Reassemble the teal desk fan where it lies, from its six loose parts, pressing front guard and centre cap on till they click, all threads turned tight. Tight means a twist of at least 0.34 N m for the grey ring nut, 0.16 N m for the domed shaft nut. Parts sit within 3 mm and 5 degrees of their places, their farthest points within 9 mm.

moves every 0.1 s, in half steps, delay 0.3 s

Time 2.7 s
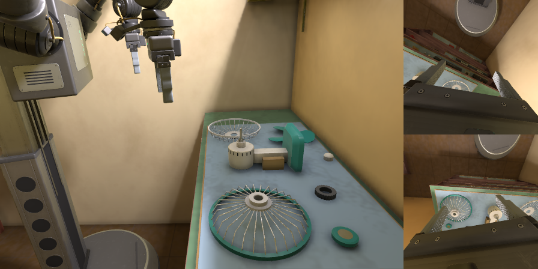C521 R474528394500600500473500596110e440433348 L433524489500600500473500596110e425422543

hold
R500504500 L500504500
R500516500e500516500 L500516500e500516500
R500534500e500534500 L500534500e500534500
R500550500e502548500 L500550500e502548500
R500556500e504552501 L500556500e504552499
R500554500e504552501 L500554500e504552499
R500550500e502550500 L500550500e502550500
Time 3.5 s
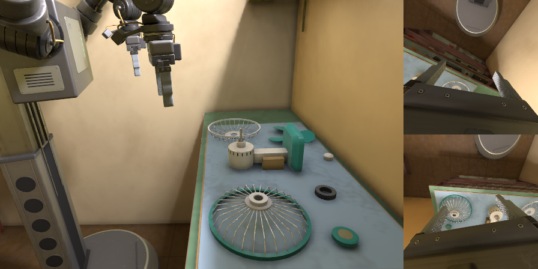C521 R474533394500600500473500596110e440439348 L433529489500600500473500596110e426427543

R500544502e500546500 L500544500e500546502
R498544502e498546500 L500544502e498546502
R500544500e498546500 L500544502e498544502
R500536500e494542499 L500538500e493540503
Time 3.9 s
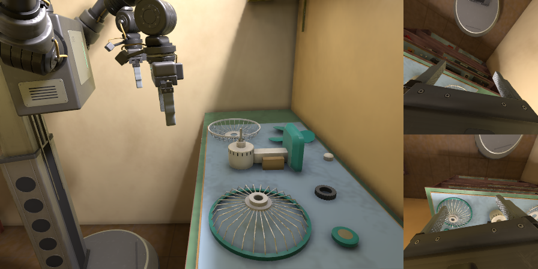C521 R474543394500600500473500596110e441449348 L433539489500600500473500596110e426437543

R500522500e494528501 L500522500e493528503
hold
hold
hold
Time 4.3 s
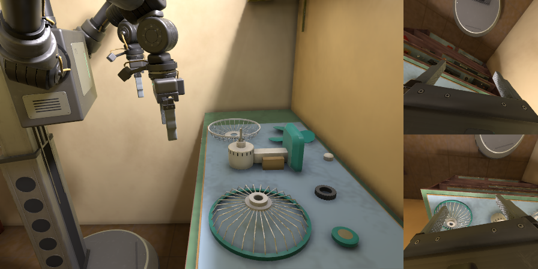C521 R474551394500600500473500596110e440457348 L434547489500600500473500596110e425445543

hold
L500502500
hold
hold
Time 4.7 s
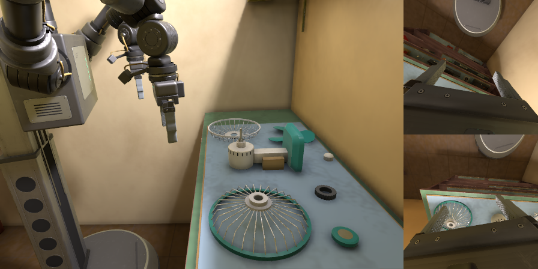C521 R474551394500600500473500596110e440457348 L433547489500600500473500596110e425445543

R500500498502500500500
R501500494506500499500
R502498490508502500500e483512476
R501498488512502501500e477514473
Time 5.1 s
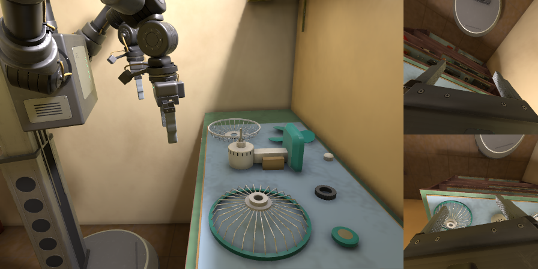C521 R474551394500600500473500596110e440457348 L433548489500600500473500596110e425445543

R501500488514500501500e472518468
R502502488518500500500e467528460
R504502489521498498500e464534456
R504504489525498497500e461542451
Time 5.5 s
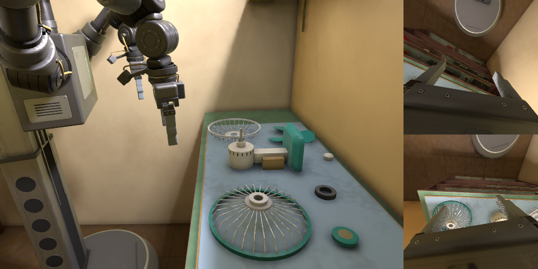C521 R474551392500600508474492596110e435460342 L433548489500600500473500596110e425445543

R506506489529496496500e460552449
R509508494532494494500e462562449
R512512501534492493500e466572450
R515516507537490491500e469584453
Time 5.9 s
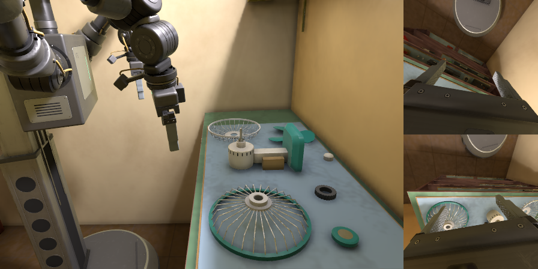C521 R475552389501597524472477593110e428468333 L433548489500600500473500596110e425445543

R519518514539488488500e474592458
R524520523542484486500
R527518536544480483500
R529520549545476481500e506614481
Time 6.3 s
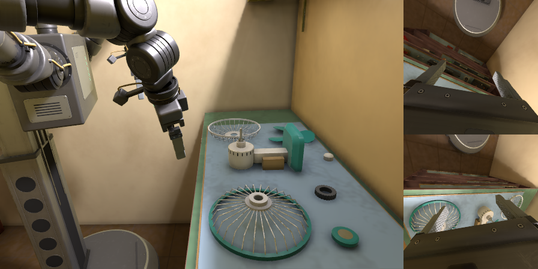C521 R478555390504588548465457583110e422484324 L433548489500600500473500596110e425445543

R533518564546474477500e520618494
R537516577545472473500e531620507
R538512592545468471500e546614522
R537506608544466466500e564604534
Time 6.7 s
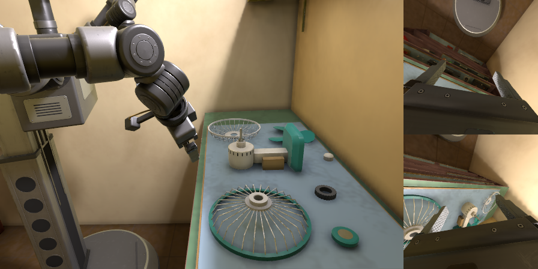C521 R483558399504569572447440560110e423505320 L433548489500600500473500596110e425445543

R534500620540462465500e578588549
R530498629535460460500e587576561
R524496638529458457500e598562576
R515498642526456454500e603540585
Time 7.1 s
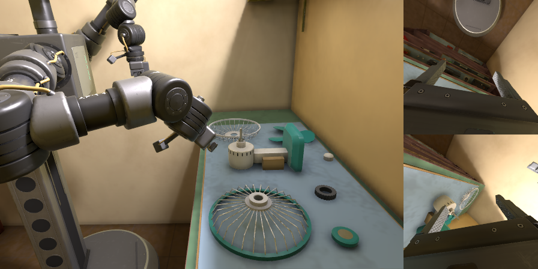C521 R490560419497544590424441527110e434526326 L433548489500600500473500596110e425445543

R506498644520454451500e605522596
R499500643513452448500e605502604
R491504639508452444500e605486612
R487506632504450442500e597462614
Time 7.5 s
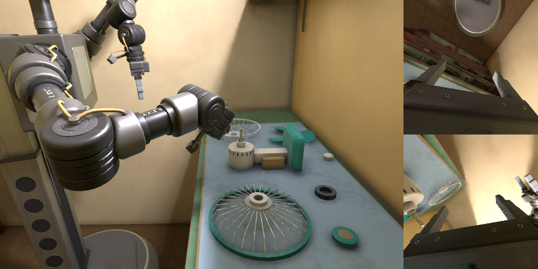C521 R494560446480530593407465491110e454535343 L434548489500600500473500596110e425445543

R483506621501448439500e586444616
R484504607497448438500e577428618
R485506591492450439500e564418616 L498500500
R490508576490448439500e551406615
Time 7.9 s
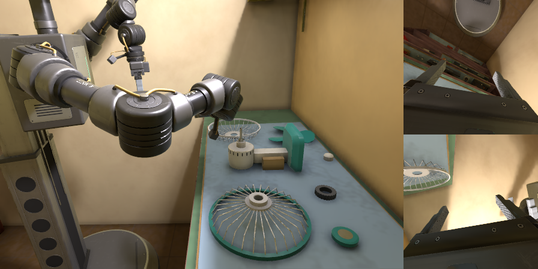C521 R492561473462538584410503458110e473529365 L434548489500600500473500596110e425445543

R496512556488448438500e539400608
R504512538484448439500e522396607
R512510521480452441500e510394598
R522510505477452444500
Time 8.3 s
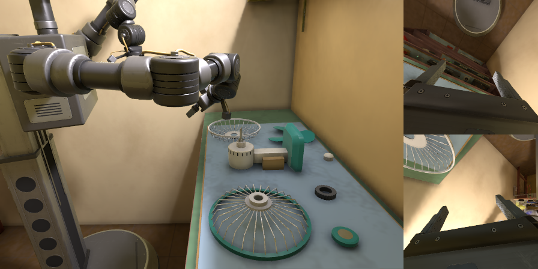C521 R490563488455560566438533429110e484512388 L433548489500600500473500596110e425446543

R531504490474454448500
R539498480471458451500
R543490472471462455500
R544482466472466459500e474420564
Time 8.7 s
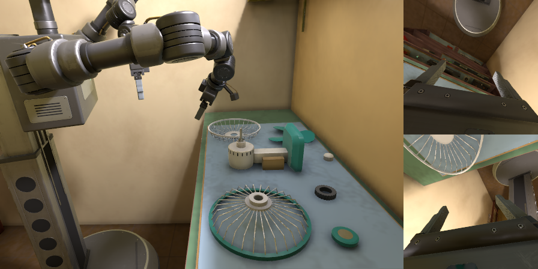C521 R493564490464583543478537410110e485493406 L433548489500600500473500596110e425445543

R544476464473468464500e470424557
R544472464474472468500
R540470465477478473500
R535468471480482477500
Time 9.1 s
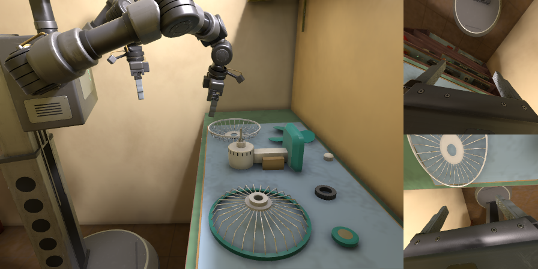C521 R502561484482597519510521403110e480477419 L433548489500600500473500596110e425445543

R528472475483486482500
R522478482486490487500
R515486487491494492500
R508492493
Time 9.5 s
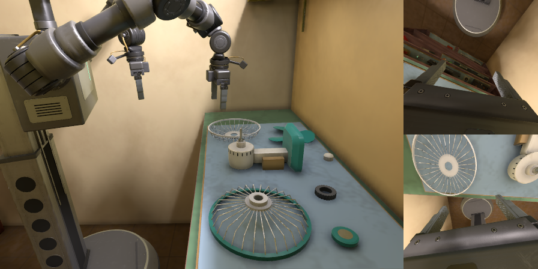C521 R509556478496600504525505403110e475468426 L433548489500600500473500596110e425445543

hold
hold
hold
R515508505500490498460 L508500518500494500460
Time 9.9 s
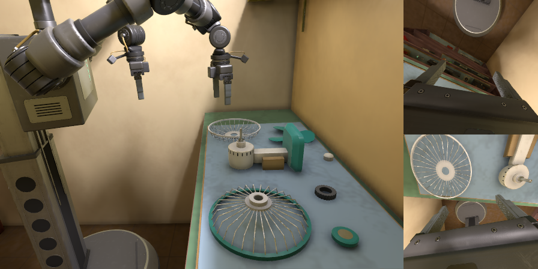C521 R511554476500600500528500404110e474466427 L433548489500600500473500596110e425445543

R532514511501478496460 L520504539500486500460
R554524515501466496460e512538531 L530516560500478500460
R565526520503460496461e515552538 L535532569500472500500
R564528518503462496500e515556538 L541548578500466500460
R556520514503466495500e508546539 L543558585500464500460
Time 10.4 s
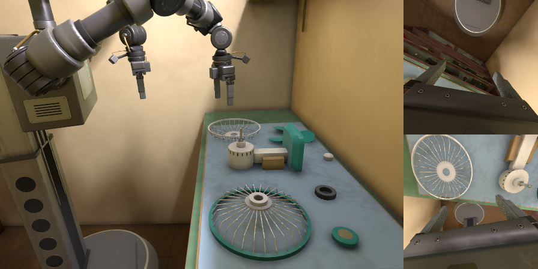C521 R515555477501600501537500407099e474469431 L436548493500600500468500595102e426447549

R550516513501468494500e504544542 L546562591500462500460
R548516514501468494500e500548549 L546564593500460498473
R544514515501472496500e496544546 L546562593500460498500
R536512512501478496500 L546564591500460500500
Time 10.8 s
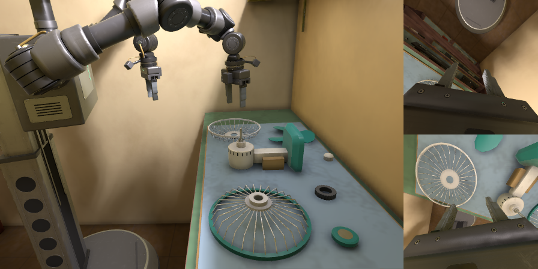C521 R527560480503600503558501419067e476480439 L444558509499600500447500585044e429455561

R522506505 L547562590500460500500
R508502500500496498500 L545562589500462498500
L542558584500464498500
L537552575500468500500e499564551
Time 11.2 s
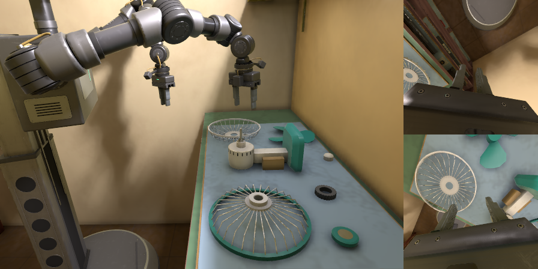C521 R535563483505600504572499430067e475486447 L453570527499600499426500568024e431466575

L531540558502474500500e500554541
L520528541502482498500e499534524
L510512520500490498500
hold
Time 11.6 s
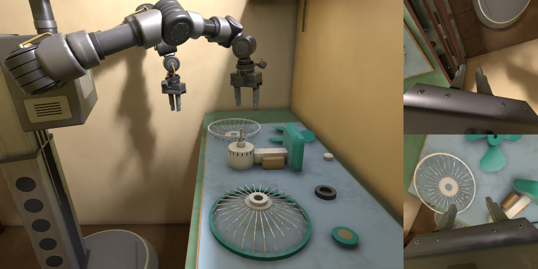C521 R535563483505600505572499431067e475486446 L460581543499600499413500549024e430478585

R498498500 L500498500
hold
hold
B502500496
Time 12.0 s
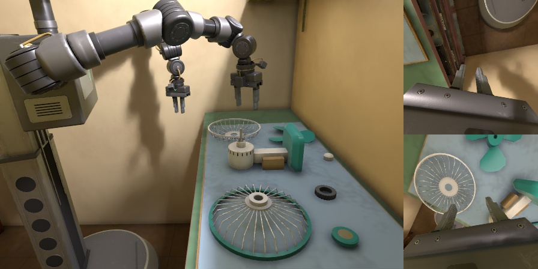C521 R535563483505600505572499431067e475486446 L462584546500600500410500543024e430480587

L500500498 B507500485
B515500468
R505504495 L505502495 B522499452
R508506493 B528498440
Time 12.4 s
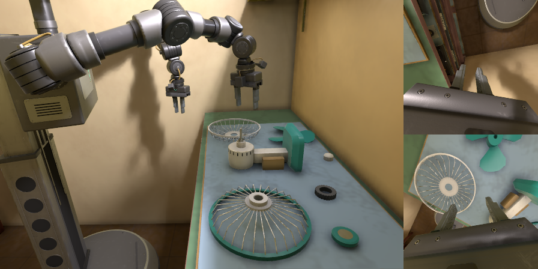C521 R536562482505600504572499430067e476486445 L463584546500600500410500544024e433480586

R506504493 B532498434
R499500496 L501498496 B533498432
B531498434
B528498439
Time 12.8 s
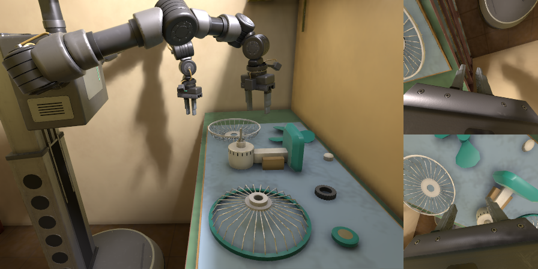C521 R546563456506600503560499420067e482486427 L484584531500600499418500557024e463480573

B524499449
B517499465
R499498504 B510500480
L496498507 B507500491
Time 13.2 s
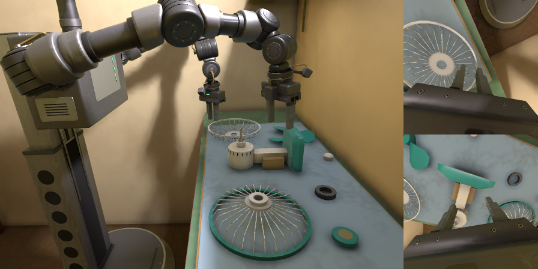C521 R553563422506600502544499410067e484486407 L507584507500600500430500572024e493480554

R496494509 B515500493
R499498504 B530499487
L507504497 B544499481
B549499479
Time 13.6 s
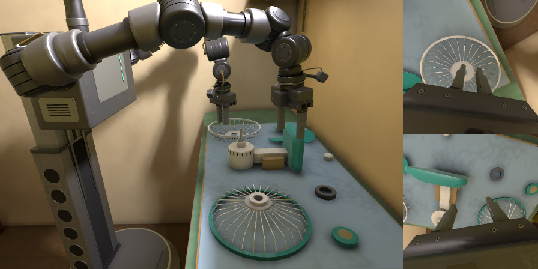C521 R555562413507600502539499408067e487486402 L513584500500600500434500575024e501480549

B547499481
B536499484
B520500492
hold
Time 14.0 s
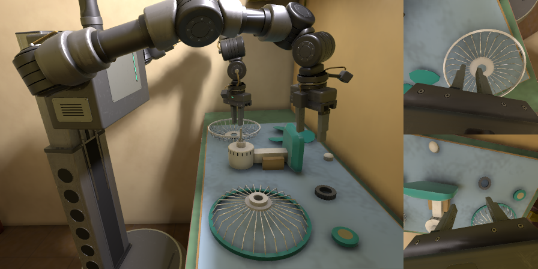C521 R571564400506600502533500406067e502486393 L534584489500600500439500579024e525480539

hold
hold
hold
hold
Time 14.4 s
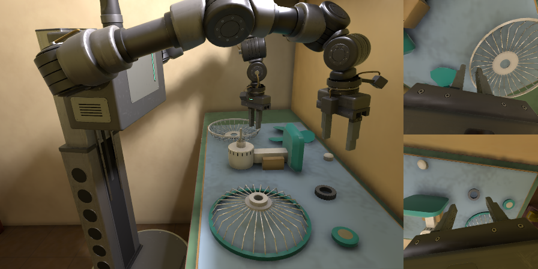C521 R578564395506600502532500405067e505484389 L543584485499600500440500580024e531479537

L517512495502500502500
hold
hold
L489492502
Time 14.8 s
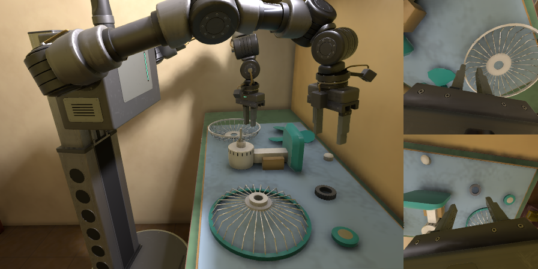C521 R575562395507600501531499405067e505486391 L540584486500600500440500580024e531480536

hold
hold
L511518498500486500500
L513532499500474500500
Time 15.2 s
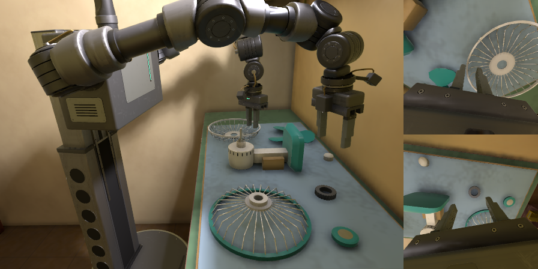C521 R575562395507600501531499405067e505486391 L540583485500600500441500580024e531479536

L506542499500476500500
L500542500
L500528500
L502512500
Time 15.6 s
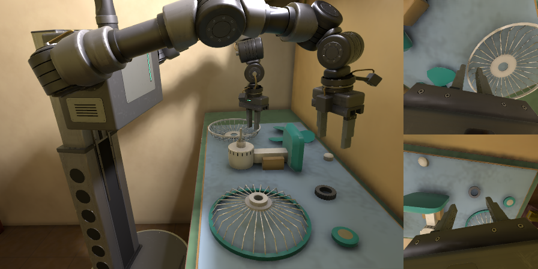C521 R575563395507600502531499405067e505486391 L542588485500600500432500574024e532484535

hold
hold
hold
L498500500500500500476
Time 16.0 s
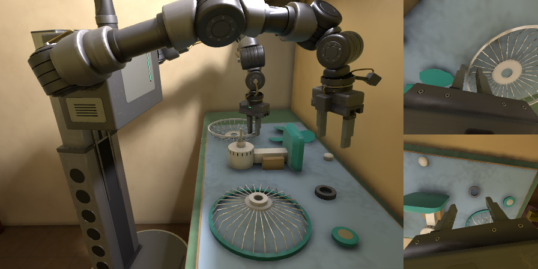C521 R575563395507600502531499405067e505486391 L542592485500600500431500572024e533487534

hold
hold
hold
hold
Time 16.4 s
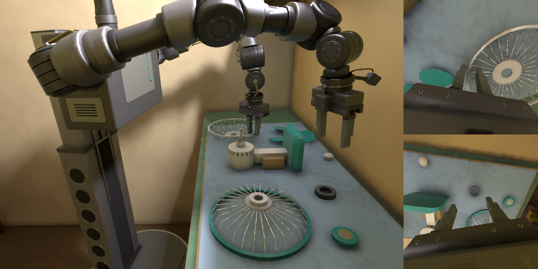C521 R575563395507600501531499405067e505486391 L542592485500600500430500572024e533487534

L500500502
R500508500500494500500 L500490500500498500500
R499526496500484500500 L500472498500494500500
R496546491500474502500e506530489 L500452492498480500500
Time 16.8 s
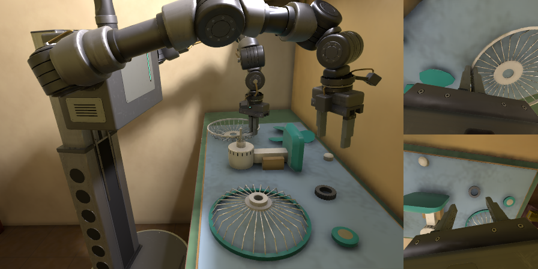C521 R575563395507600502531499405067e505486391 L542592485500600500431500572004e533486534

R495564487500464502500e508540483 L501438484498460502500
R496566489500462502500e509546488 L501428476497444504500
R496558489500466502500e506538489 L502420472499434506500
R496550491500468500500e504534491 L500414471499428506500
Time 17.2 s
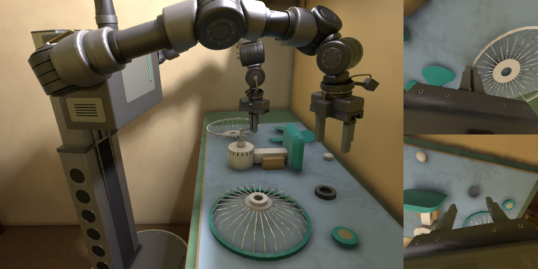C521 R575569394506600502543499410067e506491389 L542586484500600499424500565004e532482535

R496552489500468500500e504536491 L500412471499426506500
R496552491500470500500e506540493 L501412467499424506500
R497544493500480500500e502534498 L502418464500424508500
R499528496500488500500e500520500 L502430453500424508500
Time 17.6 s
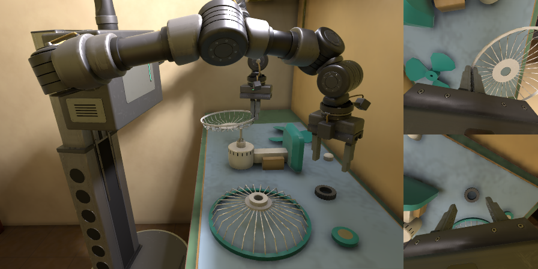C521 R574580392504600503563500422067e507498387 L542571479497600497403498526004e529474535

R500516498e500510502 L503452439500424508500
R500508500500498500500 L503472427500426508500
L504488423502432509500
L505498436501446506500
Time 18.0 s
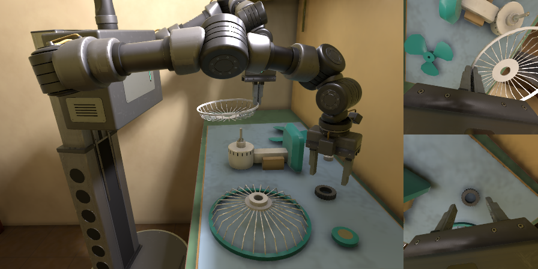C521 R574588391504600504572500431067e508503387 L543556471494600495403493475004e527469530

L504504454501464506500
L501504476499480504500
L500502490
L499500496498496500500
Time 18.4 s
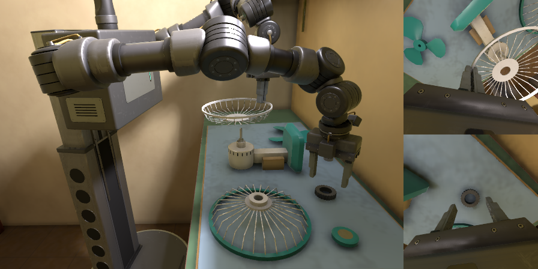C521 R574589391503600504573500431067e508503387 L544553458492599493423490437004e528471519

hold
hold
L500500500
hold
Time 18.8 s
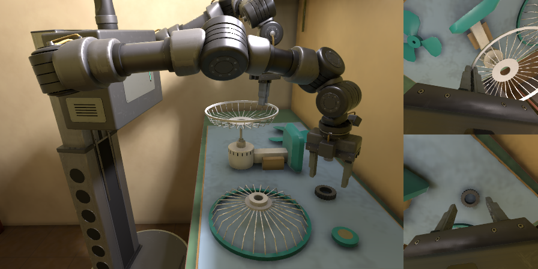C521 R574589391504600504573500431067e508503387 L544554455492599492427489432004e528472518

hold
L502518502502500500500
L502538502
L502556500
L502562500
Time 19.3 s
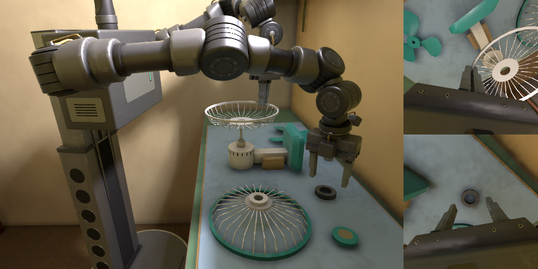C521 R574589391504600504573500431067e508503387 L544555455492599492427489432004e529472518

L500560500
L498552502
L498538500
L498528500
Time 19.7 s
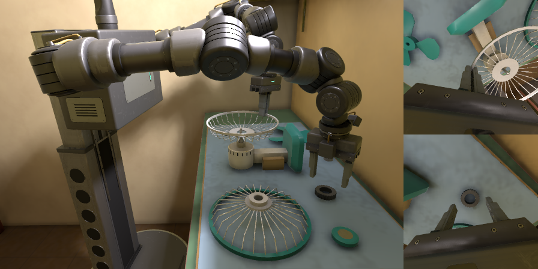C521 R574589391504600504573500431067e508503387 L544566455492599493427489432004e531480517

L498524498e501508494
L498524500500500498500e501508494
L498514500
L498506500
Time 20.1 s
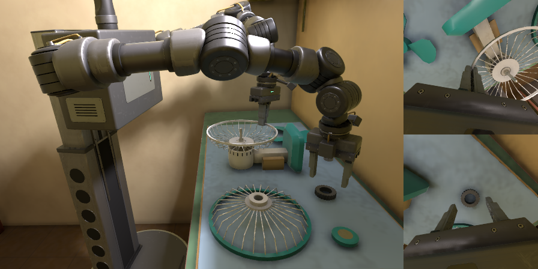C521 R574589391504600504573500431067e508503387 L544573455491599493427489432004e533484516

hold
hold
R500524502 L500500500500500500515
R498546502
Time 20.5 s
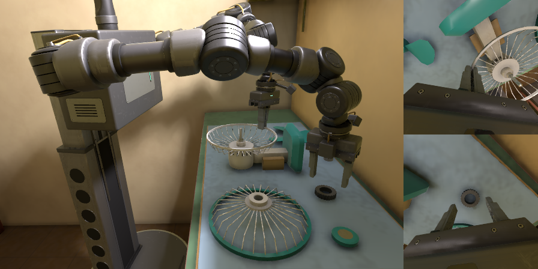C521 R574589391504600504573500431067e508503387 L544575455492599493427490432004e533485516

R498558502
R500546500
R500528502
R500510502
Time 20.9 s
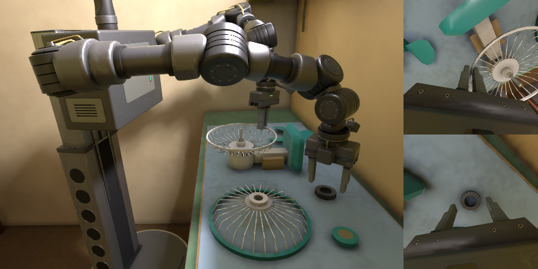C521 R574595391503600504573500431067e508508388 L544575455492599493427490432019e533485516

hold
R500500500
hold
hold
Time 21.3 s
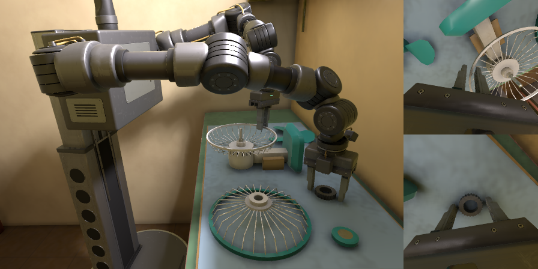C521 R574599391504600504573500431067e508511388 L544575455492599493427490432019e533485516

hold
R500498500500498500475
hold
hold
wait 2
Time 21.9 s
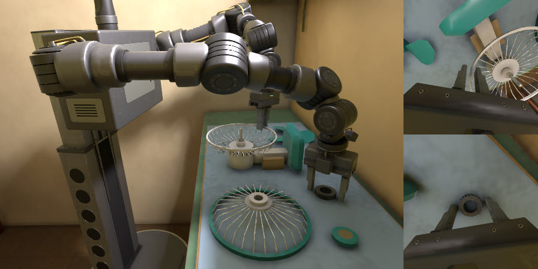C521 R574599391503600504573500432067e508511388 L544575455492599493427490432019e533485516

hold
R498496500 L500496500
R495480503500498500500 L505480505
R492460507500492500500e498470489 L513464515500502498500
R480442518500478500500e495454476 L537470538503508496500
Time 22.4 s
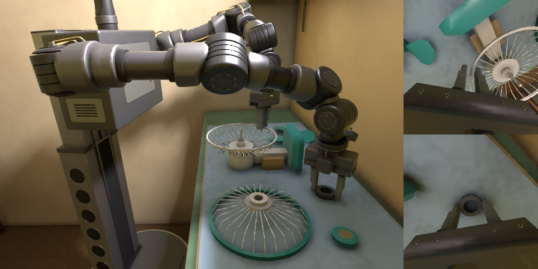C521 R574599391503600504573500432049e508511388 L544575455492599493427490432019e533485516

R465430529500464502500e491434463 L560486564503516496500
R455420540498452502500e485418462 L581508582503520495500
R452414545498446502500 L589520590503522495500
R449410547500444502500 L591536591504522493500
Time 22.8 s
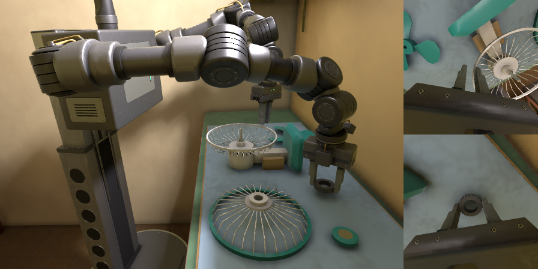C521 R571591393504600504579500439049e507502383 L549570460494600494425491435019e532481520

R447410546500444502500 L587544590506522493500
R443414547500442502500 L580550584506522493500
R440422551500442502500 L573546573503520495500e511542515
R432442559502442502500 L552538552503514495500
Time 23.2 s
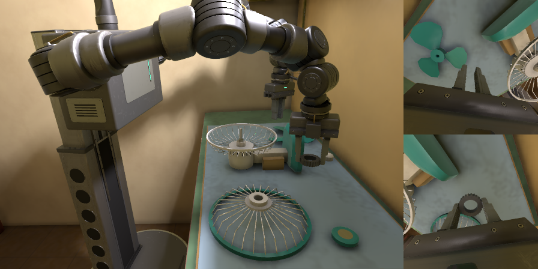C521 R562574402502600504596499471049e503485378 L566575477496600497416495447019e533484526

R427462566502442502500 L532530533503508496500
R419482573502442502500 L515518515
R417494573502444502500 L507510506500502498500
R417504573502446502500
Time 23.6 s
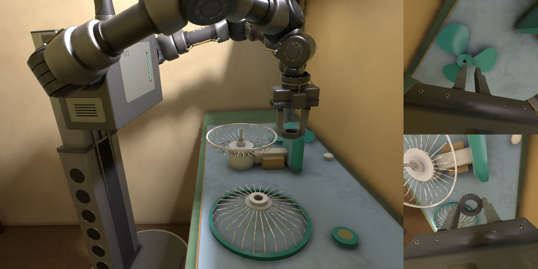C521 R550561412500600504600499509049e498472377 L578583490499600500410499457019e534490527

R424510570502448502500
R429520565502452502500
R434532560502456500500
R455552540502470500500
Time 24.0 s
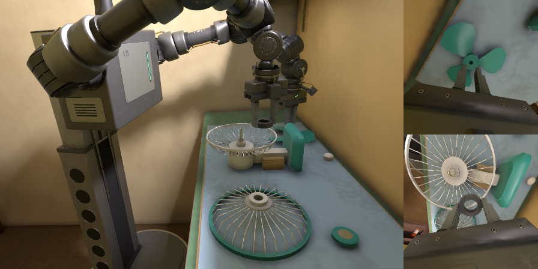C521 R535560426498600504589500545049e497468380 L579585491500600500409500458019e535491527

R475564521502484500500
R492560507
R498544500500498500500
R500526500
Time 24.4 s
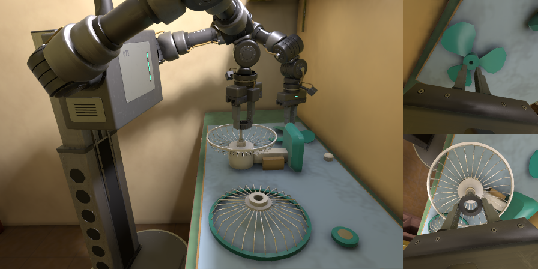C521 R524567436497600504575500566049e500472384 L579585491500600500409500458019e535491528

R500514500
R500506500
R500502500
hold
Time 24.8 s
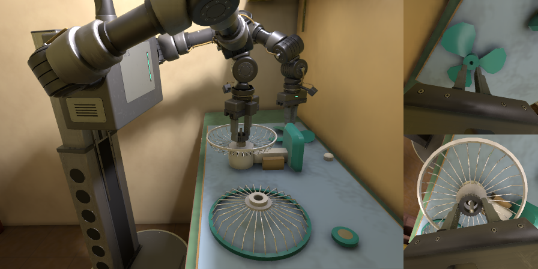C521 R523575437496600504574500568049e502477384 L580585491500600500409500458019e535491528

hold
hold
R500506500 L500498500500500500537
R502514500
R504520501 L500500500
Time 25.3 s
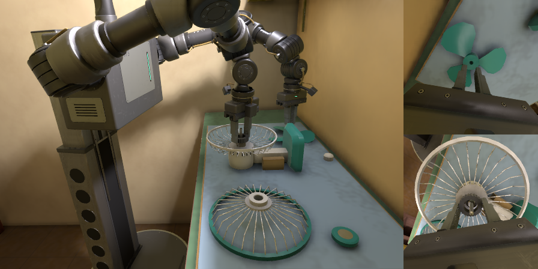C521 R523576437497600504574500568049e502477384 L580585491500600500409500458019e535491528

R502520500
R500514500
hold
hold
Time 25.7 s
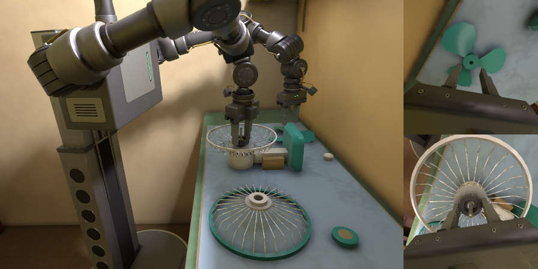C521 R524579437496600504574500568050e503479385 L580585491500600500409500458056e535491527

hold
hold
R500500500
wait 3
R500500500500500500510
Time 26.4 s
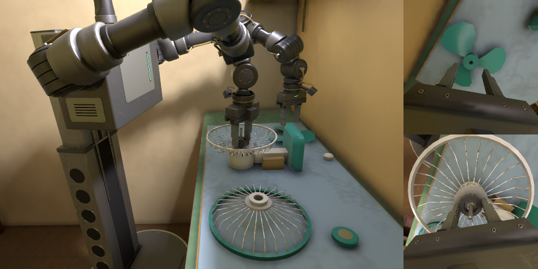C521 R524579437496600504574500568049e503479385 L579585491500600500409500458056e535491527

R500500500500500500509
hold
R500500500
hold
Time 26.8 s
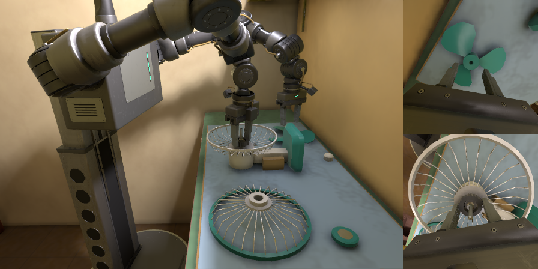C521 R524579437496600504574500568059e503479385 L580585491500600500409500458056e535491528

R500502500
R498502500496500497500
hold
R498498500495498497500
R500496500496498497500
R500496500497498495500
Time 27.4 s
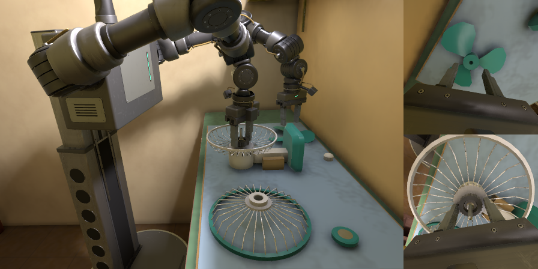C521 R524580437497600503574500568058e503479386 L580585491500600500409500458056e535491527

hold
hold
R500500500498502500484
R500500500498510500500
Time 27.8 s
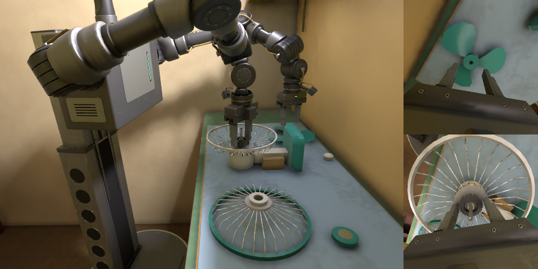C521 R524579437500600500573500568058e502478387 L580585491500600500409500458056e535491527

R500500500500550500500
R500500500500592500500
R500500500500618500500
R500500500500624500493
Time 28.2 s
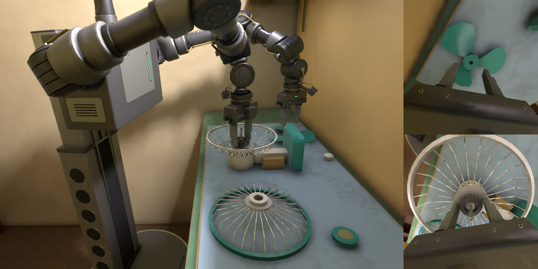C521 R524579437500600499576500564050e503479387 L580585491500600500409500458056e535491527

R500500500500626500500
R500500500500624500500
R500500500500624498500e504518491
R500498500500624498500
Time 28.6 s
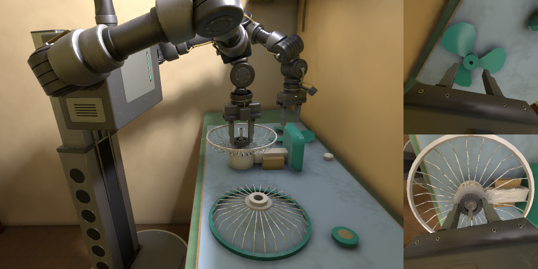C521 R524579437500600500600500493049e504484385 L580585491500600500409500458056e535491527

R500498500500624500500e500498502
R500498500500624500500
R500498500498624500500e499494504
R500498500498626500500e500496502
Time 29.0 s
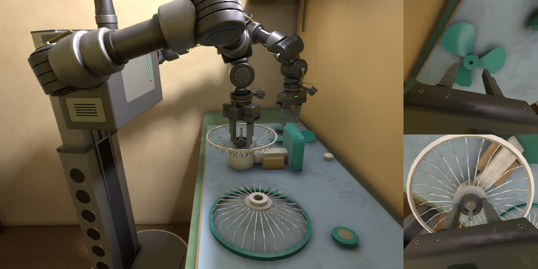C521 R524579437500600500562500421049e505487383 L580585491500600500409500458056e535491528

R500498500498626500500
R500498500498624500500e499496504
R500498500498626500500e499494504
R500498500498626500500e499496504
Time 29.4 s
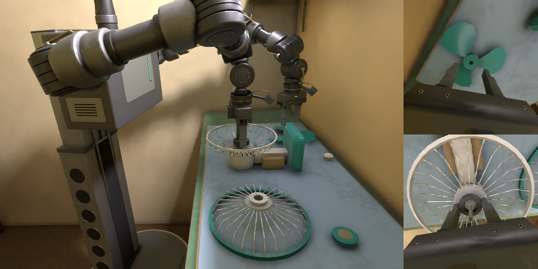C521 R524579437500600500483500401049e505487383 L580585491500600500409500458056e535491527

R500498500498624500500e499494504
R500498500498624500500
R500498500498624500500e500494502
R500498500500626500500e500496502
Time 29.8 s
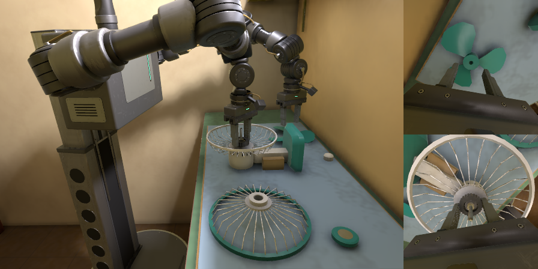C521 R524579437500600500415500447049e505487383 L580585491500600500409500458056e535491527

R500498498500624502500
R500498500500626502500e500496502
R498498500500626500500
R498498500500622500500e500502500
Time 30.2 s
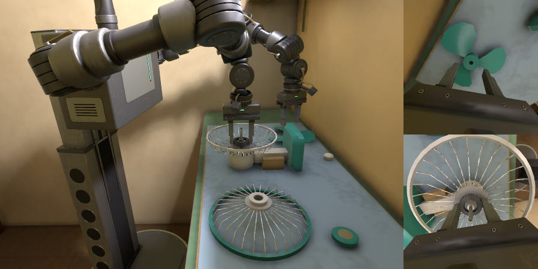C521 R524579437500600500404500527049e505487383 L580585491500600500409500458056e535491527

R498498500500600502500
R500496500500574502500
R498496500500542500500
R498498500500518500500
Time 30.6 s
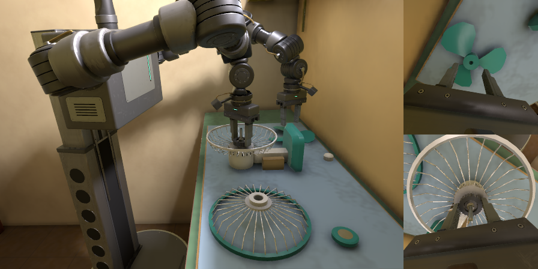C521 R524579437500600500454500589049e505488383 L580585491500600500409500458056e535491527

hold
hold
hold
hold
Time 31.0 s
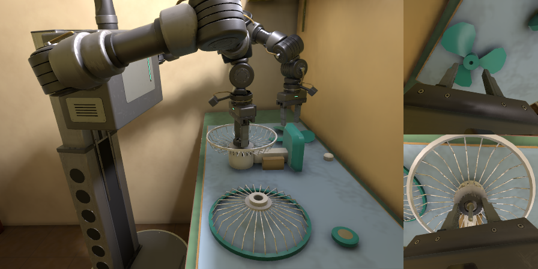C521 R524579437500600500479500598049e505489383 L580585491500600500409500458056e535491527

R498494500
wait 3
R498494502500498500510
R498494502500488500509
R498496500500450500500
R498500500500408500500e496480507
R500502500500384500500
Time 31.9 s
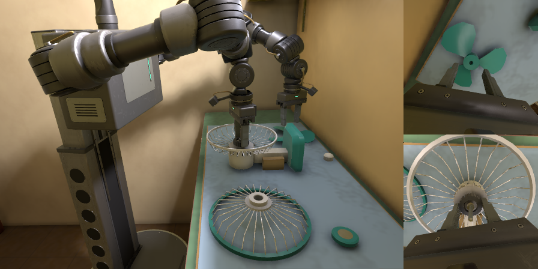C521 R524579437500600500476500597060e505489383 L580585491500600500409500458056e535491527

R500502500500376500500
R500502498500374502500e495478513
R500502498500374502500
R500500500500374500500
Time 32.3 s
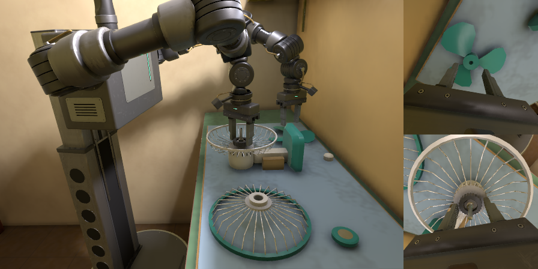C521 R524579437500600500420500560058e504485384 L580585491500600500409500458056e535491527

R498500502500376500500e493474513
R500498500500376500500
R500498500500374500500
R500500500500374500500e492474517
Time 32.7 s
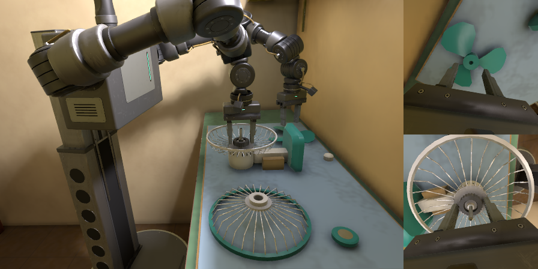C521 R523579437500600500402500480058e503481386 L580585491500600500409500458056e535491527

R500500500500376500500
R500498500502376500500
R500500500502376500500e491474514
R500500498500376500500
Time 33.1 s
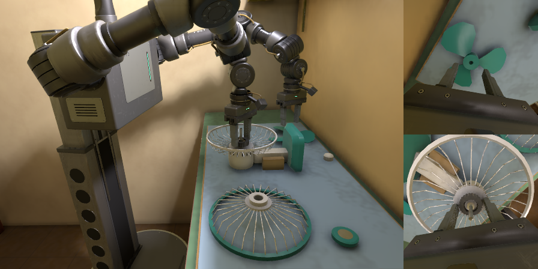C521 R524579437500600499450499413058e502475390 L580585491500600500409500458056e535491527

R498500498500374500500
R498498500500376500500
R500500500500376500500e497494505
R500500500500374500500
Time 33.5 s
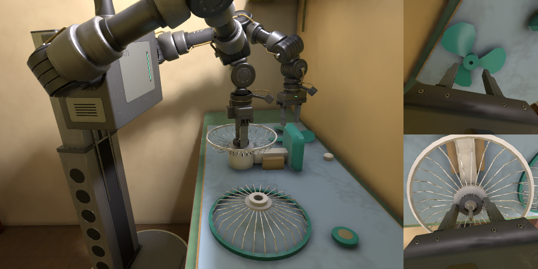C521 R524579437500600500531500405058e500471393 L580585491500600500409500458056e535491527

R500500500500374500500e500502498
R500498500500376500500
R500500500500376502500e503506495
R500500500500374502500
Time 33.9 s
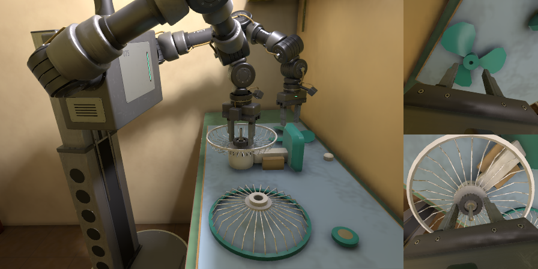C521 R524579437500600500592500460058e499469394 L580585491500600500409500458056e535491527

R500500500500374500500e504508493
R500498500500374500500
R498500500500382500500
R500500500500420500500
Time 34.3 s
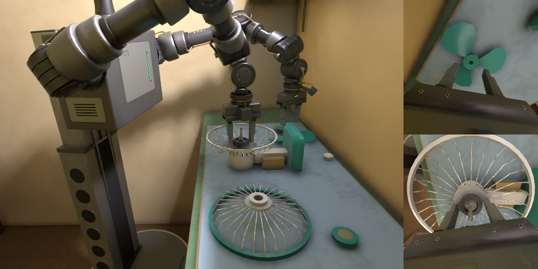C521 R524579437500600499591500541058e500470394 L580585491500600500409500458056e535491527

hold
hold
hold
R500498500500500500500
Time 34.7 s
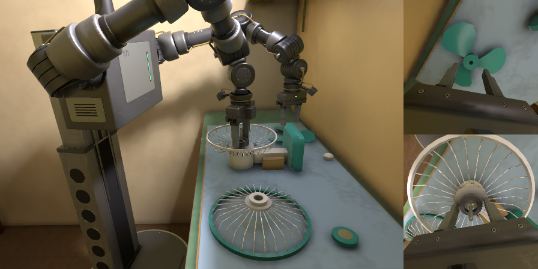C521 R524579437500600500555500583058e499468395 L579585491500600500409500458056e535491527

hold
R498498500500500500486
R498500500500504500500
R500500500500530500500
R500500500500572500500
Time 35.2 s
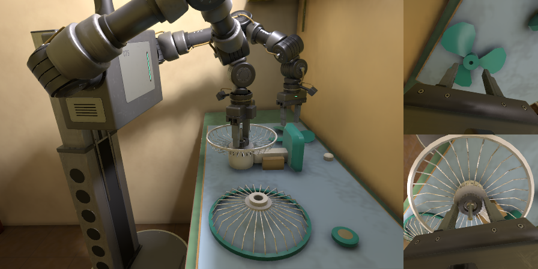C521 R524579437500600500555500583055e499468395 L579585491500600500409500458056e535491527

R500500500500606500500
R500500500500622500500
R500500500500626500500e508522481
R500500500500626500500
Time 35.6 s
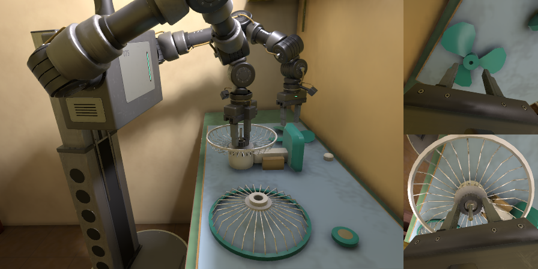C521 R523579437500600499583500555051e500471393 L580585491500600500409500458056e535491527

R500500500500624500500
R500500500500624498500
R500500500500626498500e507522485
R500500500500624500500
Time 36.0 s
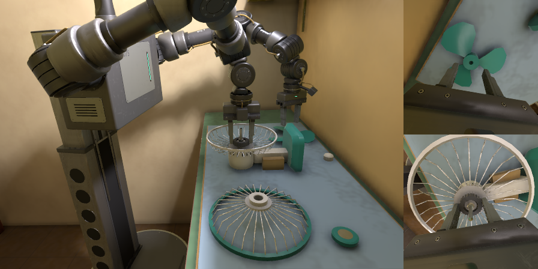C521 R524579437500600500597500475051e502475389 L580585491500600500409500458056e535491528

R500500500500626500500
R500500500498624500500
R500500500498624500500e506520493
R498500500498624500500
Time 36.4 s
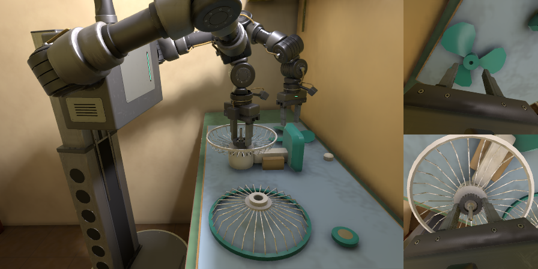C521 R524579437500600500546500411051e503480386 L580585491500600500409500458056e535491528

R498500500498624500500
R498498500498626500500
R500498500498624500500e502510498
R500498500498626500500e499496504
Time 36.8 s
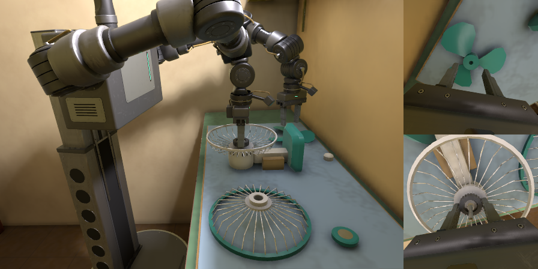C521 R524579437500600500465500406051e504485384 L580585491500600500409500458056e535491527

R500498500498624500500
R500498500498626500500e500496502
R500498500500626500500e500496502
R500498500500626500500
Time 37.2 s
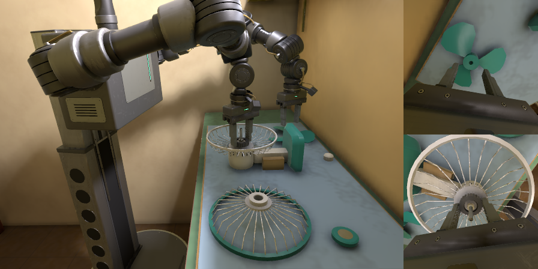C521 R524579437500600500407500463051e505487383 L579585491500600500409500458056e535491527

R500498500500624500500e499496504
R500498500500624500500
R500498500500620500500e500502500
R500498500500614500500
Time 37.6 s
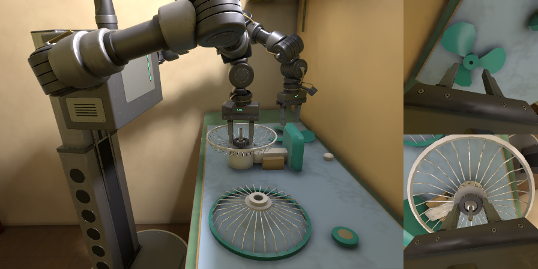C521 R523579437500600500411500545051e505487383 L580585491500600500409500458056e535491527

R500498500500588500500e500500500
R500498500500548500500
hold
hold
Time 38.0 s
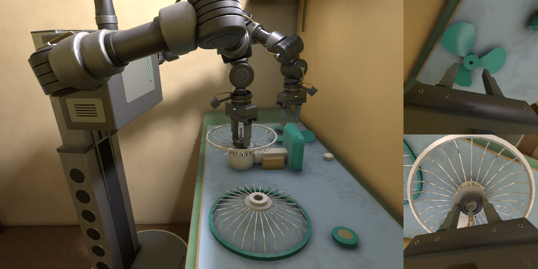C521 R523579437500600500464500593051e505489383 L580585491500600500409500458056e535491528

hold
R500498500500498500510
R500498500500490500508
R500498500500452500500
R498498500500408500500
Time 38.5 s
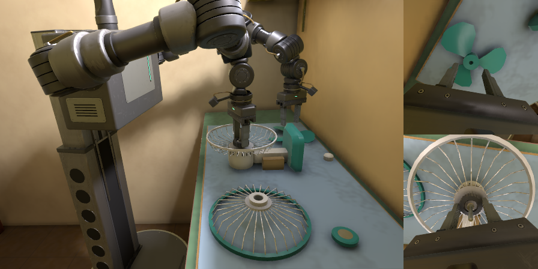C521 R523579437500600500470500595051e505488383 L580585491500600500409500458056e535491528

R498500500500382500500e494474507
R498502500500376500500
R498502500500378502500
R498500500500378502500e494476511
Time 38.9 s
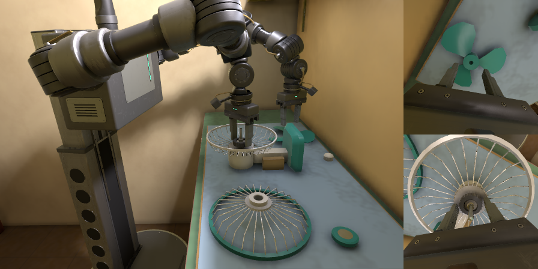C521 R523579437500600500428500569059e504485384 L580585491500600500409500458056e535491527

R498500500500378500500
R500500500500378500500
R500500502500378500500e493474515
R500498500500376500500
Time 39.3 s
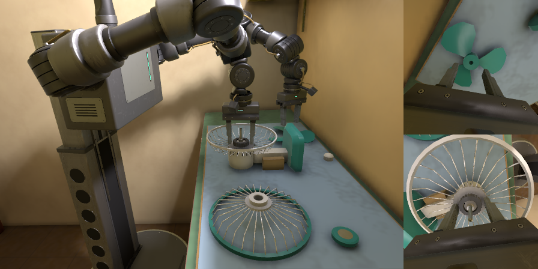C521 R523579437500600500400500494059e503481386 L580585491500600500409500458056e535491527

R498498500502376500500
R500500500502376500500e492476517
R500500500500378500500
R500500500500378500500
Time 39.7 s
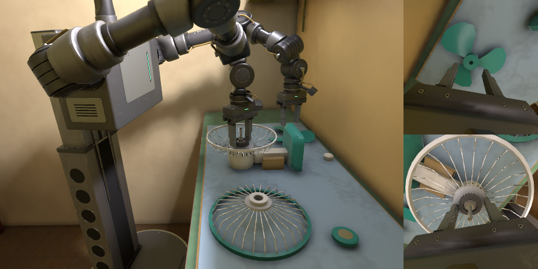C521 R523579437500600500437500422059e502476389 L580585491500600500409500458056e535491527

R498500500500376500500
R500500500500376500500
R500498500500376500500e494486507
R500498500500378500500
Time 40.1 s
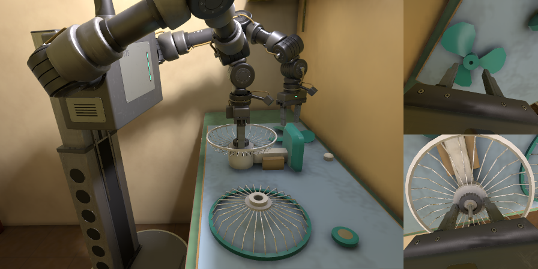C521 R523579437500600500515500401059e500472392 L580585491500600500409500458056e535491527

R500498500500376500500e500500498
R500500500500378500500
R500502500502376500500e501504494
R500500498500378500500e500500502
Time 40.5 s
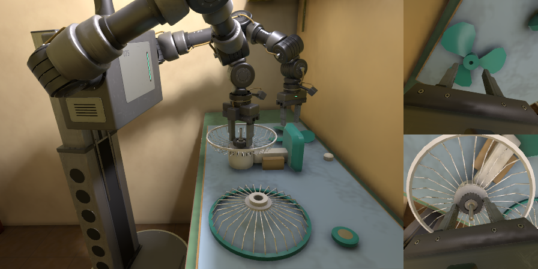C521 R523579437500600499583500444059e500470394 L580585491500600500409500458056e535491527

R500500500500378500500e500502498
R500498500500378500500e500500500
R500500500500376502500e501502496
R500500500500384502500e500502498
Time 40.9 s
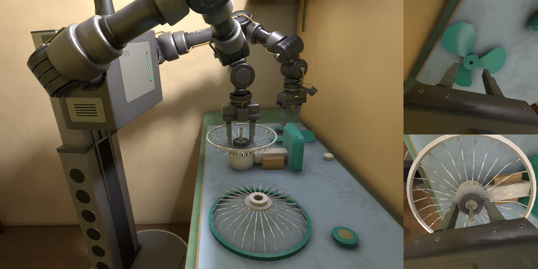C521 R523579437500600500597500523059e500470394 L580585491500600500409500458056e535491527

R500500500500422500500
hold
hold
R498500500500500500500
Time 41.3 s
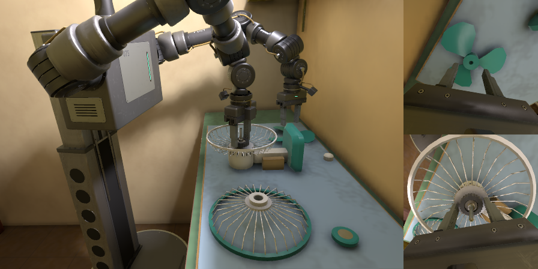C521 R523579437500600500557500582059e500470394 L580585491500600500409500458056e535491527

hold
R500500500500502500486
hold
R500500500500528500500
R498500500500572500500
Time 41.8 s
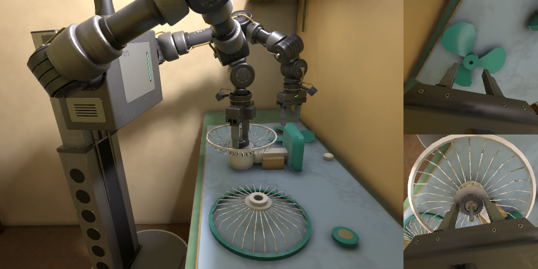C521 R523579437500600500555500584059e500470394 L580585491500600500409500458056e535491528

R498500500500608500500
R498500500500624500494
R498500500500608500500
R498500500500578500500
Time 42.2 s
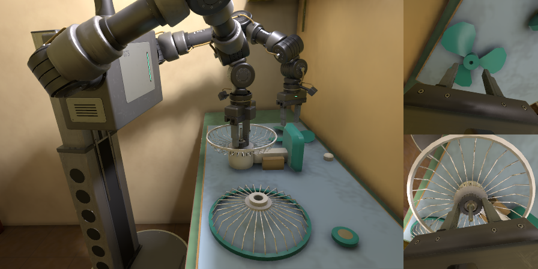C521 R523579437500600500577500564051e501472392 L580585491500600500409500458056e535491528

R498498500500554500500
R498498500500544500500
R498498500500540500500
R498498500500540500500
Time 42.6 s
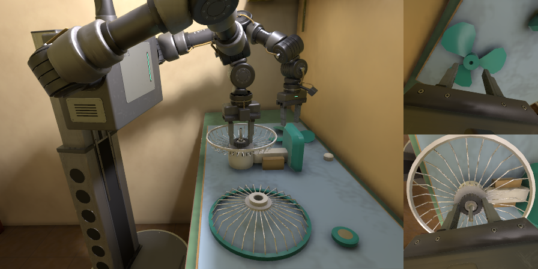C521 R523579437500600500600500504051e502476389 L580585491500600500409500458056e535491528

R496498499500558500500e503506496
R496498499500588500500
R496498499500612500500
R498498500500622500500
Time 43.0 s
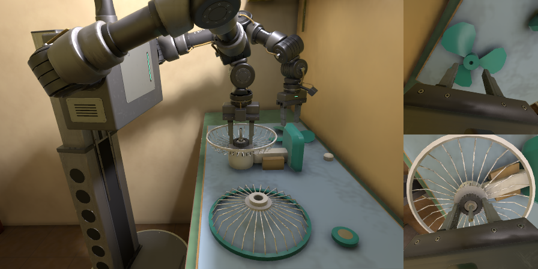C521 R524579437500600500597500476051e502478388 L580585491500600500409500458056e535491528

R498498500500624500500
R498498500500624500500e504520491
R498498500498608500500
R496498499498580500500
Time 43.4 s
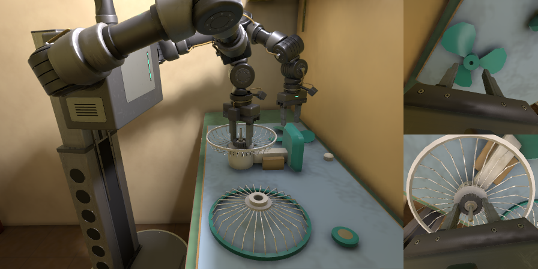C521 R523580437500600500556500417051e504483385 L580585491500600500409500458056e535491527

R496498501500554500500
R496498501500542500500
R498498502500540500500
R498498502500542500500
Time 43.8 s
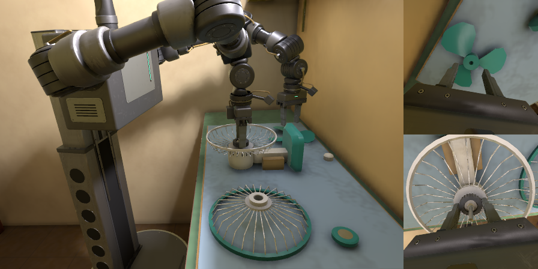C521 R524580437500600500494500400051e504485384 L580585491500600500409500458056e535491527

R498498502500542500500
R498498502500540500500
R498498502500540500500
R498498502500540500500e500496502
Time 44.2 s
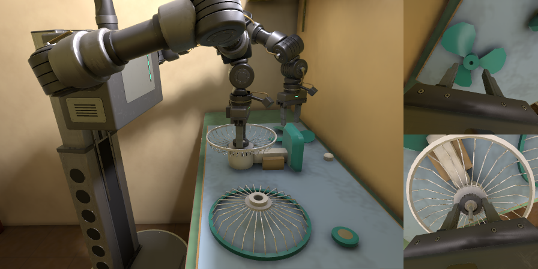C521 R523580437500600500466500406051e505487383 L580585491500600500409500458056e535491527

R498498502500542500500e498486510
R498498502500542502500
R498498502500558502500e499496504
R498498502500586500500
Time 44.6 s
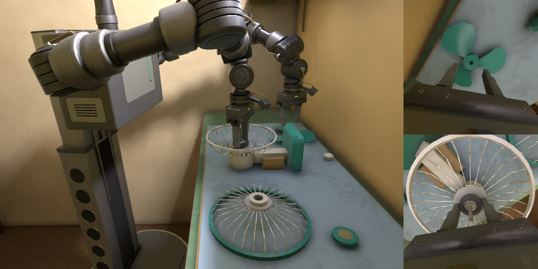C521 R523580437500600500442500419051e505487383 L580585491500600500409500458056e535491527

R498498500500594500500e499494504
R498498500500576502500
R498498500500554502500
R498498500500544500500e500500502
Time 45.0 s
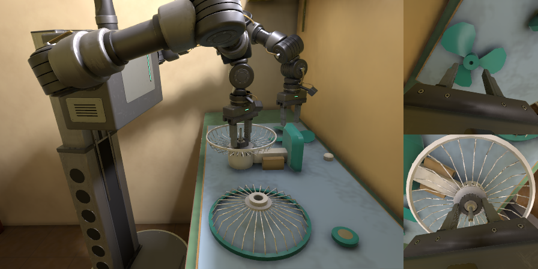C521 R523580437500600500412500453051e505487383 L580585491500600500409500458056e535491527

R498496500500542502500
R498496500500540502500
R500498500500558500500e500502498
R498498500500588500500e499494504
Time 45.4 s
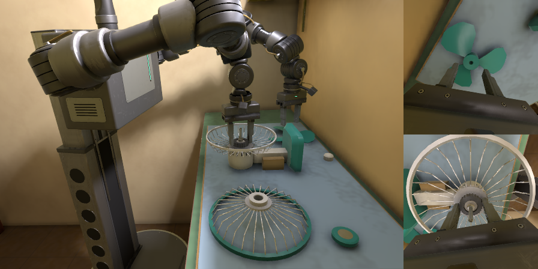C521 R523580437500600500401500489051e505487383 L580585491500600500409500458056e535491528

R500496500500612500500
R500496500500624502500e500496502
R500498500500622500500e500496502
R500498500500618500500
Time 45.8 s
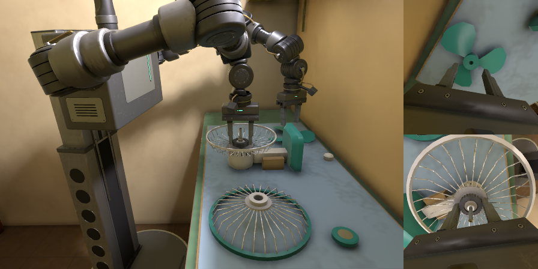C521 R523580437500600500406500535051e505487383 L580585491500600500409500458056e535491528

R500498500500592500500
R500496498500550500500
hold
hold
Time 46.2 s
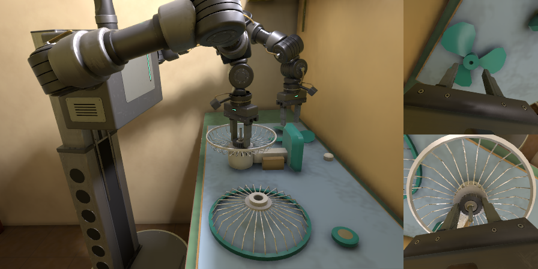C521 R523580437500600500459500591051e505488383 L579585491500600500409500458056e535491527

R500498500
R500498500500500500510
R500498500500498500508
R500498500500488500500
R500498500500450500500e497484505
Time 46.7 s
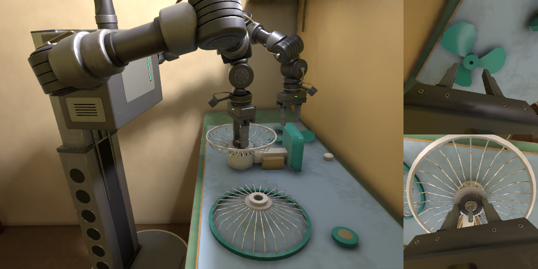C521 R523580437500600500472500596051e505489383 L580585491500600500409500458056e535491527

R500500500500410500500
R500500500500384500500
R500502500500378500500e494476509
R500502500500376500500
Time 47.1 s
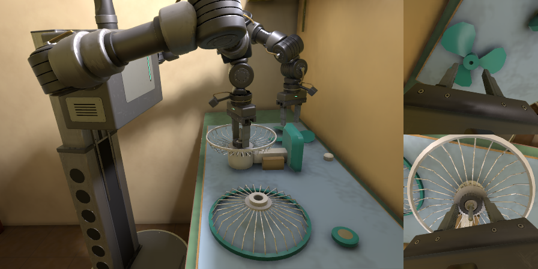C521 R523579437500600500453500588059e505486384 L580585491500600500409500458056e535491527

R500500500500376500500
R498500500500376500500e494476511
R500500500500376500500
R500500500500376500500
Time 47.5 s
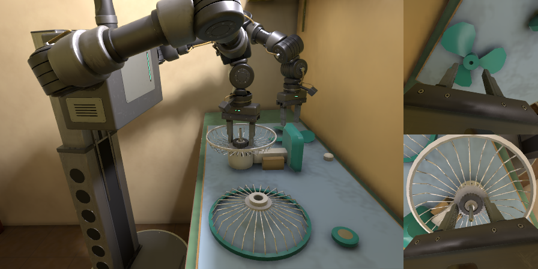C521 R523580437500600500403500525059e504482386 L580585491500600500409500458056e535491527

R500500500500378500500e493474515
R498500500500376500500
R500498500500376500500
R500498500500376500500e492476519
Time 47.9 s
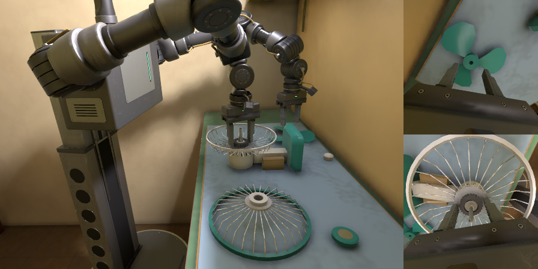C521 R523580437500600500416500446059e502478388 L580585491500600500409500458056e535491527

R500500500500376500500
R500500500500376500500
R498500500500378502500
R500498500500376500500e496490507
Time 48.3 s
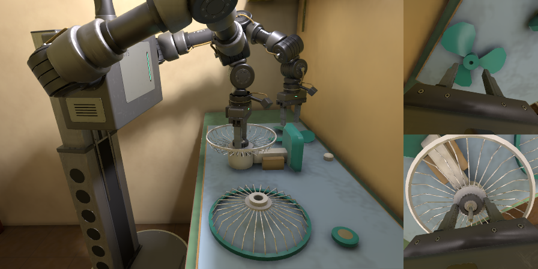C521 R523580437500600500483500401059e501473392 L580585491500600500409500458056e535491527

R500500500502376500500
R500500500502376500500e501502496
R500500500500376500500
R500500500500376500500e500502498
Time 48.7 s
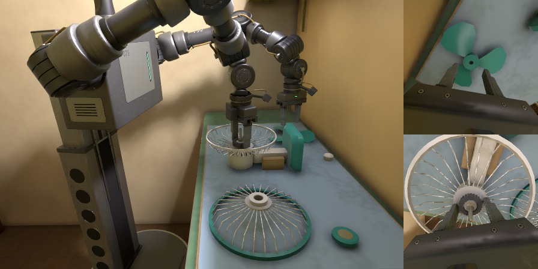C521 R523580437500600500561500421059e500470394 L580585491500600500409500458056e535491527

R500498500500376500500
R500498500500376500500e501506494
R500498500500376500500
R498500500500378500500e501502496
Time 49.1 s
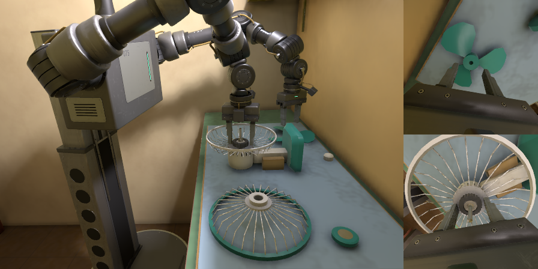C521 R523580437500600500600500492059e500470394 L580585491500600500409500458056e535491527

R500500500500384500500e500500498
R500500500500422500500
R500500500500466500500
hold
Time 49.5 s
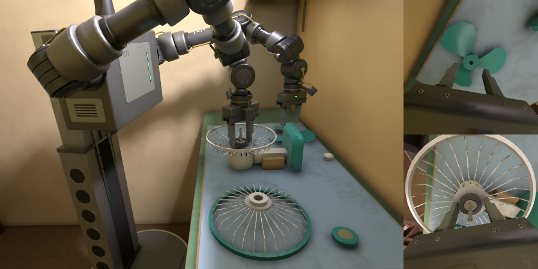C521 R523580437500600500573500568059e500470394 L580585491500600500409500458056e535491528

hold
R500500500500500500500
hold
hold
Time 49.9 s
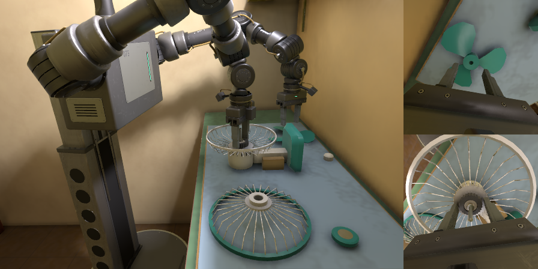C521 R523580437500600500554500584059e500470394 L580585491500600500409500458056e535491528

R500500500500502500486
R500500500500512500500
R500500500500550500500
R500500500500592500500
R500500500500618500500
R500500500500624500500
R500498500500624500500
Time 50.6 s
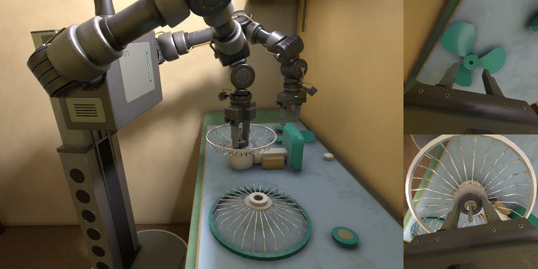C521 R523580437500600500577500564050e501472392 L580585491500600500409500458056e535491527

R500498500500624500500e507520485
R500498500500624500500
R502498500500618500500
R502498500500594500500
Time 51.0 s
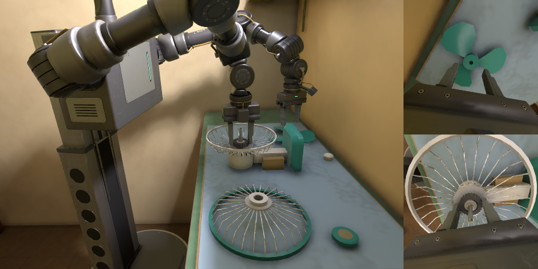C521 R523580437500600500599500486050e502477388 L580585491500600500409500458056e535491528

R502498500500566500500
R502498500500548500500
R502500500500542500500
R502498500500542500500
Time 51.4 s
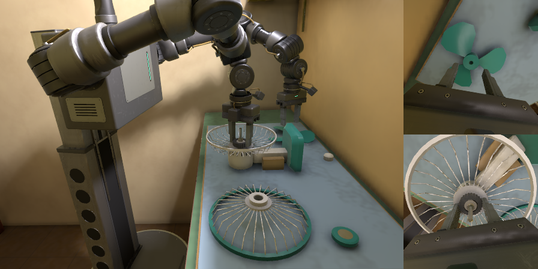C521 R523580437499600500571501429050e503481386 L579585491500600500409500458056e535491528

R502498498500544500500e500502498
R502498498500560500500
R502498498500578500500
R502498500498590500500
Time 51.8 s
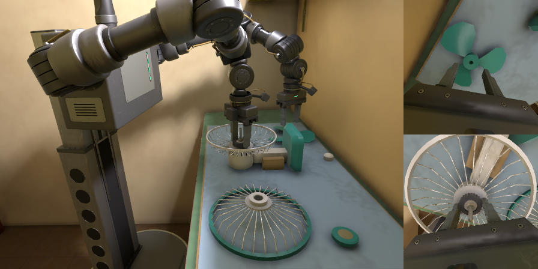C521 R523580437499600500547500412050e504483385 L579585491500600500409500458056e535491527

R502500500498590500500
R502498500500570498500
R502498500500548498500
R502498500500534500500
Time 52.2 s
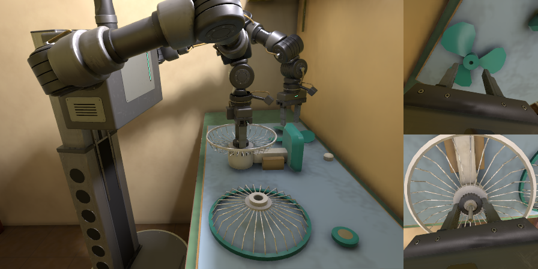C521 R523580437499600500494500400050e505486384 L579585491500600500409500458056e535491527

R502498500500532500500
R500498498500532500500
R500498498498534500500e500498502
R500498498498554500500e498490502
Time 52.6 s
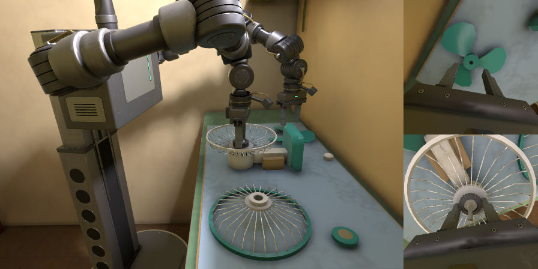C521 R523580437499600500466500406050e505488383 L579585491500600500409500458056e535491527

R500498500498576500500e497486505
R500498500498588500500
R500498498498588500500
R500498498498570500500e502506500
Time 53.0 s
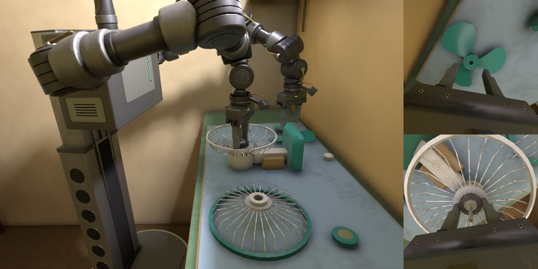C521 R523580437500600500435500424050e505487383 L580585491500600500409500458056e535491527

R500496498500548500500e499492504
R500496498500534500500e496482507
R500496498500532500500
R500496498500530500500
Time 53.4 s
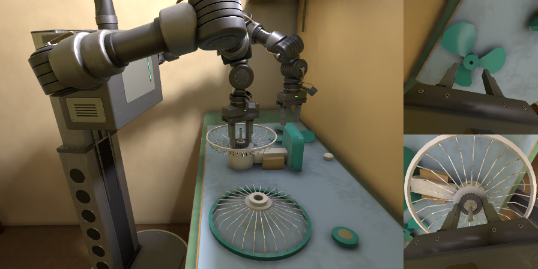C521 R523580437500600500407500462050e505488383 L580585491500600500409500458056e535491528

R500496498500534500500e500498502
R500496498500554500500
R500496498498576500500e502502502
R500496498498590502500e499492504
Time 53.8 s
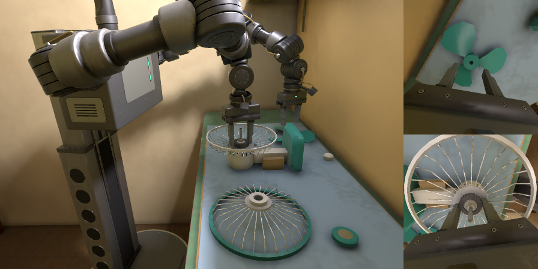C521 R523580437500600501401500483050e505487383 L580585491500600500409500458056e535491528

R498496498500588500500
R498498500500570500500
R498498500500548500500e500502500
R498496500500534500500
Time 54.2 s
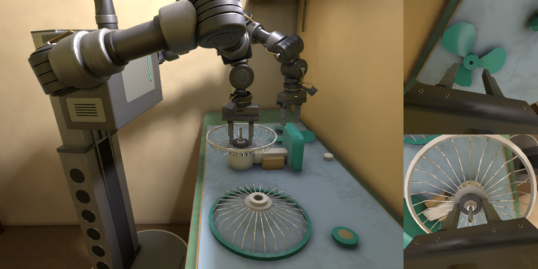C521 R523580437500600500407500537050e505487383 L580585491500600500409500458056e535491527

R498496500500532502500
R498496500500532502500
R498496500500534500500e499490506
R498496500500552500500e497484505
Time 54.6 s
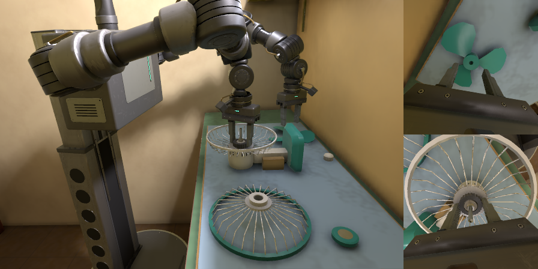C521 R523580437500600500421500562050e505488383 L580585491500600500409500458056e535491527

R498496500500572500500
R498496500500574500500
R498496500500558500500
R498496500500534500500
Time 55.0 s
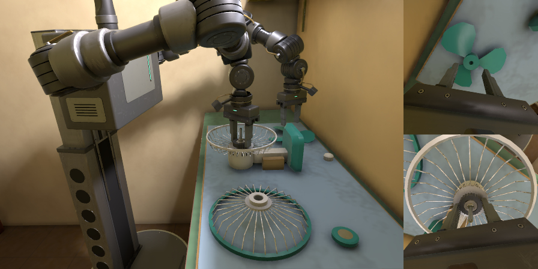C521 R523580437500600500447500585050e505487383 L580585491500600500409500458056e535491527

hold
hold
hold
R498496500500498500510
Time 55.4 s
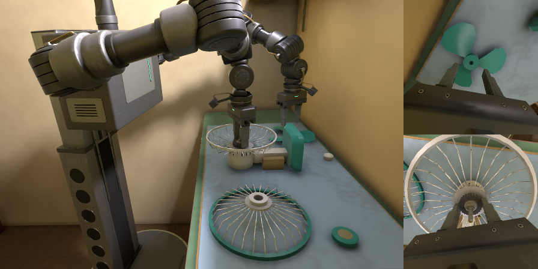C521 R523580437500600500472500596050e505489383 L580585491500600500409500458056e535491527

R498496500500488500509
R500498500500448500500e497482505
R500502500500404500500
R500502500500378500500
R500502500500374500500e496476511
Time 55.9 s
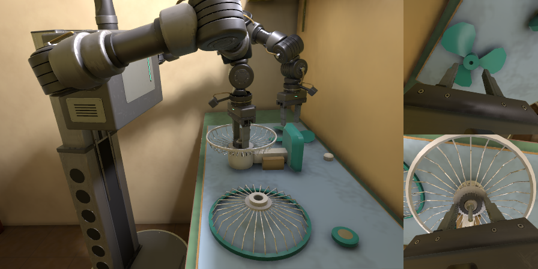C521 R523580437500600500466500594060e505488383 L579585491500600500409500458056e535491527

R500502498500372500500
R502500500500370500500
R500500500500368500500e493474515
R500500500500370500500
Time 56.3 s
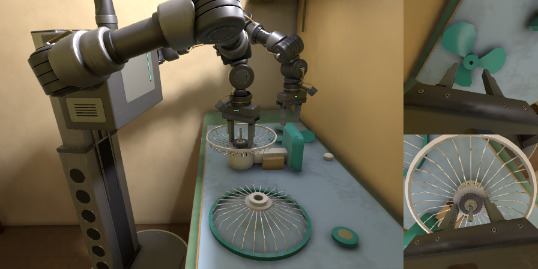C521 R523580437500600500409500542059e504483385 L580585491500600500409500458056e535491527

R500498500500370500500
R500498500500372500500e492472517
R500498500500372500500
R500500500500372500500
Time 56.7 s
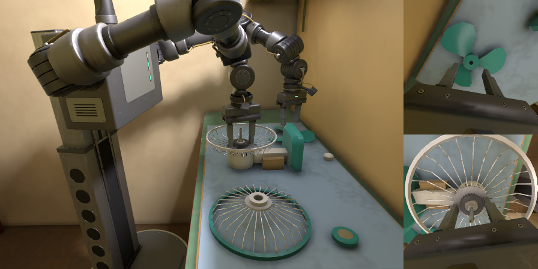C521 R524580437500600500409500457059e503479388 L580585491500600500409500458056e535491527

R500500500500370500500e490474518
R500500500500372500500
R498498500500370500500
R498498500502378500500e497492504
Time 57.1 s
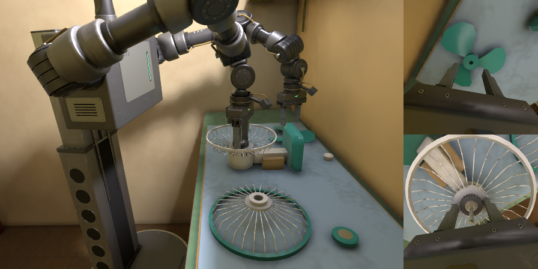C521 R524580437500600500473500404059e501474391 L580585491500600500409500458056e535491527

R500500500502418500500
R500500500500464500500
hold
R500500500
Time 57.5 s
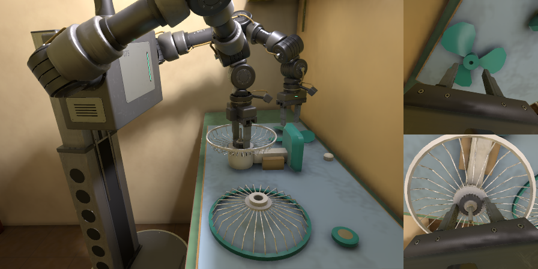C521 R523580437500600500553500415059e500471393 L579585491500600500409500458056e535491527

hold
R500500500500502500486
R500500500500504500500
R500500500500522500500
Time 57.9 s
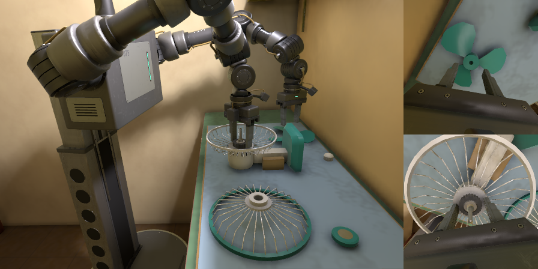C521 R524580437500600500560500420059e500471394 L580585491500600500409500458056e535491527

R500500498500554500500
R500500498500580500500
R500500498500592500500
R500500498500594500500
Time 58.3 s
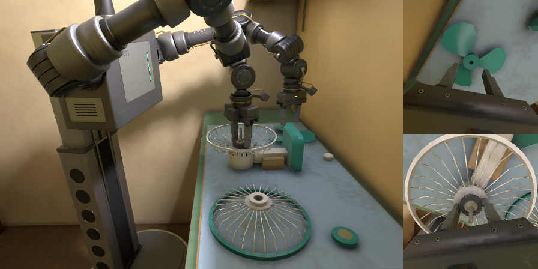C521 R524580437500600500552500415051e501472393 L579585491500600500409500458056e535491527

R500500500500594500500
R500498500500594500500e504514491
R500498500500594500500
R500498500500594500500
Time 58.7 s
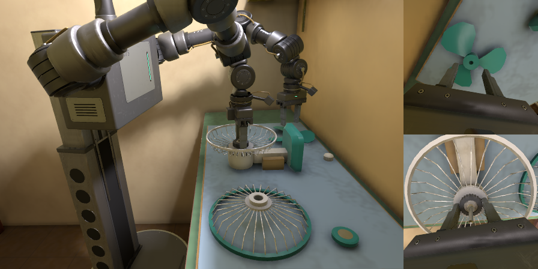C521 R524580437500600500494500400051e502476389 L580585491500600500409500458056e535491528

R500498500500594500500
R500498500500580500500
R500498500500558500500
R500498500500542500500
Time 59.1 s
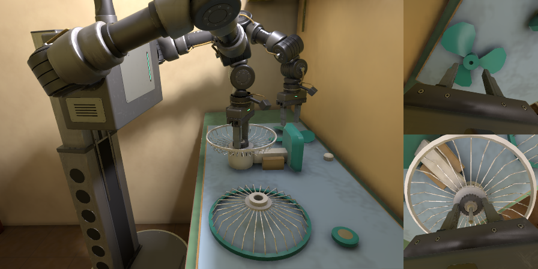C521 R524580437500600500436500423051e503480387 L580585491500600500409500458056e535491527

R498500500500484500500
R498500498
hold
hold
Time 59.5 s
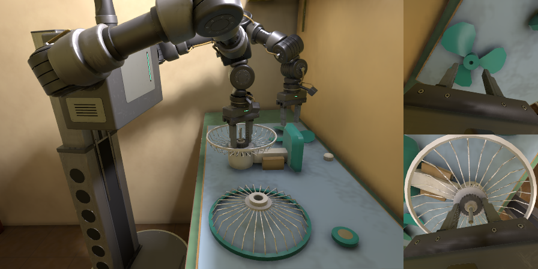C521 R524580437500600500414500450051e504482386 L580585491500600500409500458056e535491528

hold
R498500502500508500490
R498500502500520500500
R498500502500526500500
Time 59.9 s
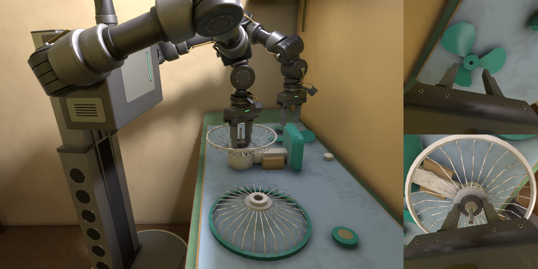C521 R524580437500600500420500440050e503481386 L580585491500600500409500458056e535491527

R498500500500524500500
R498500500500518500500
hold
hold
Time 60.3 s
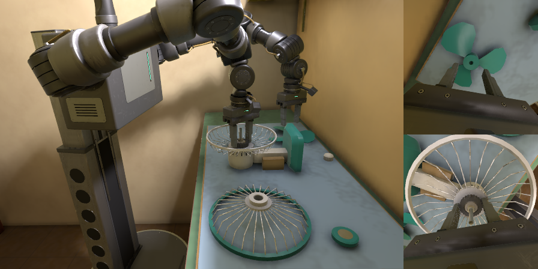C521 R524580437500600500415500447049e504482386 L580585491500600500409500458056e535491527

R498500500500510500513 L498522500500506500500
L498546502500510500500e507542504
L498558502500510500500
L500550502
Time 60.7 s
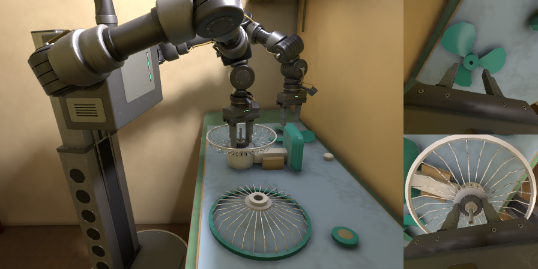C521 R524580437500600500414500449053e504482386 L580586491500600500409500459056e535492527

L500532500
hold
R498498500
hold
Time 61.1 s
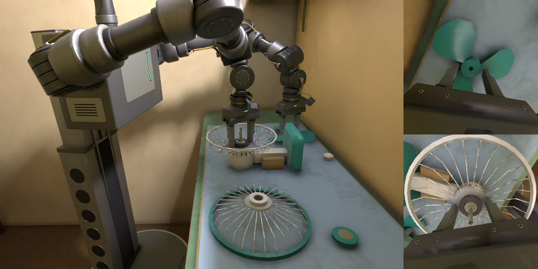C521 R524581437500600500412500452062e504482385 L579596491500600500407500463056e536500527

hold
hold
hold
R500502500
hold
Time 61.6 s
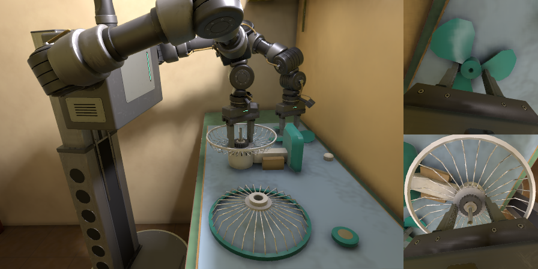C521 R523580437500600500412500452062e504482385 L579596491500600500407500463056e536500527

hold
hold
R500500500 L500500500500500500476
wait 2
R500500500
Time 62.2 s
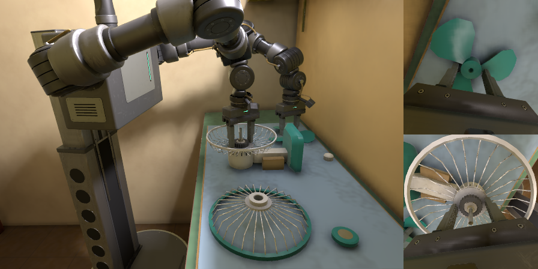C521 R524581437500600500412500452062e504483385 L579596491500600500407500463056e536500527

hold
hold
R500496500 L500496500
R500476500 L498478498500498500500
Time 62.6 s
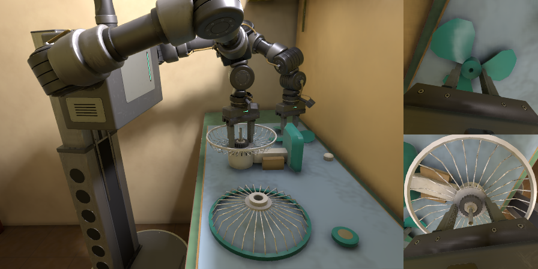C521 R524581437500600500412500452062e504483385 L579596491500600500407500463042e536500527

R498452498e486460497 L495454495500494500500
R499426485 L488426489500486500500
R498416469 L481406484500480500500
R500440433 L478390479500472500500
R501476398 L473382472500468500500
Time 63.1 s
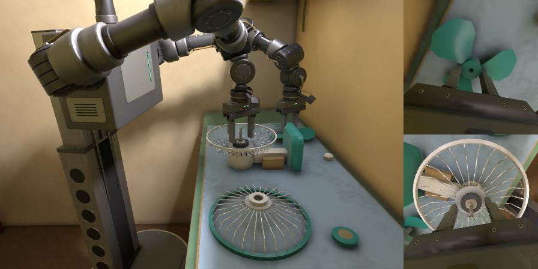C521 R524573436500600500412500452062e502476384 L579589491500600500409500459042e535495528

R502508374 L461390461500466502500e477422491
R505516370e465504403 L448406448500464502500e477426483
R501518380 L428442434502464500500e479442473
R500514392 L414470423500466500500e486464468
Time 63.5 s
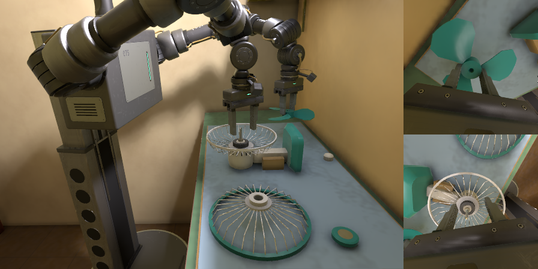C521 R524566419500600500412500452062e496472369 L573567485500600500419500441042e532481529

R501512408 L407492417500468502500e492482461
R503510419 L406498413500468502500e491482453
R503512419 L406502413500466502500e492486443
R502516411 L406500411500466500500e490492439
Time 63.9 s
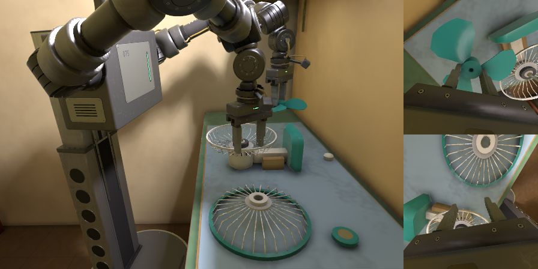C521 R524569397500600501412500452062e489473353 L558559471501600500435500424042e529473523

R500520402 L404500410500466500500e491502435
R502520404 L408500413500468500500e490504430
R501520427 L411500418500470502500e482494429
R501518455e489522475 L421500428500472502500e476486432
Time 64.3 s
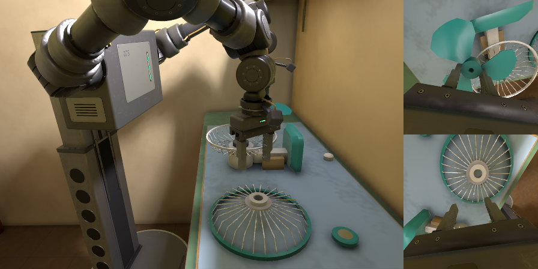C521 R525572380500600501412500452062e483475343 L540559454501600500453501412042e527471511

R500512482e497524483 L443502449500480502500e478488448
R502506492e499520487 L464502468498486500500
R500502498e501514494 L483504484
Re500504498 L491502494
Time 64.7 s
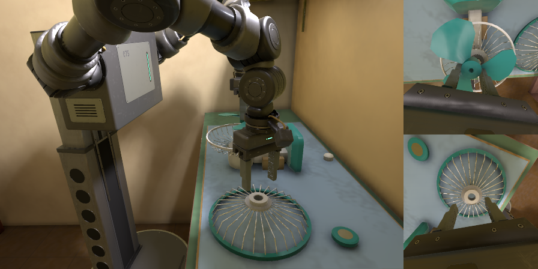C521 R525575369500600501412500452062e480479337 L525559440500600501470501405042e523470498

hold
hold
hold
L500500500
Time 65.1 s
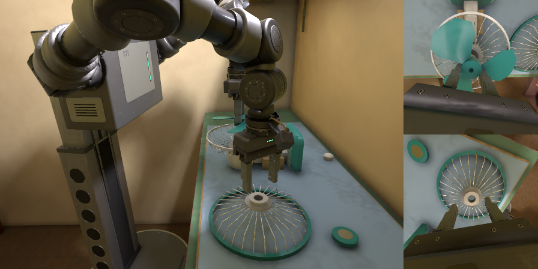C521 R525576369500600500412500452062e480481336 L522560437500600500473500404042e523470496

hold
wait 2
R500500500500500500494 L500508500
L500516502502498500500
R500500500 L500526502
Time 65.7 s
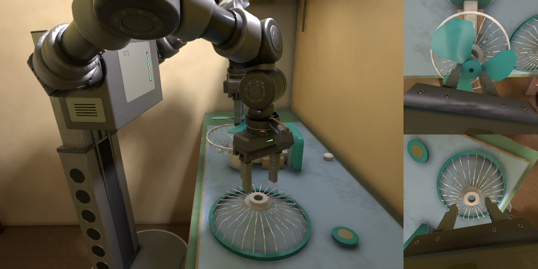C521 R525576369500600500412500452062e480481336 L522560437500600500473500404042e523470496

L500528502
L500536500
L500540500
L500538500
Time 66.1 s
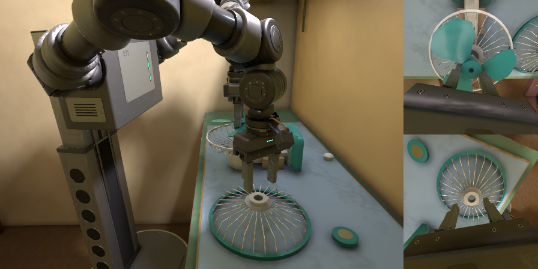C521 R525576369500600500412500452056e480481336 L522564438500600501474501404042e524473495

L500528500
L498516500
hold
hold
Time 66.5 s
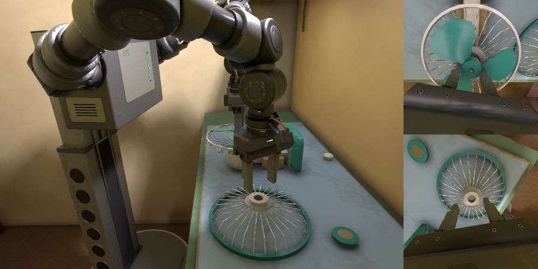C521 R525576369500600500412500452056e480481336 L522571438500600501474501404042e525478494

hold
L500502500500500500512
hold
hold
hold
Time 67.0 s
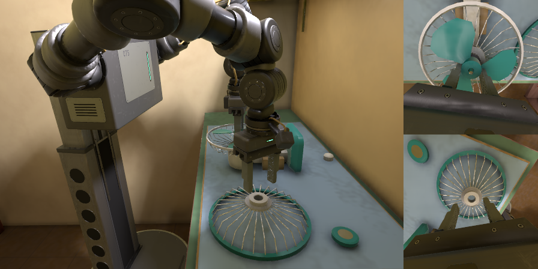C521 R525576369500600500412500452056e480481336 L522572438500600501474501404042e526478494

L500496500
L502476500
L510458502
L536456502499496496500
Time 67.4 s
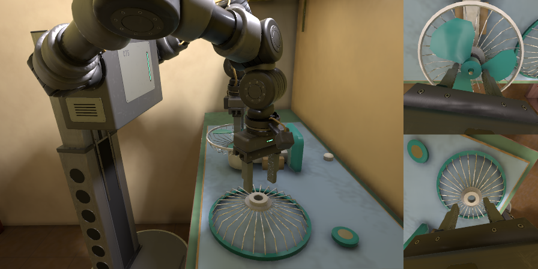C521 R525576369500600500412500452056e480481336 L522572438500600501474501404054e526478494

L569464502500492492500
L600474503501488488500
L620480503501488484500
L626482502500486482500
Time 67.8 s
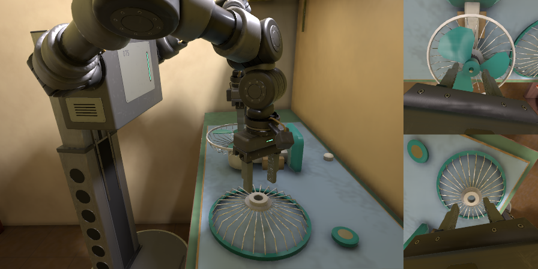C521 R525576369500600500412500452056e480481336 L528565438503600500476501403054e524474495

L626482504500486482500
L614482503499486484500e492502480
L602486503499488485500e493508476
L585496502499490487500e496514479
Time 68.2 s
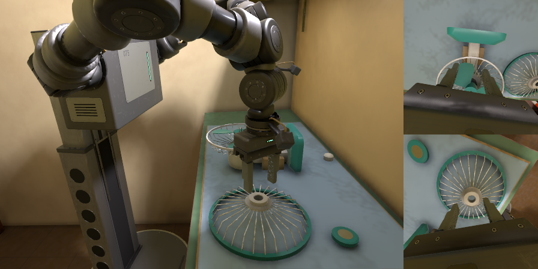C521 R525576369500600500412500452056e480481336 L552561438513599501485503401054e524474493

L573514501499492487500
L571538503499492487500
L571562503497490485500
L577580502497488485500e515584477
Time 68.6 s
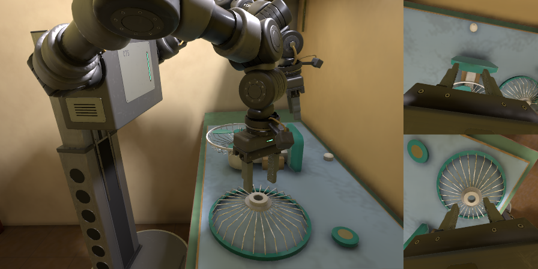C521 R525576369500600500412500452056e480481336 L569560439521598502492503400054e523476489

L582586501497488483500e512600472
L581586503497488483500e505612464
L571578501497488485500e500606463
L551560502496492489500e492582470
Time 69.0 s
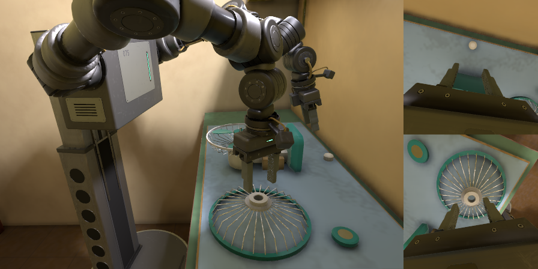C521 R525576369500600500412500452056e480481336 L584574439529596502500502400054e525491484

L529540500498496491500e492552480
L512522501e496526491
L504516501500498498500e495518493
L504504499
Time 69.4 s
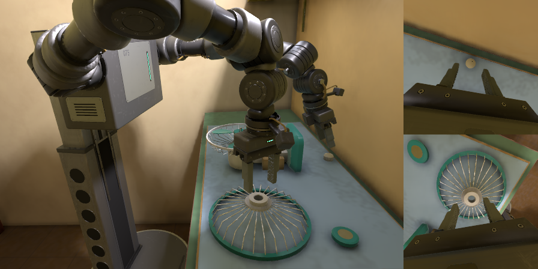C521 R526575369500600500412500452056e480480336 L595585440536593502506500400054e524507478

hold
hold
hold
hold
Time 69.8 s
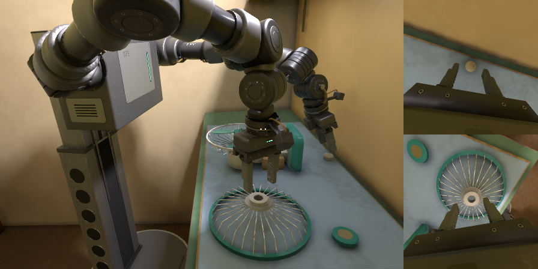C521 R525576369500600500412500452056e480481336 L596588440537593503507500400054e523510476

hold
L500524502500500500491
L500548502
L498560502
L500550500
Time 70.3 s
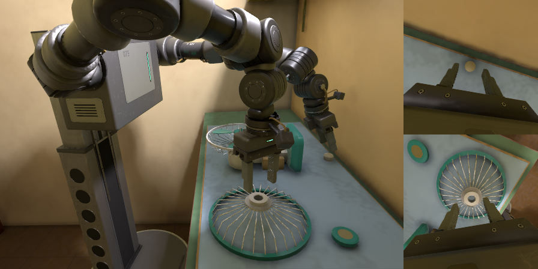C521 R525576369500600500412500452056e480481336 L596589440537593503507500400054e523511476

L500530500
hold
hold
hold
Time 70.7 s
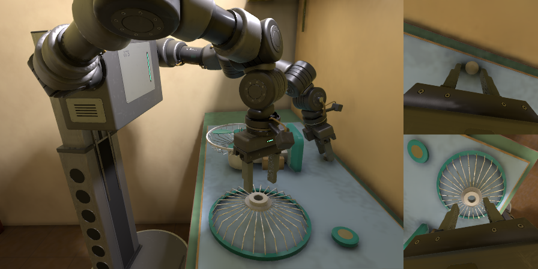C521 R525576369500600500412500452056e480481336 L596598440537593503507500400045e522518474

L500500500500500500473
hold
hold
hold
hold
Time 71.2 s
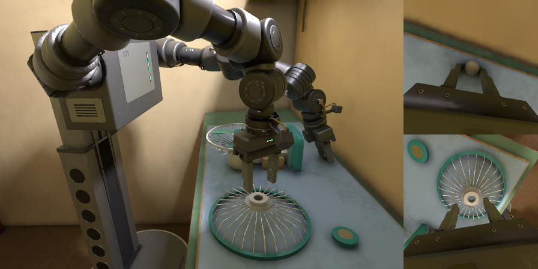C521 R525576369500600500412500452056e480481336 L596599440537593503507500400045e521519474

hold
L498492508500498500500
L496476518498494500500
L494466540495484503500
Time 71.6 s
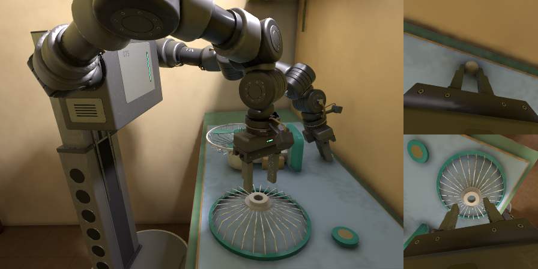C521 R525576369500600500412500452056e480481336 L596599440537593503506500400028e521519474

L487468571494472509500
L482472596492462511500
L478472612492456511500
L477470618492454511500
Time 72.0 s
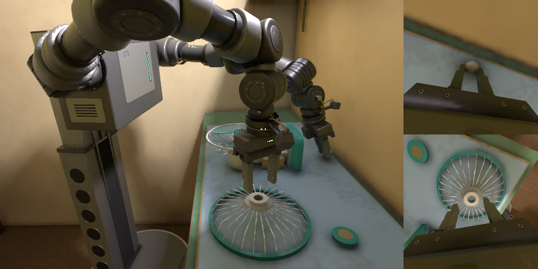C521 R525576369500600500412500452056e480481336 L595594445536593504514499401028e528511485

L477472620493452513500e522464607
L472468615494450511500e513452593
L459466606496446511500e503438584
L438460583496444511500e498434569
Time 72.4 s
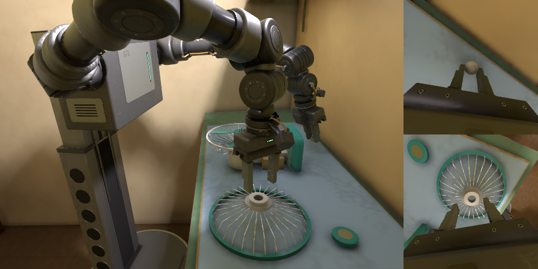C521 R525576369500600500412500452056e480481336 L591589466528596508541495409028e535503508

L412456547498446512500e489426543
L394452517500448510500e484422519
L384450500502448509500e479422504
L383450494502448509500e478428497
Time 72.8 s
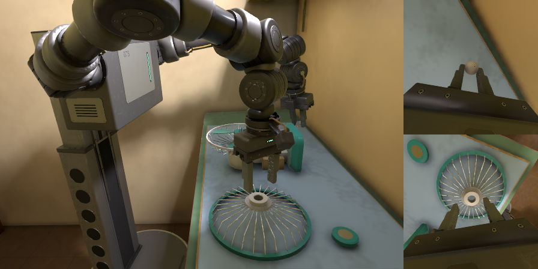C521 R525576369500600500412500452056e480481336 L582582484518598512571495430028e535491522

L381452491503450507500e475430493
L386452490505450507500e473432484
L387454484507448508500e473440474
L398460462507446508500e473450451
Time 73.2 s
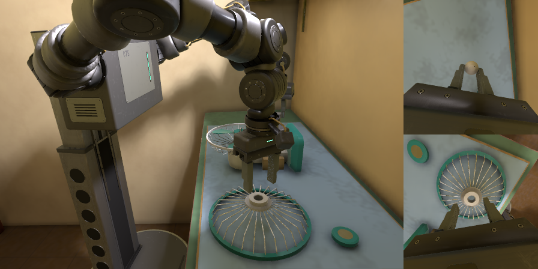C521 R525576369500600500412500452056e480481336 L560572484509598517591499458028e530476523

L416472431509446506500e476468419
L436486405509446504500e479492393
L452496388511448504500e475504378
L461500384512450502500e468510373
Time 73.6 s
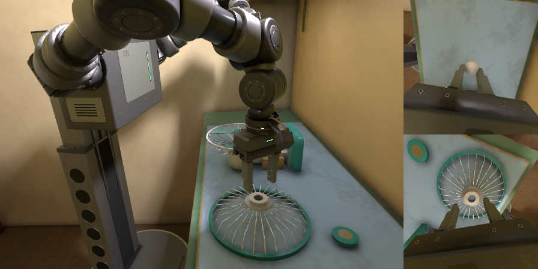C521 R525576369500600500412500452056e480481336 L540564480499598522600503491028e525466515

L465500384512452501500e463520374
L464498388513454499500e456526378
L465500395512458501500e447528383
L473502415510466500500e449526401
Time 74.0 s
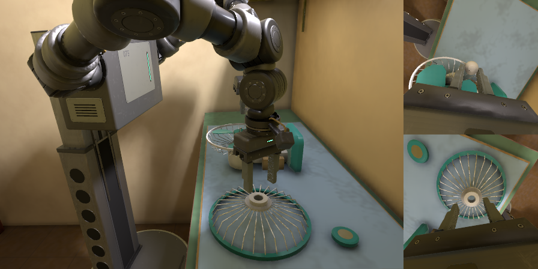C521 R525576369500600500412500452056e480481336 L531562458488595528596504526028e519468490

L482504441506476499500e463522433
L491504467504486499500e479518463
L497502485e492514482
L499500496500496500500
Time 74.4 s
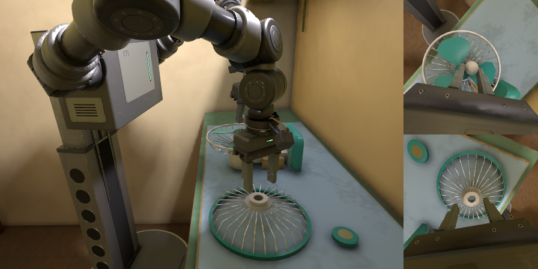C521 R525576369500600500412500452056e480481336 L525563439481593531586501551028e510473470

hold
hold
hold
L500500500
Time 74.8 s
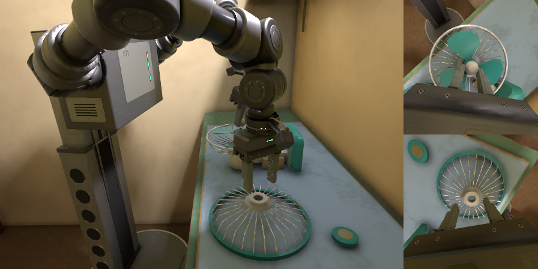C521 R525576369500600500412500452056e480481336 L524563436479593531583500555028e509475468

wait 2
L500510500
L500520500
L500526500e501510494
L502522500e498502498
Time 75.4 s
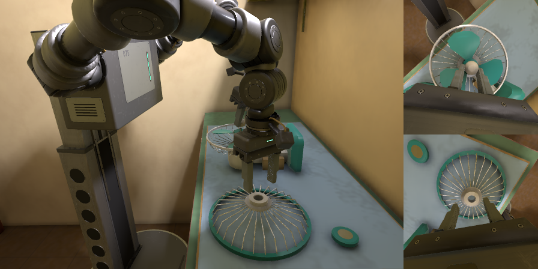C521 R525576369500600500412500452056e480481336 L524563436479593531583500555028e510476468

L500514500e500502498
hold
hold
hold
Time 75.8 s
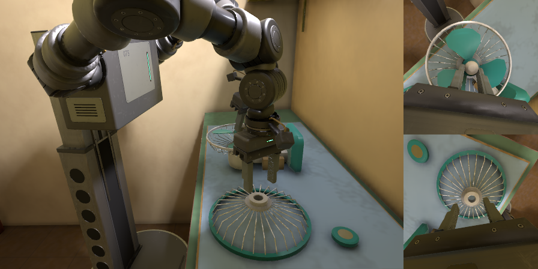C521 R525576369500600500412500452056e480481336 L524567436479593531583500555028e510477467

L500500500500500500500
hold
hold
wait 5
L500500500500500500510
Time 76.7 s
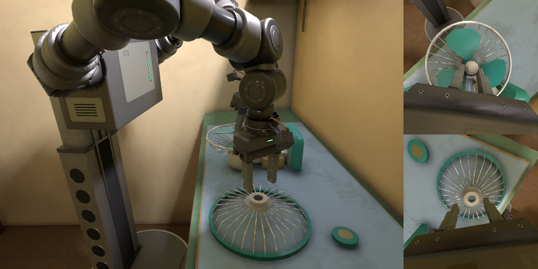C521 R525576369500600500412500452056e480481336 L524567436479593531583500555028e510477467

L500500500500500500508
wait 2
L500500502498500498500
L499504504488496489500
L497506504477490481500
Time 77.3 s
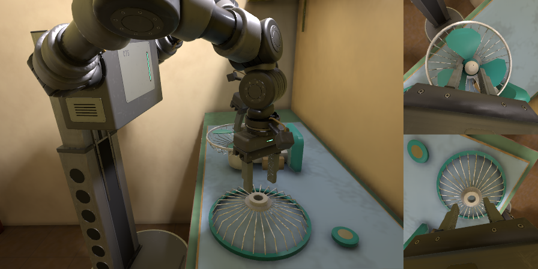C521 R525576369500600500412500452056e480481336 L524567436479593531583500555036e510477467

L497504504470488477500
L497502504468488477500
L497498504468488477500
L495498503471488482500
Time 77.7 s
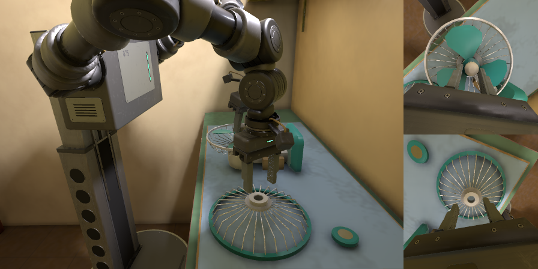C521 R525576369500600500412500452056e480481336 L524568437488597519581498559036e517475480

L498498502480492488500
hold
hold
hold
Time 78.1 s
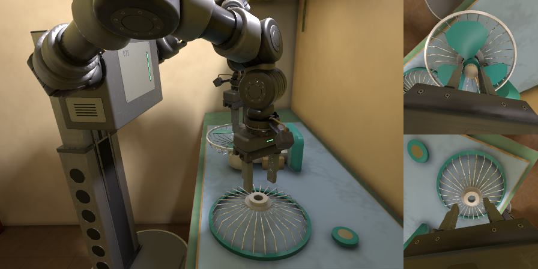C521 R525576369500600500412500452056e480481336 L523568437500600501576500565036e524474494

L500500500502502502482
L500500500500512500500
L500500502500550500500
L498500500500590500500e487478493
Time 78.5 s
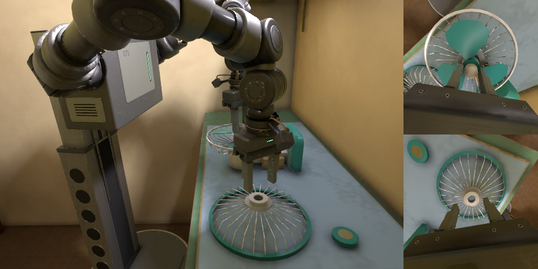C521 R525576369500600500412500452056e480481336 L523568437500600500576500565036e524474495

L498498500500616500500
L500498500500624500500
L500498500500626500500e482474490
L500498500500626498500
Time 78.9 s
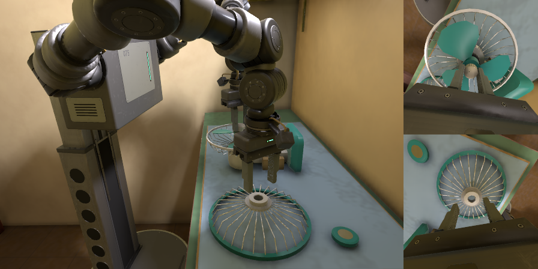C521 R525576369500600500412500452056e480481336 L523568437500600500598500521029e522470494

L500498500500626498500
L500498500500624498500e480474488
L500498500500624498500
L500498500500624498500
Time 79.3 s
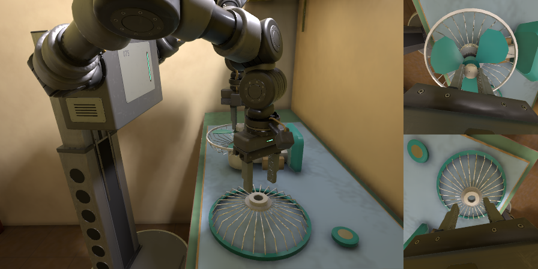C521 R525576369500600500412500452056e480481336 L523568437500600500580500441029e519466492

L500498500500624498500
L500498500500624498500e489488494
L500498500500624498500e496496499
L500498500500626498500
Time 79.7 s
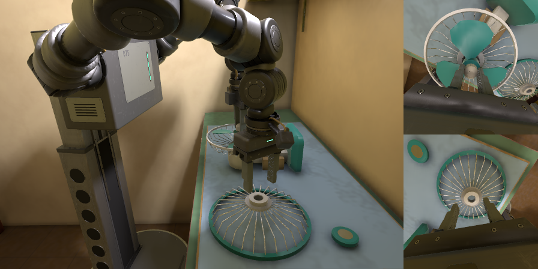C521 R525576369500600500412500452056e480481336 L523568437500600500510500401029e516462490

L500498500500626498500e500498500
L500498500500624500500
L500498500500624500500e502500502
L500498500498624500500e500498502
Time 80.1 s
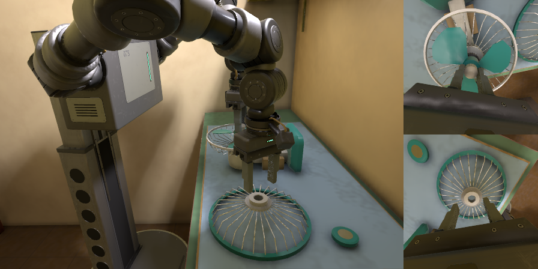C521 R525576369500600500412500452056e480481336 L523568437500600500432500426029e515461489

L500498500498626500500e503502505
L500498500500626500500e500498502
L498498500500626500500e505504505
L498498500500626500500
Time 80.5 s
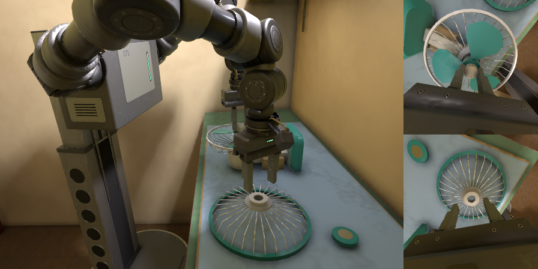C521 R525576369500600500412500452056e480481336 L523568438500600500400500500029e515461489

L498498500500626500500e503502505
L498498500500624500500
L498498500500624500500
L498498500500620500500
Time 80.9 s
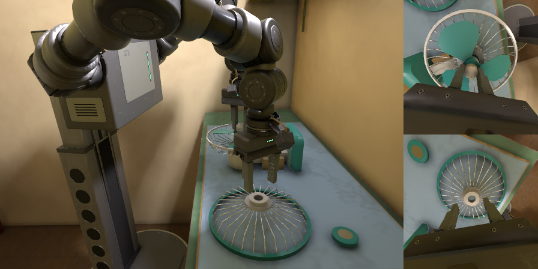C521 R525576369500600500412500452056e480481336 L523568437500600500433500575029e515461489

L498496500500598500500
L498496500500572500500
L498496500500540500500
hold
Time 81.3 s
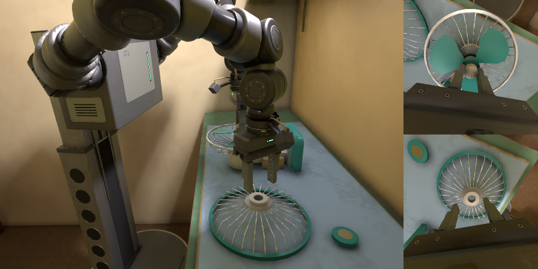C521 R525576369500600500412500452056e480481336 L523568437500600500505500600029e513459488

hold
hold
L498496500500498500510
L498496500500488500508
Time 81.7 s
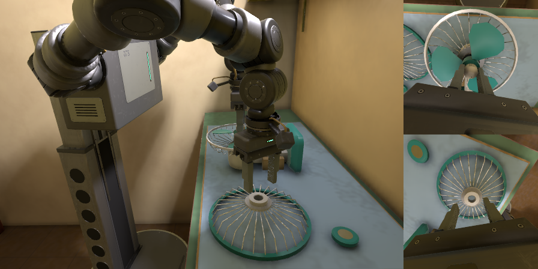C521 R525576369500600500412500452056e480481336 L523568437500600500522500597029e512458487

L498498500500450500500
L500500502500410500500
L502502502500384500500
L502502502500378500500
L502502500500376500500e520522512
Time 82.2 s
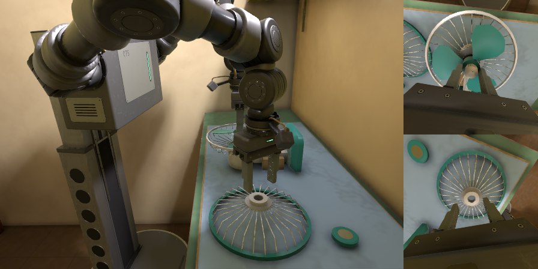C521 R525576369500600500412500452056e480481336 L523568437500600500502500600037e513460488

L500502500500378500500
L500500500500378500500
L500500502500376500500
L500500502500376500500e516520512
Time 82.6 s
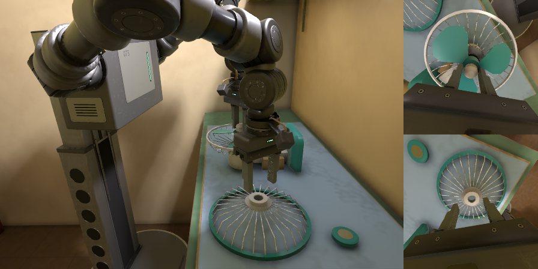C521 R525576369500600500412500452056e480481336 L523568437500600500429500570037e517464491

L500500500500376500500
L500500500500376500500
L500500500500378500500
L500500500500378500500
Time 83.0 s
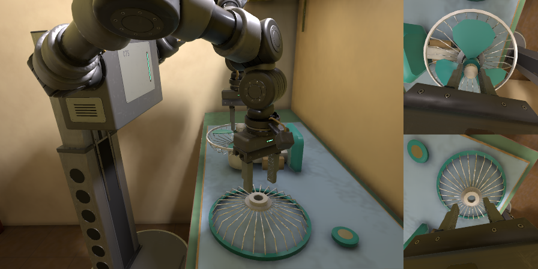C521 R525576369500600500412500452056e480481336 L523568438500600500400500495037e521469493

L500500500500376500500e511520504
L498500502500376500500
L500500500500378498500
L498500500500378500500
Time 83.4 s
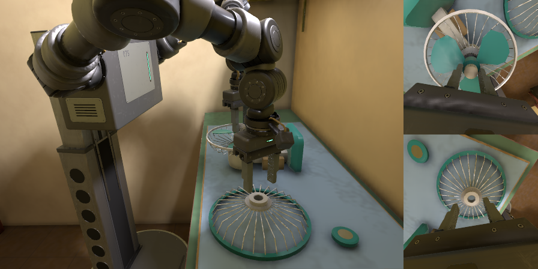C521 R525576369500600500412500452056e480481336 L523568437500600500436500423037e524474495

L500500500500376500500e504510501
L500500500500376500500e500500500
L500498500500378500500
L498498500500378500500e500502498
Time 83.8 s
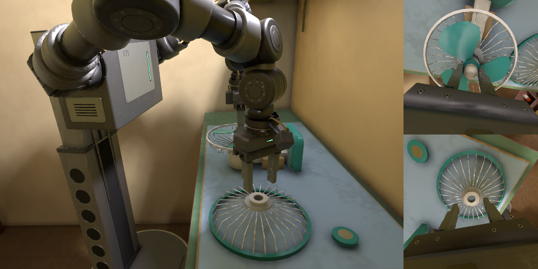C521 R525576369500600500412500452056e480481336 L523568437500600500514500401037e526478496

L500500500500378500500e500500500
L500500500500376500500e496492497
L500500500500376502500e498496500
L500500502500378502500
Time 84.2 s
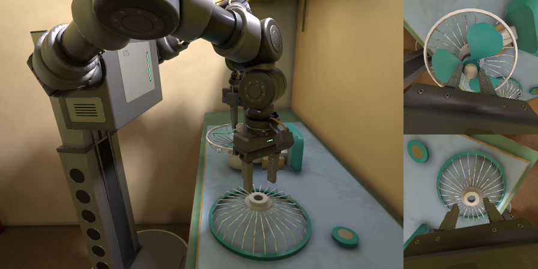C521 R525576369500600500412500452056e480481336 L523568437500600500582500443037e526478495

L500500502500384500500e500498502
L500500500500422500500
L500500500500466500500
hold
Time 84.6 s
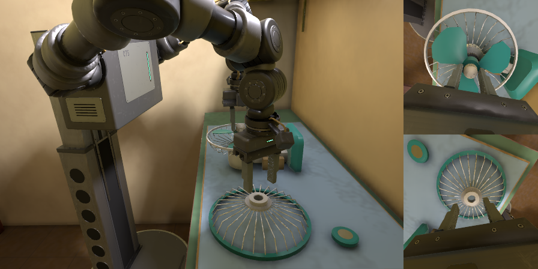C521 R525576369500600500412500452056e480481336 L523568437500600500598500522037e526478496

hold
hold
L500498500500502500481
L500498500500512500500
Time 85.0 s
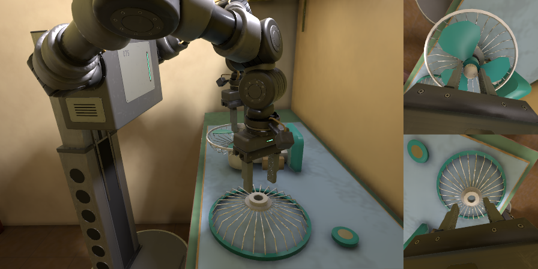C521 R525576369500600500412500452056e480481336 L523568437500600500589500545037e526478495

L500498500500550500500e493484496
L500500500500592500500
L500500500500618500500
L500500500500624500500e485472493
L500500500500626500500
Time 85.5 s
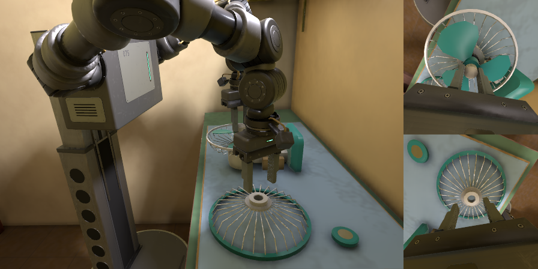C521 R525576369500600500412500452056e480481336 L523568437500600500597500526028e525475495

L500500500500626500500
L500500500500626500500e483474492
L500500500500626500500
L500500500500626500500
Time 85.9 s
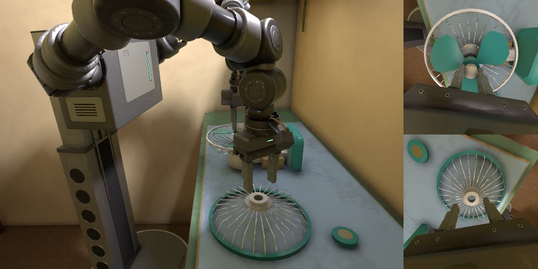C521 R525576369500600500412500452056e480481336 L523568437500600500585500447028e522471493

L500500500500626500500e482474490
L500500500500624500500
L500498500500624500500
L500498500500624500500
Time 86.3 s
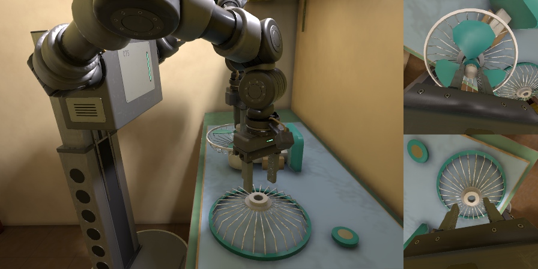C521 R525576369500600500412500452056e480481336 L523568437500600500517500401028e519466491

L500498500500624500500e489486496
L500498500500624500500
L500498500500624500500e500498502
L500498500500624500500
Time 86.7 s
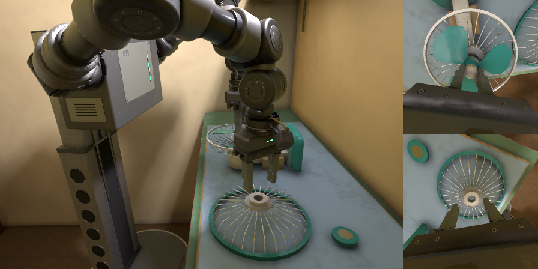C521 R525576369500600500412500452056e480481336 L523568437500600501438500422028e516462489

L500498500500624500500e503502505
L500498500500626500500
L500498500500626500500e503502505
L500498500500624500500
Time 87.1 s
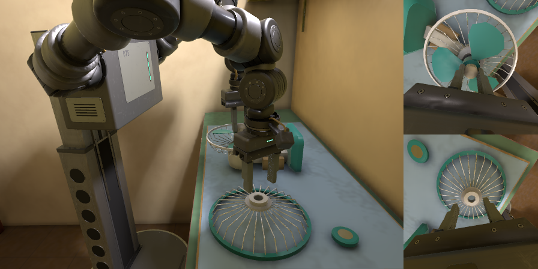C521 R525576369500600500412500452056e480481336 L523568437500600500400500493028e515462489

L500498500500624500500e504502503
L500498500500624500500
L500498500500624500500
L500498500500614500500
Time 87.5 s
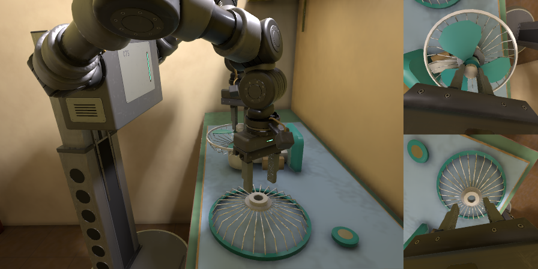C521 R525576369500600500412500452056e480481336 L523568437500600500428500570028e515461489

L500498500500600500500
L500498500500564500500
hold
hold
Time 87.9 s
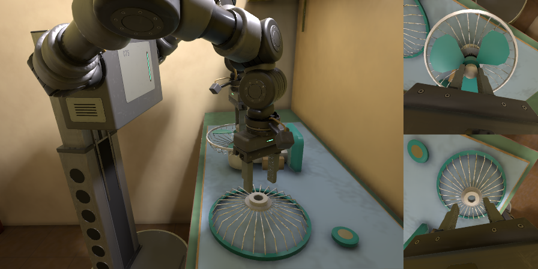C521 R525576369500600500412500452056e480481336 L523568437500600500500500600028e513459488

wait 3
L500496500
hold
hold
L500496500500498500510
L500496500500488500508
L500496500500452500500
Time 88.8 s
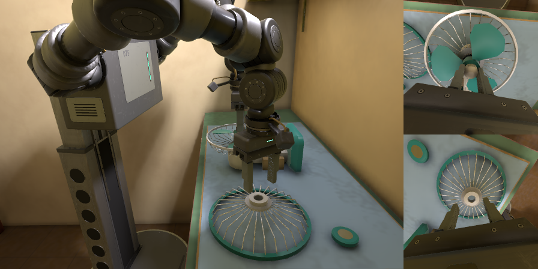C521 R525576369500600500412500452056e480481336 L523568437500600500519500598028e512459487

L500498502500410500500
L500502502500384500500
L500502502500378500500
L500500500500378500500
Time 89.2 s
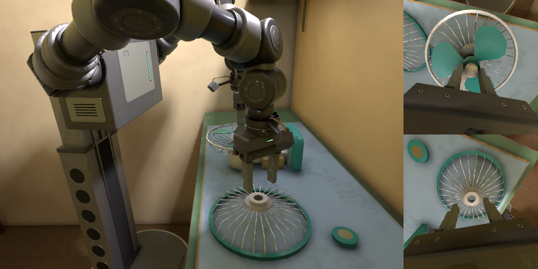C521 R525576369500600500412500452056e480481336 L523568437500600500489500599036e514460489

L498500500500378500500e516520510
L498500500500378500500
L500500502500376500500
L500500502500378500500
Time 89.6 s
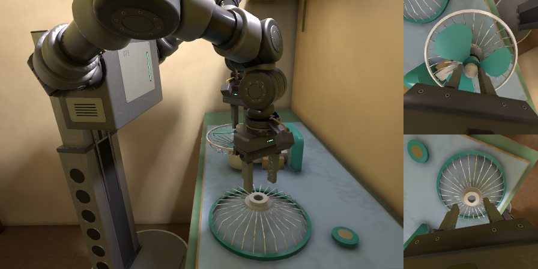C521 R525576369500600500412500452056e480481336 L523568437500600500420500561036e518464491

L500500500500378500500
L500500500500378500500e513520507
L500500500500376500500
L500500500500376500500
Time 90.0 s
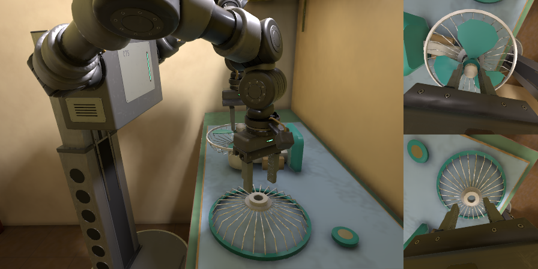C521 R525576369500600500412500452056e480481336 L523568438500600500401500483036e521469493

L498500500500378500500
L500500500500378500500
L500500502500378500500e511522504
L500500502500378500500
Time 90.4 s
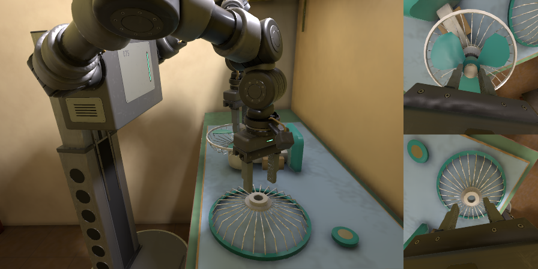C521 R525576369500600500412500452056e480481336 L523568437500600500446500416036e524474495

L500500500500378500500e504506503
L500500500500378500500e500500500
L500498500500376500500
L498500500500378500500e498500498
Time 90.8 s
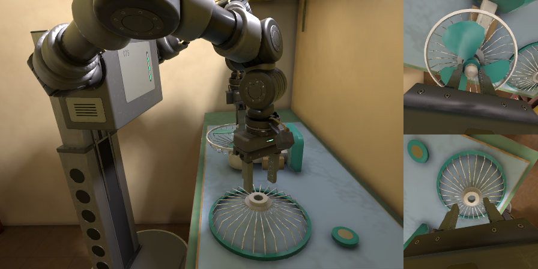C521 R525576369500600500412500452056e480481336 L523568438500600500525500403036e526478496

L500500500500378500500
L500500500500378500500e496494497
L500500500500376502500e498494500
L500500500500376500500
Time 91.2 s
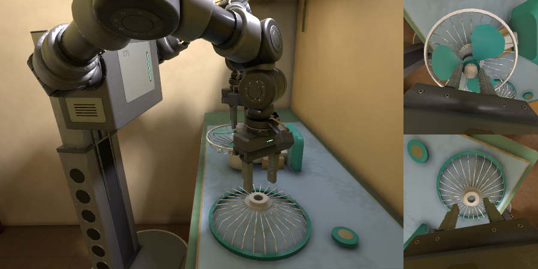C521 R525576369500600500412500452056e480481336 L523568437500600500588500452036e526478495

L500500500500384500500e500498500
L500500500500424500500
L500498502500466500500
hold
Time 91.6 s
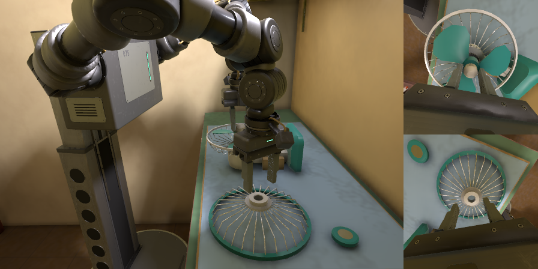C521 R525576369500600500412500452056e480481336 L523568437500600500595500531036e526478495

hold
L500500500
hold
hold
L500502500
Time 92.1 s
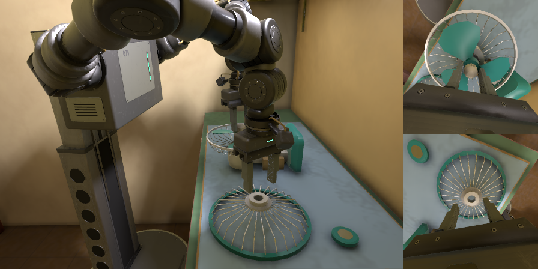C521 R525576369500600500412500452056e480481336 L523568437500600500589500545036e526477495

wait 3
L500500500500502500482
L500500500500510500500
L500500500500550500500e492484498
L500500500500592500500
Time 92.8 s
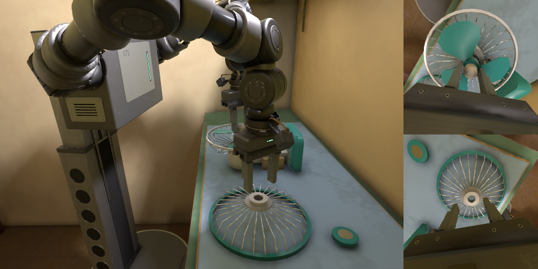C521 R525576369500600500412500452056e480481336 L523568437500600500589500545036e526477495

L500500500500618500500
L500500500500618500500e487474495
L500498500500594500500
L500498500500564500500
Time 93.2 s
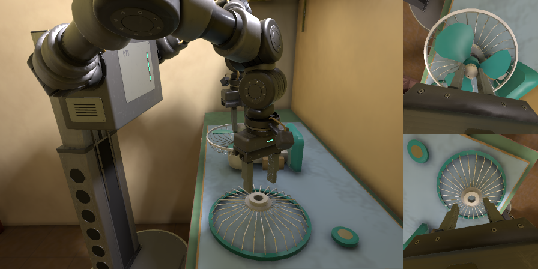C521 R525576369500600500412500452056e480481336 L523568437500600500600500506028e524474494

L500498500500546500500
L500498500500542500500
L500498500500542500500
L500498500500546500500
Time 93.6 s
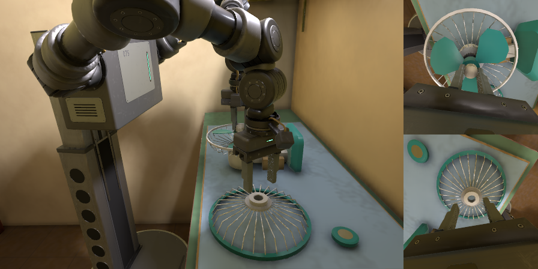C521 R525576369500600500412500452056e480481336 L523568437500600500587500450028e522471494

L500498500500572500500
L500498500500600500500e484476490
L500498500500618500500
L500498500500624500500
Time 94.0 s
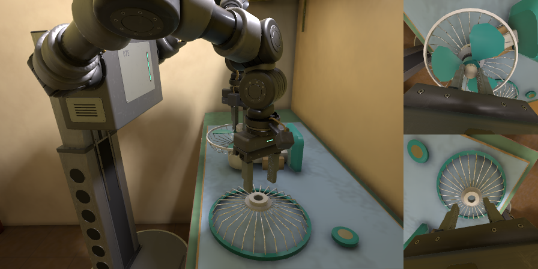C521 R525576369500600500412500452056e480481336 L523568437500600500567500426028e522470493

L500498500500626500500e478472487
L500498500500624500500
L500498500500624498500
L500498500500626498500e491488496
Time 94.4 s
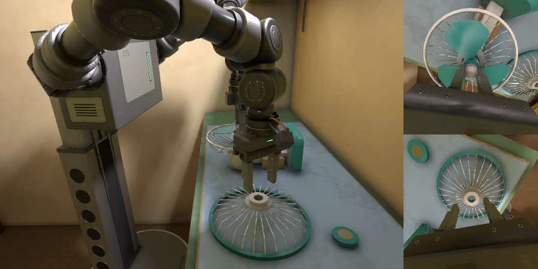C521 R525576369500600500412500452056e480481336 L523568437500600500496500400028e518465491

L500498500500626500500
L500498500500626500500e500498502
L500498500500624500500
L500498500500620500500e503502505
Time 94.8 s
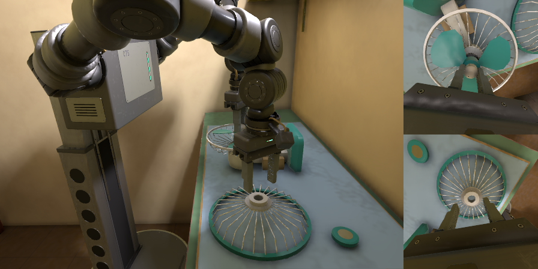C521 R525576369500600500412500452056e480481336 L523568437500600500423500436028e515462489

L500498500500594500500
L500498500500564500500
L500498500500546500500
L500498500500542500500
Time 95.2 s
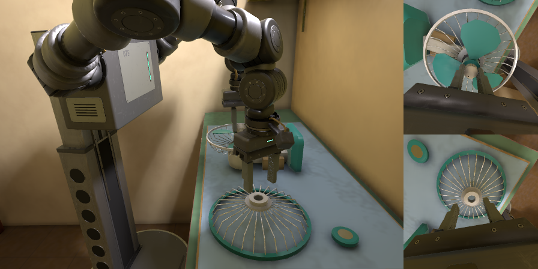C521 R525576369500600500412500452056e480481336 L523569437500600500401500512028e515462489

L500498500500542500500e503502505
L500498500500546500500e509508508
L500498500500572500500
L500498500500600500500e502498502
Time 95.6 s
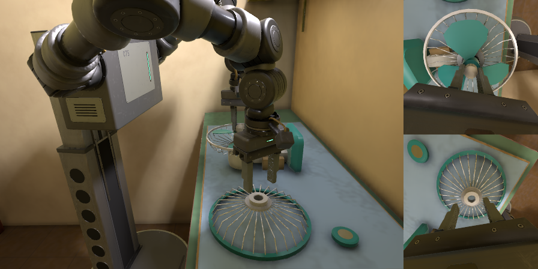C521 R525576369500600500412500452056e480481336 L523569437500600501410500543028e515461489

L500498500500620500500
L500498500500622500500
L500498500500614500500
L500498500500600500500
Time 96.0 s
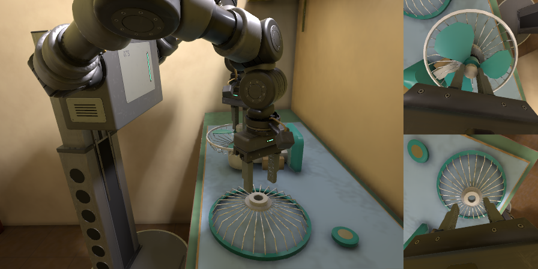C521 R525576369500600500412500452056e480481336 L523569437500600500445500583028e515462489

L500498500500562500500
L500496500500528500500
hold
hold
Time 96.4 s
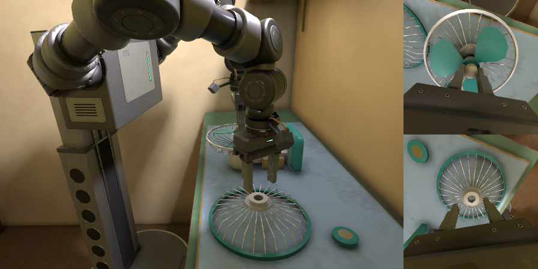C521 R525576369500600500412500452056e480481336 L523569437500600500513500599028e512459487

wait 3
L500494502
hold
hold
L498494502500498500510
L498494502500488500508
L498494502500450500500
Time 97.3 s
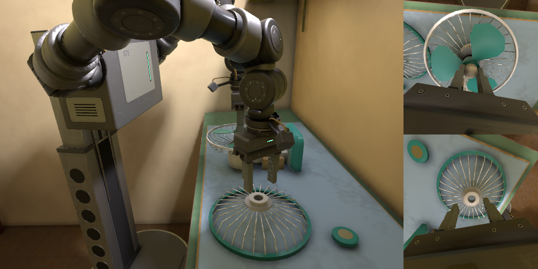C521 R525576369500600500412500452056e480481336 L523568437500600500519500598028e512458487

L498494500500410500500
L500500502500386500500
L502504500500378500500
L502502500500378500500
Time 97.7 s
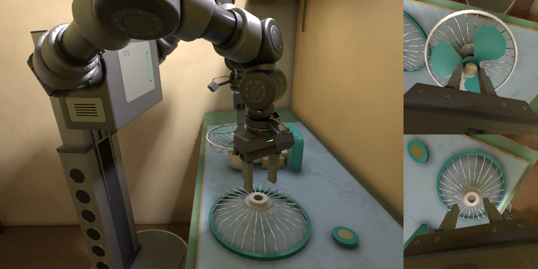C521 R525576369500600500412500452056e480481336 L523567437500600500489500599036e513459489

L500502500500378500500
L498500500500378500500e516520510
L500500500500378500500
L500500500500378500500
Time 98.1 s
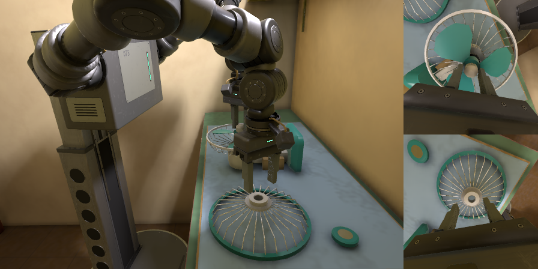C521 R525576369500600500412500452056e480481336 L523568437500600500420500560036e518465491

L500500500500376500500
L500500502500376500500
L500500502500376500500e513520507
L500500500500378500500
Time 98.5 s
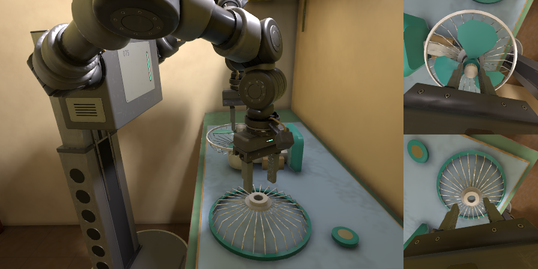C521 R525576369500600500412500452056e480481336 L523568437500600500402500482036e521469493

L500500500500378500500
L498500500500378500500
L500500500500378500500
L500500500500378500500e509522504
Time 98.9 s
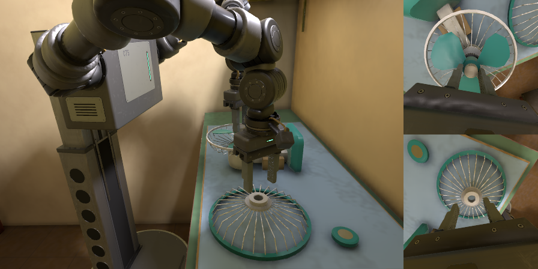C521 R525576369500600500412500452056e480481336 L523568437500600500446500416036e524474495

L500500500500378500500e502506500
L500500500500376500500e498498500
L500498502500376500500
L500500502500378502500e500500500
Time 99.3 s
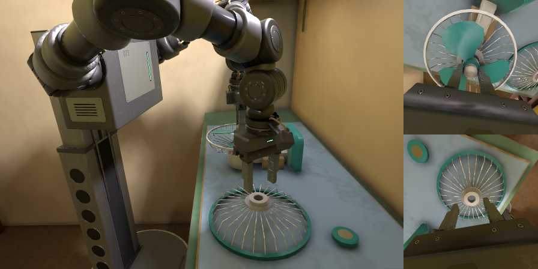C521 R525576369500600500412500452056e480481336 L523568437500600500525500403036e526478495

L500500500500378502500
L500500500500378500500e496492497
L498500500500378500500e498496498
L500498500500378500500
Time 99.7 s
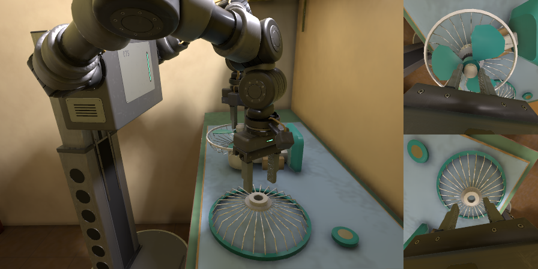C521 R525576369500600500412500452056e480481336 L524568438500600500588500453036e526478496

L498500500500386502500e500500500
L500500502500424502500
L500500502500466500500
hold
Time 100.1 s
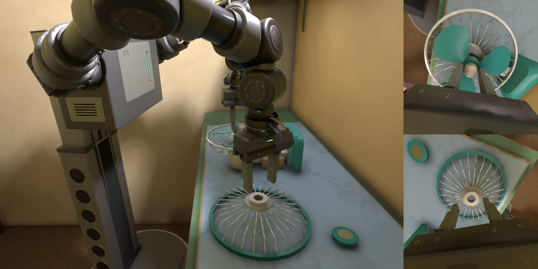C521 R525576369500600500412500452056e480481336 L523568437500600500595500531036e526478496

hold
hold
hold
L500500500
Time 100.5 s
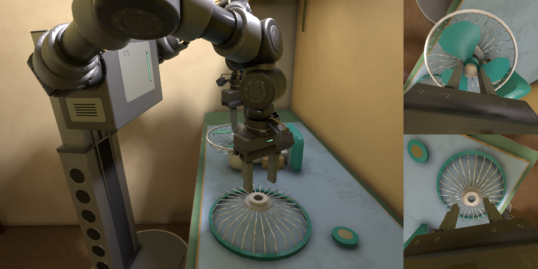C521 R525576369500600500412500452056e480481336 L523568438500600500589500545036e526477496

L500502500
hold
L500502500
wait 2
L500500500500502500482
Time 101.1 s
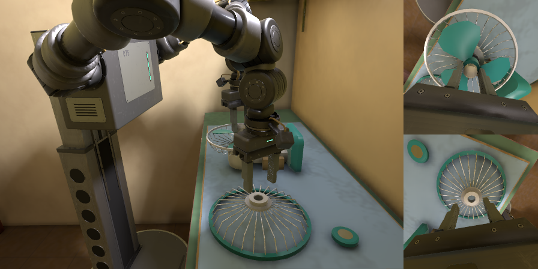C521 R525576369500600500412500452056e480481336 L523568437500600500589500545036e526478495

L500500500500512500500
L500500500500550500500e493484496
L500500502500590500500
L500498502500616500500
L500498500500622500500e485474493
L500498500500614500500
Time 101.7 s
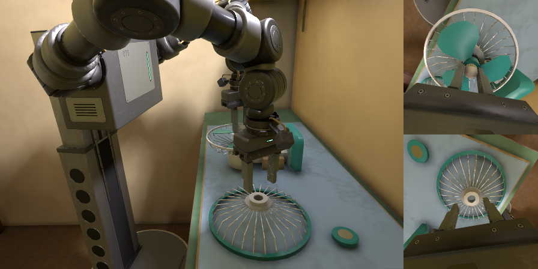C521 R525576369500600500412500452056e480481336 L523569437500600500597500526028e525476495

L502498500500600500500
L502498500500574500500
L502498500500548500500
L502498500500534500500
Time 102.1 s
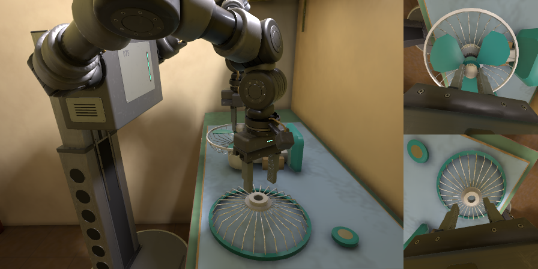C521 R525576369500600500412500452056e480481336 L523569437500600500587500451028e523471494

L502498500500530500500
L502498500500530498500e493488496
L502498500500534498500
L502498500500554500500
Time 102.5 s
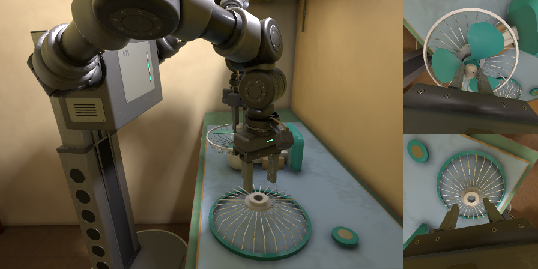C521 R525576369500600500412500452056e480481336 L523569437499600500566500425028e522470493

L502498500500576500500
L502498500500588500500e485478493
L502498500500592500500
L502498500498594498500
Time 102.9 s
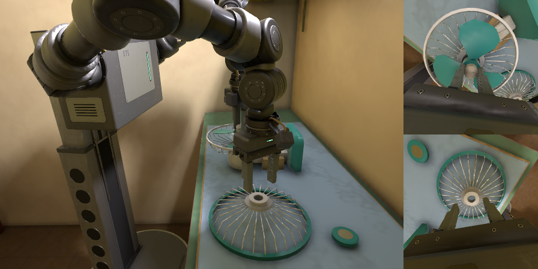C521 R525576369500600500412500452056e480481336 L523569437499600500540500408028e520468492

L502498500498592500500
L502498500500594500500e482478490
L502498500498594500500
L500498500498594500500e492490498
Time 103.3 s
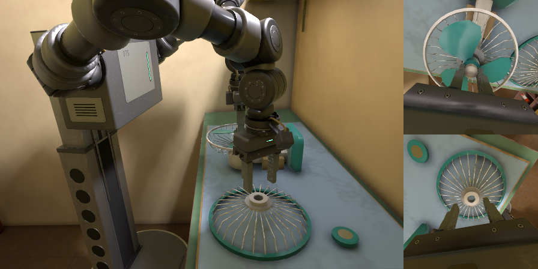C521 R525576369500600500412500452056e480481336 L523569437500600500480500402028e518464491

L500498500498590500500
L500498500498570500500
L500498500498548500500
L500498500500534500500
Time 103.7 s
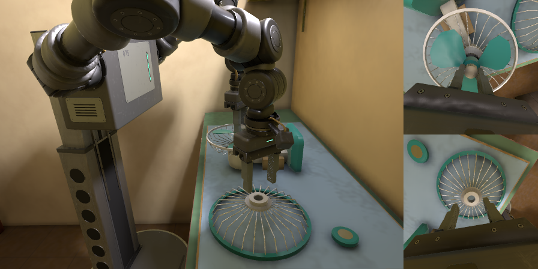C521 R525576369500600500412500452056e480481336 L523569437500600500426500432028e515462489

L500498500500532500500e502500502
L500498500498532500500e509506508
L500498500498534500500e511508508
L500498500500554500500
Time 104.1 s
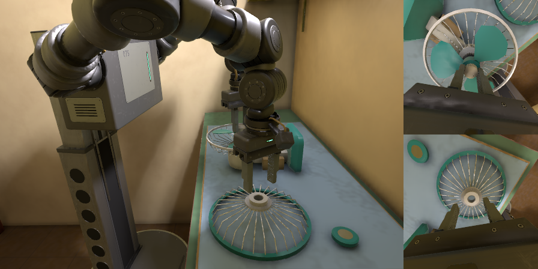C521 R525576369500600500412500452056e480481336 L523569437500600501408500460028e515461489

L500498500500574500500e502500502
L500498500500590500500e503502505
L500498500500594500500
L500498500500594500500e500498502
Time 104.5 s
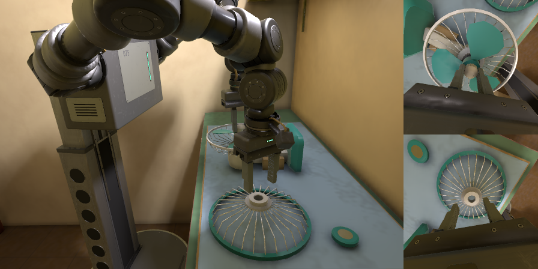C521 R525576369500600500412500452056e480481336 L523569437500600500401500490028e515462489

L500498500500592500500
L500498500500592500500e500498502
L500498500500592500500e503502505
L500498500500594500500
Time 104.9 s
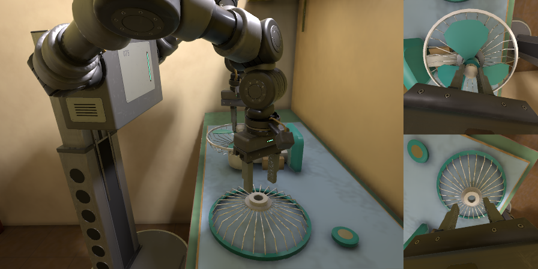C521 R525576369500600500412500452056e480481336 L523569437500600500413500550028e515462489

L500500500500468500500e496496497
hold
hold
hold
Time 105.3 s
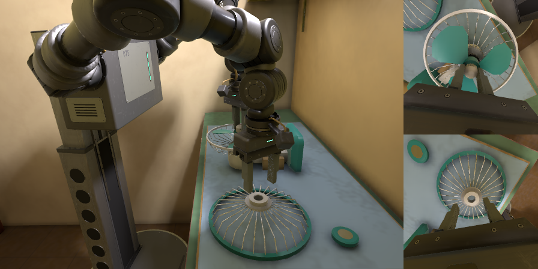C521 R525576369500600500412500452056e480481336 L523569438500600500454500589029e515462489

hold
L498500500500518500500
L498500500500536500500e502502502
L498500500500542500500e507508506
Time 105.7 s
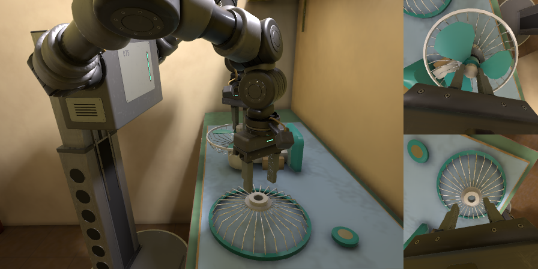C521 R525576369500600500412500452056e480481336 L523569438500600500428500569028e515462489

L498500500500538500500
L498500500500530500500
L498500500500522500500
L498500500500514500500
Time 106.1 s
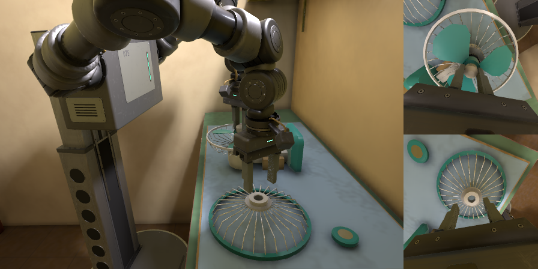C521 R525576369500600500412500452056e480481336 L523569438500600500443500582028e516462490

hold
hold
hold
L498500500500512500500
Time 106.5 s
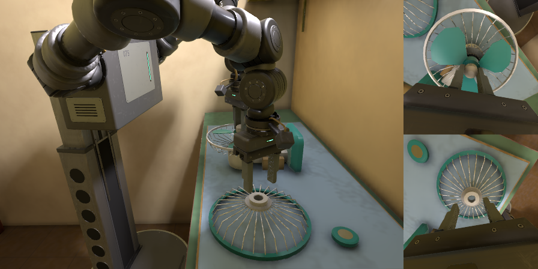C521 R525576369500600500412500452056e480481336 L523569438500600500454500589028e515462489

L498500500500524500500
L500500500500528500500
L500500500500522500500
L500500500500514500500
hold
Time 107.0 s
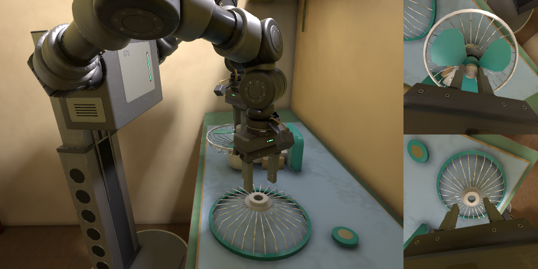C521 R525576369500600500412500452056e480481336 L523569437500600500461500592029e515462489

hold
R500524502 L500500500500506500512
R499546504
R497558504
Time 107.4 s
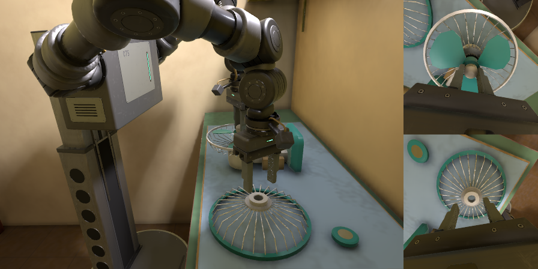C521 R525576369500600500412500452056e480481336 L523569437500600500466500594029e515461489

R500548502
R500530500
hold
hold
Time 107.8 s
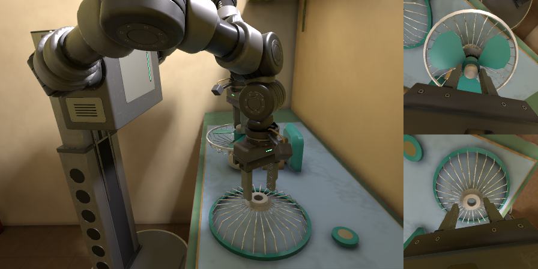C521 R525584370500600500412500452056e482487336 L523569437500600500468500595041e515461489

hold
R500502500500502500473
hold
hold
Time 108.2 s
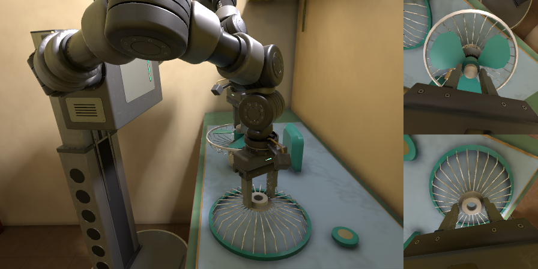C521 R525586369500600500412500452057e483488336 L523569437500600500469500595041e515461489

hold
hold
hold
R500498500 L500496500
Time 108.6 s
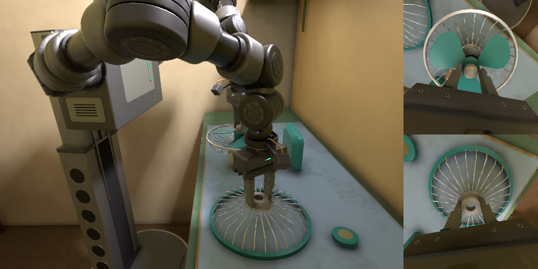C521 R525586369500600500412500453041e483488336 L523569437500600500469500595041e515461489

R500478502 L501478504
R501450506 L504458511500498500500
R499416514e486442509 L510456541500492500500
R499392524 L515468573500488500500
R500372531 L523478605500484500500
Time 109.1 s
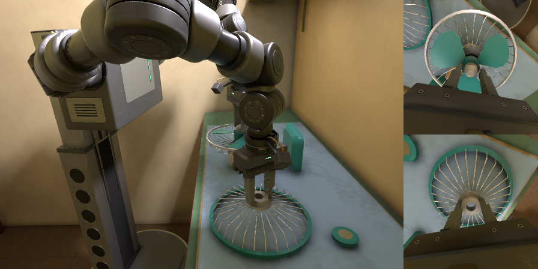C521 R525582370500600500412500453041e482486336 L524565438500600500468500595041e514459491

R500366537 L528482620500482500500
R498378557 L531484625500480500500e523494625
R497402583e501424562 L531482625500480500500e520504629
R497440614e520436582 L529484625500480500500e517514634
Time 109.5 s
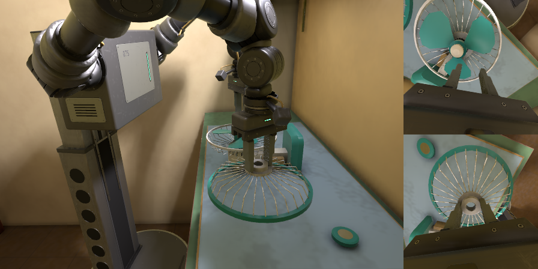C521 R525560375500600500412500453041e478471339 L528560455500600500459500591041e516454507

R499474633e534460589 L529484625500480500500e506514628
R499496643e547484590 L529484625500480500500e499522629
R497506640e550498592 L530484619502480500500e491522619
R495516638e549506596 L525488605502482500500e490528606
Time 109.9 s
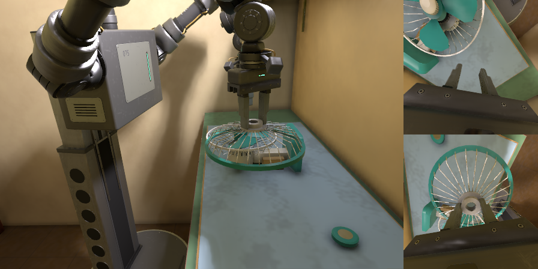C521 R524546395500600500412500453041e481459354 L533556480500600499447501585041e519455533

R496524636e548514600 L522492590502484500500e488526587
R496528626e543518597 L516496571500488500500
R498530608 L514498550500492500500
R498534567 L507498526
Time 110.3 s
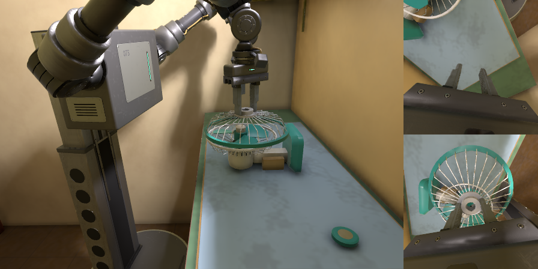C521 R524549422500600500412500453041e490460373 L538554501500600500437500578041e517460555

R498534528 L502498509
R499526504
R500516498
hold
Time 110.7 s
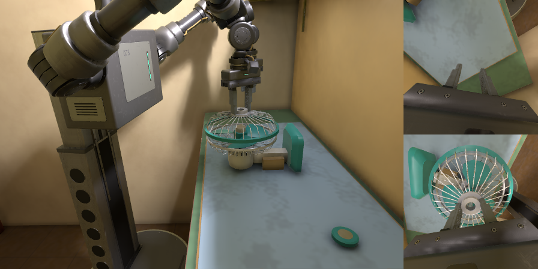C521 R523555437500600500412500453041e496464385 L540554508500600499434501576041e515462561

hold
hold
hold
R498500498
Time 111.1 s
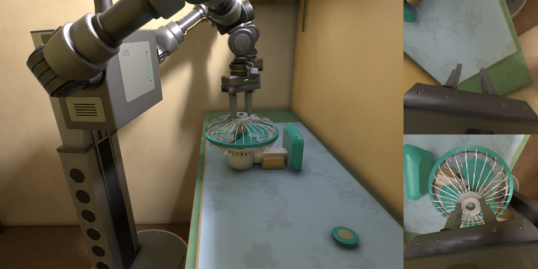C521 R524557437500600500412500453041e497466385 L540554508500600500435500576041e515462561

hold
hold
hold
R500504500
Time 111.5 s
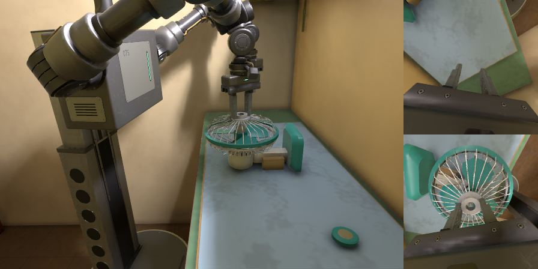C521 R523557437500600500412500453041e497466385 L540554508500600500435500576041e515462561

R500510500
R500514500
R500514500
R500510500
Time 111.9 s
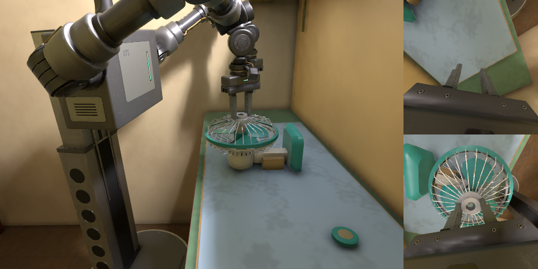C521 R523558437500600500412500453041e497467385 L540554508500600500435500576041e515462561

hold
hold
R500508500
R500516500
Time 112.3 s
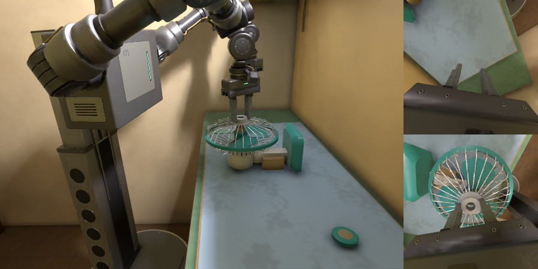C521 R523560437500600500412500453041e498468385 L540554508500600500435500576041e515462561

R500522500
R500528500
R500528500
hold
L504502499
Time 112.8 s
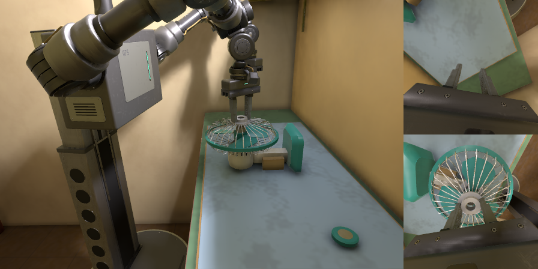C521 R524560437500600500412500453041e498468385 L540553508500600500435500576041e515461560

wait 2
R500520500
R500512500
R500504500
R500496500
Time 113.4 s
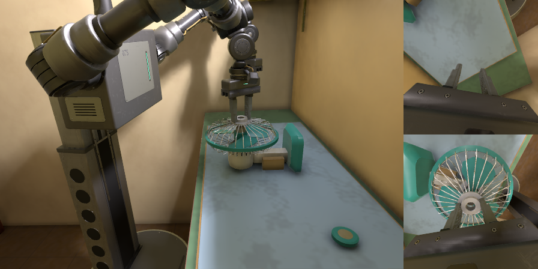C521 R524560437500600500412500453041e498468385 L540554508500600500435501576041e515462560

hold
R500494500
hold
hold
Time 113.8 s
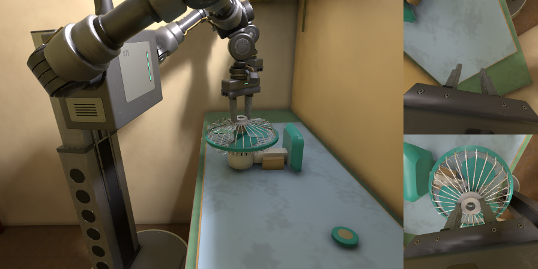C521 R524560437500600500412500453041e498468385 L540554508500600500435500576041e515462560

R500498500
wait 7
R500500500500500500523
hold
hold
hold
hold
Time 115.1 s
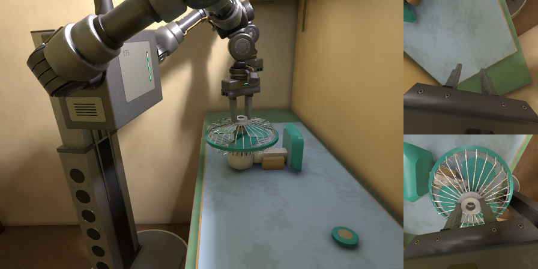C521 R524560437500600500412500453045e498468385 L540554508500600500435500576041e515462560

hold
R500496498
R504478491
R512462474
R526464442
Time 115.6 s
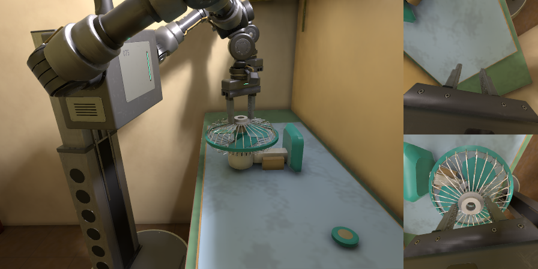C521 R524560437500600500412500453064e498468385 L540554508500600500435500576041e515462560

R540478415498500500500
R551486394
R554490389
R552496390
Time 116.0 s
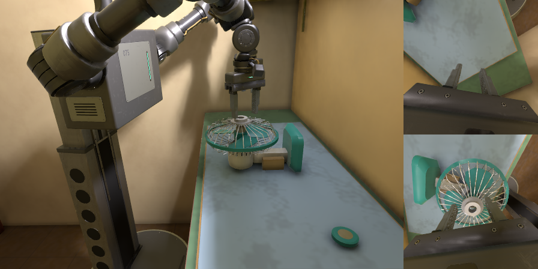C521 R528554428500600500412500453064e495465379 L540554508500600499435500576041e515462560

R551506392e488504461
R548524398498500498500
R550542398
R550560396
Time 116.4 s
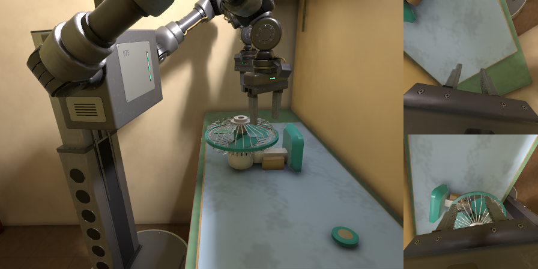C521 R539553406500600500412500453064e492465369 L540554508500600500435500576041e515462560

R553566395498500500500e518562471
R553570393e519568475
R551570394496500497500e523576480
R551570394e521580486
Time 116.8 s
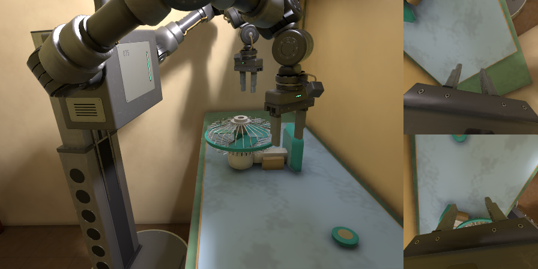C521 R549563386501600499412500453064e494473362 L540554508500600500435500576041e515462560

R551570394e525586499
R550566398e527586516
R545560413e530588533
R531546441e522574539
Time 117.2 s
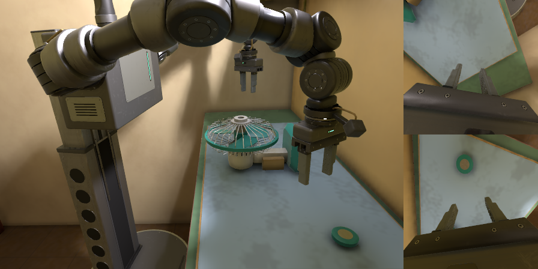C521 R559577365501600498412500453064e498489360 L540554508500600500435500576041e515462560

R519534467
R509518486
R506510493498500500500
hold
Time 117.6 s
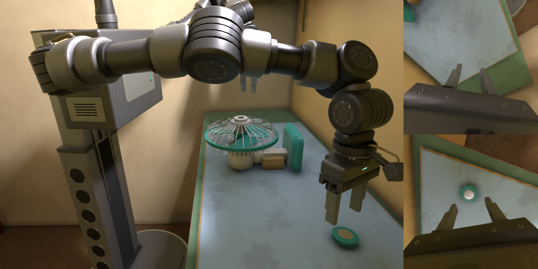C521 R565586352501600498412500453064e503503366 L540554508500600500435500576041e515461560

hold
hold
hold
hold
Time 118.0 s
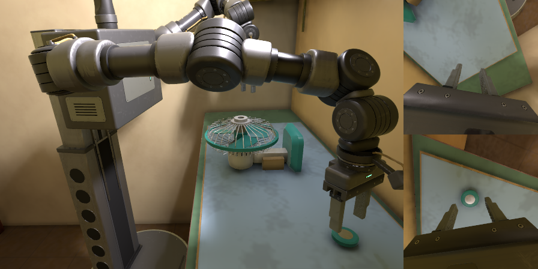C521 R566588351501600497412500453064e504505368 L540554508500600500435500576041e515462560

R500524502
R501548504
R501562504
R504552503
R500530500
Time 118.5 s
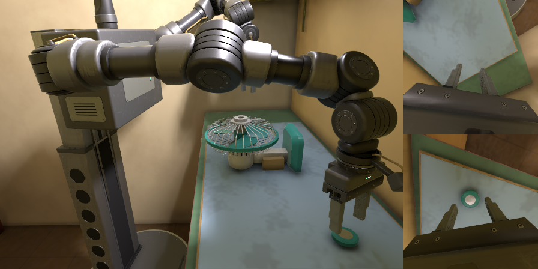C521 R566592352501600497412500453064e504508369 L540554508500600500435500576041e515462560

R500512500
hold
hold
hold
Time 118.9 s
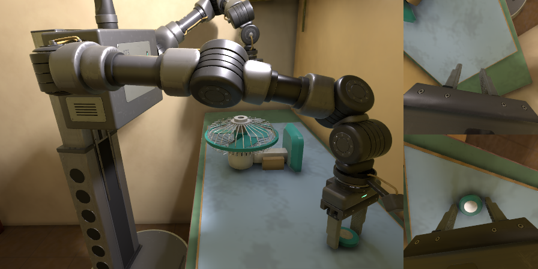C521 R566599352501600497412500453064e505514370 L540554508500600500435500576041e515462560

R500500500500500500470
hold
hold
hold
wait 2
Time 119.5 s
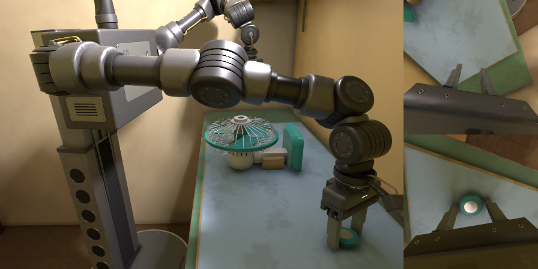C521 R566599352501600497412500453053e505514370 L540554508500600500435500576041e515462560

R497488504
R494470511
R484450527
R472438553
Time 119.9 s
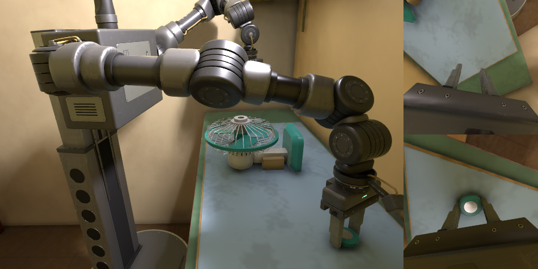C521 R566599352501600497412500453048e505513370 L540554508500600500435500576041e515462560

R462428576
R454420591
R451416596e476424477
R451416598e480418496
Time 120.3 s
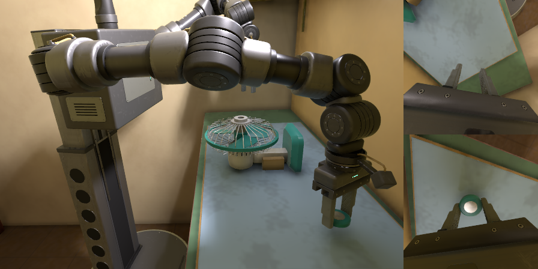C521 R562588361502600497412500453048e501501361 L540554508500600500435500576041e515462560

R451418598e483414513
R451418598e483414523
R451420596e483414533
R451420596e484422537
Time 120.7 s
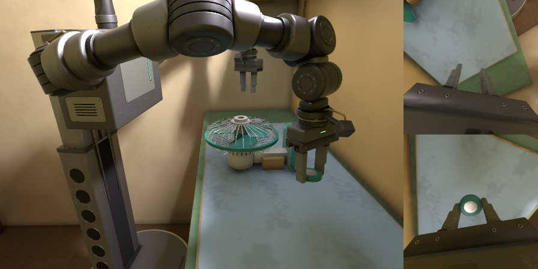C521 R553571380503600497412501452048e497485358 L540554508500600500435500576041e515461560

R453428588e485432540
R459444579e485440540
R462464574e492458537
R464486574e501480535
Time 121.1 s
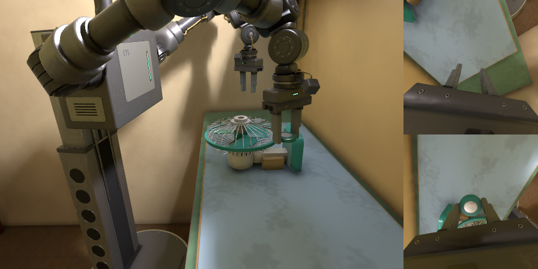C521 R543556398502600497412501453048e493470365 L540554508500600500435500576041e515462560

R460502584e509494537
R453510598
R446512609500500500500
R445512607
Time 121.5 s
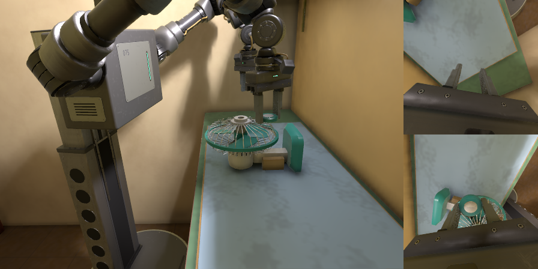C521 R536552413502600497412500453048e493464372 L540554508500600500435500576041e515462560

R455510589
R469508561
R483508533
R493506515
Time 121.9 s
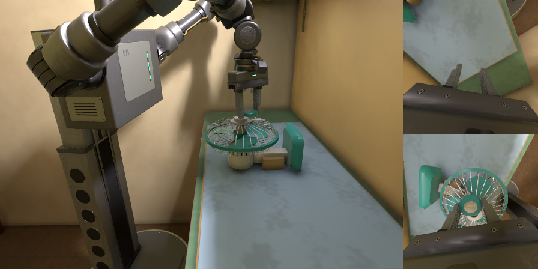C521 R526554433502600496412500453048e496465383 L540554508500600500435500576041e515461560

R496502507
hold
hold
hold
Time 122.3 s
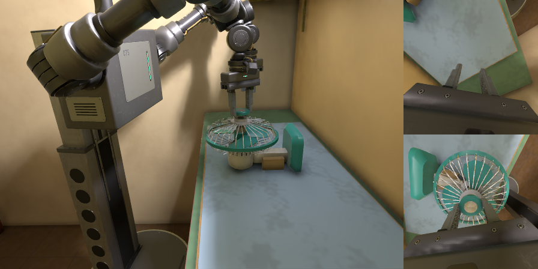C521 R524555437502600497412500453048e497466387 L540554508500600500435500576041e515461560

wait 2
R500508498
R501516496
R501520496
R500518498
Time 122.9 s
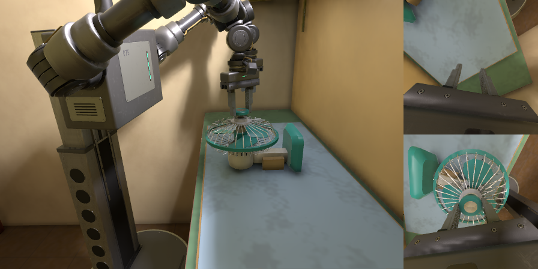C521 R524555437502600497412500453048e497466387 L540554508500600500435500576041e515461560

hold
hold
R500508498
hold
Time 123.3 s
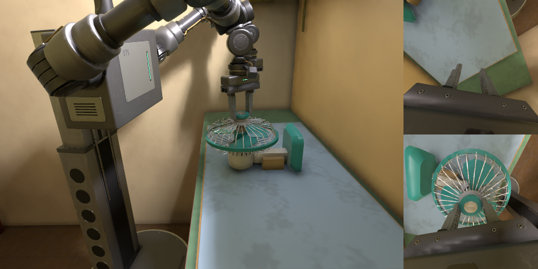C521 R524558437502600497412500453048e498468386 L540554508500600500435500576041e515461560

hold
R500512498
R500518498
R500520498
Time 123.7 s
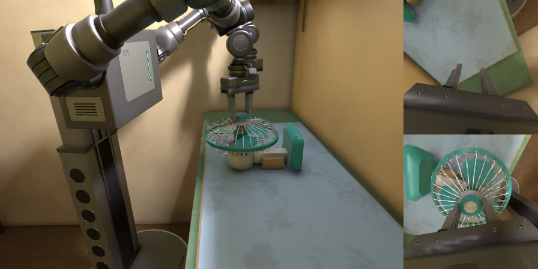C521 R523558437502600497412500453048e498468386 L540554508500600500435500576041e515462560

hold
hold
R500508498
R500500498
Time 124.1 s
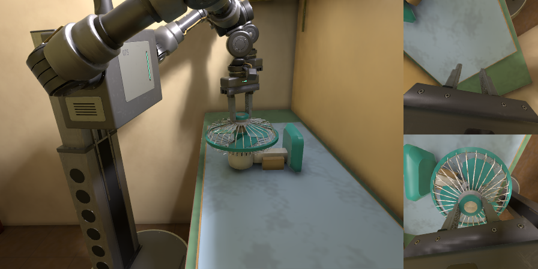C521 R523559437502600497412500453048e499468386 L540554508500600500435501576041e515461560

hold
R500498498
hold
hold
R500498498500500500511
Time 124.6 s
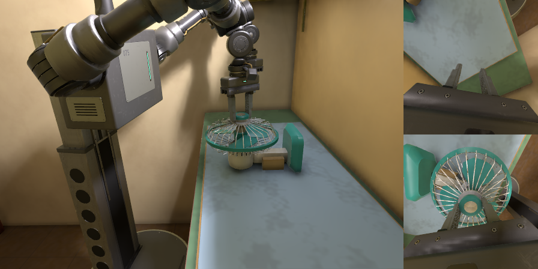C521 R523559437502600497412500453048e498468386 L540554508500600500435500576041e515462560

hold
hold
hold
R498498500
R495480493e489480494
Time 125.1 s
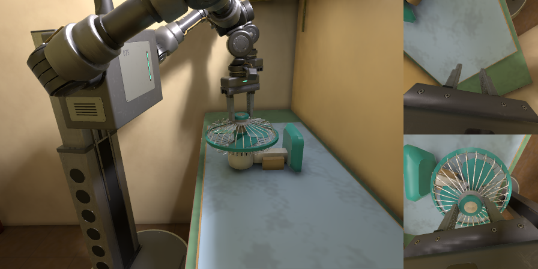C521 R524558437502600497412500453059e498468386 L540554508500600500435500576041e515461560

R489464483
R476464460
R460478438502500500500
R448488417
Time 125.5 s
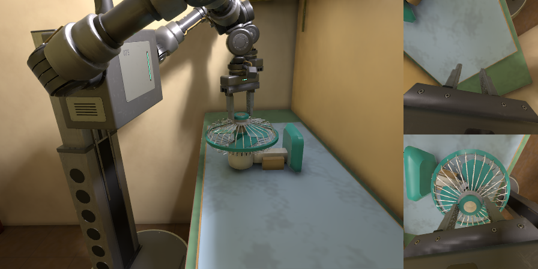C521 R523555436502600497412500453059e497465385 L540554508500600500435500576041e515461560

R440492406
R433488400502500502500e447486393
R432480398504500503500e433484390
R433476400
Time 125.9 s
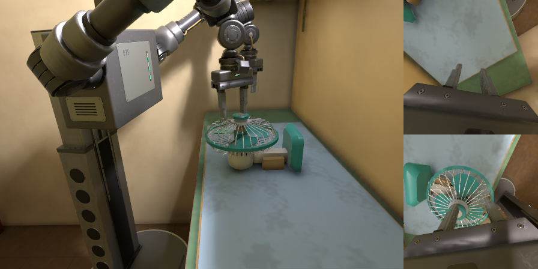C521 R514552422502600498412501453059e491463369 L540554508500600500435500576041e515462560

R436476405502500502500
R451482424
R466488448
R483494474500500502500
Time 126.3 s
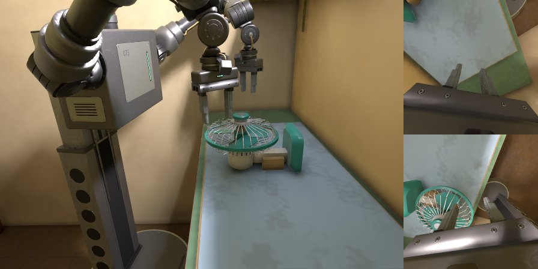C521 R501548402501600500412501453059e478460348 L540554508500600500435500576041e515462560

hold
hold
hold
hold
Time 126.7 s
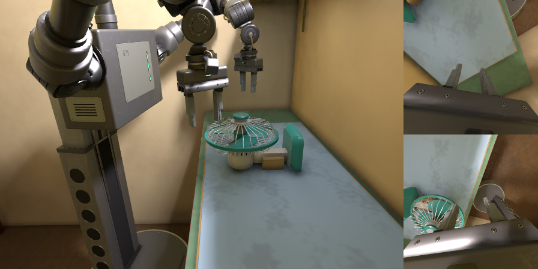C521 R496546395500600500412500453059e471460341 L540554508500600500435500576041e515462560

hold
hold
hold
hold
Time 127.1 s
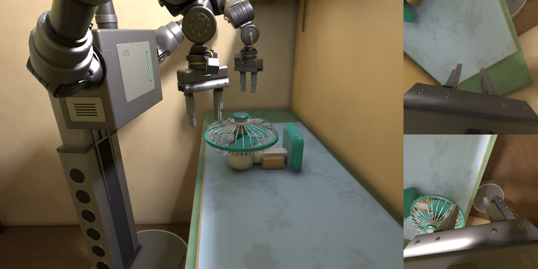C521 R497546395500600500412500453059e472460341 L540554508500600500435500576041e515462560

hold
hold
hold
hold
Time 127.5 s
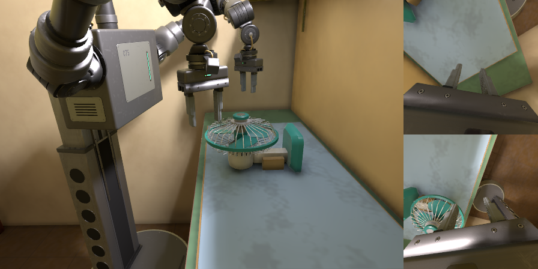C521 R497546395500600500412500453059e472460341 L540554508500600500435500576041e515462560

hold
hold
hold
hold
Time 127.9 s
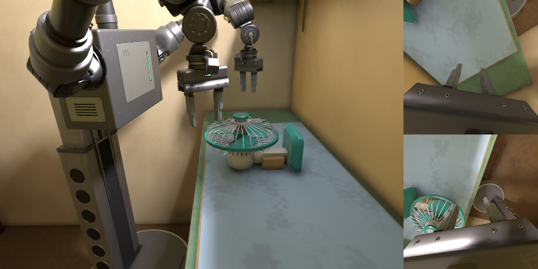C521 R497546395500600500412500453059e472460341 L540554508500600500435500576041e515462560

done
